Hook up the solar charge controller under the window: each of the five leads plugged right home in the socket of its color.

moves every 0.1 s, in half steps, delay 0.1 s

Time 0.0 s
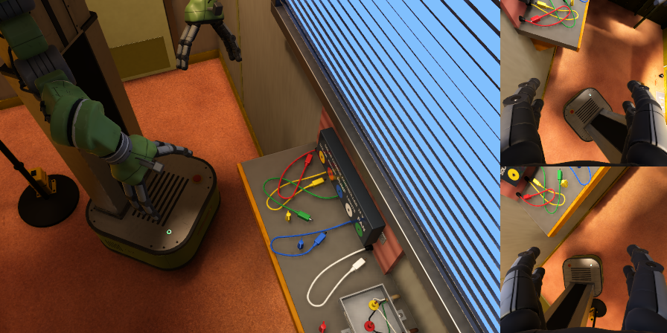C557 R453688362537592511459527413126t518426647i518574647m482574647r482426647e388659414 L471687452506582443413476457126t518574647i518426647m482426647r482574647e397658507

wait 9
L500498500
R503500497t500506500i500494500m500494500r500506500 L504486499
R506500492t500512500i500489500m500489500r500511500 L509472498
R510498487t500511500i500489500m500489500r500511500 L516456497
R511498482t500509499i500490499m500490499r500510499 L522444495
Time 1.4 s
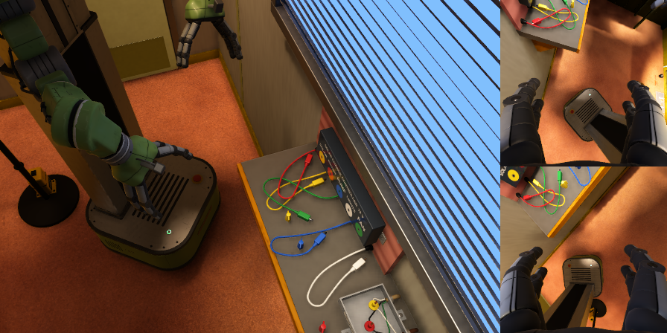C557 R453688361537592511459527413119t518433647i518567647m482567647r482433647e389659413 L472684452506582443413476457126t518574647i518426647m482426647r482574647e398658507

R513498481t500506500i500489500m500489500r500511500 L523438493
R513500481t500505500i500489500m500489500r500511500 L522438495
R511500485t500505500i500488500m500488500r500512500 L517450496
R506500489t500507500i500489498m500489498r500511498 L513464497
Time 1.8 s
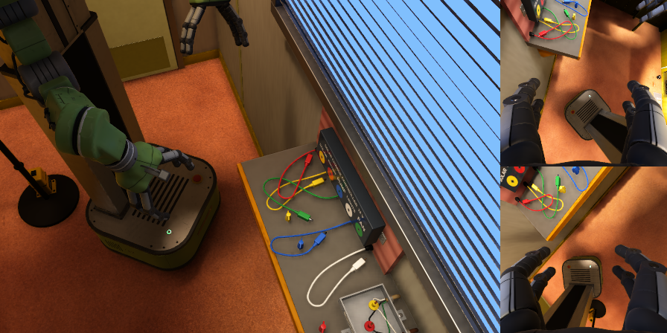C557 R456688358537592511459527413097t518442647i518555647m482555647r482445647e392659409 L476674451506582443413476457126t518574647i518426647m482426647r482574647e407656504

Rt500508500i500489493m500489493r500511493 L504480499
Rt500508500i500488487m500488487r500512487 L500492500
Rt500509497i500488486m500488486r500512486
Rt500509494i500489491m500489491r500511491
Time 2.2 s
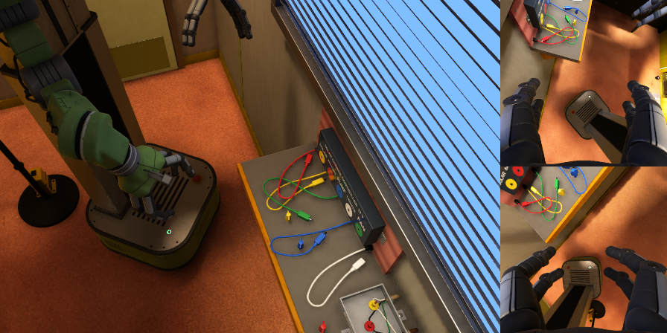C557 R457688356537592511459527413070t518452647i518538640m482538640r482462640e393659407 L478667450505582443413476457126t518574647i518426647m482426647r482574647e411655503

Rt500509490i500490496m500490496r500510496
Rt500511487i500491499m500491499r500509499
Rt500511490i500494499m500494499r500506499
R500500500t500508495i500496500m500496500r500504500
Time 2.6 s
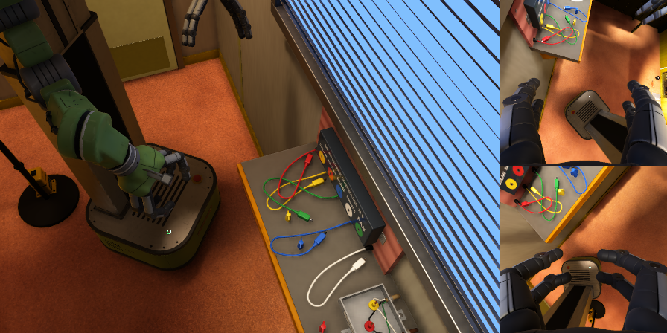C557 R457688356537592511459527413044t518465636i518525631m482525631r482475631e393659407 L478667450506582443413476457126t518574647i518426647m482426647r482574647e411655503

R500500497497500500500t500506498
R500502494493500501500t500507499
R502502490490500503500t500504499i500497499m500497499r500503499
R505504485487500503500t500501500i500499500m500499500r500501500
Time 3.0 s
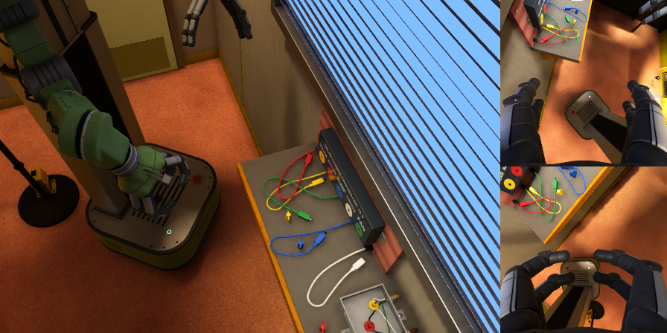C557 R457688355537593510459526413031t518474631i518521631m482521631r482479631e393659407 L478667450506582443413476457126t518574647i518426647m482426647r482574647e411655503

R509504479481498503500t500501500i500498499m500498499r500502499
R510502475479498503500t500505498i500493497m500493497r500507497e498500501
R513498473474500501500t500502500i500501500m500501500r500499500e497496503
R517496467472500501500e497498503
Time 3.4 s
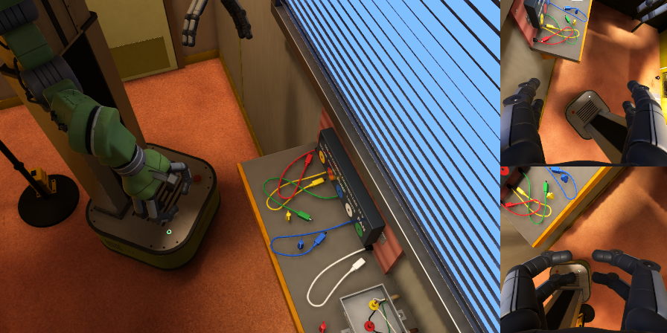C557 R459689351534594498459513410023t518479630i518518630m482518630r482482630e393660407 L478667450505582443413476457126t518574647i518426647m482426647r482574647e411655503

R524490464466498500500e498502501
R530484461463498497500e497502503
R538476462459496493500e495502504
R545466464457496490500e494502502
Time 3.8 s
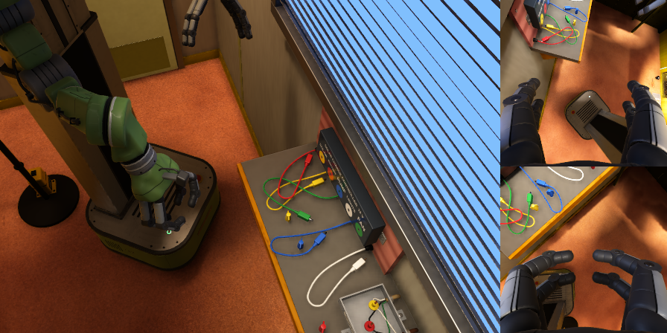C557 R464687342534591477460492409025t518479630i518520630m482520630r482480630e393660407 L478667450506582443413476457126t518574647i518426647m482426647r482574647e411655503

R554454467454494487500e493500504
R562442473452494481500e493500504
R570430480452492475500e493502504
R571420484453494470500e494502502
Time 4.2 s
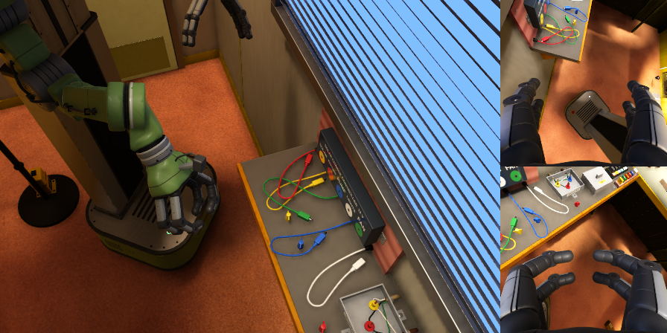C557 R473680335541579454462469413025t518479630i518520630m482520630r482480630e392660408 L478667450505582443413476457126t518574647i518426647m482426647r482574647e411655503

R568410484455498463500e496500501
R560404480461504455500e499498498
R552400474466508448500e502492499 Le500500500
R543400473472508443500
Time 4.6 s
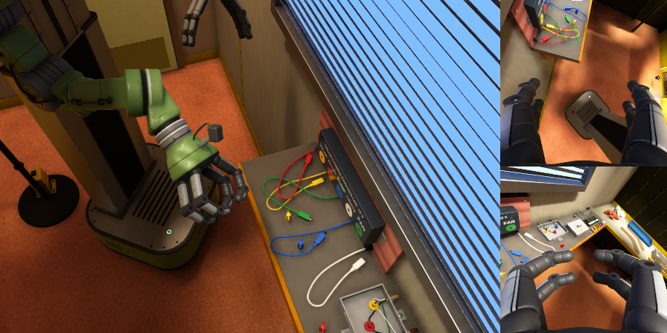C557 R490659330558544432451452427025t518479630i518520630m482520630r482480630e392660407 L478667450505582443413476457126t518574647i518426647m482426647r482574647e411655503

R540402482478504440500
R539406493480496440500
R540412510482486442500
R542420524486476446500
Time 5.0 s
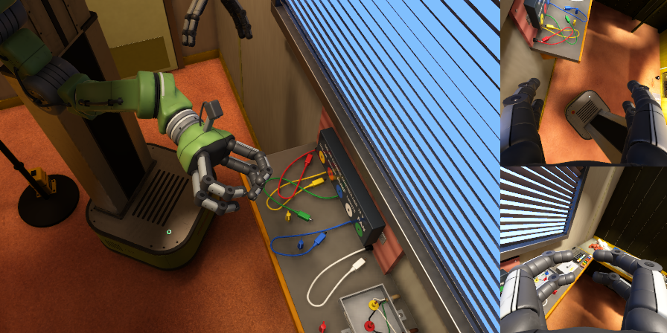C557 R500637325567506426432465436025t518479630i518520630m482520630r482480630e394661406 L478667450506582443413476457126t518574647i518426647m482426647r482574647e411655503

R542434533491470453500
R538450535497466460500
R536468535504462468500
R533482532510460475500
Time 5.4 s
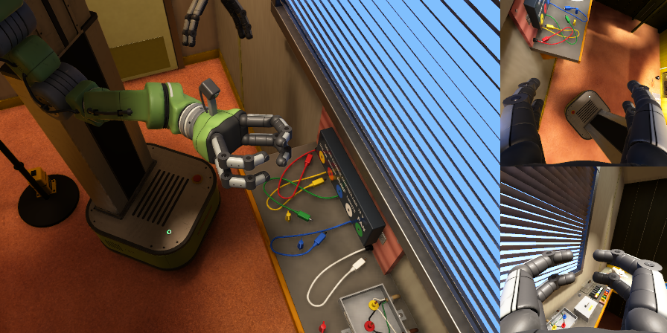C557 R509623332577477441437484424025t518479630i518520630m482520630r482480630e397663404 L478667450506582443413476457126t518574647i518426647m482426647r482574647e411655503

R530498532514458483500e496416501 Le504508499
R530506538515454490500
R544522554518442500500
R554530569519432513500e518472484 L500498500
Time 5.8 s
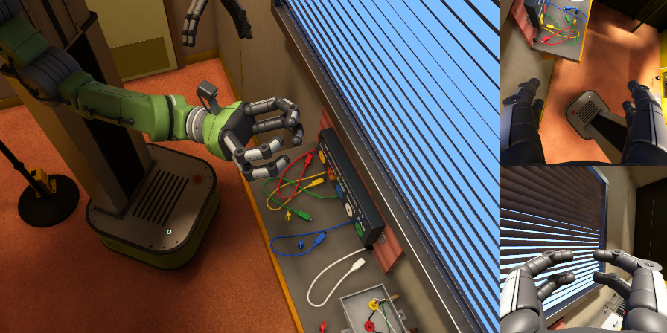C557 R514619336583468454450496413025t518479630i518520630m482520630r482479630e397652404 L478667450506582443413476457126t518574647i518426647m482426647r482574647e411656503

R550540576514436525500
R533540569502448533500e518486484
R518538561493456538500
R506552547491464545500e518490484
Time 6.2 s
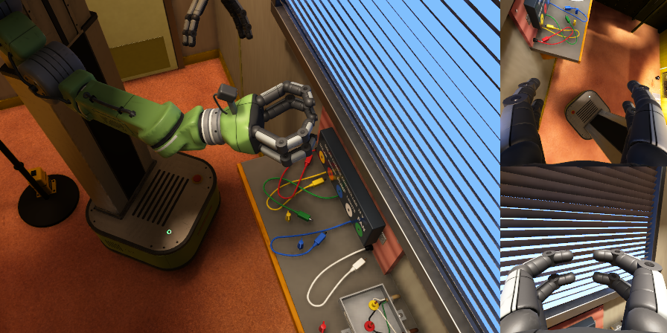C557 R524625351597479489489502401025t518479630i518521630m482521630r482479630e401647401 L479667450506582443413476457126t518574647i518426647m482426647r482574647e412656503

R498562531492474549500e517492486
R488570513495482552500e515492484
R477570498496490554500
R467572486498496552500e512486487
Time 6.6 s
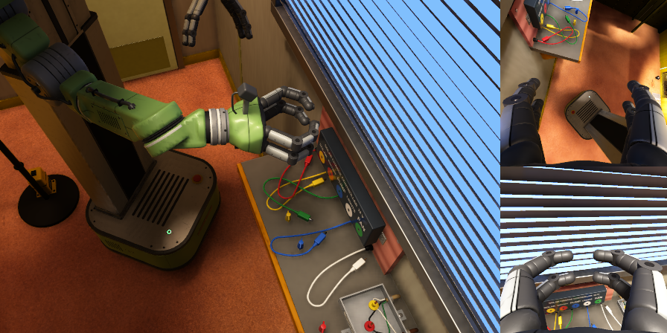C557 R526638360599511512513497401025t518479630i518521630m482521630r482479630e404645398 L478667450506582443413476457126t518574647i518426647m482426647r482574647e412657503

R459566477498502552500e512492487
R455560470498508549500e512492487
R456550467497510545500e509490489
R454542465497512539500e508490491
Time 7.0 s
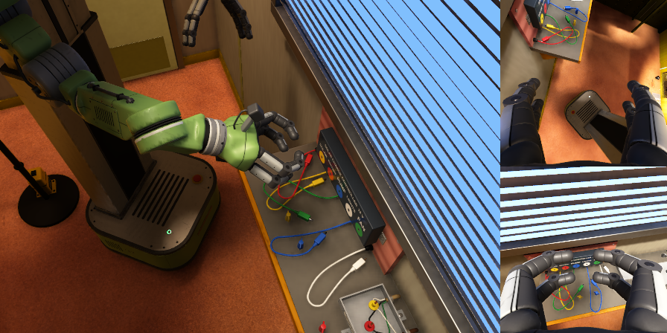C557 R517656355585551512514501401025t518479630i518521630m482521630r482479630e406643396 L479667450505582443413476457126t518574647i518426647m482426647r482574647e412657503

R454534465497514537500
R458528470498514531500
R462520474498512525500e506496495
R469514479497510518500e505500496
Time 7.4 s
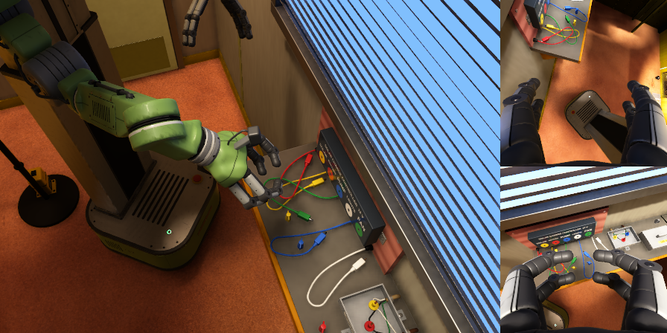C557 R507665348570571504504502400025t518479630i518521630m482521630r482479630e407640394 L479667450506582443413476457126t518574647i518426647m482426647r482574647e412657503

R477508486496508514500e503500497
R485504492498506510500
hold
R497500500
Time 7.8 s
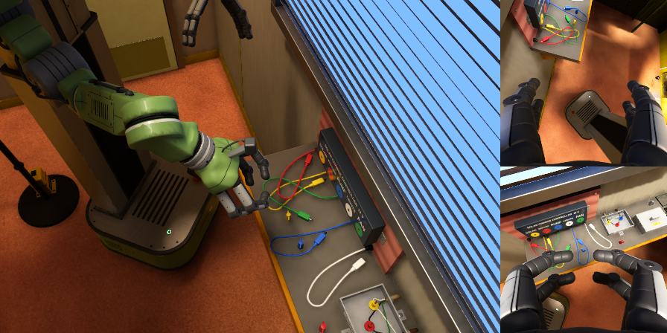C557 R502667344562578499498500400025t518479630i518521630m482521630r482479630e408640394 L479667450506582443413476457126t518574647i518426647m482426647r482574647e412657503

hold
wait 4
R497496503
hold
R497498503
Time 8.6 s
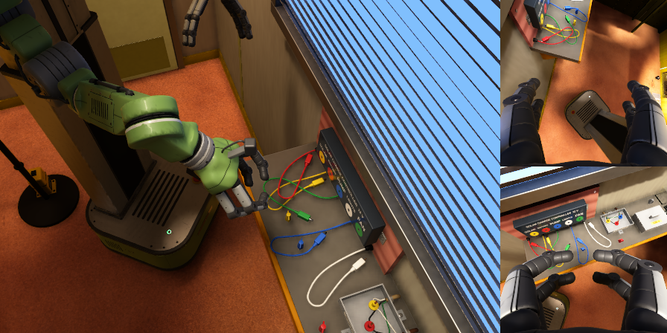C557 R502667344562579498497500400025t518479630i518521630m482521630r482479630e408640394 L479667450505582443413476457126t518574647i518426647m482426647r482574647e412657503

hold
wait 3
Re500498500 Le510518497
hold
hold
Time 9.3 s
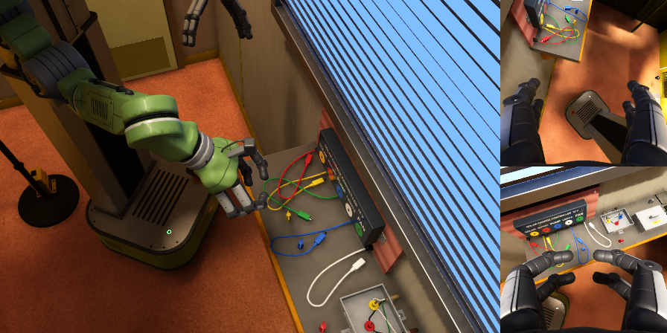C557 R502667344562579498497500400025t518479630i518521630m482521630r482479630e408640394 L478667450506582443413476457126t518574647i518426647m482426647r482574647e413658503

hold
hold
hold
B500499501
B499491509
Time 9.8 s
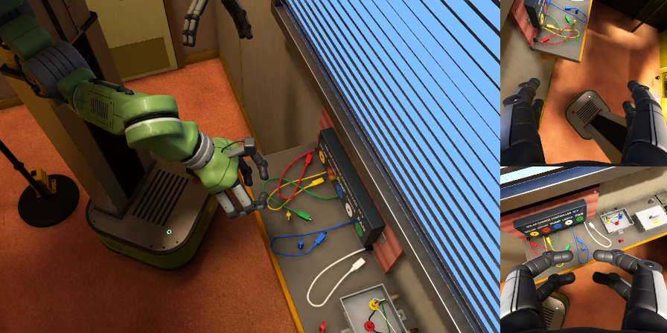C557 R502667344562579498497500400025t518479630i518521630m482521630r482479630e408640394 L479667450506582443413476457126t518574647i518426647m482426647r482574647e413659502

B498479521
B498466534
B498456544
B497449552
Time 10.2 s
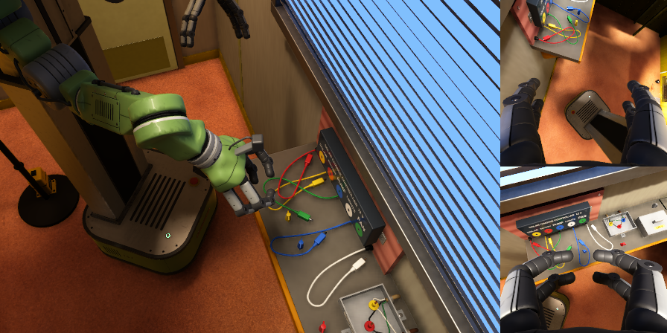C557 R505667345561579500501499400025t518479630i518521630m482521630r482479630e408640388 L477668450508582443415475454126t518574647i518426647m482426647r482574647e408659497

B497445556
B497444556
B498447553
B498454547
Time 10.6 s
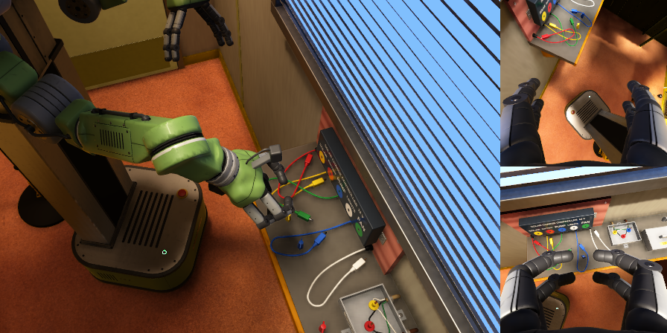C557 R512667341561579512519500402025t518479630i518521630m482521630r482479630e410640370 L467667440518582446424476439126t518574647i518426647m482426647r482574647e393659477

B498463538
B498475526
B499487513
hold
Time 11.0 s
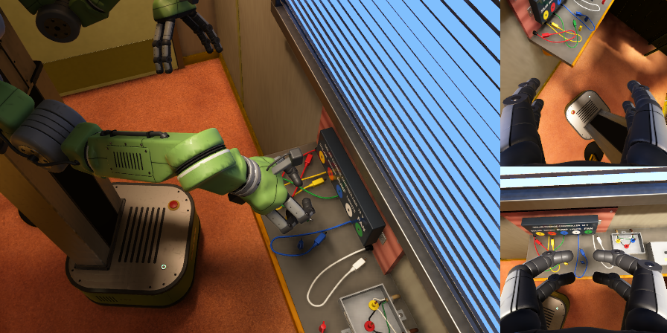C557 R519667340559579519530500405025t518479630i518521630m482521630r482479630e414640358 L463667433524582448432476431126t518574647i518426647m482426647r482574647e384659462

hold
hold
hold
hold
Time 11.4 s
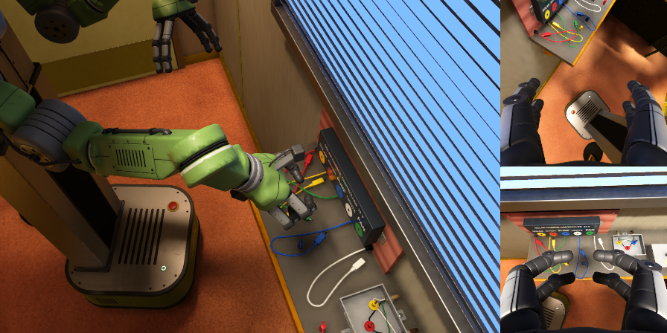C557 R520667341559579519530500405025t518479630i518521630m482521630r482479630e414640357 L463667434524582448432476431126t518574647i518426647m482426647r482574647e384659461

hold
hold
hold
hold
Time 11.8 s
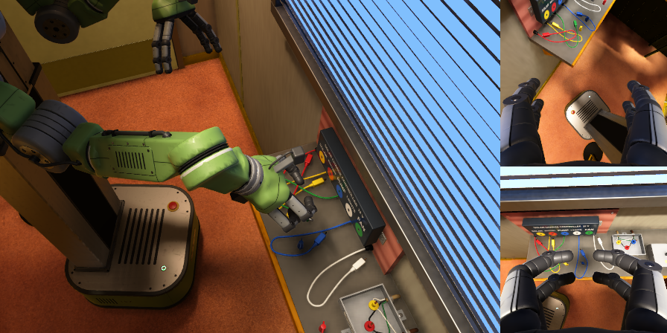C557 R519667340559579519530500405025t518479630i518521630m482521630r482479630e414640357 L463667433524582448432476431126t518574647i518426647m482426647r482574647e384659461

hold
R498502501 L498504501
R497514500e500514500 L497514500e500514500
R497528500e500530500 L497526500e500530500
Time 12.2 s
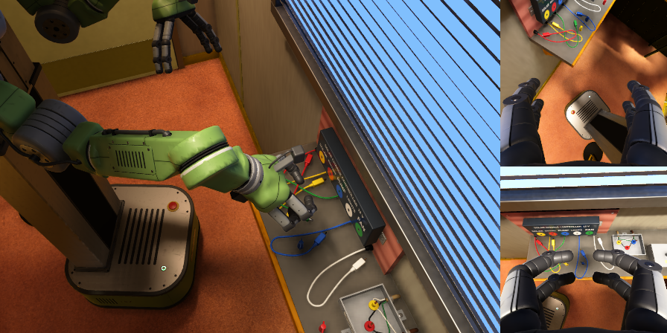C557 R519667341559579519530500405025t518479630i518521630m482521630r482479630e414640357 L463667433524582448432476431126t518574647i518426647m482426647r482574647e384659461

R497540500e500540500 L497538500e500540500
R498548501e500544500 L500548500e497544500
R498550501e498546501 L498552501e497548500
R498548501e500548500 L498550501e497548500
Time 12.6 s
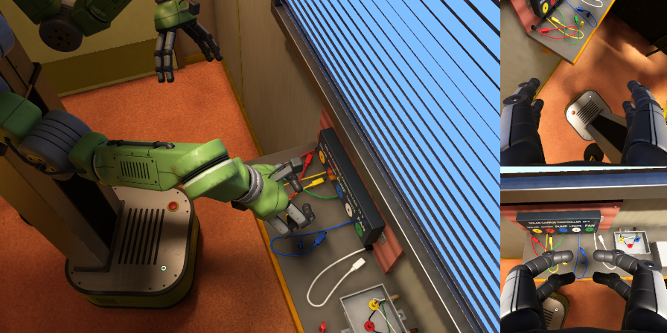C557 R519676341559579519530500405025t518479630i518521630m482521630r482479630e414648357 L463676433524582448432476431126t518574647i518426647m482426647r482574647e383667461

R498542501e500546500 L498544501e500546500
R498544501e500546500 L497544500e500546500
R497544500e500544500 L497544500e500546500
R497542500e500544500 L498542501e500544500
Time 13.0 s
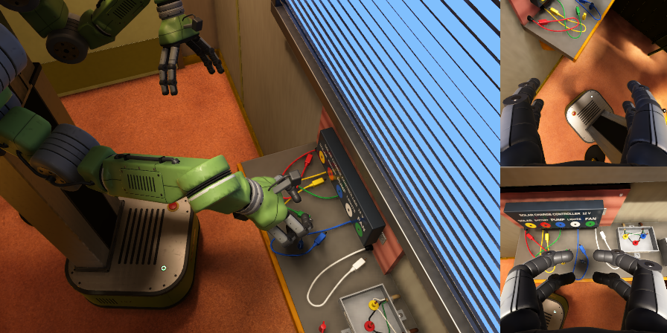C557 R520686341559579519530500405025t518479630i518521630m482521630r482479630e414658357 L463686433524582448432476431126t518574647i518426647m482426647r482574647e383677461

R498540501e500544500 L498542501e500542500
R498542501e500544500 L498544501e500544500
R498542501e500544500 L497542500e500544500
R497542500e500542500 L497540500e500544500
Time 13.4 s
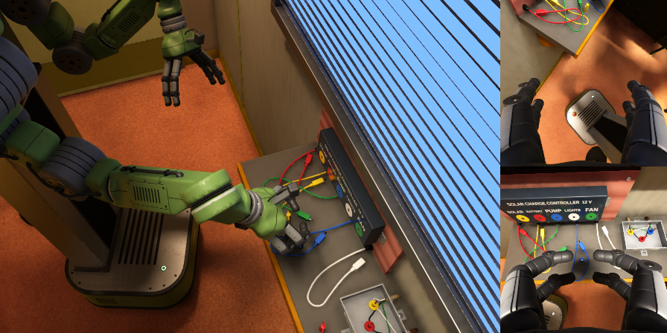C557 R519695341559579519530500405025t518479630i518521630m482521630r482479630e414667357 L463696433524582448432476431126t518574647i518426647m482426647r482574647e383686461

R497540500e500542500 L498540501e500542500
R497532500e502540499 L498534501e503538500
R498520501e504530499 L498522501e506528500
hold
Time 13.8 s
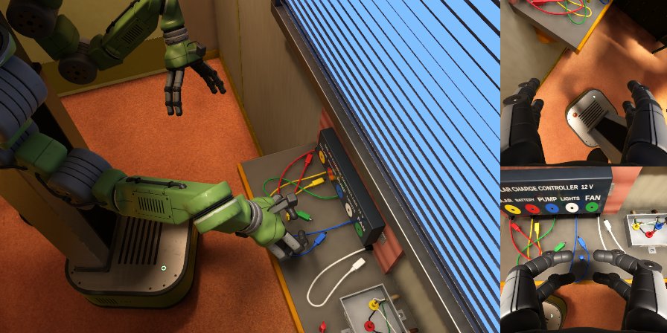C557 R519704341559579519530500405025t518479630i518521630m482521630r482479630e414676357 L462704433524582448432476431126t518574647i518426647m482426647r482574647e383695461

hold
hold
hold
Rm500498501r500502501
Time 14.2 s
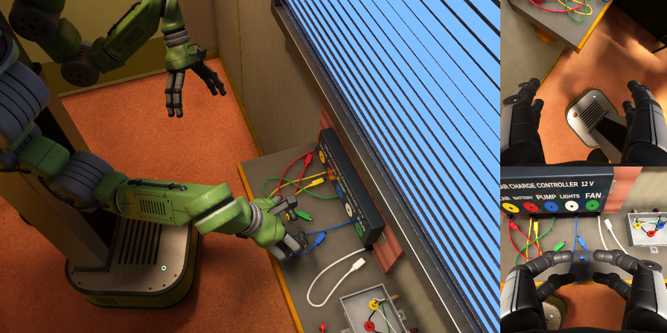C557 R519705341559579519530500405025t518479630i518521630m482521630r482479630e414678357 L462705433524582448432476431126t518574647i518426647m482426647r482574647e384697461

Rm500495502r500505502
Rm500495502r500505502
Rm500494502r500506502
Rm500494502r500506502
Rm500494502r500506502
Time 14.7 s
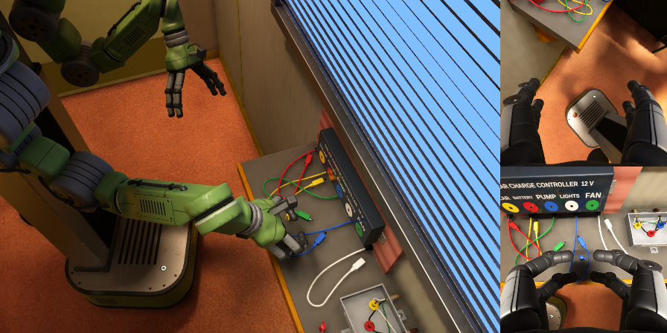C557 R519705341559579519530500405025t518479630i518521630m482516633r482484633e414678357 L463705433524582448432476431126t518574647i518426647m482426647r482574647e384697461

Rm500494501r500506501
Rm500496502r500504502
Rm500498502r500502502
Rm500500503r500500503
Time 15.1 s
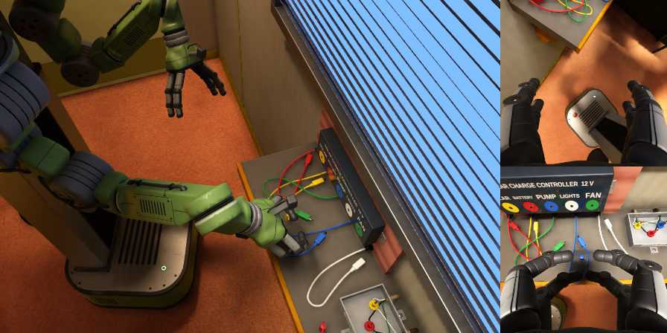C557 R519705341559579519530500405025t518479630i518521630m482509635r482491635e414678357 L463705433524582448432476431126t518574647i518426647m482426647r482574647e384697461

Rm500502503r500498503
Rm500503503r500497503
Rm500503503r500497503
Rm500503503r500497503
R498500504500496500500m500503503r500497503
R498502510500492500500m500503503r500497503e504510499
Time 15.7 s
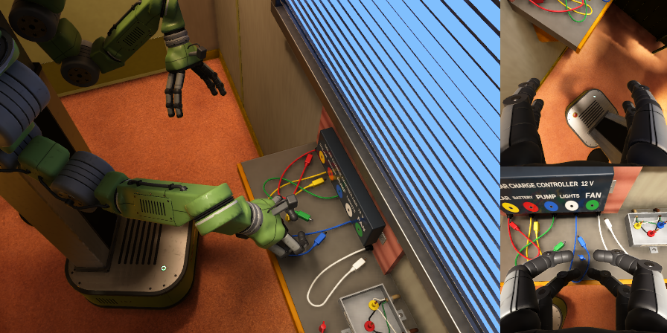C557 R519705341559579519530500405025t518479630i518521630m482512641r482488641e414678357 L463705433524582448432476431126t518574647i518426647m482426647r482574647e384697461

R499506520502486499500m500503503r500497503e506514498
R501508528502480499500m500503503r500497503e507512499
R497514537500474497500m500504503r500496503
R498516544500468497500
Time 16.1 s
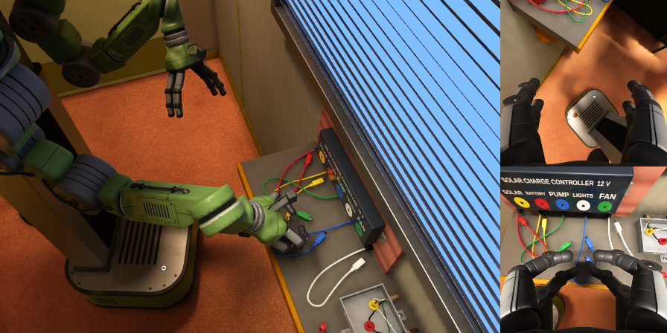C557 R519707346556578526542500409025t518479630i518521630m482517645r482483645e415680357 L463705433524582448432476431126t518574647i518426647m482426647r482574647e384697461

R498516547502466499500
R498516547502466499500
R498520547502466499500
R498524544502468499500
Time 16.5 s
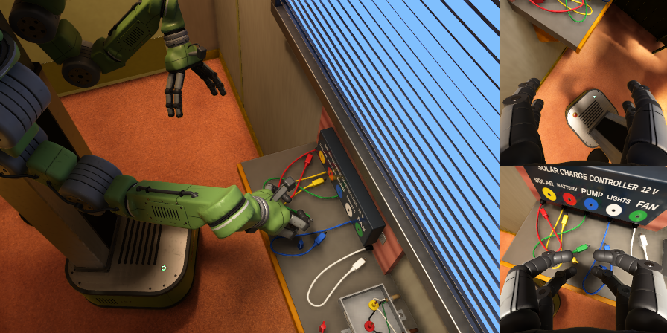C557 R519710355550578538560500420025t518479630i518521630m482519647r482481647e417680356 L462705433524582448432476431126t518574647i518426647m482426647r482574647e384697461

R499536533502476499500
R501542523502486499500
R500536513502492499500
R500524506
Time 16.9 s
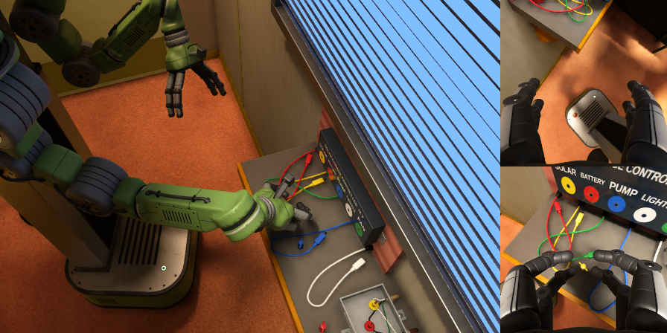C557 R519718363543577547574500433025t518479630i518521630m482519647r482481647e420682356 L463705433524582448432476431126t518574647i518426647m482426647r482574647e384697461

R498510501
hold
hold
hold
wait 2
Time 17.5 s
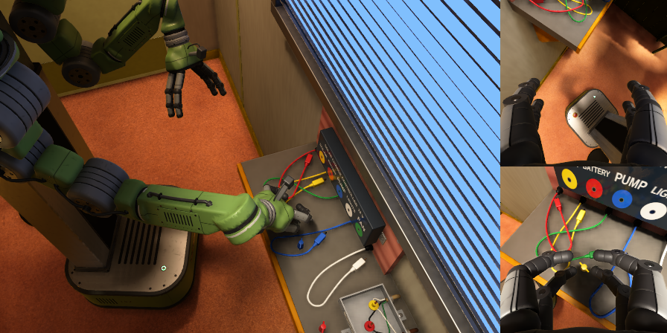C557 R519721363543577548574500433025t518479630i518521630m482519647r482481647e420683356 L463705433524582448432476431126t518574647i518426647m482426647r482574647e384697461

R499498498
hold
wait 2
R501504504
R504512507
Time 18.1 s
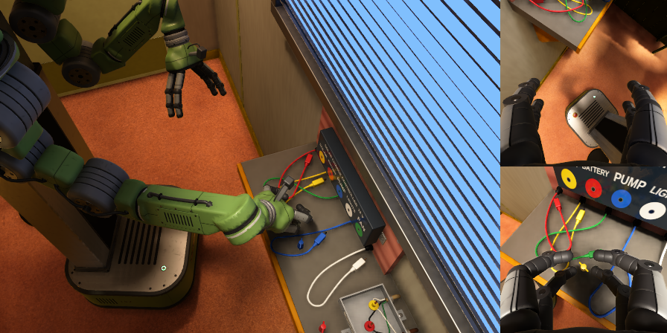C557 R520721363543577548574500433025t518479630i518521630m482519647r482481647e420683356 L463705433524582448432476431126t518574647i518426647m482426647r482574647e384697461

R505518509
R504520507
R501520504499502498500
R500516503
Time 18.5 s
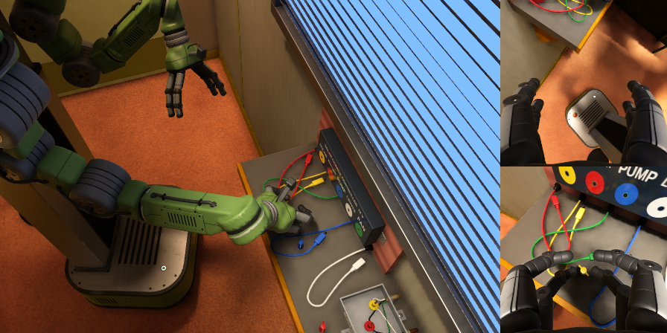C557 R521725364543577548574500433025t518479630i518521630m482519647r482481647e421684357 L463705433524582448432476431126t518574647i518426647m482426647r482574647e384697461

R497508503500500500500
hold
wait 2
Rm500493500r500507500
hold
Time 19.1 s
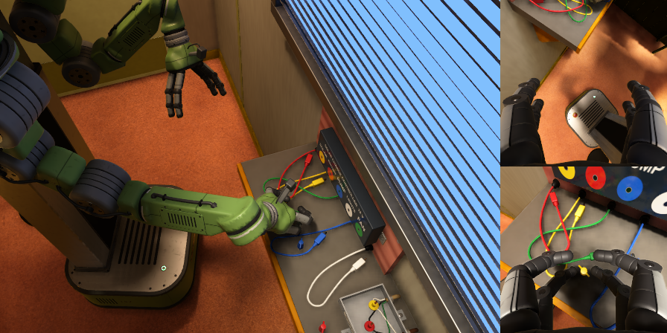C557 R521726364543577548574500433025t518479630i518521630m482519647r482481647e420685357 L463705433524582448432476431126t518574647i518426647m482426647r482574647e384697461

Rm500493500r500507500
hold
Rm500495499r500505499
Rm500493498r500507498
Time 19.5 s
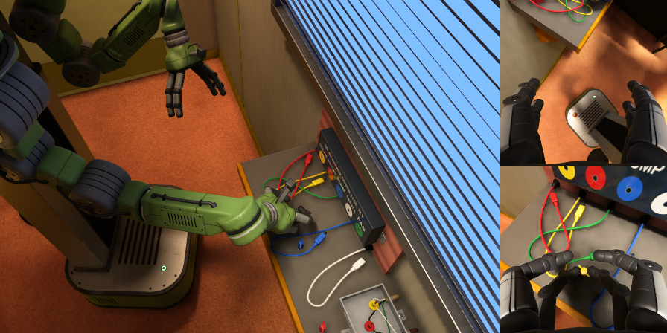C557 R521726364543577548574500433025t518479630i518521630m482514647r482486647e420685357 L463705433524582448432476431126t518574647i518426647m482426647r482574647e384697461

Rm500491498r500509498
Rm500490497r500510497
Rm500489496r500511496
Rm500489495r500512495
hold
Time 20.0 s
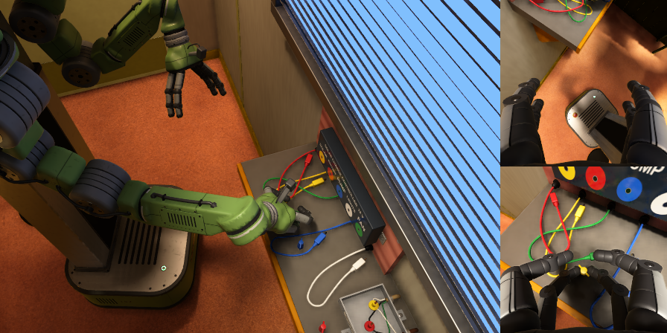C557 R521726364543577547574500433025t518479630i518521630m482512647r482488647e420685357 L462705433524582448432476431126t518574647i518426647m482426647r482574647e384697461

hold
R497494500
R497484500
R490476498
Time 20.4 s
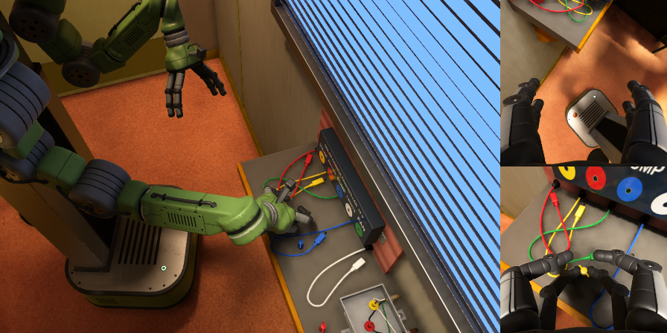C557 R521726364543577547574500433025t518479630i518521630m482512647r482488647e420685357 L463705433524582448432476431126t518574647i518426647m482426647r482574647e384697461

R479474494
R464482489
R454494487
R461502489
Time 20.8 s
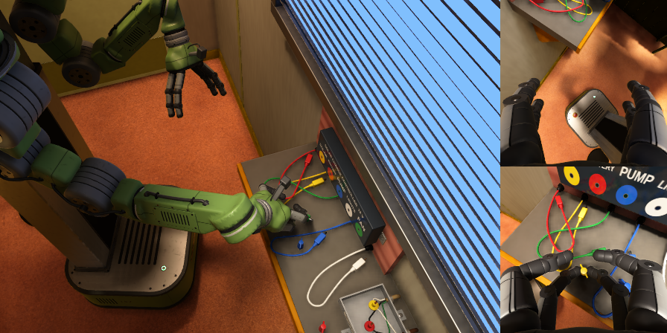C557 R517722363543577547574500433025t518479630i518521630m482511646r482489647e417684357 L463705433524582448432476431126t518574647i518426647m482426647r482574647e384697461

R475506492
R486512496
R493518498
R497518500
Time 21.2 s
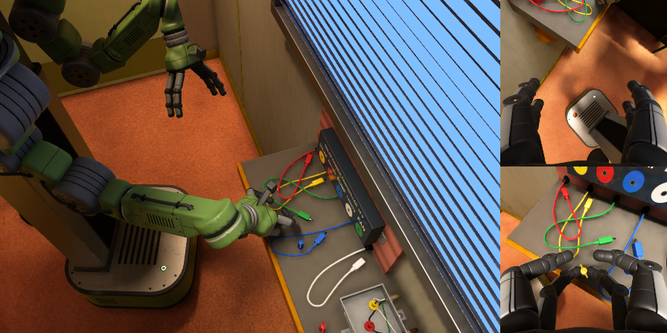C557 R511723361543577547574500433025t518479630i518521630m482511646r482489647e412685358 L462705433524582448432476431126t518574647i518426647m482426647r482574647e384697461

R500514500
R500506500
hold
hold
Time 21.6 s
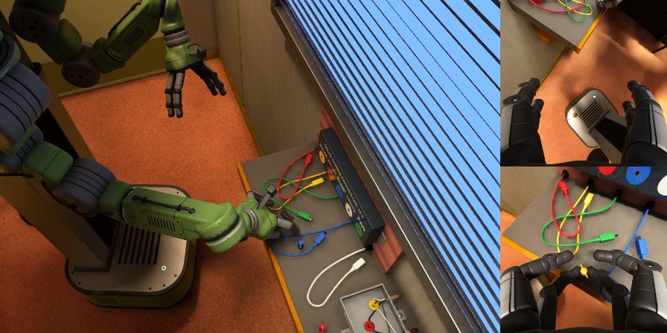C557 R511726361543577548574500433025t518479630i518521630m482511646r482489647e412686358 L463705433524582448432476431126t518574647i518426647m482426647r482574647e384697461

R498502501m500506499r500494499
hold
Rm500506499r500494499
Rm500508500r500492500
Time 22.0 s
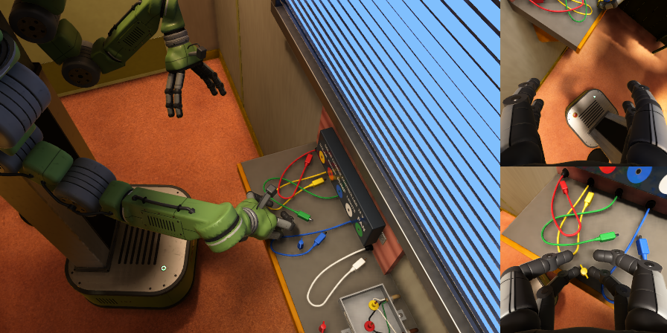C557 R511727361543577548574500433025t518479630i518521630m482515645r482485646e412686358 L462705433524582448432476431126t518574647i518426647m482426647r482574647e384697461

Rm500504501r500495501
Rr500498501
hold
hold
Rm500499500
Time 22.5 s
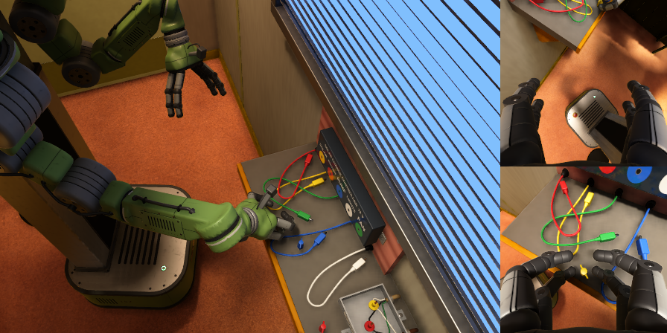C557 R511726361543577548574500433025t518479630i518521630m482520646r482480647e412686358 L463705433524582448432476431126t518574647i518426647m482426647r482574647e384697461

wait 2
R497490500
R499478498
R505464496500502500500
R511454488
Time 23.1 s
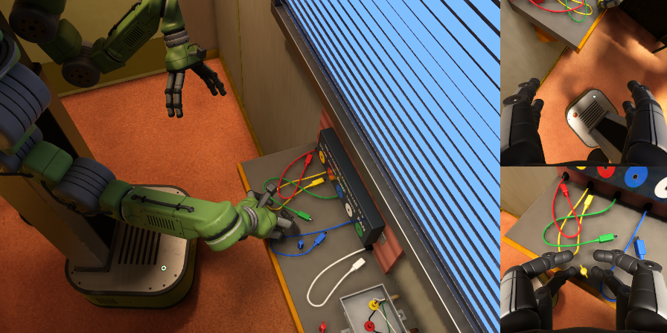C557 R511725361543577547574500433025t518479630i518521630m482520646r482480647e412685358 L463705433524582448432476431126t518574647i518426647m482426647r482574647e384697461

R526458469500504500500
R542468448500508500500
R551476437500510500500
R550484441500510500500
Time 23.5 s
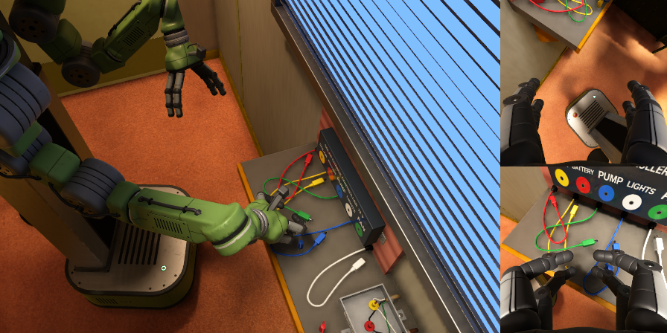C557 R518716353545577546571500430025t518479630i518521630m482520646r482480647e418681355 L462705433524582448432476431126t518574647i518426647m482426647r482574647e384697461

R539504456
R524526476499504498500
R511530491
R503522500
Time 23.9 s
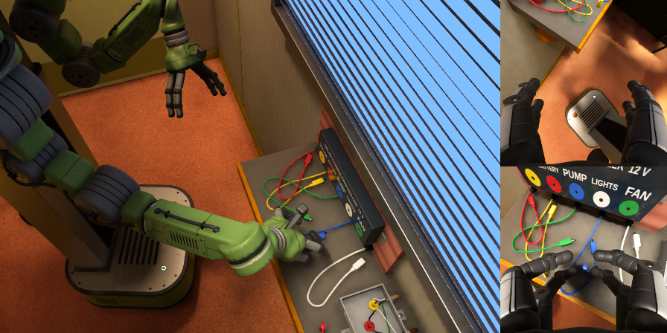C557 R526719345547577544568500427025t518479630i518521630m482520646r482480647e427680350 L463705433524582448432476431126t518574647i518426647m482426647r482574647e384697461

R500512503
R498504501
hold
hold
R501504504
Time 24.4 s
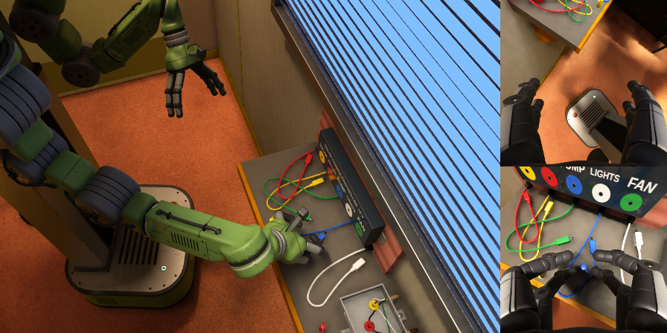C557 R526721345547577544568500427025t518479630i518521630m482520646r482480647e427681350 L462705433524582448432476431126t518574647i518426647m482426647r482574647e384697461

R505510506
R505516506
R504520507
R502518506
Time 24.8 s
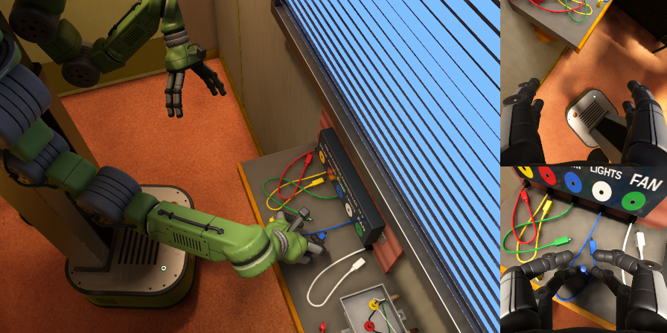C557 R527723346547577544568500427025t518479630i518521630m482520646r482480647e427682350 L463705433524582448432476431126t518574647i518426647m482426647r482574647e384697461

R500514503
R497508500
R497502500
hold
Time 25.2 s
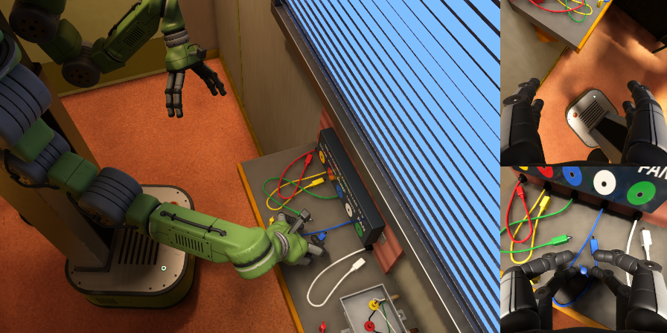C557 R527726346547577544568500427025t518479630i518521630m482520646r482480647e427683350 L463705433524582448432476431126t518574647i518426647m482426647r482574647e384697461

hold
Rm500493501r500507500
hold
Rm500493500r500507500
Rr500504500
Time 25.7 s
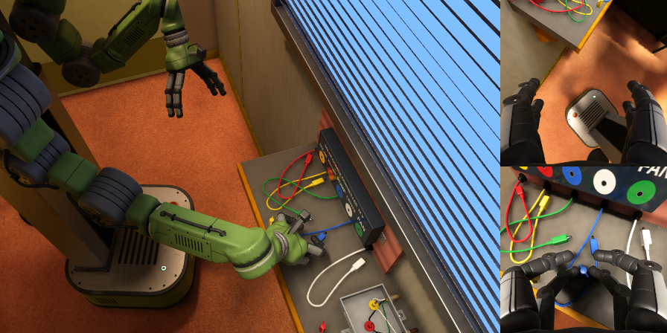C557 R527726346547577544568500427025t518479630i518521630m482514647r482485647e427683350 L463705433524582448432476431126t518574647i518426647m482426647r482574647e384697461

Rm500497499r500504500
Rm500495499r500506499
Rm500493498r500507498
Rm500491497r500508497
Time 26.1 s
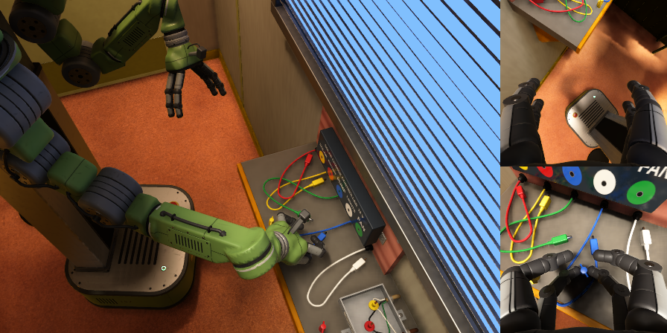C557 R527726346547577544568500427025t518479630i518521630m482513647r482487647e427683350 L462705433524582448432476431126t518574647i518426647m482426647r482574647e384697461

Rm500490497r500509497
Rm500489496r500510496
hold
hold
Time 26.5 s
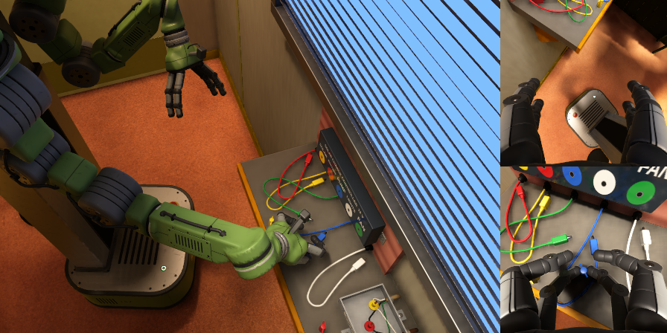C557 R527726346547577544568500427025t518479630i518521630m482512647r482488647e427683350 L463705433524582448432476431126t518574647i518426647m482426647r482574647e384697461

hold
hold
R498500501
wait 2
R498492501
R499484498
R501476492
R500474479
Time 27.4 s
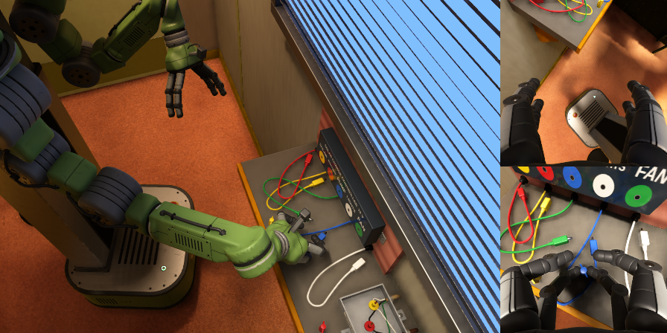C557 R527725346547577544568500427025t518479630i518521630m482512647r482488647e427682350 L463705433524582448432476431126t518574647i518426647m482426647r482574647e384697461

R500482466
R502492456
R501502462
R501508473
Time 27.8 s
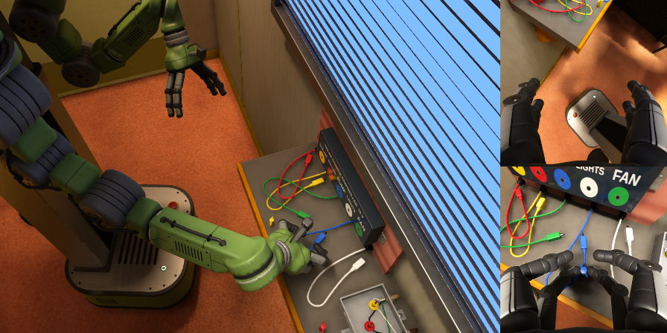C557 R528722338547577544568500427025t518479630i518521630m482512647r482488647e430680347 L462705433524582448432476431126t518574647i518426647m482426647r482574647e384697461

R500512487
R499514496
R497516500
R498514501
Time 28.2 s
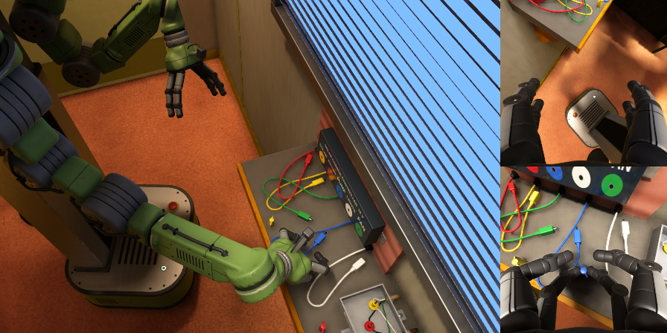C557 R528724336547577544568500427025t518479630i518521630m482512647r482488647e431680345 L463705433524582448432476431126t518574647i518426647m482426647r482574647e384697461

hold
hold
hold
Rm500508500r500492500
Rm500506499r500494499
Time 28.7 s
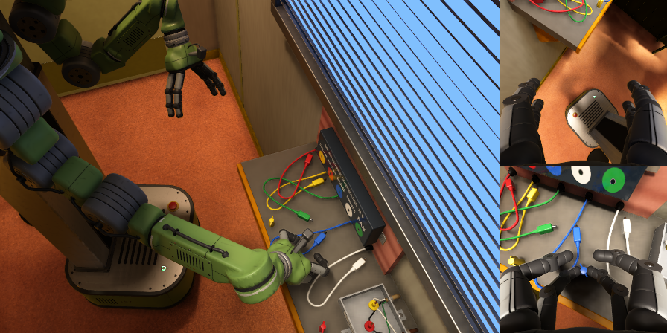C557 R528726336547577544568500427025t518479630i518521630m482512647r482488647e431681345 L462705433524582448432476431126t518574647i518426647m482426647r482574647e384697461

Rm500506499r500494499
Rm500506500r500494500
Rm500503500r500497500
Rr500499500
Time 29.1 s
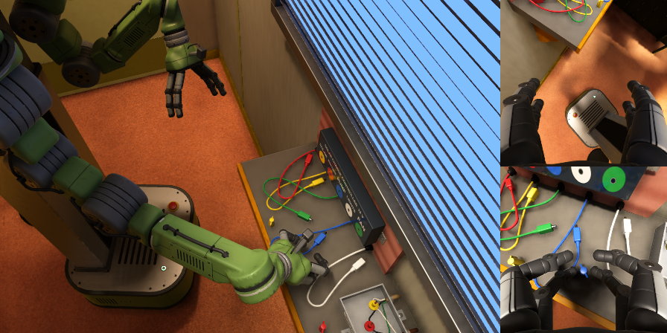C557 R528726336547577544568500427025t518479630i518521630m482519646r482480646e431681345 L463705433524582448432476431126t518574647i518426647m482426647r482574647e384697461

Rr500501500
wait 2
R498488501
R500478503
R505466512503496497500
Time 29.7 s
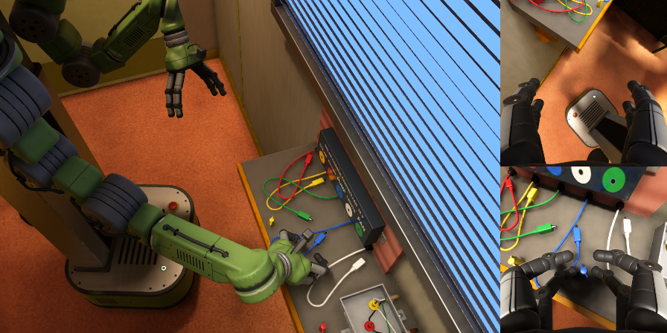C557 R528726336547577544568500427025t518479630i518521630m482520646r482481646e431681345 L463705433524582448432476431126t518574647i518426647m482426647r482574647e384697461

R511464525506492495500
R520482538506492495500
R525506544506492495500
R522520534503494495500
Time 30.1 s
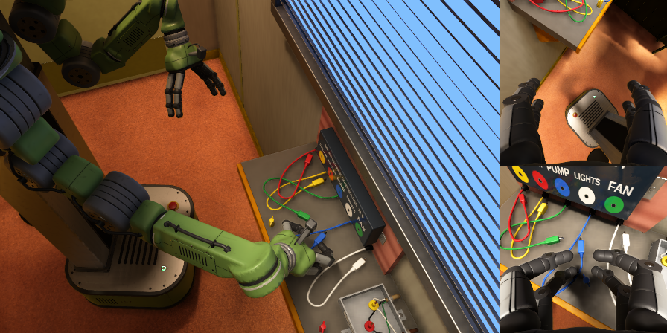C557 R530720339547574547570500429025t518479630i518521630m482520646r482481646e433679346 L462705433524582448432476431126t518574647i518426647m482426647r482574647e384697461

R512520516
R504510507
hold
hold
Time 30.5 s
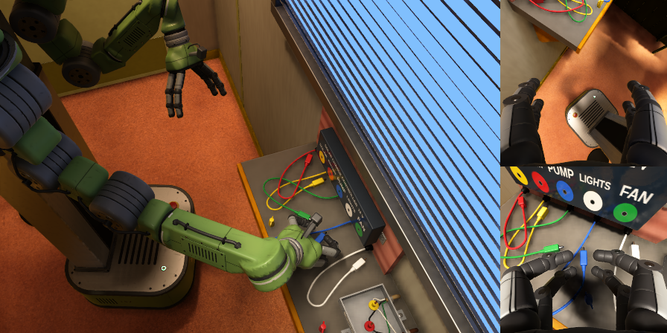C557 R534724345548572550573500431025t518479630i518521630m482520646r482481646e434680346 L463705433524582448432476431126t518574647i518426647m482426647r482574647e384697461

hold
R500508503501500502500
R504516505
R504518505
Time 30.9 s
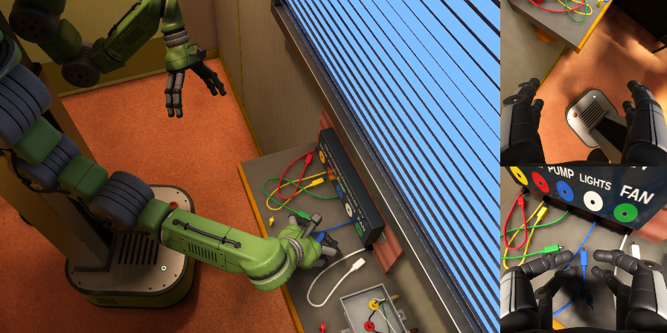C557 R534724345547572550573500431025t518479630i518521630m482520646r482481646e435680346 L462705433524582448432476431126t518574647i518426647m482426647r482574647e384697461

R502516506
R501510504
hold
Rm500500501
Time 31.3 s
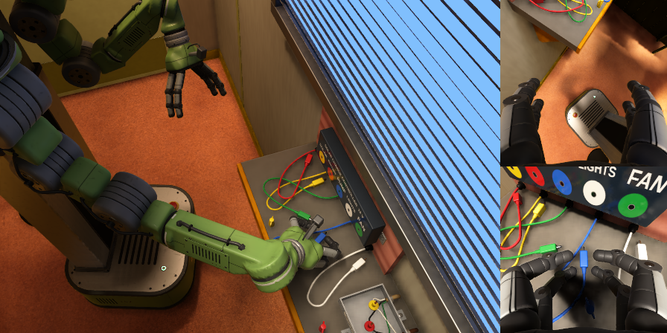C557 R535728346547572551573501431025t518479630i518521630m482520646r482481646e435681346 L463705433524582448432476431126t518574647i518426647m482426647r482574647e384697461

hold
Rr500506501
Rm500494501r500511497
Rm500488496r500511497
Rr500512496
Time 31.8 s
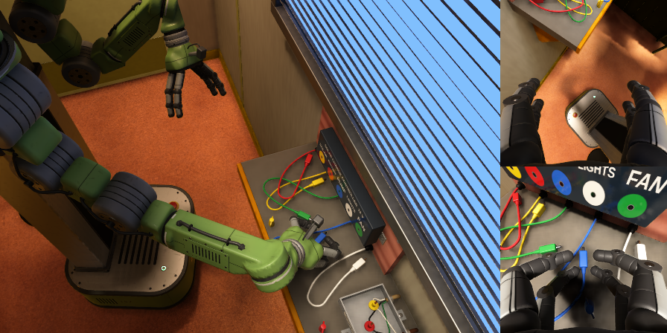C557 R535728346547572550573500431025t518479630i518521630m482517647r482488645e435681346 L462705433524582448432476431126t518574647i518426647m482426647r482574647e384697461

Rm500492496r500510497
Rm500494498r500510497
Rr500511495
Rm500494498r500512494
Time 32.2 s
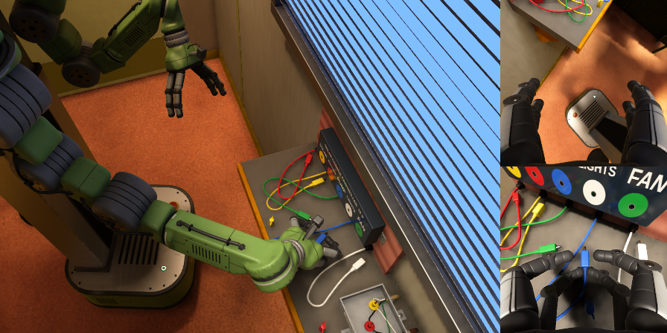C557 R535728346547572551573501431025t518479630i518521630m482512645r482493644e435681346 L463705433524582448432476431126t518574647i518426647m482426647r482574647e384697461

Rr500512494
hold
Rr500512493
hold
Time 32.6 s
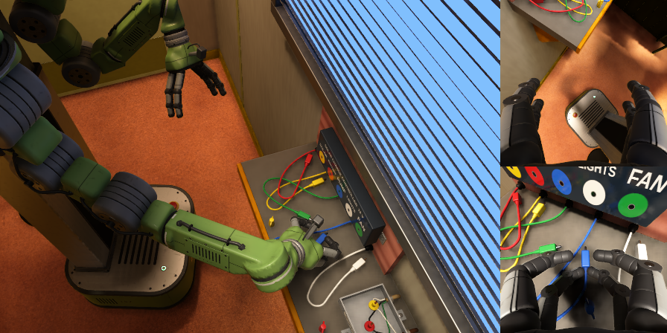C557 R535728346547572551573501431025t518479630i518521630m482512645r482494644e435681346 L463705433524582448432476431126t518574647i518426647m482426647r482574647e384697461

hold
R497488500
R495476497
R491460492500504500500e492498499
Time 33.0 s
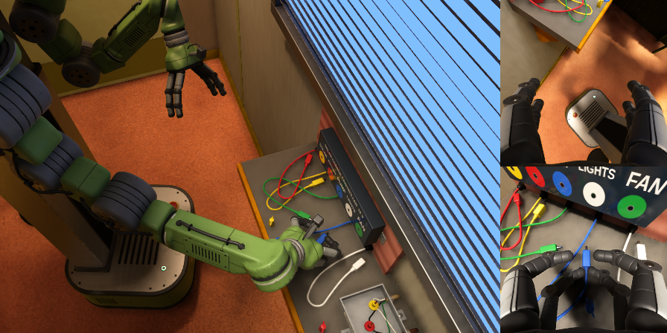C557 R535727346547572551573500431025t518479630i518521630m482513645r482496642e435681346 L463705433524582448432476431126t518574647i518426647m482426647r482574647e384697461

R487450490500510500500
R486438499500520500500
R489434515500528500500
R493450541500534500500
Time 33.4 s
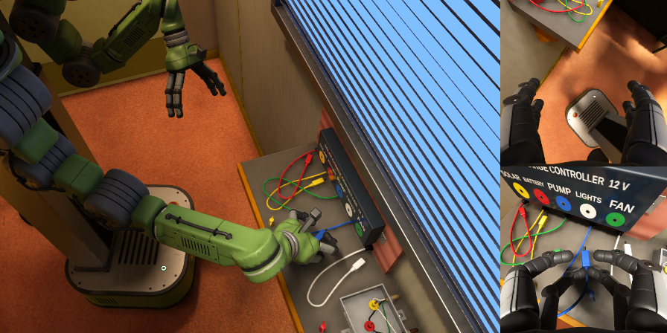C557 R533718344551572547567501426025t518479630i518521630m482513645r482497642e432680348 L463705433524582448432476431126t518574647i518426647m482426647r482574647e384697461

R497470564500536500500
R497486576500534500500
R497494576500532500500
R498498565502528499500
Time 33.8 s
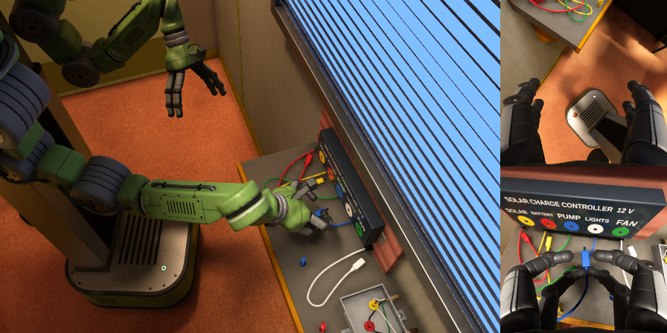C557 R533710358562573530544500410025t518479630i518521630m482513645r482497642e422681357 L462705433524582448432476431126t518574647i518426647m482426647r482574647e384697461

R500500552500520497500
R507504533500512497500
R512506516500506500500
R508504506
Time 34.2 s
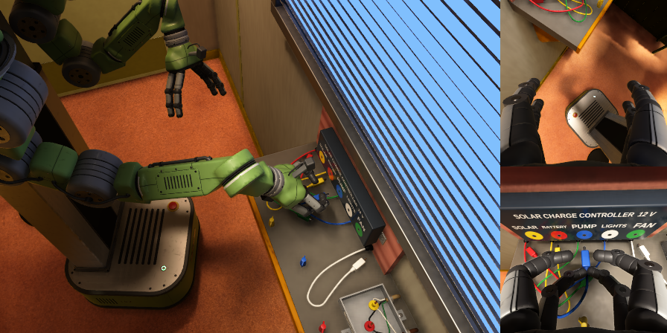C557 R534711367566572522531500405025t518479630i518521630m482513645r482497642e418683361 L462705433524582448432476431126t518574647i518426647m482426647r482574647e384697461

hold
hold
hold
hold
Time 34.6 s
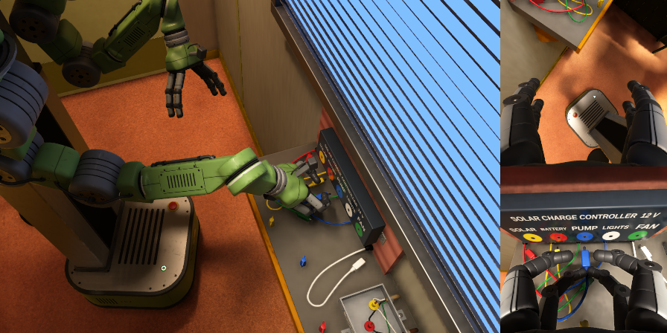C557 R535711367566572521531500405025t518479630i518521630m482513645r482497642e419683362 L463705433524582448432476431126t518574647i518426647m482426647r482574647e384697461

R505500503500502497500
R511500506502506496500
R512500508502508496500
R511498506502508496500
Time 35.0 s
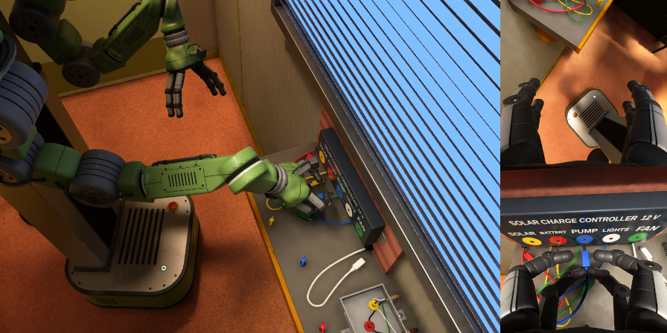C557 R537712368568571520528500404025t518479630i518521630m482513645r482497642e419683362 L463705433524582448432476431126t518574647i518426647m482426647r482574647e384697461

R512498505500506497500
R511498504
R510498505
R510500505
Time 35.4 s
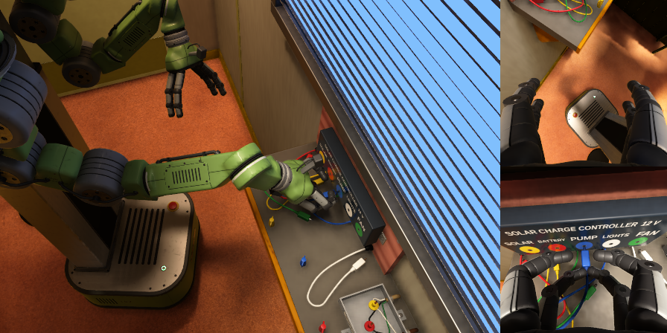C557 R539711369569570518525500403025t518479630i518521630m482513645r482497642e421683362 L463705433524582448432476431126t518574647i518426647m482426647r482574647e384697461

R511498504
R514496504
R519496507r500502501 L500500500
R521498509r500504501
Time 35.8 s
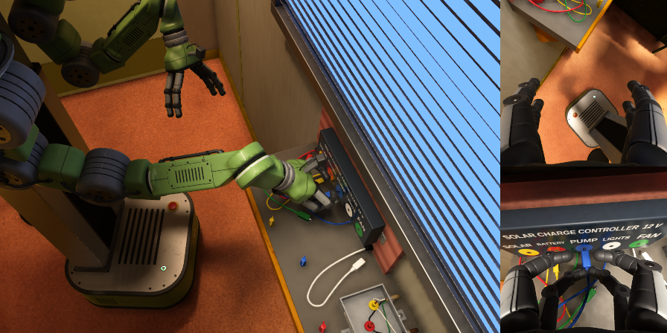C557 R541712369569570518525500403025t518479630i518521630m482514646r482498641e422683362 L462705433524582448432476431126t518574647i518426647m482426647r482574647e384697461

R523496509r500506500
R528496511r500506500
Rr500506500
R526498509r500505501
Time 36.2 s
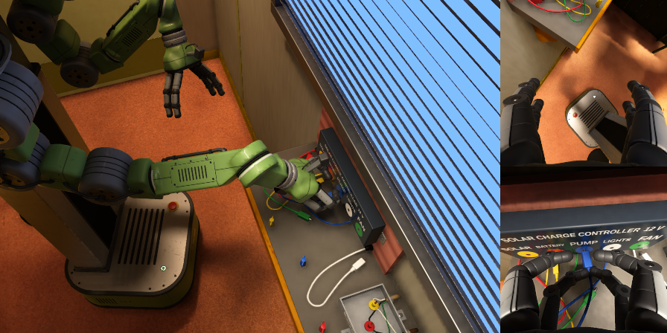C557 R542712370568571517525500403025t518479630i518521630m482517646r482501640e425682363 L461705433524582448432476431126t518574647i518426647m482426647r482574647e384697461

R526496509
hold
R519496507
R512498505
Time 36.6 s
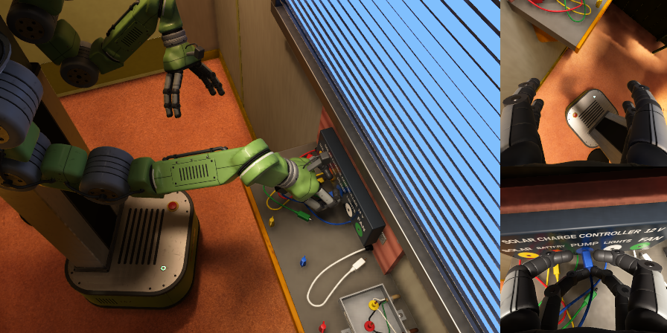C557 R542711370568572517524500403025t518479630i518521630m482518646r482502640e425682363 L461705433524582448432476431126t518574647i518426647m482426647r482574647e384697461

R508500503
R504502502
hold
Rr500496501
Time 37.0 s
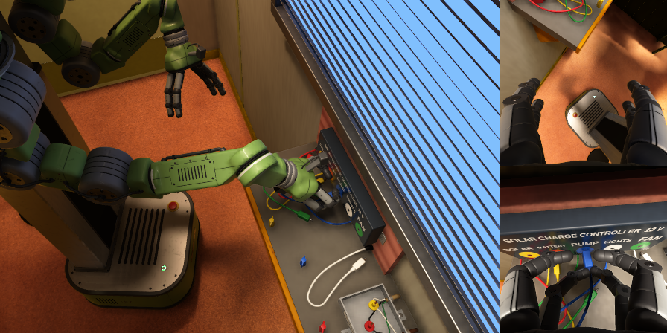C557 R542711370569571518525500403025t518479630i518521630m482518647r482502642e424682363 L462705433524582448432476431126t518574647i518426647m482426647r482574647e384697461

Rr500494500
Rr500494500
Rr500495500
Rr500497501
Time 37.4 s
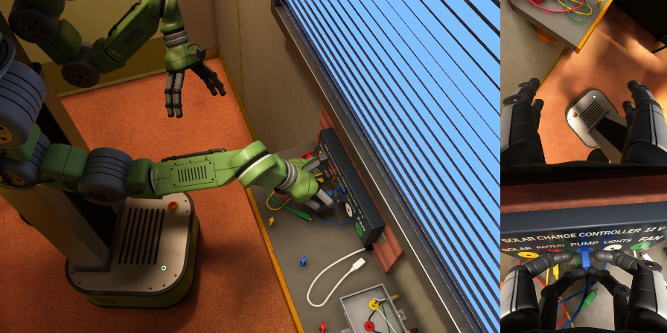C557 R542712370569570518525500403025t518479630i518521630m482513645r482497641e423683363 L462705433524582448432476431126t518574647i518426647m482426647r482574647e384697461

Rr500501502
hold
hold
R507498505500500500500r500504501
R514498507r500506500
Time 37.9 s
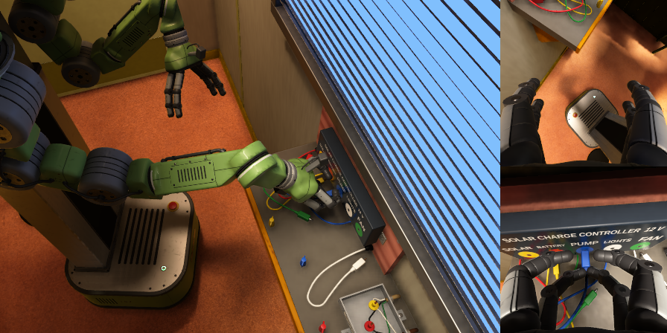C557 R542712370569570518525500403025t518479630i518521630m482512645r482497641e423683363 L462705433524582448432476431126t518574647i518426647m482426647r482574647e384697461

R518498508r500506500
R522498507r500506500
R525498508r500506500
R525498508
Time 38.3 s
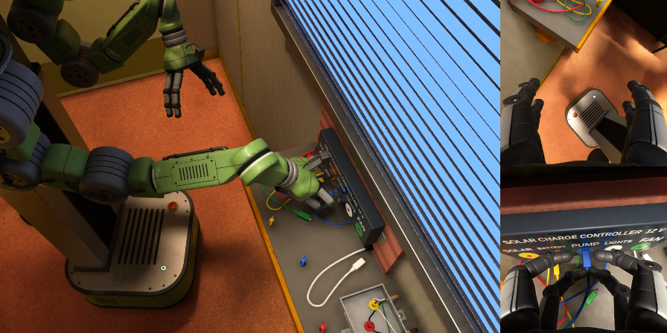C557 R542711370568571517525500403025t518479630i518521630m482515646r482499641e425682363 L462705433524582448432476431126t518574647i518426647m482426647r482574647e384697461

R525498508
R518498506
R510500502
R506500500
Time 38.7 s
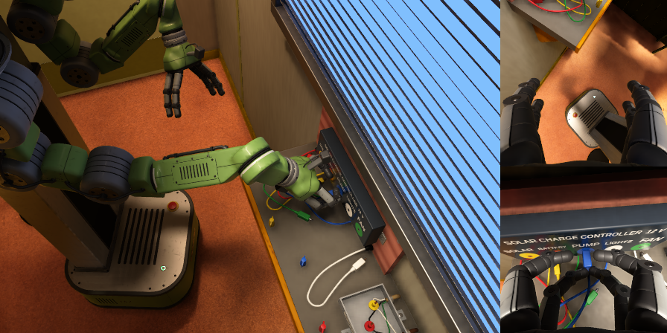C557 R542711370567572517524500403025t518479630i518521630m482515646r482500641e425682363 L462705433524582448432476431126t518574647i518426647m482426647r482574647e384697461

R502502499
hold
Rr500499499
Rr500498499
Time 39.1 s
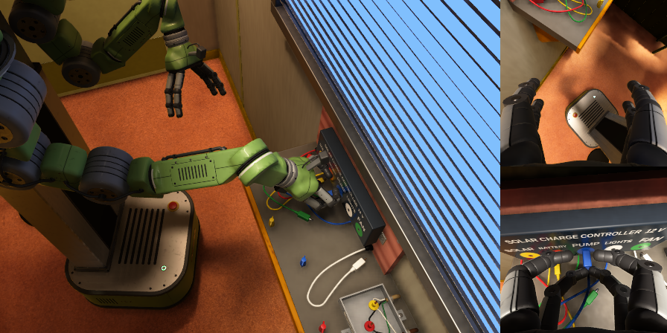C557 R542711370568571518525500403025t518479630i518521630m482515646r482500642e424682363 L462705433524582448432476431126t518574647i518426647m482426647r482574647e384697461

Rr500497499
Rr500498499
Rm500506500r500490503
Rm500508500r500488505
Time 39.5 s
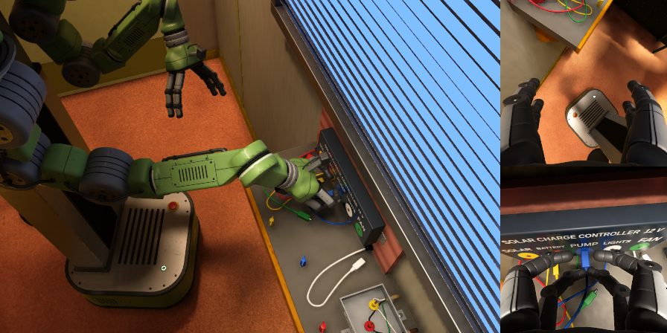C557 R542711370569571518525500403025t518479630i518521630m482512645r482496641e424682363 L462705433524582448432476431126t518574647i518426647m482426647r482574647e384697461

Rr500487505
Rr500487505
Rm500499500r500487505
Rm500497501r500493502
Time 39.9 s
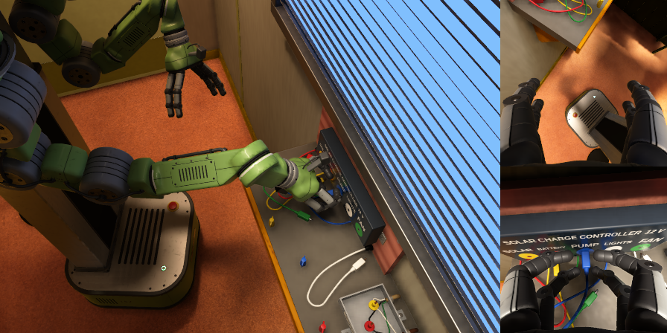C557 R542711370569570518525500403025t518479630i518521630m482520645r482485645e424682363 L462705433524582448432476431126t518574647i518426647m482426647r482574647e384697461

Rr500499501
Rm500498501r500502500
Rm500497501
Rm500498500
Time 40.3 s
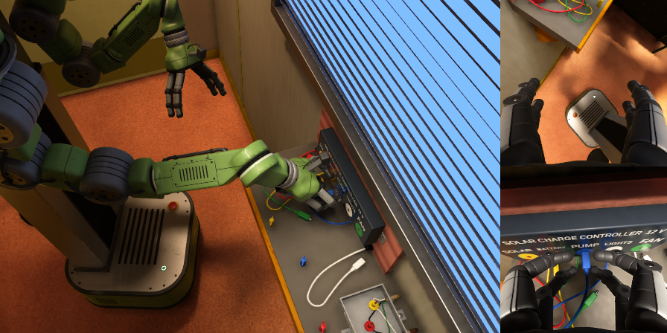C557 R542711370569570518525500403025t518479630i518521630m482518646r482482647e424682363 L463705433524582448432476431126t518574647i518426647m482426647r482574647e384697461

Rr500501500
Rm500498499
Rm500498499
R494496500m500497499
R490490498
R485482492500498500500
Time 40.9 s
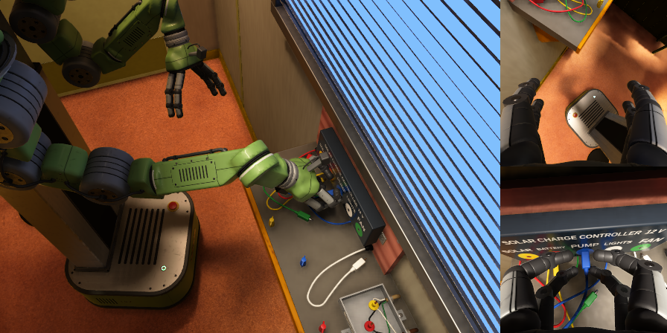C557 R542711370569570518525500403025t518479630i518521630m482516646r482484646e424682363 L463705433524582448432476431126t518574647i518426647m482426647r482574647e384697461

R483476480500494503500m500501500
R491482468498488507500
R508502454496478511500m500502501
R524520439493472514500
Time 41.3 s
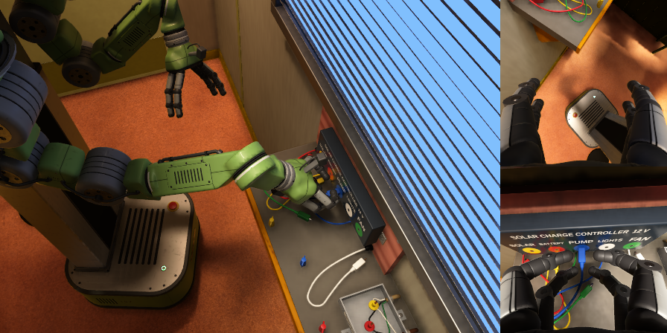C557 R540708366566572520529500404025t518479630i518521630m482515646r482484646e424681361 L462705433524582448432476431126t518574647i518426647m482426647r482574647e384697461

R531528429493472514500
R533528424495474512500
R531530423495478510500
R528528423494482508500
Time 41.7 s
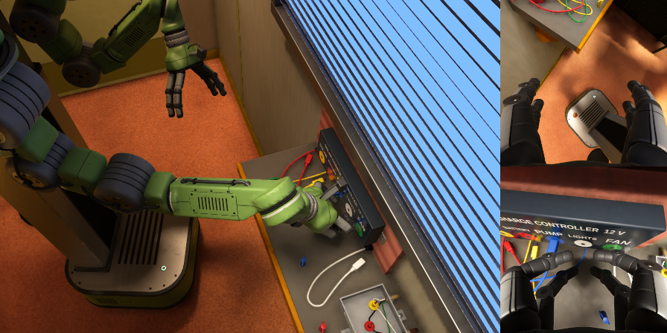C557 R545714352554579530548500412025t518479630i518521630m482517647r482484646e438675353 L463705433524582448432476431126t518574647i518426647m482426647r482574647e384697461

R525528425494484508500
R526524432495486507500
R523524444495490504500
R517520459496494501500
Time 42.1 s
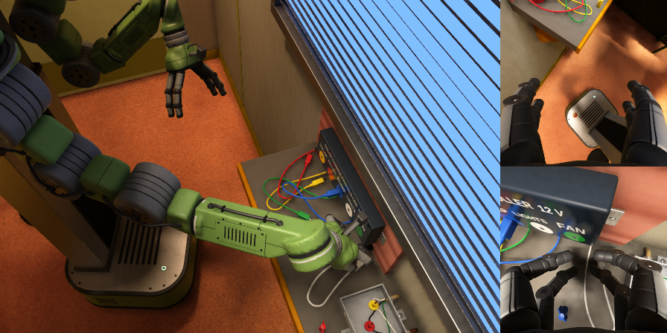C557 R551720337545583534559501419025t518479630i518521630m482517647r482484646e451669343 L462705433524582448432476431126t518574647i518426647m482426647r482574647e384697461

R512516474
R508510488
hold
R500500500500500500500
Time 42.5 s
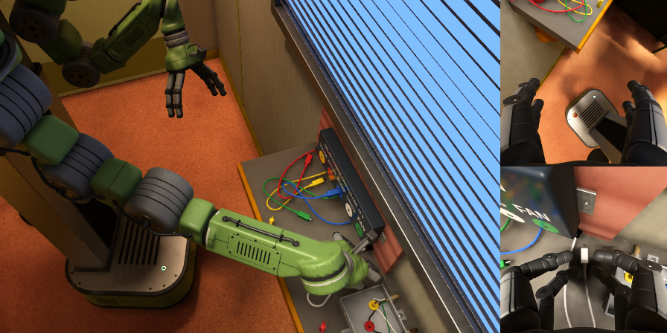C557 R555724330543584534561500421025t518479630i518521630m482517647r482484646e456666339 L463705433524582448432476431126t518574647i518426647m482426647r482574647e384697461

hold
hold
R500508503
R502516506497500500500
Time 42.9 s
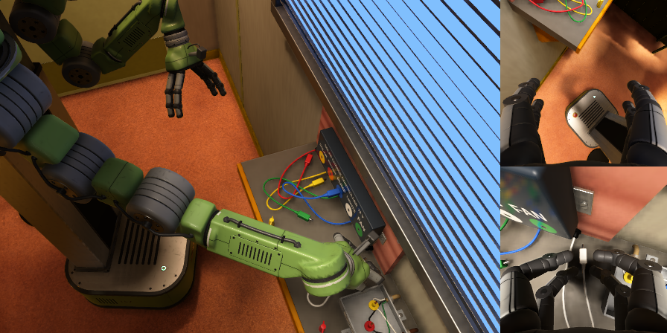C557 R555724330543584534561500421025t518479630i518521630m482517647r482484646e457666339 L463705433524582448432476431126t518574647i518426647m482426647r482574647e384697461

R504518507
R505514506
R501508504
hold
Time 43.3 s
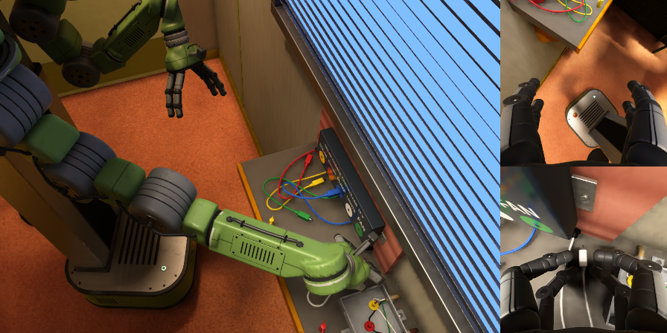C557 R556728331543584533561500421025t518479630i518521630m482517647r482484646e458666339 L463705433524582448432476431126t518574647i518426647m482426647r482574647e384697461

R498500501
R498500501
Rm500493500r500508500
Rm500487495r500512496
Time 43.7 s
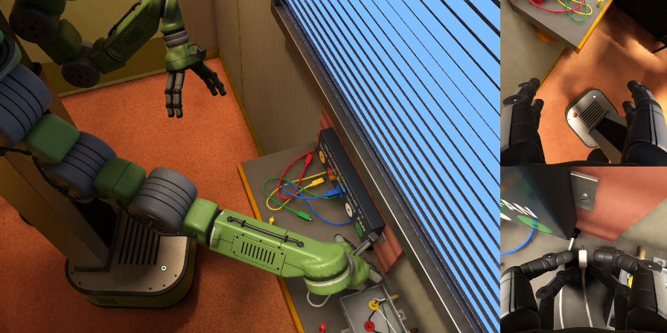C557 R556728331543584533561499421025t518479630i518521630m482516647r482484646e458666339 L462705433524582448432476431126t518574647i518426647m482426647r482574647e384697461

Rm500489495r500510496
Rm500492496r500507496
Rm500495498r500505498
hold
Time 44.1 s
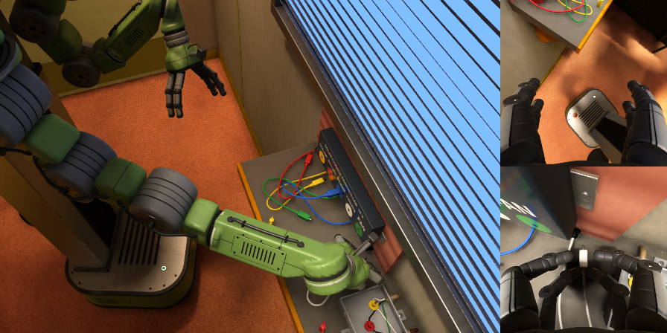C557 R556729331543584533561500421025t518479630i518521630m482509644r482490645e458666339 L463705433524582448432476431126t518574647i518426647m482426647r482574647e384697461

hold
hold
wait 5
R498496501
hold
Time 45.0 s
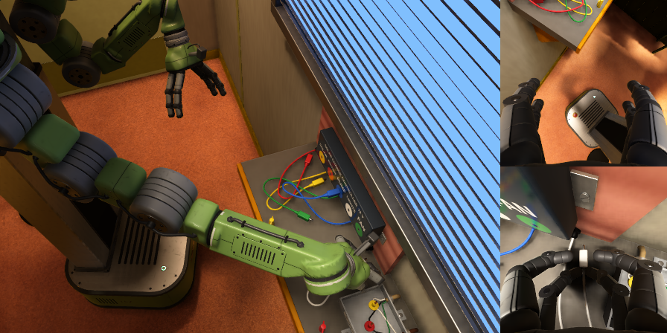C557 R556729331543584533561500421025t518479630i518521630m482509645r482490645e458666339 L463705433524582448432476431126t518574647i518426647m482426647r482574647e384697461

hold
hold
R496488501
R494476502500502500500
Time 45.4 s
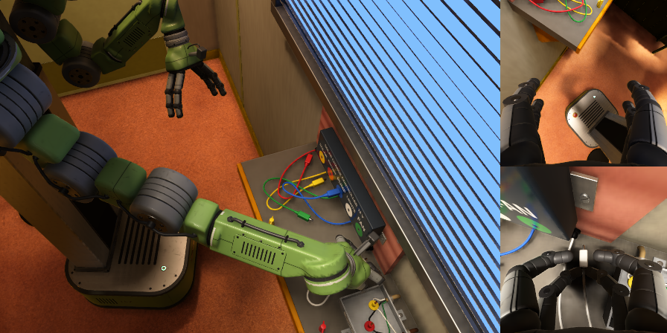C557 R556728331543584533561500421025t518479630i518521630m482509645r482490645e458666339 L463705433524582448432476431126t518574647i518426647m482426647r482574647e384697461

R491462502
R485452505
R481436506500498500500
R477426510e485488505
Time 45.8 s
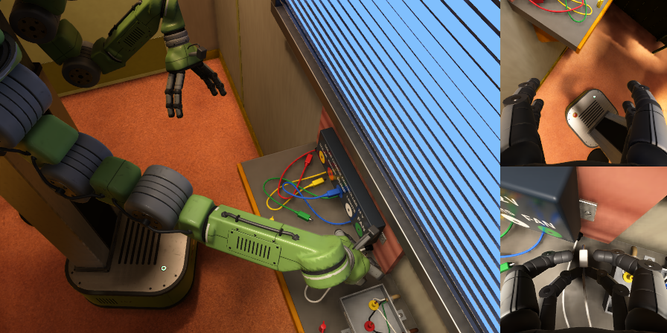C557 R554720331543584532561499420025t518479630i518521630m482509645r482490645e456665340 L463705433524582448432476431126t518574647i518426647m482426647r482574647e384697461

R473420521500494500500e487486509
R472424535501492502500e485486513
R467438547501502502500
R461456552500514500500
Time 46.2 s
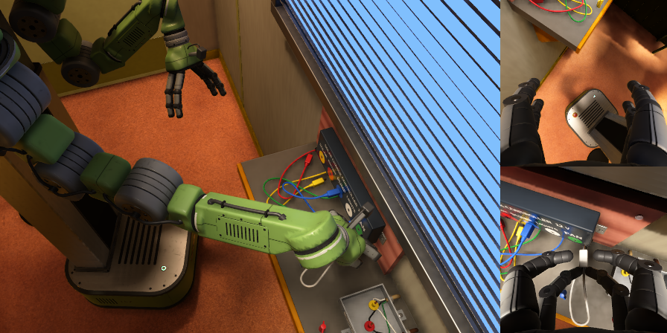C557 R549704336542584534563499422025t518479630i518521630m482509645r482490645e452663342 L462705433524582448432476431126t518574647i518426647m482426647r482574647e384697461

R461480552500526500500
R464496547501532502500
R469508540501532502500
R473512533500530500500
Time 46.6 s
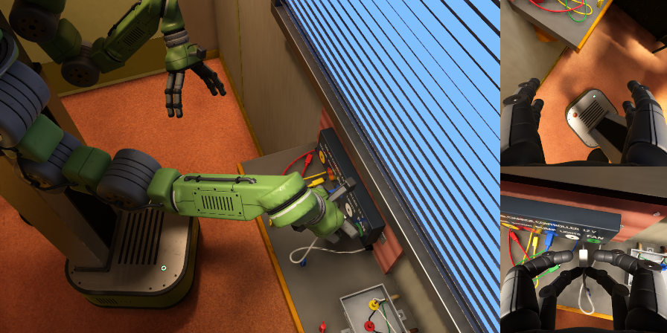C557 R542701346548584525546499411025t518479630i518521630m482509645r482490645e441667351 L462705433524582448432476431126t518574647i518426647m482426647r482574647e384697461

R482520528500522500500
R491526526500514500500
R498532523500508500500
R503534519
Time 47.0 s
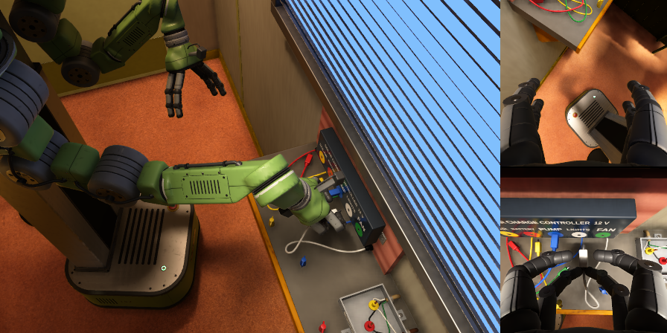C557 R539705351551584518534499406025t518479630i518521630m482509645r482490645e434672356 L462705433524582448432476431126t518574647i518426647m482426647r482574647e384697461

R505530515
R503522510
R500512506
hold
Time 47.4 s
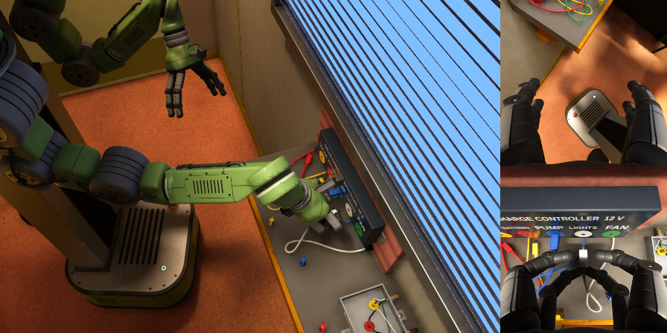C557 R540712355551584517532499405025t518479630i518521630m482509645r482490645e433674357 L463705433524582448432476431126t518574647i518426647m482426647r482574647e384697461

hold
hold
R504500502502502499500
R511502504502504499500
R514504504501504502500
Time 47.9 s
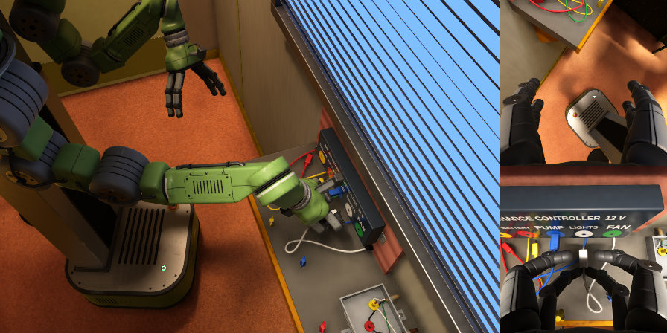C557 R540712355552584517532500405025t518479630i518521630m482509645r482490645e433675357 L462705433524582448432476431126t518574647i518426647m482426647r482574647e384697461

R515502505501504502500
R512500505
R510500505
R510498505
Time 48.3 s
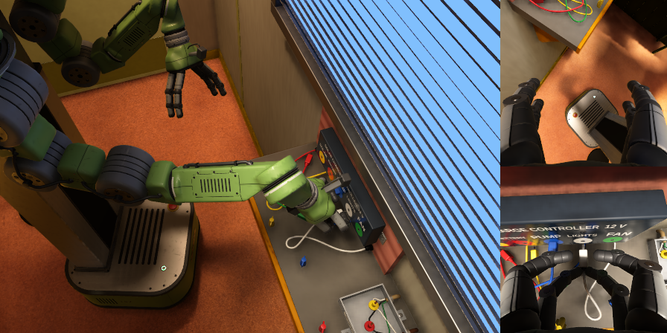C557 R544713356552584516529501404025t518479630i518521630m482509645r482490645e436674358 L463705433524582448432476431126t518574647i518426647m482426647r482574647e384697461

R510496505500500497500
R505496503502500490500
R504496502504500483500
R503496500507500481500
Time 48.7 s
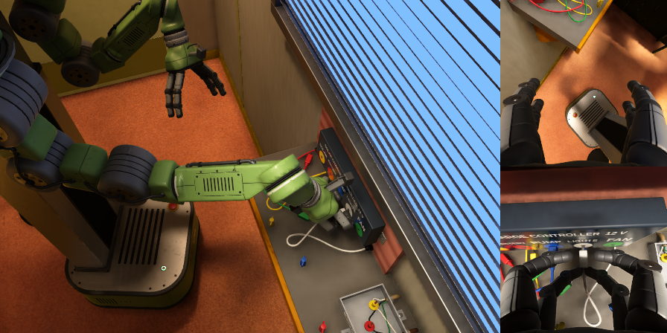C557 R545713356553583517529500404025t518479630i518521630m482509645r482490645e437674358 L462705433524582448432476431126t518574647i518426647m482426647r482574647e384697461

R503496503507500481500
R505496503
R510496505
R514494507
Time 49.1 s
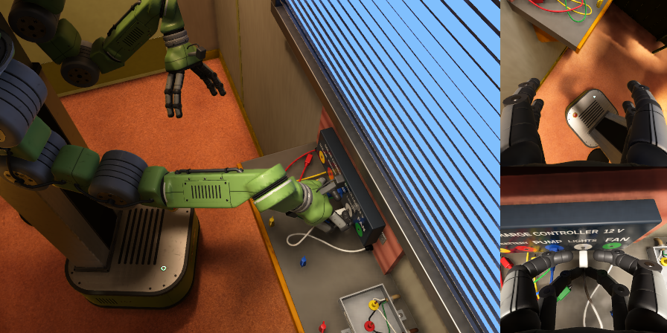C557 R545712356562576520529501404025t518479630i518521630m482509644r482490645e432678358 L462705433524582448432476431126t518574647i518426647m482426647r482574647e384697461

R518494508500500497500
R521492509
R525494510
R525496510
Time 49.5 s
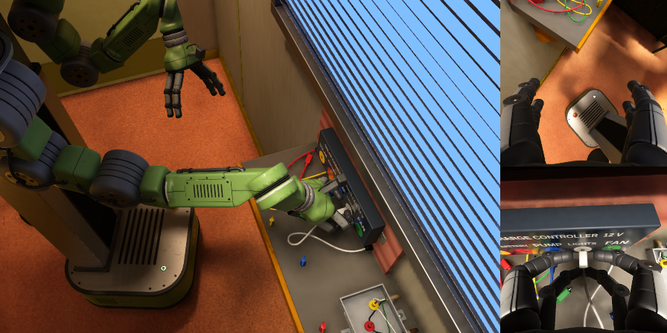C557 R546712356562576519530500404025t518479630i518521630m482509644r482490644e433677358 L462705433524582448432476431126t518574647i518426647m482426647r482574647e384697461

R521498509
hold
R517494507
R512494505
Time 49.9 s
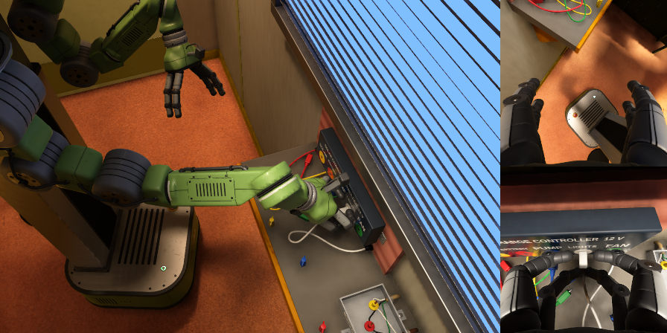C557 R547712357561577519530500404025t518479630i518521630m482509644r482490644e435677358 L462705433524582448432476431126t518574647i518426647m482426647r482574647e384697461

R507494505
R503498503
R498500501
hold
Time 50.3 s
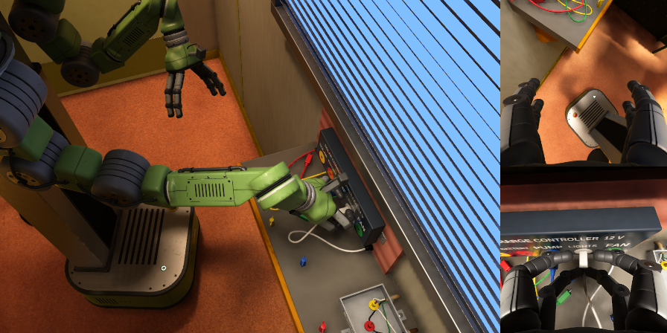C557 R547712357562576519530500404025t518479630i518521630m482509644r482490644e434677358 L462705433524582448432476431126t518574647i518426647m482426647r482574647e384697461

hold
hold
Rm500506499r500493500
Rr500494499
Rm500506499r500494499
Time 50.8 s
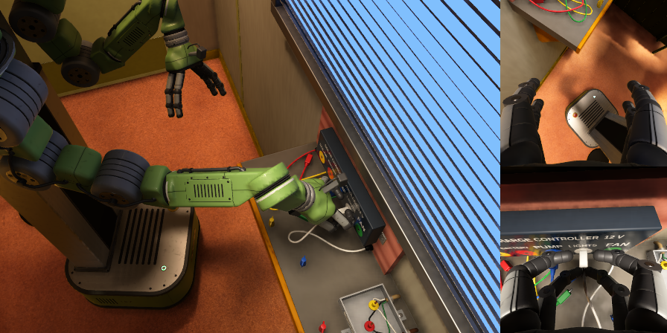C557 R547712357563576520530500404025t518479630i518521630m482510644r482490644e433678358 L462705433524582448432476431126t518574647i518426647m482426647r482574647e384697461

Rm500508500r500493499
Rm500504501r500497501
Rm500501502r500500502
Rm500497502r500503502
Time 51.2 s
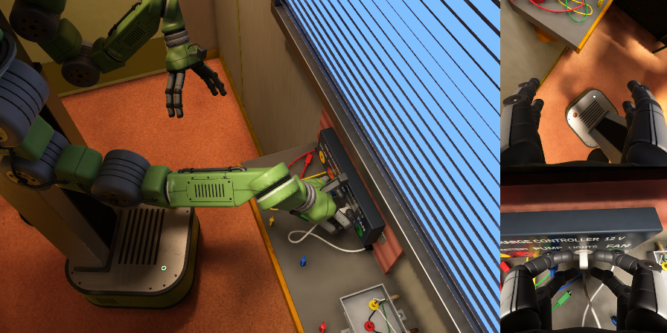C557 R547712357563575520530500404025t518479630i518521630m482518643r482482643e433678358 L463705433524582448432476431126t518574647i518426647m482426647r482574647e384697461

Rm500498502r500502502
hold
hold
hold
R490490498
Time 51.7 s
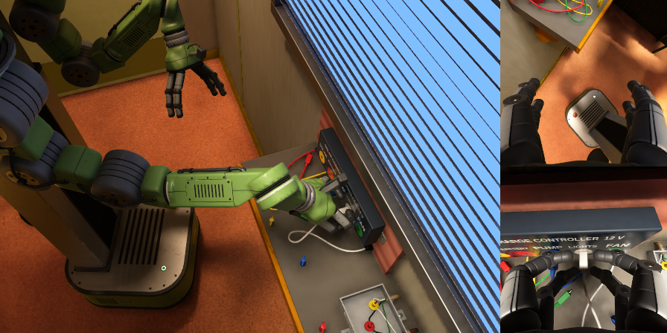C557 R547712357563575520530500404025t518479630i518521630m482517646r482484646e433678358 L463705433524582448432476431126t518574647i518426647m482426647r482574647e384697461

R483482496
R475476495502506499500
R468476496500514497500
R466490503500524497500
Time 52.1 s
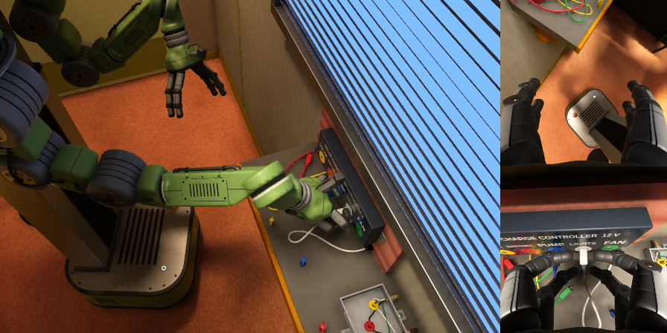C557 R545710356563575519529500404025t518479630i518521630m482517646r482484646e430678358 L463705433524582448432476431126t518574647i518426647m482426647r482574647e384697461

R468504509500530497500
R471512512500534497500
R472514511499536496500
R472516511499536496500
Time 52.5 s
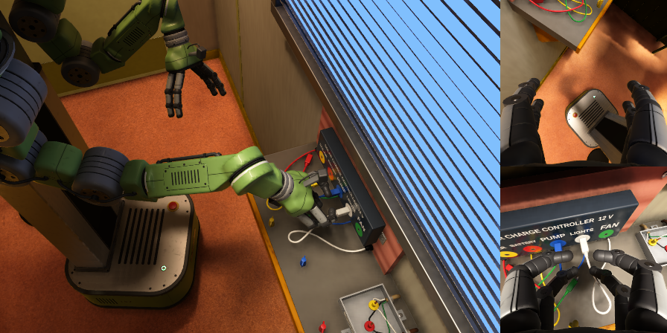C557 R538709357568574506508500400025t518479630i518521630m482517646r482484646e421680361 L462705433524582448432476431126t518574647i518426647m482426647r482574647e384697461

R472514514499536496500
R472514514499538496500
R471518515499538496500
R472522516499536496500
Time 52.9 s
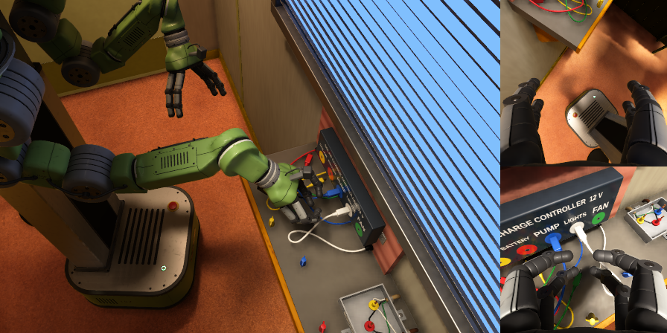C557 R533712359569572489484500401025t518479630i518521630m482517646r482484646e414682365 L463705433524582448432476431126t518574647i518426647m482426647r482574647e384697461

R473528521499536496500
R477534525499532496500
R481540527500526497500
R486532520499518498500
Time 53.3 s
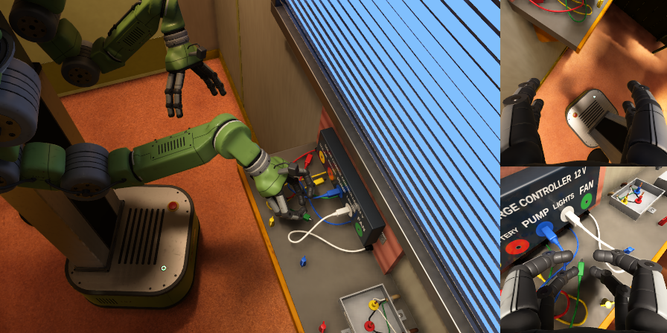C557 R527718363565569469457500410025t518479630i518521630m482517646r482484646e411684367 L462705433524582448432476431126t518574647i518426647m482426647r482574647e384697461

R490522513499510498500
R494512505500504500500
hold
hold
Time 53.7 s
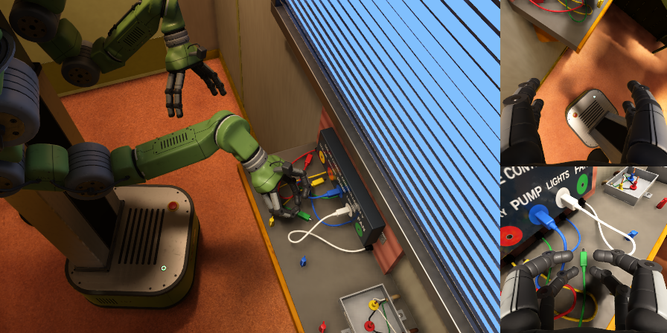C557 R525723366563568463449500414025t518479630i518521630m482517646r482484646e411686368 L463705433524582448432476431126t518574647i518426647m482426647r482574647e384697461

hold
hold
R500500500
hold
hold
R499498498
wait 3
R500504500500502500500
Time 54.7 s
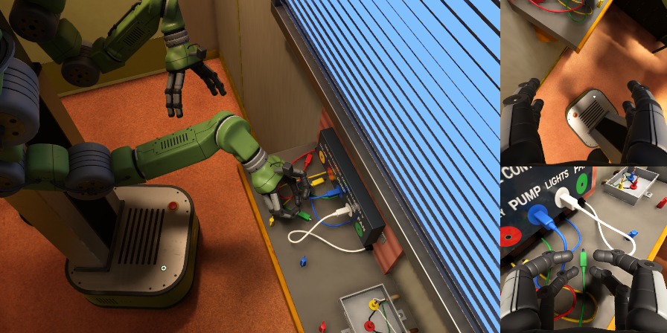C557 R525724365563569463449500414025t518479630i518521630m482517646r482484646e412686368 L463705433524582448432476431126t518574647i518426647m482426647r482574647e384697461

R502510499
R504514499
R503516497
R503514497
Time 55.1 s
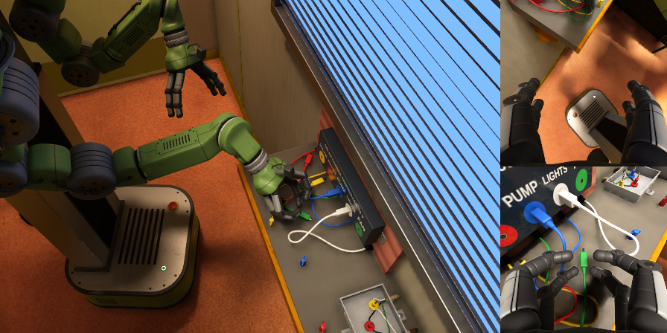C557 R526726365562569462448500415025t518479630i518521630m482517646r482484646e413686368 L463705433524582448432476431126t518574647i518426647m482426647r482574647e384697461

R502512499
hold
R499502498
hold
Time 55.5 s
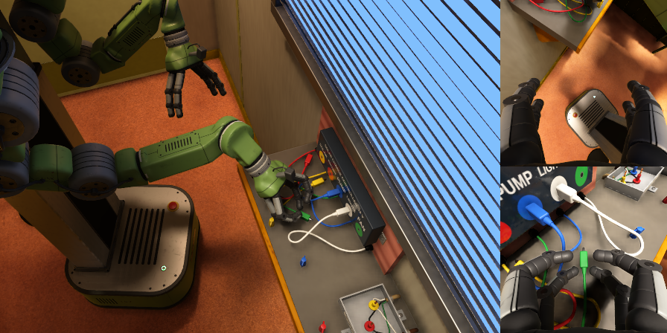C557 R526728365562569462448500415025t518479630i518521630m482517646r482484646e413687368 L463705433524582448432476431126t518574647i518426647m482426647r482574647e384697461

hold
Rm500494501r500508499
Rm500489497r500512496
Rm500488496r500512496
Rm500487494r500512495
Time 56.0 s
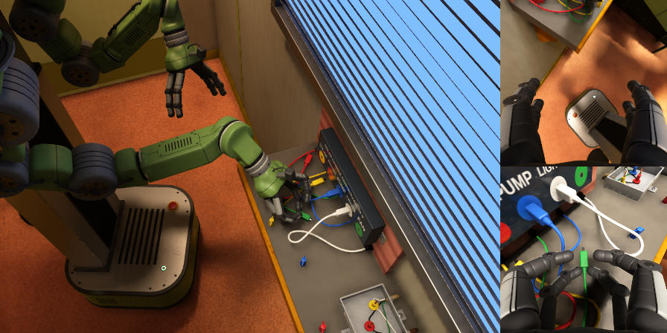C557 R526728365562569462448500415025t518480630i518521630m482512646r482490645e413687368 L462705433524582448432476431126t518574647i518426647m482426647r482574647e384697461

Rm500487494r500512494
Rr500513494
hold
hold
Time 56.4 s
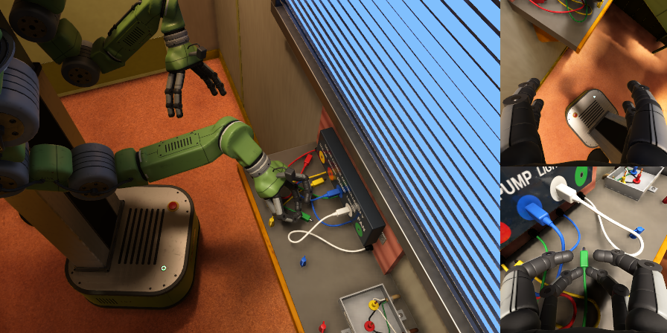C557 R526728365562569462448500415025t518479630i518521630m482510645r482492645e413687368 L463705433524582448432476431126t518574647i518426647m482426647r482574647e384697461

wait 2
R497492503
R493484504
R485480505500492500500
R481480503500482500500
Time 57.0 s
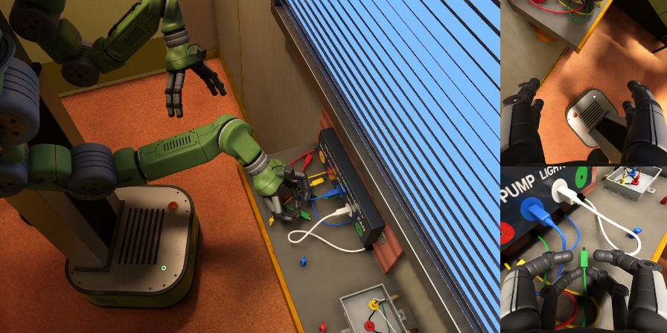C557 R526727365562569462448500415025t518479630i518521630m482510645r482492645e412686368 L463705433524582448432476431126t518574647i518426647m482426647r482574647e384697461

R477488498500474500500
R476494497500468500500
R476496497500466500500
R476492497502466499500
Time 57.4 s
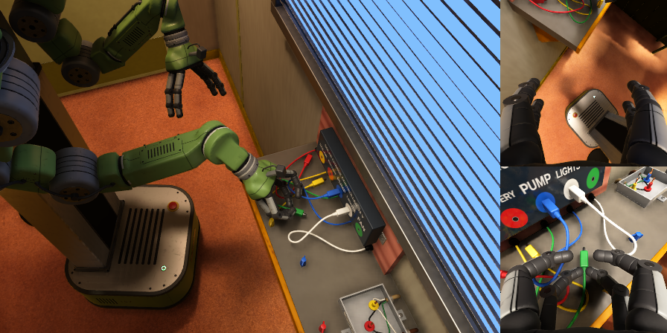C557 R521724366568569476467500406025t518479630i518521630m482510645r482492645e404686365 L462705433524582448432476431126t518574647i518426647m482426647r482574647e384697461

R479482494502472499500
R483472493499480498500
R499466493500500500500
R513466494500520500500
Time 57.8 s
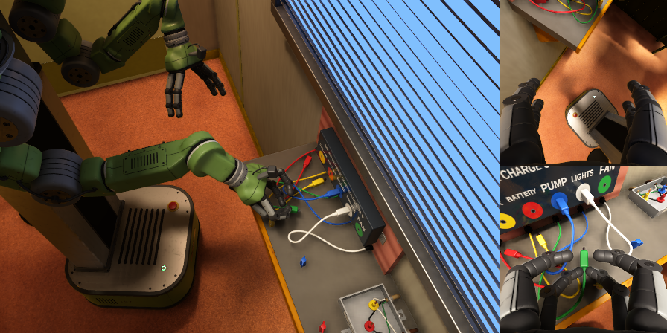C557 R518720365572568488484500401025t518479630i518521630m482510645r482492645e396685364 L462705433524582448432476431126t518574647i518426647m482426647r482574647e384697461

R523464493500532500500
R525462492500534500500
R523462490500530500500
R522464489500526500500
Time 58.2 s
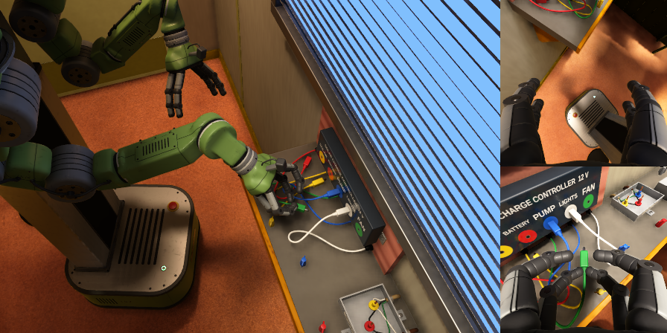C557 R522712363568568473463501407025t518479630i518521630m482510645r482492645e404683365 L463705433524582448432476431126t518574647i518426647m482426647r482574647e384697461

R516474488498518501500
R509484492500510500500
R503492497500504500500
hold
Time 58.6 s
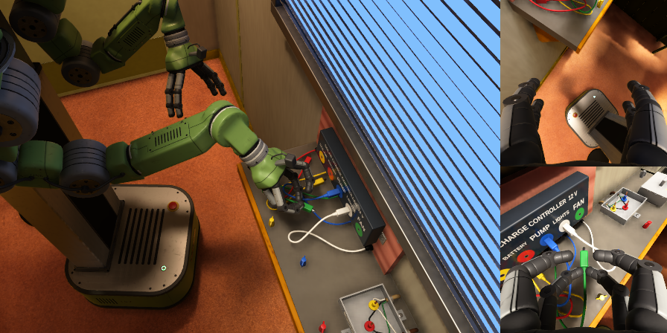C557 R525708361564569466453500412025t518479630i518521630m482510645r482492645e411681367 L463705433524582448432476431126t518574647i518426647m482426647r482574647e384697461

hold
hold
R503494495500496500500
R511490485500492500500
R519484473500486500500
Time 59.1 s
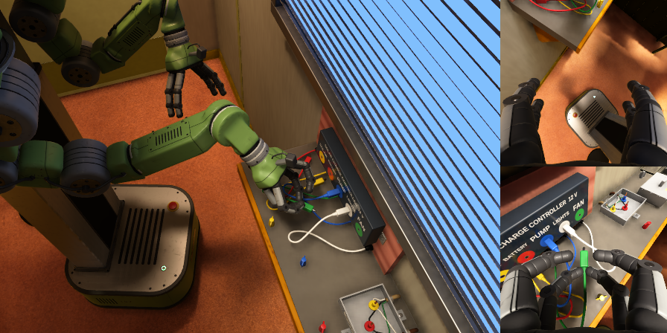C557 R526707360564569466453500412025t518479630i518521630m482510645r482492645e412681367 L463705433524582448432476431126t518574647i518426647m482426647r482574647e384697461

R524482466500478500500
R526482462500472500500
R524482461502466499500
R524484461502464499500
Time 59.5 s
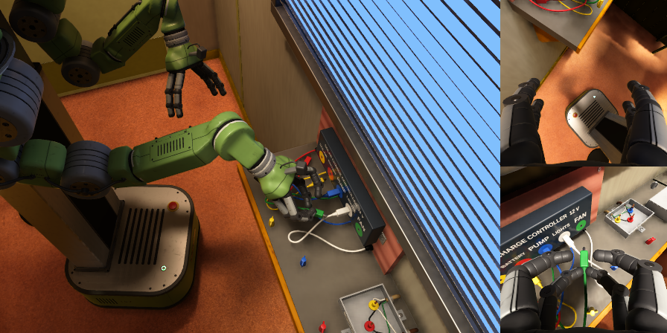C557 R531704354568569476467500406025t518479630i518521630m482510645r482492645e414680365 L463705433524582448432476431126t518574647i518426647m482426647r482574647e384697461

R524486461499464498500
R523486462499464498500
R521486460500464500500
R523486459500464500500
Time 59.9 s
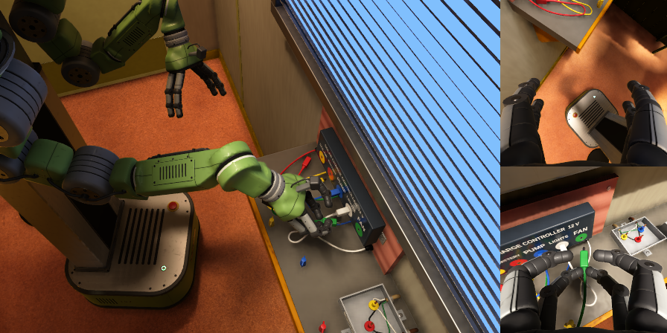C557 R537701346573569495493500400025t518479630i518521630m482510645r482492645e418679361 L463705433524582448432476431126t518574647i518426647m482426647r482574647e384697461

R523486462500464500500
R521488466500466500500
R518494472500470500500
R511508485499478498500
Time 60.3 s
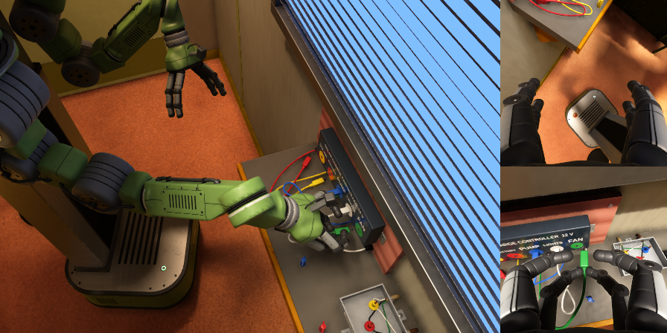C557 R542699339571569514518500402025t518479630i518521630m482510645r482492645e427676354 L463705433524582448432476431126t518574647i518426647m482426647r482574647e384697461

R504520499499486498500
R499530511500492500500
R496532517
R493536519
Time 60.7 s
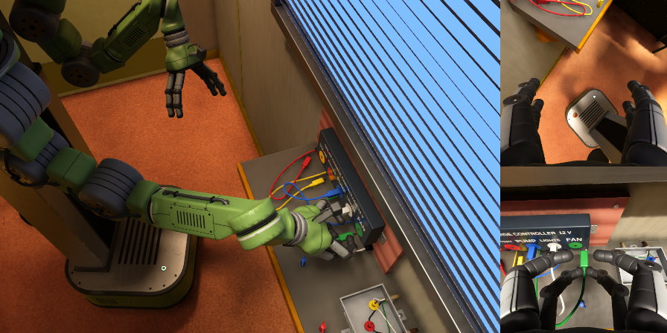C557 R544703338569569522530500405025t518479630i518521630m482510645r482492645e430676351 L463705433524582448432476431126t518574647i518426647m482426647r482574647e384697461

R494532518
R496526517
R495520512
R495512507
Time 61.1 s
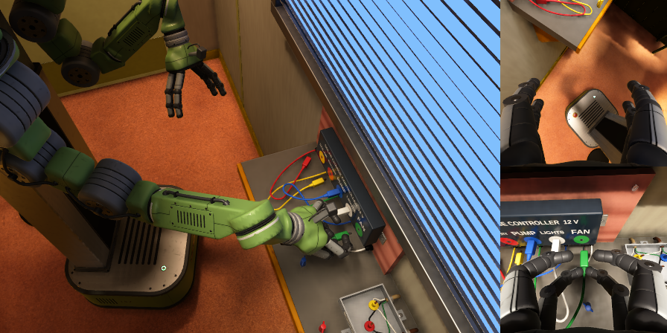C557 R543710341569569522530500405025t518479630i518521630m482510645r482492645e428679353 L463705433524582448432476431126t518574647i518426647m482426647r482574647e384697461

hold
hold
hold
R505498503
R512496505500498500500
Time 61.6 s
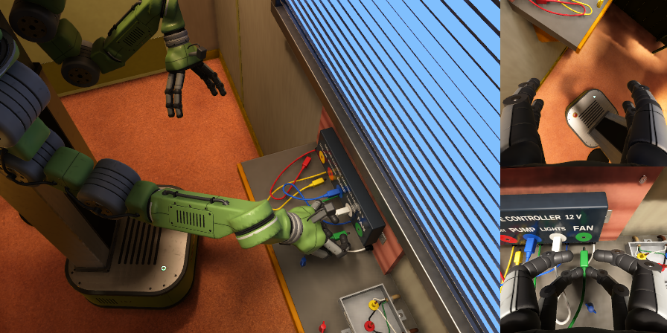C557 R543712342569569522530500405025t518479630i518521630m482510645r482492645e427680353 L463705433524582448432476431126t518574647i518426647m482426647r482574647e384697461

R515496505
R515496505500498500500
R512498505
R511498504
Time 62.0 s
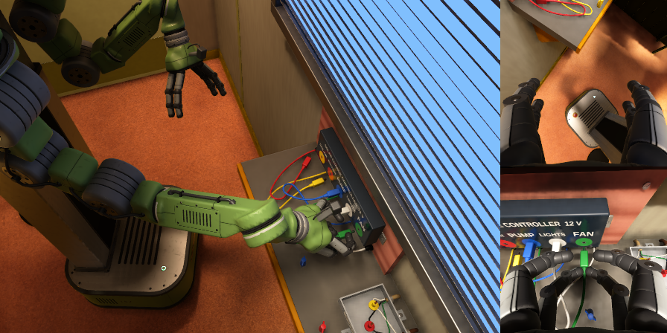C557 R546711343569569523532500405025t518479630i518521630m482510645r482492645e430679353 L463705433524582448432476431126t518574647i518426647m482426647r482574647e384697461

R511496504
R510498505
R511498506
R514498507
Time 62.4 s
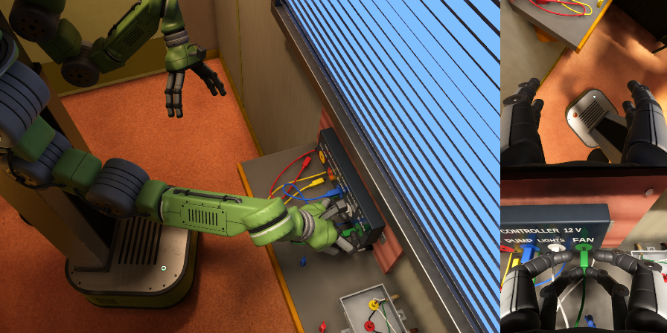C557 R548711344568569523532500405025t518479630i518521630m482510645r482492645e432678353 L462705433524582448432476431126t518574647i518426647m482426647r482574647e384697461

R518498508r500512495
R521498509r500513494
R523496509
R525498510r500513494
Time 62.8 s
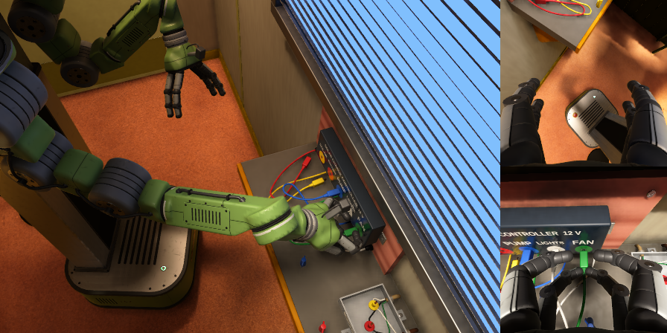C557 R549712344568570523532500405025t518479630i518521630m482510645r482491645e434677352 L462705433524582448432476431126t518574647i518426647m482426647r482574647e384697461

R521500509
R521496509r500513494
hold
R519494507
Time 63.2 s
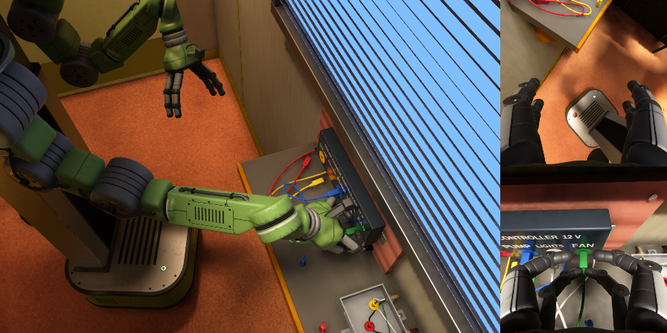C557 R551712344567570523532500405025t518479630i518521630m482509644r482490644e436677352 L462705433524582448432476431126t518574647i518426647m482426647r482574647e384697461

R514494507
R508496506
R504496505
R500496503
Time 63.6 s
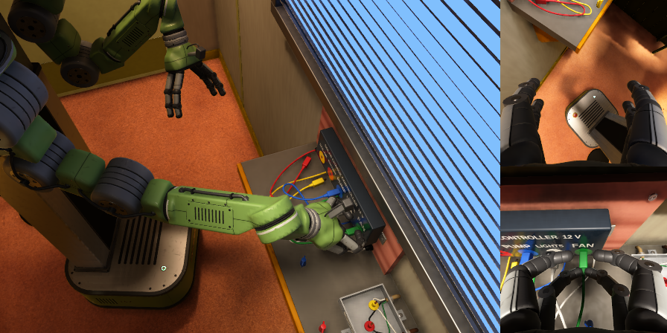C557 R551712344568570523532500405025t518479630i518521630m482509644r482490644e435677352 L462705433524582448432476431126t518574647i518426647m482426647r482574647e384697461

hold
R501498504r500512495
Rr500511496
hold
Rm500506499r500494499
hold
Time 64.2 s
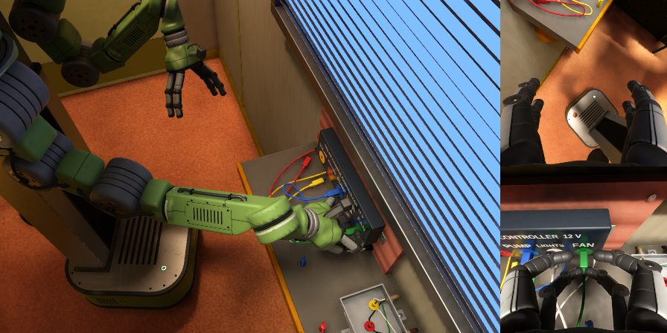C557 R550711344568569523532500405025t518479630i518521630m482509645r482491644e434677352 L462705433524582448432476431126t518574647i518426647m482426647r482574647e384697461

Rm500506499r500494499
Rm500506499r500492500
Rm500507500r500496500
Rm500503502r500498502
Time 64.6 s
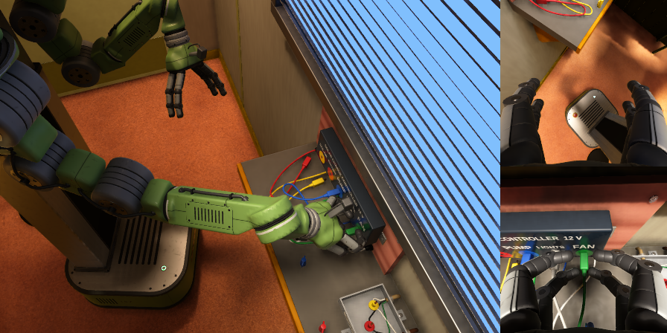C557 R551711345569569523532500405025t518479630i518521630m482515643r482485643e434677353 L463705433524582448432476431126t518574647i518426647m482426647r482574647e384697461

Rm500499502r500502502
Rm500496502
Rm500498502r500501502
hold
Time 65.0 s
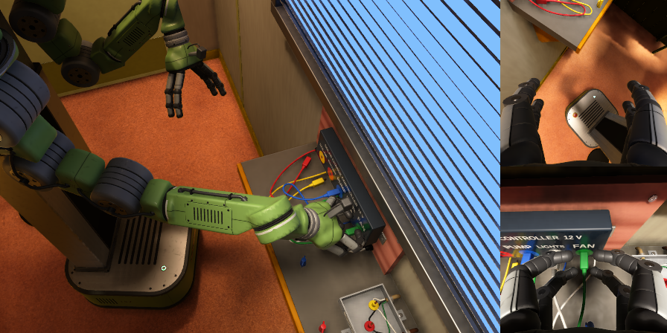C557 R551711345569569523532500405025t518479630i518521630m482517645r482483645e434677353 L462705433524582448432476431126t518574647i518426647m482426647r482574647e384697461

Rm500500501r500500501
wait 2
R493490498
R485482497
R476472502500496497500
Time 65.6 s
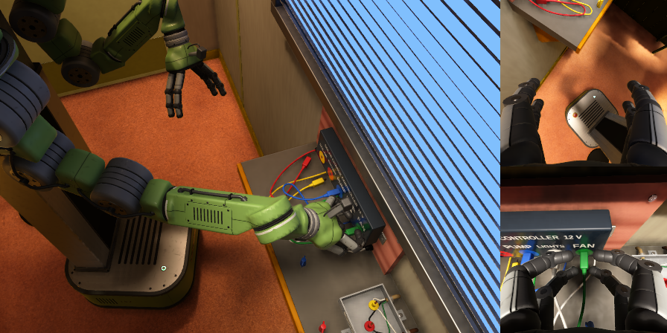C557 R550711345569569523532500405025t518479630i518521630m482517647r482483646e434677353 L463705433524582448432476431126t518574647i518426647m482426647r482574647e384697461

R468470515500490497500
R466476537502482496500
R470486560503474495500
R472492574505468493500
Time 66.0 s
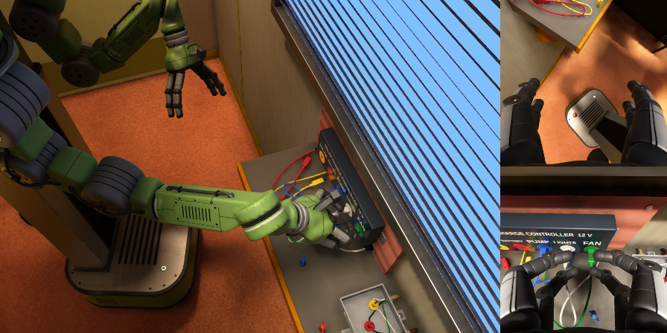C557 R544706348568567528538500408025t518479630i518521630m482517647r482483646e429677354 L462705433524582448432476431126t518574647i518426647m482426647r482574647e384697461

R471494580506466492500
R471498586506466492500
R469504587505466493500
R471514583505472493500
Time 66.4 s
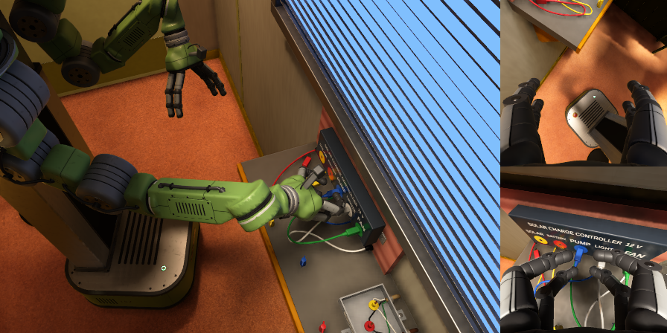C557 R539705365563563546558500419025t518479630i518521630m482517647r482483646e426679356 L463705433524582448432476431126t518574647i518426647m482426647r482574647e384697461

R473526579505478496500
R476536576503482497500
R479540574503486497500
R482540565503488497500
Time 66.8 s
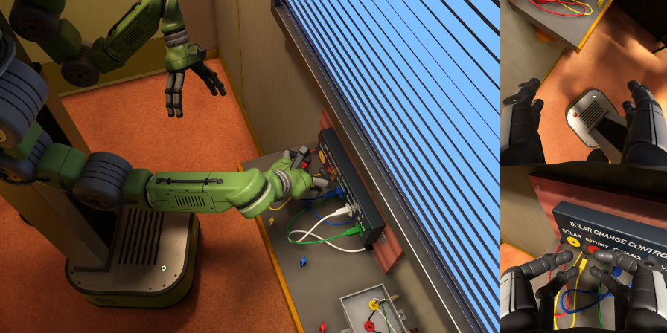C557 R533710383556559557571500430025t518479630i518521630m482517647r482483646e422682360 L462705433524582448432476431126t518574647i518426647m482426647r482574647e384697461

R485538556503490497500
R490536543
R497538534
R501530523500498500500
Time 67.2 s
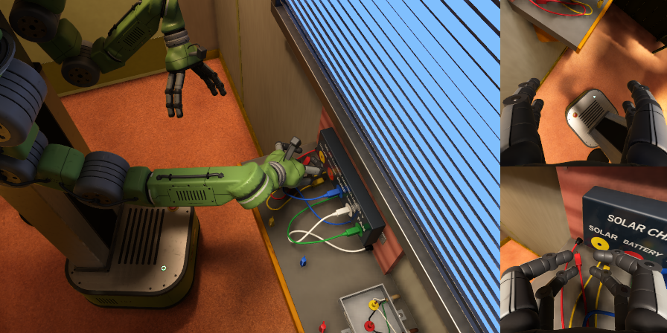C557 R530717394553558562576500435025t518479630i518521630m482517647r482483646e420685362 L463705433524582448432476431126t518574647i518426647m482426647r482574647e384697461

R500522513
R500510506
hold
hold
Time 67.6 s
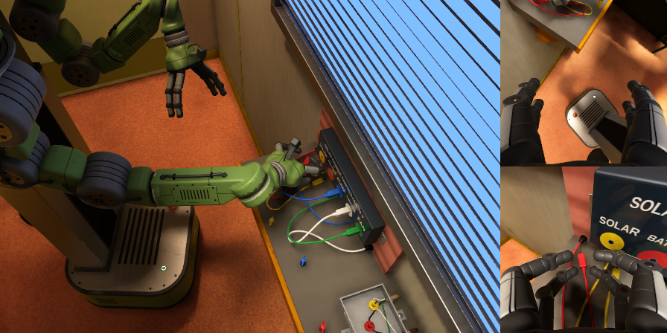C557 R531723398553558562577500436025t518479630i518521630m482517647r482483646e421687363 L463705433524582448432476431126t518574647i518426647m482426647r482574647e384697461

hold
hold
R501504502
R503508503500498500500
R502512506
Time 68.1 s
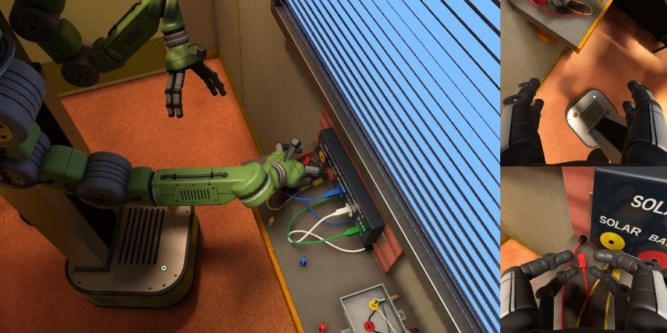C557 R531724398553558562576500436025t518479630i518521630m482517647r482483646e421687363 L463705433524582448432476431126t518574647i518426647m482426647r482574647e384697461

R501514504
R501514504
R500510503
hold
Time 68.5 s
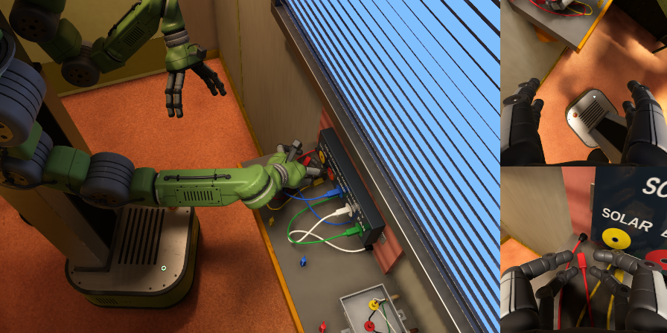C557 R532727399552558563577500436025t518479630i518521630m482517647r482483646e422687363 L463705433524582448432476431126t518574647i518426647m482426647r482574647e384697461

hold
hold
Rm500488496r500511496
hold
Rm500489497r500511497
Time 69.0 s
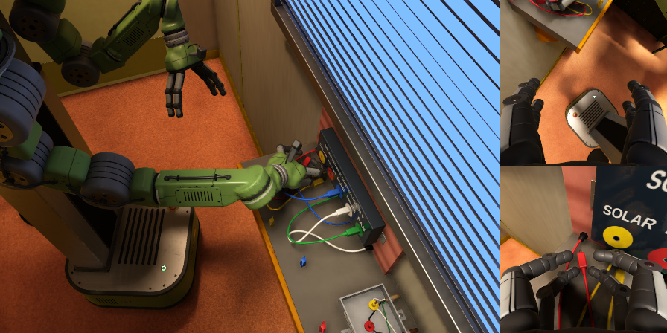C557 R532728400552558563577500436025t518479630i518521630m482511645r482488645e422687363 L463705433524582448432476431126t518574647i518426647m482426647r482574647e384697461

Rm500490496r500509497
Rm500489496r500509497
Rm500488494r500509497
Rm500487494
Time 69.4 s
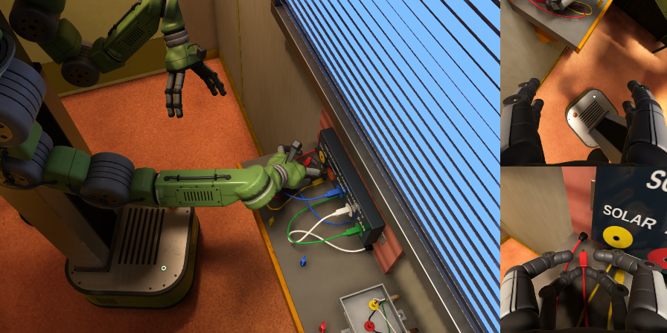C557 R532728400552558563577500436025t518479630i518521630m482509645r482490645e422687363 L463705433524582448432476431126t518574647i518426647m482426647r482574647e384697461

hold
hold
R497488500
R495476497501502502500
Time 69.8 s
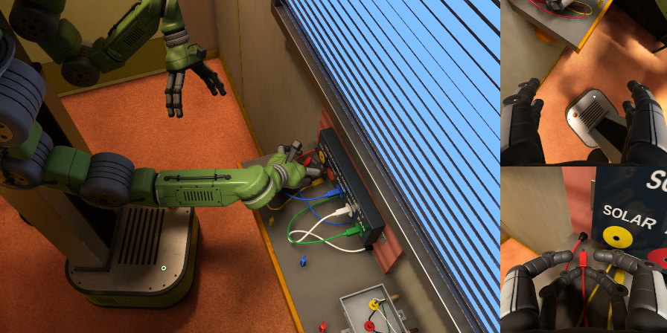C557 R532727400552558563577500436025t518479630i518521630m482508645r482490645e422687363 L463705433524582448432476431126t518574647i518426647m482426647r482574647e384697461

R492460491500506500500
R491446484500512500500
R489440481502522499500
R488444476502532499500
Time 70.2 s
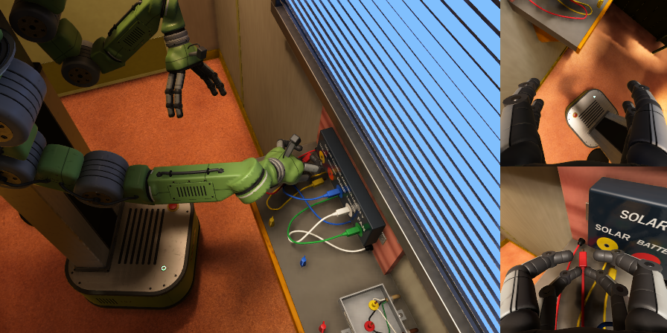C557 R531718397556558559573500431025t518479630i518521630m482508645r482489645e419686363 L463705433524582448432476431126t518574647i518426647m482426647r482574647e384697461

R488460471500536500500
R491472462500538500500
R493484458500538500500
R493490456500538500500
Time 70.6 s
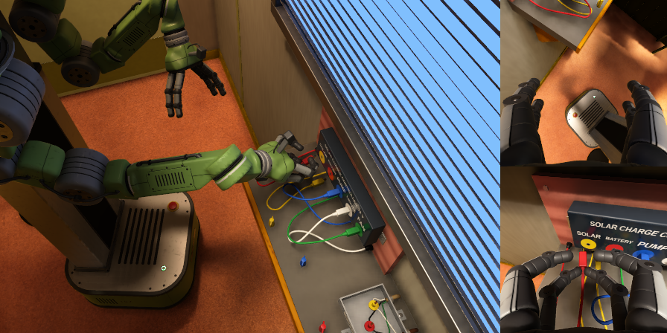C557 R529711390570558543552501415025t518479630i518521630m482508645r482489646e410684364 L462705433524582448432476431126t518574647i518426647m482426647r482574647e384697461

R498494457500532500500
R501496462499524498500
R505502469499514498500
R507506478498506501500
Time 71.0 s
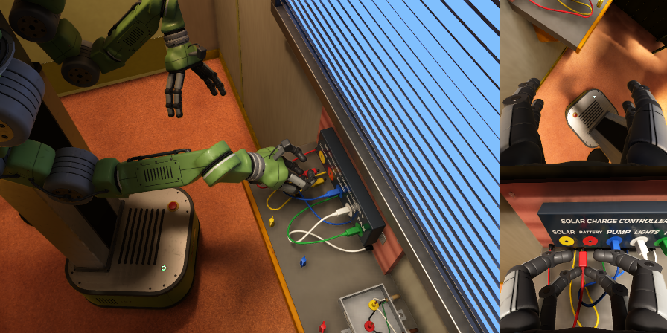C557 R529710381577557527533500406025t518479630i518521630m482508645r482489646e405684364 L462705433524582448432476431126t518574647i518426647m482426647r482574647e384697461

R508506488
hold
hold
hold
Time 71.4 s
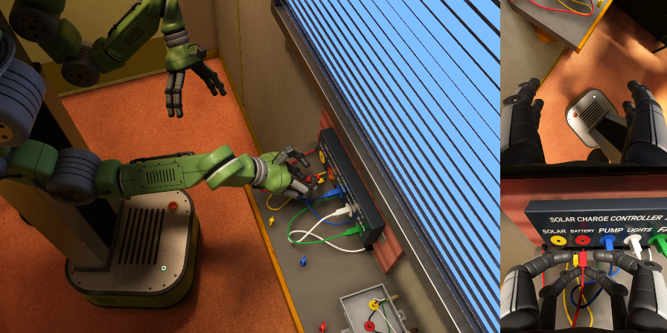C557 R531711378577558526532500405025t518479630i518521630m482508645r482489646e406684364 L463705433524582448432476431126t518574647i518426647m482426647r482574647e384697461

hold
R497498500
R501498502
R508498503502500499500
R512500505500500497500
R512500505500500497500
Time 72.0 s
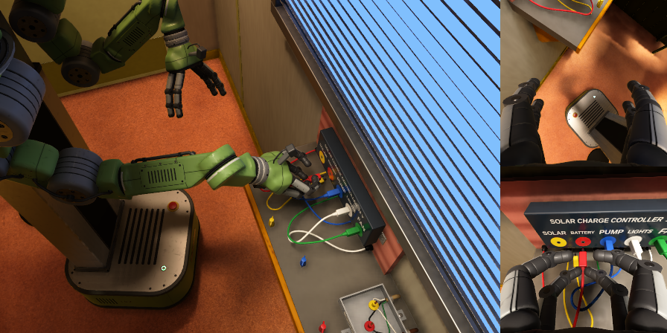C557 R532711379577558526532501405025t518479630i518521630m482508645r482489646e406684364 L462705433524582448432476431126t518574647i518426647m482426647r482574647e384697461

R512498505
R512500505
R511500504
R510498505
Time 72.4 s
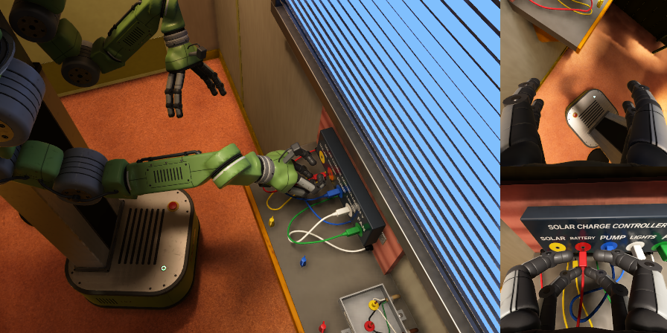C557 R535711380578557526532500405025t518479630i518521630m482508645r482489646e409684364 L463705433524582448432476431126t518574647i518426647m482426647r482574647e384697461

R510498505
R512496505
R517496504m500491496
R521498506m500488494
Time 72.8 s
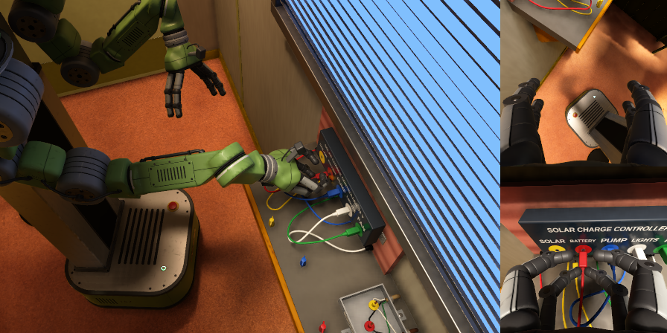C557 R536711380578557526532500405025t518479630i518521630m482508645r482489645e411684364 L462705433524582448432476431126t518574647i518426647m482426647r482574647e384697461

R522498507
R525498508
R528498508m500488494
R524500506
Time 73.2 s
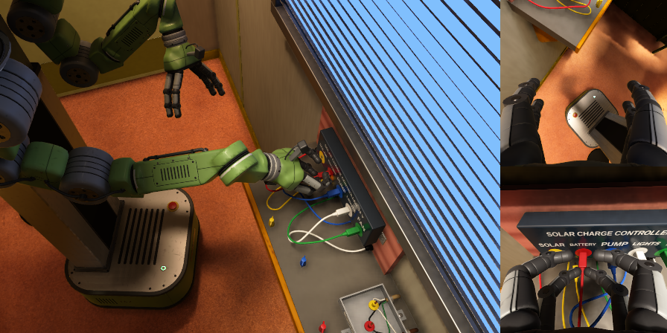C557 R538711381577558526532500405025t518479630i518521630m482507644r482489645e413684364 L462705433524582448432476431126t518574647i518426647m482426647r482574647e384697461

hold
R521496506
R518496506
R511496504
R507496502
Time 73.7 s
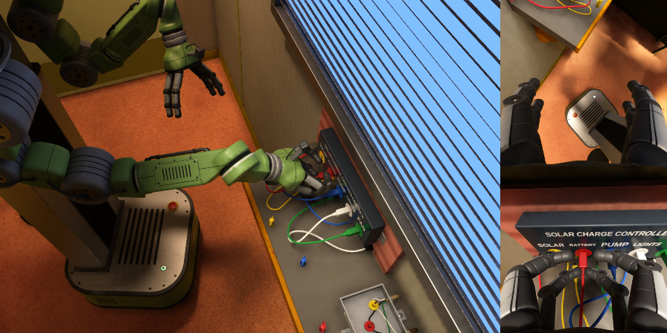C557 R538711381577558526532500405025t518479630i518521630m482508644r482489644e414683364 L462705433524582448432476431126t518574647i518426647m482426647r482574647e384697461

R501498502
R500498500
Rm500490497
Rm500489496
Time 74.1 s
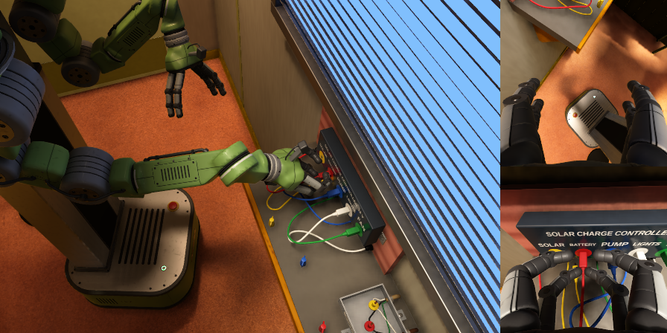C557 R538711381578557526532500405025t518479630i518521630m482508644r482490645e413684364 L463705433524582448432476431126t518574647i518426647m482426647r482574647e384697461

Rm500489495
Rm500487494
Rm500506499r500494499
hold
Rm500506499r500494499
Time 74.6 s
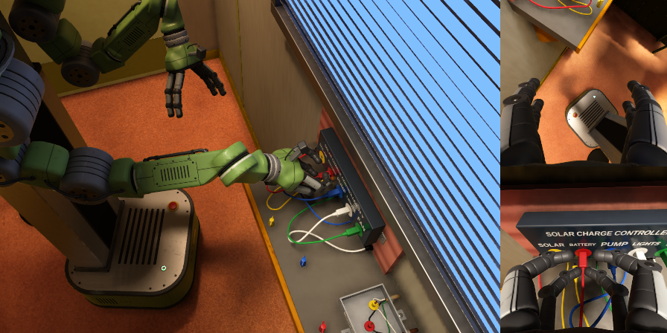C557 R538711381578557526532500405025t518479630i518521630m482509644r482488644e413684364 L462705433524582448432476431126t518574647i518426647m482426647r482574647e384697461

R498500501m500508500r500493500
Rm500504502r500497501
Rr500500502
Rm500500502r500502502
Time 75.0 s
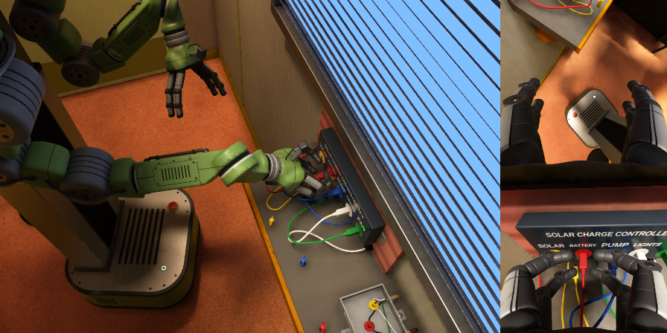C557 R538711381578557526532500405025t518479630i518521630m482517645r482481645e413684364 L463705433524582448432476431126t518574647i518426647m482426647r482574647e384697461

hold
Rm500499501
hold
hold
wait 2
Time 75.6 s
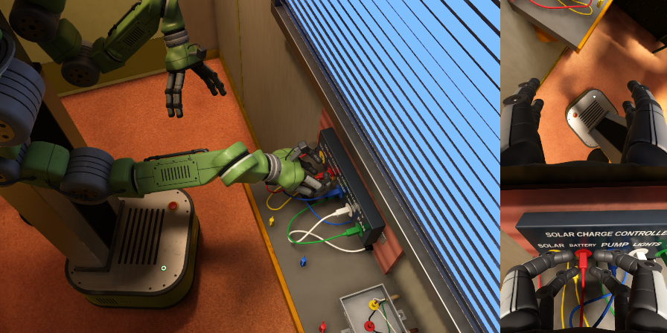C557 R538711381578557526532500405025t518479630i518521630m482516646r482483646e413684364 L463705433524582448432476431126t518574647i518426647m482426647r482574647e384697461

R493492498
R486484496
R476478502500502497500
R471480515502504496500
R473500542502506496500
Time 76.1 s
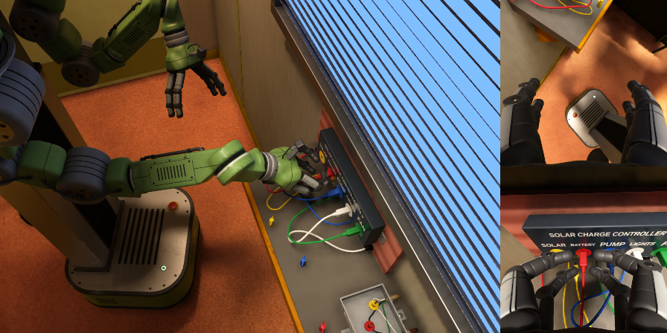C557 R536708381579556526531500405025t518479630i518521630m482516646r482484646e410684364 L463705433524582448432476431126t518574647i518426647m482426647r482574647e384697461

R481522564502508493500
R485540568502510490500
R486548560503508492500
R484556537502504496500
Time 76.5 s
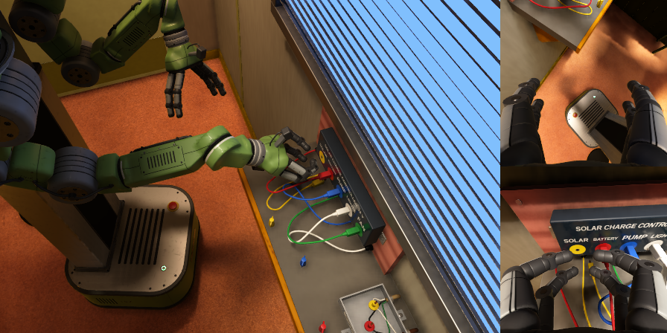C557 R531712392582552522526500403025t518479630i518521630m482516646r482484646e404685365 L462705433524582448432476431126t518574647i518426647m482426647r482574647e384697461

R485558510500502497500
R493546482
R501528465
R508512454
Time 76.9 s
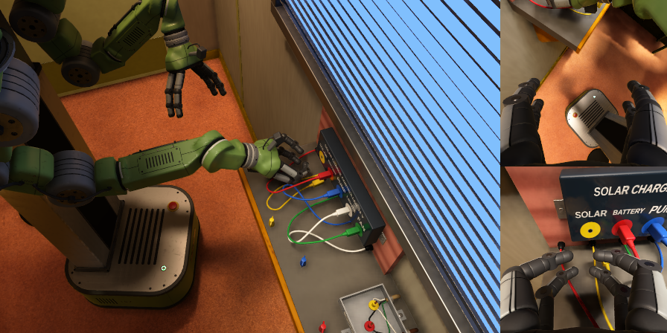C557 R529722396584550520523500403025t518479630i518521630m482516646r482484646e401689365 L463705433524582448432476431126t518574647i518426647m482426647r482574647e384697461

R508506454
R506502461
R505502472
R504500483
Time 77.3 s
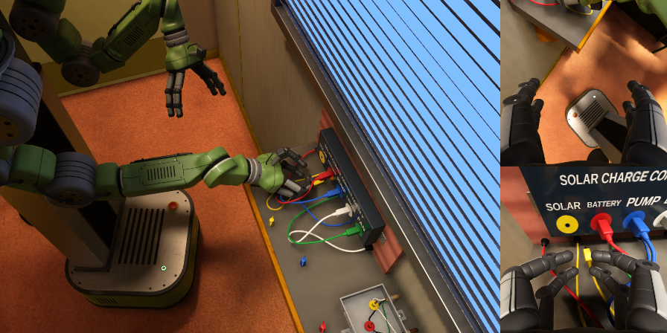C557 R531725386584550520524500403022t518479630i518517629m482516646r482484646e402689364 L462705434524582448432476431126t518574647i518426647m482426647r482574647e384697461

hold
hold
hold
R504500499
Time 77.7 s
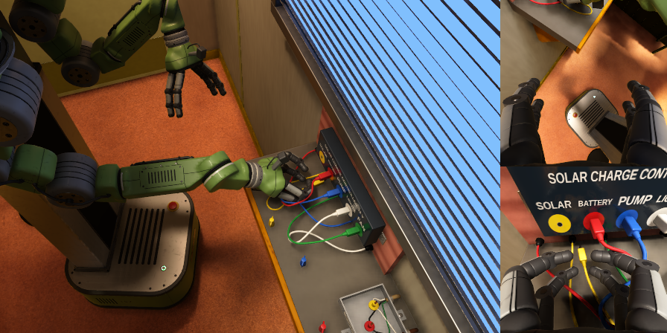C557 R531726384584550520523500403022t518479630i518517629m482516646r482484646e402690364 L462705433524582448432476431126t518574647i518426647m482426647r482574647e384697461

R511502501503504500500
R515504503
R517506504501504502500
R515506503
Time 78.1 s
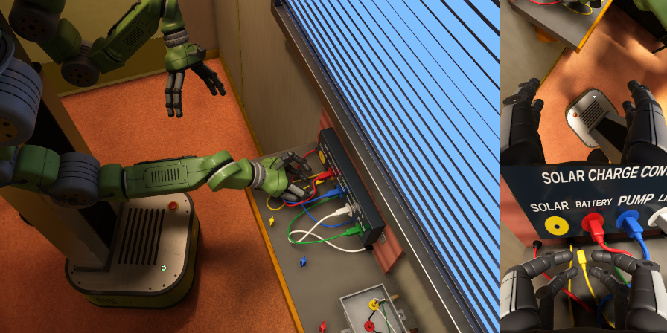C557 R533726385585550519521501402023t518479630i518518630m482516646r482484646e404690365 L462705433524582448432476431126t518574647i518426647m482426647r482574647e384697461

R513504502
R507502502
R504500502
hold
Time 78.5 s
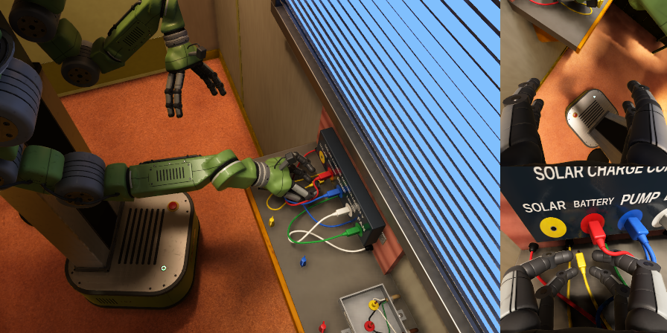C557 R536727385585550518520501402023t518479630i518519630m482516646r482484646e406690365 L462705433524582448432476431126t518574647i518426647m482426647r482574647e384697461

hold
Rm500492500r500506501
Rm500488496r500511497
Rm500488496r500512496
Rm500487494r500513494
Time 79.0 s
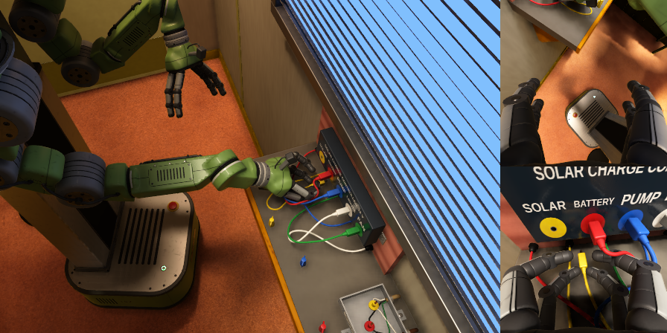C557 R536727385585550518520501402024t518479630i518519630m482509645r482489646e407690365 L462705433524582448432476431126t518574647i518426647m482426647r482574647e384697461

Rm500487494r500513494
hold
hold
hold
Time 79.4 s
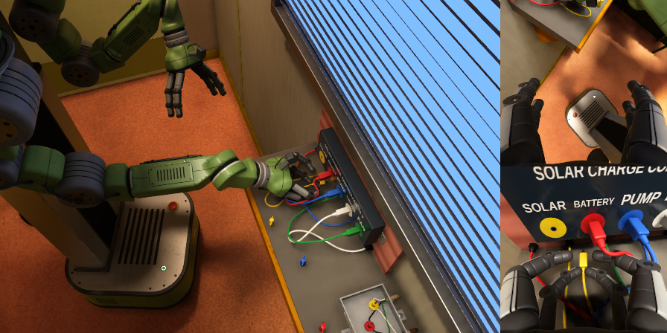C557 R536727385585550518520501402024t518479630i518519630m482508645r482490645e407690365 L462705433524582448432476431126t518574647i518426647m482426647r482574647e384697461

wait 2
R493496504
R484492509
R473488515500500500500
R464484520
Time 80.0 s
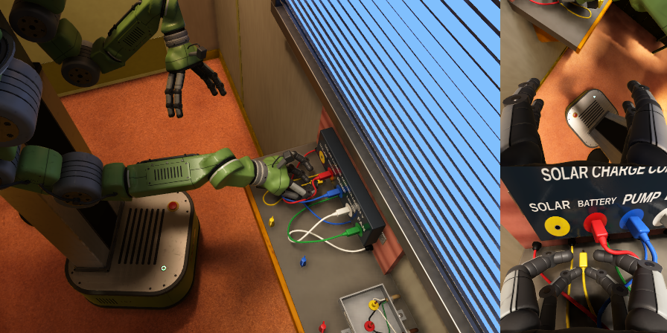C557 R534727386584550518520501402025t518479630i518521630m482508645r482490645e405690365 L463705433524582448432476431126t518574647i518426647m482426647r482574647e384697461

R457480527
R457474529
R466460519500496500500
R480446504500492500500
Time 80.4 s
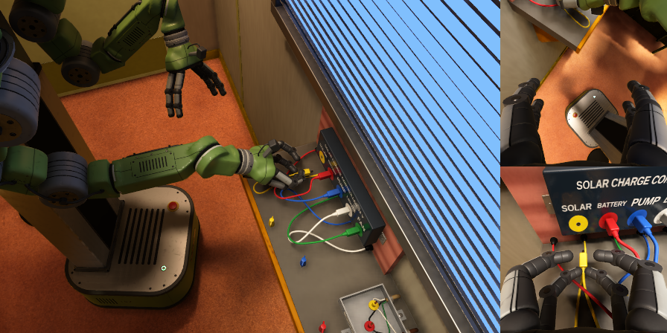C557 R526722391585550518520501402026t518479630i518521630m482508645r482490645e398688364 L462705433524582448432476431126t518574647i518426647m482426647r482574647e384697461

R492454497500492500500
R496470498500494500500
hold
hold
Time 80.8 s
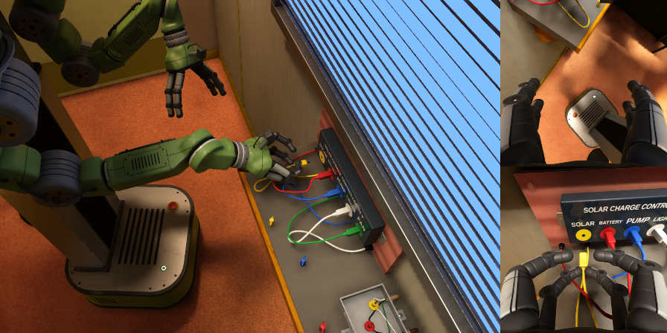C557 R524714391584550522525500403026t518479630i518521630m482508645r482490645e396686364 L462705433524582448432476431126t518574647i518426647m482426647r482574647e384697461

R499498498
hold
hold
R498496501500496500500
R498492501500494500500
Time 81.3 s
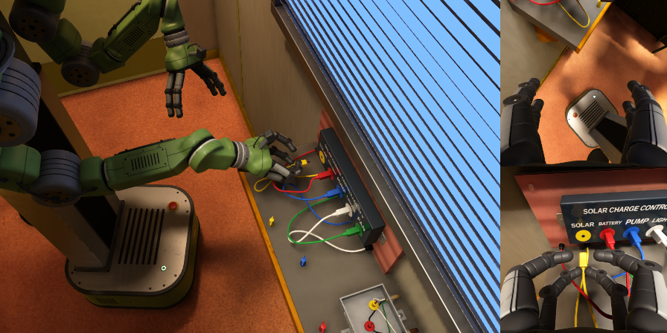C557 R524714391584550522525500403026t518479630i518521630m482508645r482490645e396686364 L462705433524582448432476431126t518574647i518426647m482426647r482574647e384697461

R503490497500492500500
R507490496500492500500
R510490494
R510488494
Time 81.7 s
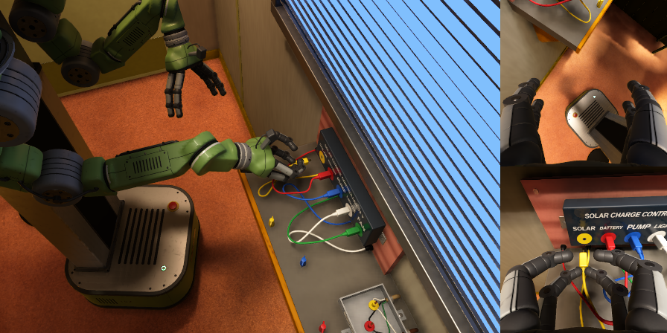C557 R525712391582550526530500405026t518479630i518521630m482508645r482490645e397686364 L462705433524582448432476431126t518574647i518426647m482426647r482574647e384697461

hold
hold
hold
hold
R505500503
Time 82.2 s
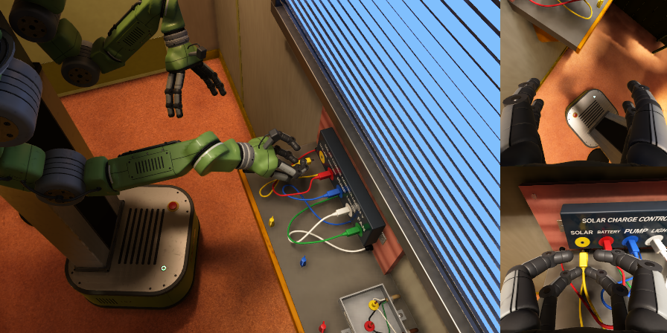C557 R526711390582550527531500405026t518479630i518521630m482508645r482490645e398685364 L462705433524582448432476431126t518574647i518426647m482426647r482574647e384697461

R512500505
R517500507
R514500507498498501500
R512498505
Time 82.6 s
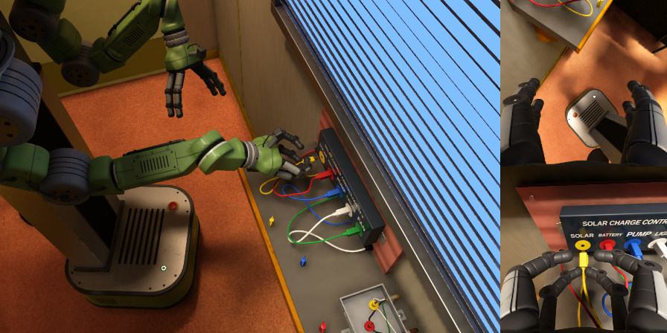C557 R528711391582550527531500405026t518479630i518521630m482508645r482490645e401685364 L462705433524582448432476431126t518574647i518426647m482426647r482574647e384697461

R511498504500500500500
R511498504
R511498504
R511498504
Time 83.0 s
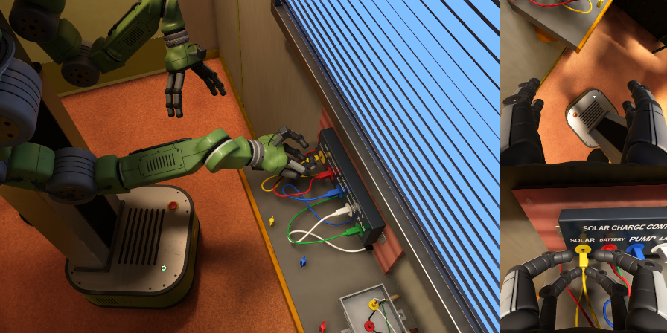C557 R531711392582551527531500405026t518479630i518521630m482508645r482490645e404685365 L462705433524582448432476431126t518574647i518426647m482426647r482574647e384697461

R514498507
R519498507
R522500507
R523500509
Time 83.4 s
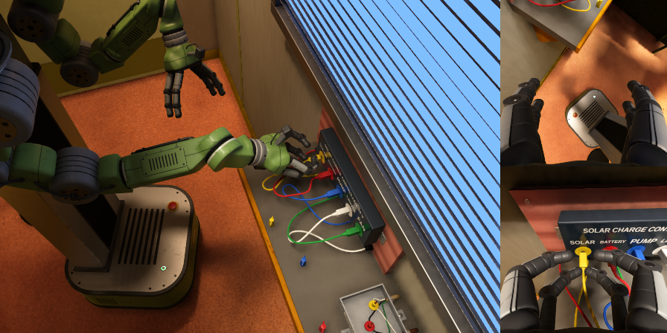C557 R533711393581552527531500405026t518479630i518521630m482508645r482490645e406685365 L462705433524582448432476431126t518574647i518426647m482426647r482574647e384697461

R526498509m500487494
R525500508
R522498507m500487494
hold
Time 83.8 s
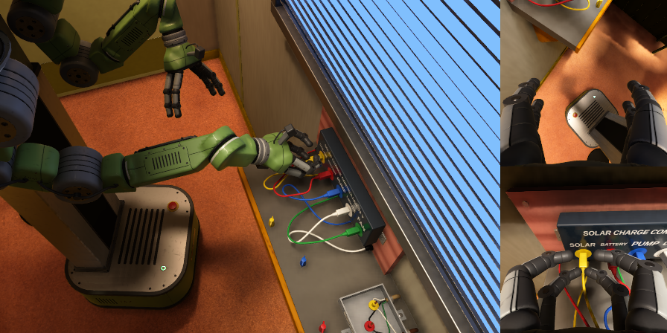C557 R534711393581552527531500405026t518479630i518521630m482508644r482489644e408685365 L462705433524582448432476431126t518574647i518426647m482426647r482574647e384697461

R519496507
R515496505
R508496503
R504498502
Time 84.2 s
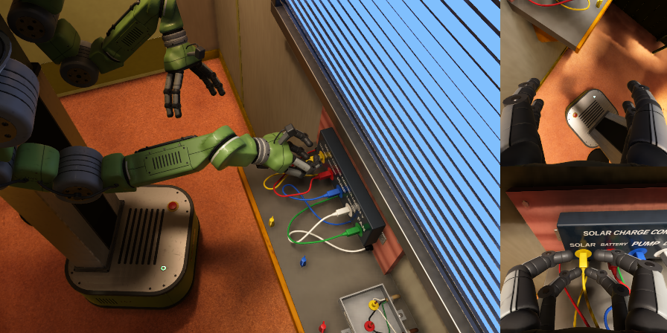C557 R534711393581553527531500405026t518479630i518521630m482508644r482490644e408685365 L462705433524582448432476431126t518574647i518426647m482426647r482574647e384697461

R501498502
R501498502
Rm500490497
Rm500489496
hold
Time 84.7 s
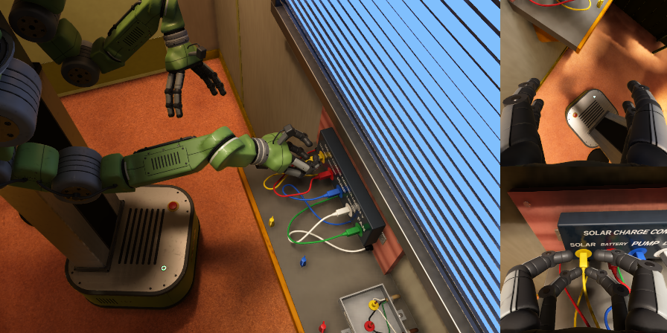C557 R534711393581551527531500405026t518479630i518521630m482509645r482490645e407685365 L462705433524582448432476431126t518574647i518426647m482426647r482574647e384697461

Rm500503499r500494500
Rm500506499r500494499
hold
Rm500506499r500493499
R497500500m500506501r500497501
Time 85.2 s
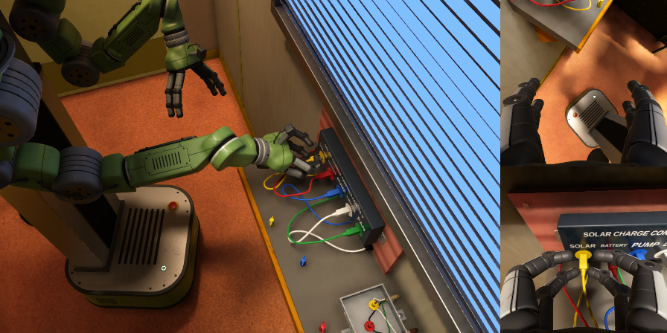C557 R534711393582551527531500405026t518479630i518521630m482513644r482485644e407685365 L463705433524582448432476431126t518574647i518426647m482426647r482574647e384697461

Rm500503502r500499502
Rm500500502r500502502
Rm500499502r500502502
Rr500501501
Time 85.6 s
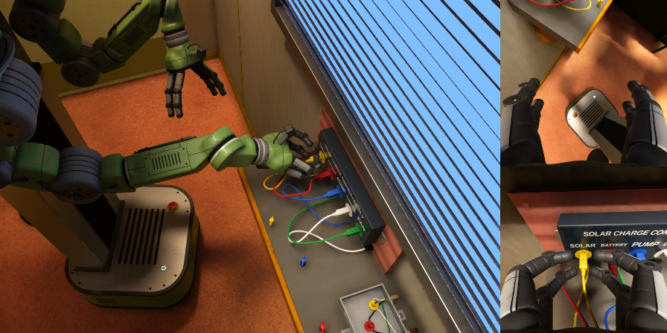C557 R534711393582551527531500405026t518479630i518521630m482517645r482483645e407685365 L462705433524582448432476431126t518574647i518426647m482426647r482574647e384697461

hold
hold
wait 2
R490490498
R482482492
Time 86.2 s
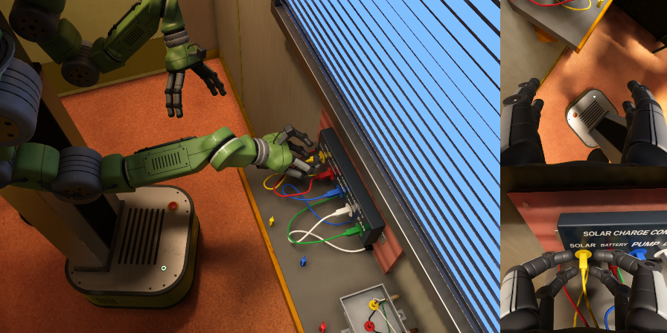C557 R534711393582551527531500405026t518479630i518521630m482516646r482484646e407685365 L463705433524582448432476431126t518574647i518426647m482426647r482574647e384697461

R475472480500500503500
R470468465497500508500
R477474449495500515500
R488486440494500521500e516490497
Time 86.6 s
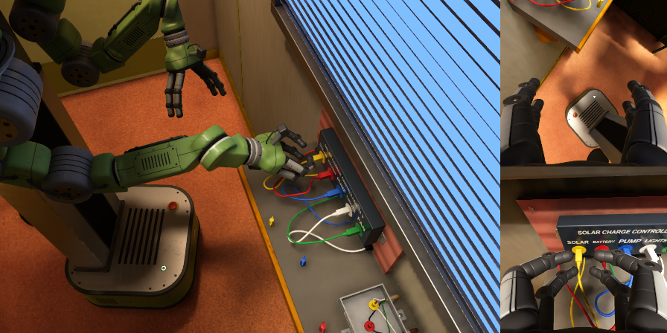C557 R528706388580555526531500405026t518479630i518521630m482516646r482484646e403683365 L462705433524582448432476431126t518574647i518426647m482426647r482574647e384697461

R495492449494500518500e523498496
R497496466496500511500e519500497
R498498483498500507500e510500499
hold
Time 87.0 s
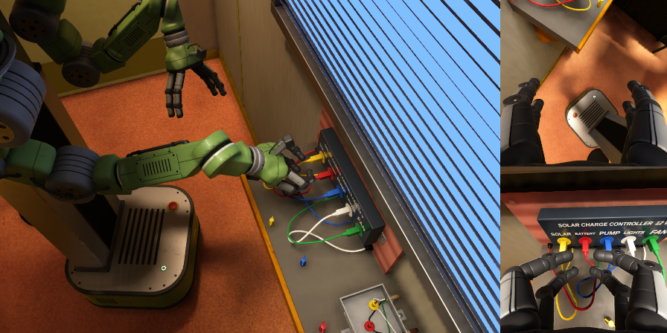C557 R527705378573564525531501405026t518479630i518521630m482516646r482484646e406682364 L463705433524582448432476431126t518574647i518426647m482426647r482574647e384697461

hold
hold
R506498495
R516500488497500503500
R530502477497500505500
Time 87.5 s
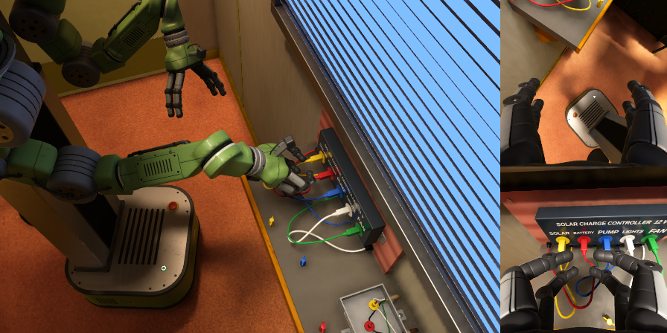C557 R528705378573564524531501405026t518479630i518521630m482516646r482484646e407682364 L462705433524582448432476431126t518574647i518426647m482426647r482574647e384697461

R542502469497502508500
R544502468496502511500
R539504472495500510500
R529508478497500505500
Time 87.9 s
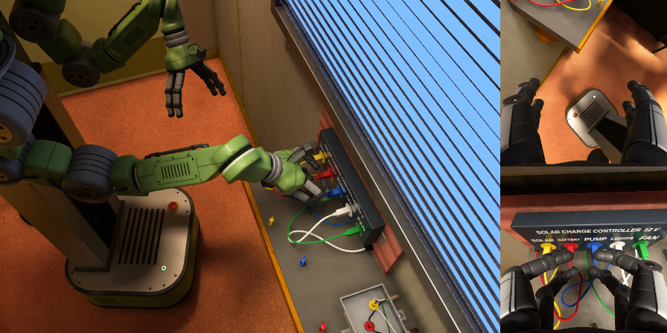C557 R535705373570568523531500405026t518479630i518521630m482516646r482484646e418680363 L462705433524582448432476431126t518574647i518426647m482426647r482574647e384697461

R519512489
R513516497498502501500
R508518501
R505518503500500500500
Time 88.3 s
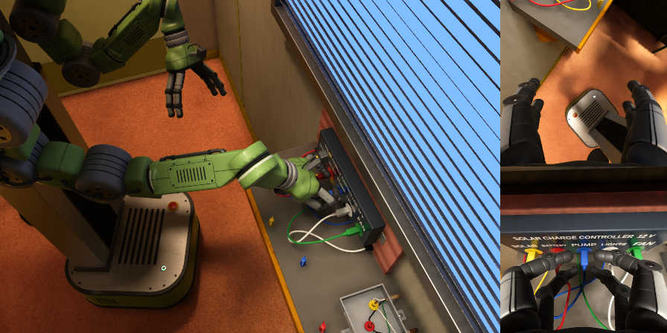C557 R541708369567571521531500405026t518479630i518521630m482516646r482484646e424679362 L463705433524582448432476431126t518574647i518426647m482426647r482574647e384697461

R505514503
R501510502
hold
R497498500
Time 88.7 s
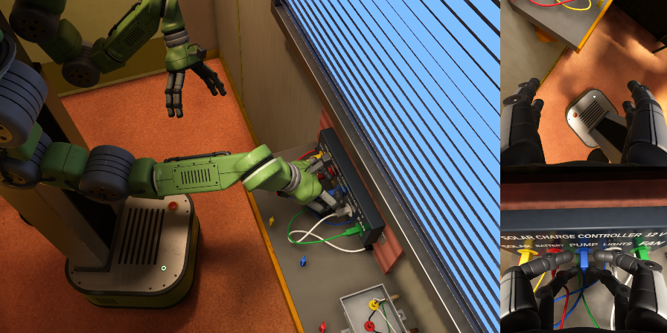C557 R542712369566572521531500405026t518479630i518521630m482516646r482484646e425680362 L463705433524582448432476431126t518574647i518426647m482426647r482574647e384697461

hold
hold
hold
Rm500489497r500511497
hold
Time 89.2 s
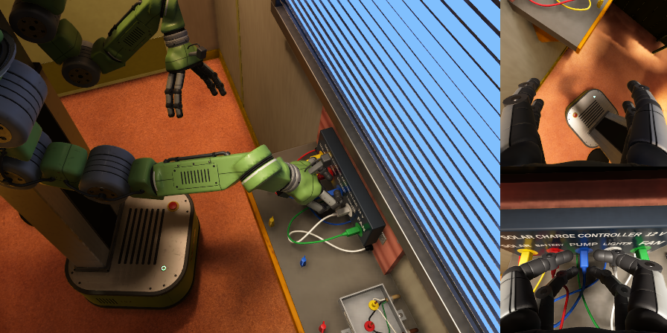C557 R542712369566572521531500405026t518479630i518521630m482516646r482484646e425680362 L463705433524582448432476431126t518574647i518426647m482426647r482574647e384697461

Rm500489497r500511497
Rm500489496r500511496
Rm500488495r500512495
Rm500489495
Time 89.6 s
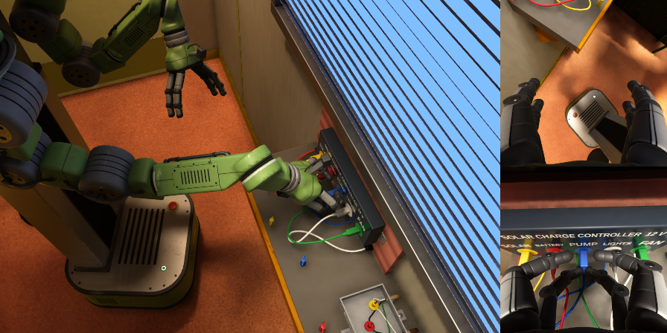C557 R542712369566572521531500405026t518479630i518521630m482510645r482491645e425680362 L463705433524582448432476431126t518574647i518426647m482426647r482574647e384697461

hold
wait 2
R504498502
R508498503
R512498505
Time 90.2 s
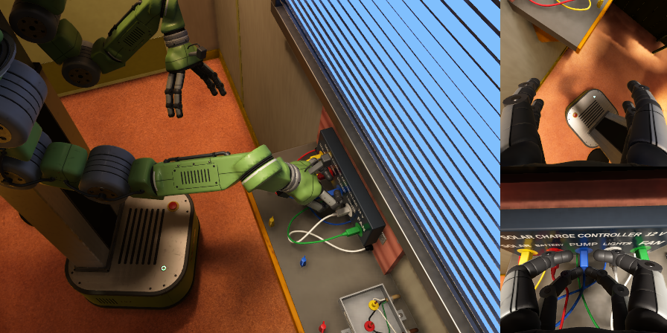C557 R542712369566572521530500405026t518479630i518521630m482509645r482491645e425680362 L462705433524582448432476431126t518574647i518426647m482426647r482574647e384697461

R517496507
R522496507
R523496509
R523496509
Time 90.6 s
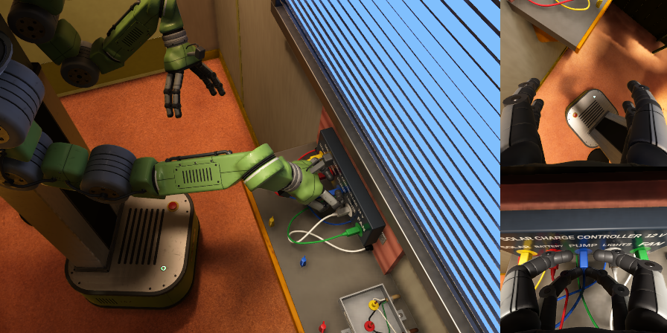C557 R543712369566573521530500405026t518479630i518521630m482509644r482491645e427679362 L462705433524582448432476431126t518574647i518426647m482426647r482574647e384697461

R522494507
R515494505
R507496505
R501496502
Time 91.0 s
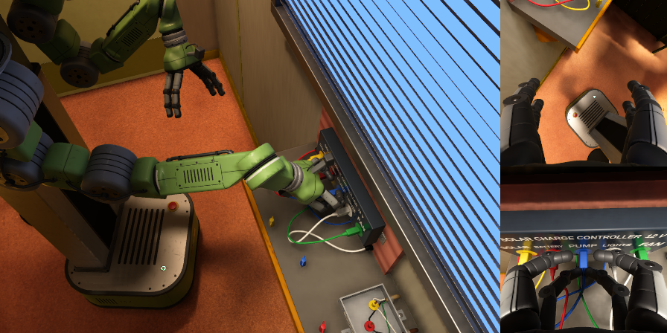C557 R543712369565573521530500405026t518479630i518521630m482509644r482490645e427679362 L462705433524582448432476431126t518574647i518426647m482426647r482574647e384697461

R498498501
R498498501
hold
hold
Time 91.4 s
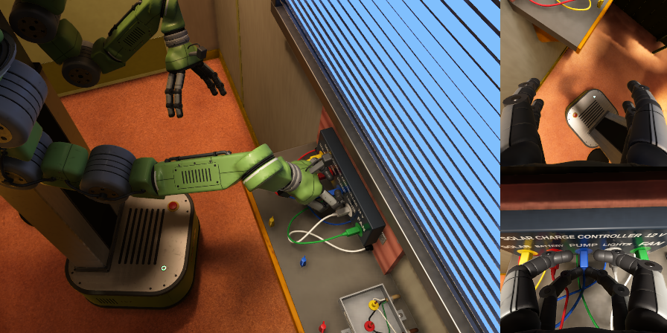C557 R543712369566572521531500405026t518479630i518521630m482510645r482491645e425679362 L463705433524582448432476431126t518574647i518426647m482426647r482574647e384697461

Rm500506499r500494499
hold
Rm500506499r500494499
Rm500507500r500492500
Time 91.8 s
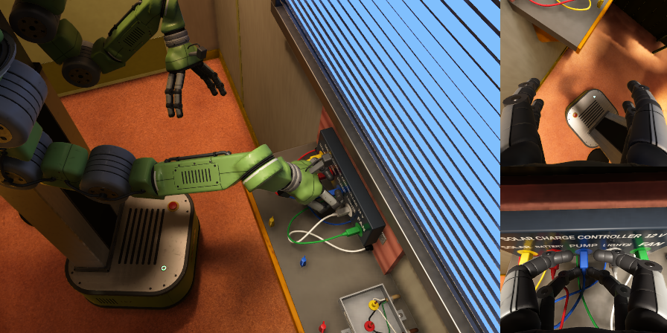C557 R543711369566572521531500405026t518479630i518521630m482513644r482487644e425679362 L463705433524582448432476431126t518574647i518426647m482426647r482574647e384697461

Rm500503502r500496502
Rm500500502r500499502
Rm500498502
Rm500499501r500502501
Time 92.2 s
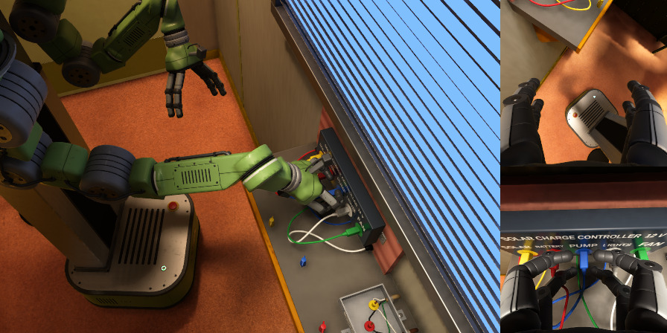C557 R543711369566572521531500405026t518479630i518521630m482518645r482482645e425679362 L463705433524582448432476431126t518574647i518426647m482426647r482574647e384697461

hold
Rm500500501
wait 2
R492490499t500493500i500507500m500506492r500494492
R483480496t500487502i500513502m500516486r500483487
R474468488500502500500t500485508i500517510m500522496r500477496
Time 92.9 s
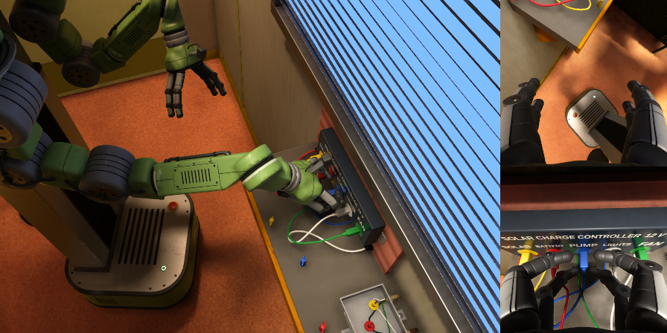C557 R542711369566572521531500405028t518478630i518522630m482517645r482483644e425679362 L463705433524582448432476431126t518574647i518426647m482426647r482574647e384697461

R466458479t500483515i500517515m500524507r500476507
R462450465498500504500t500485512i500513511m500522509r500479509
R460446453498498507500t500489507i500512507r500487506e495492488 Le500498500
R461446449498498510500t500494502m500507502e504494486
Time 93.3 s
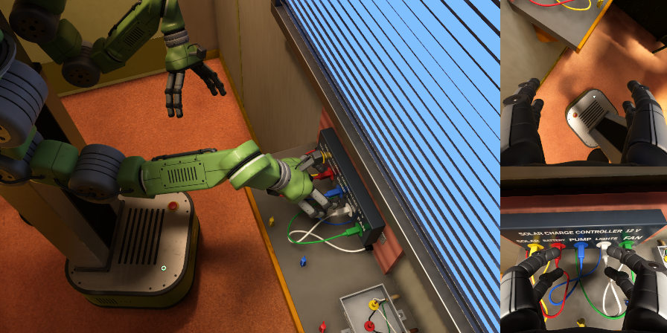C557 R537704366567572520530500404067t518459643i518542643m482541644r482459643e420677361 L462705433524582448432476431126t518574647i518426647m482426647r482574647e384697461

R465454453498500510500i500505501e507498486 Le500498500
R476464466i500501500
R485478479t500499500
R491488489t500499500
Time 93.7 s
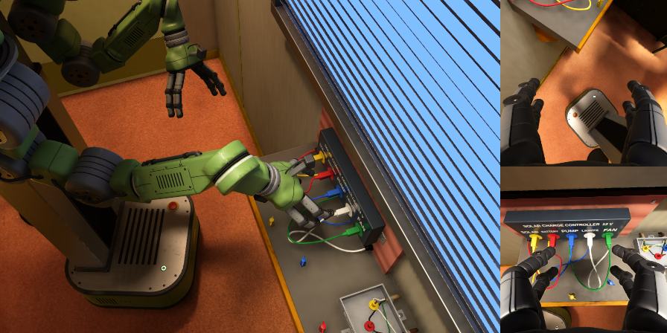C557 R529694355562576520530500405085t518450647i518551647m482551647r482449647e421677359 L463705433524582448432476431126t518574647i518426647m482426647r482574647e384697461

R496494498498500501500
R498498501
hold
hold
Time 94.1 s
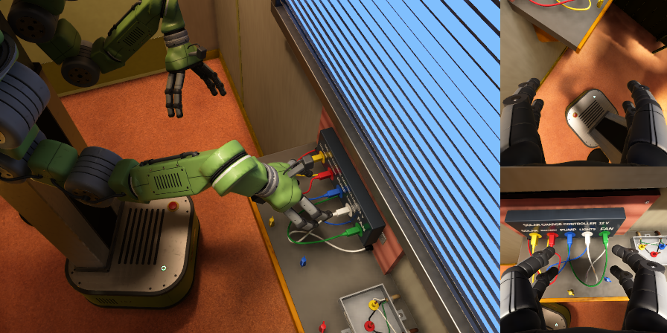C557 R528692354562576519530500405085t518450647i518551647m482551647r482449647e421676358 L463705433524582448432476431126t518574647i518426647m482426647r482574647e384697461

hold
hold
hold
hold
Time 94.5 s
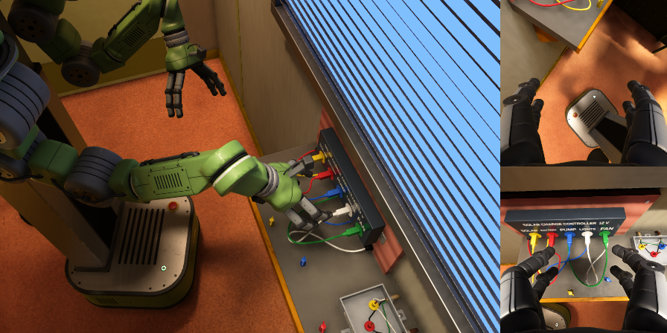C557 R528692354562576519530500405085t518450647i518551647m482551647r482449647e421676358 L463705433524582448432476431126t518574647i518426647m482426647r482574647e384697461

hold
hold
hold
hold
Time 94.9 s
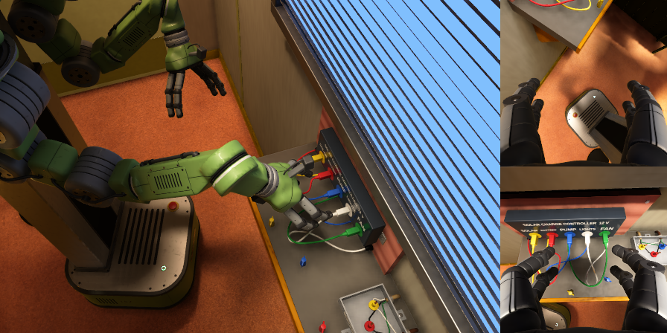C557 R528692354562576519530500405085t518450647i518551647m482551647r482449647e421676358 L463705433524582448432476431126t518574647i518426647m482426647r482574647e384697461

done
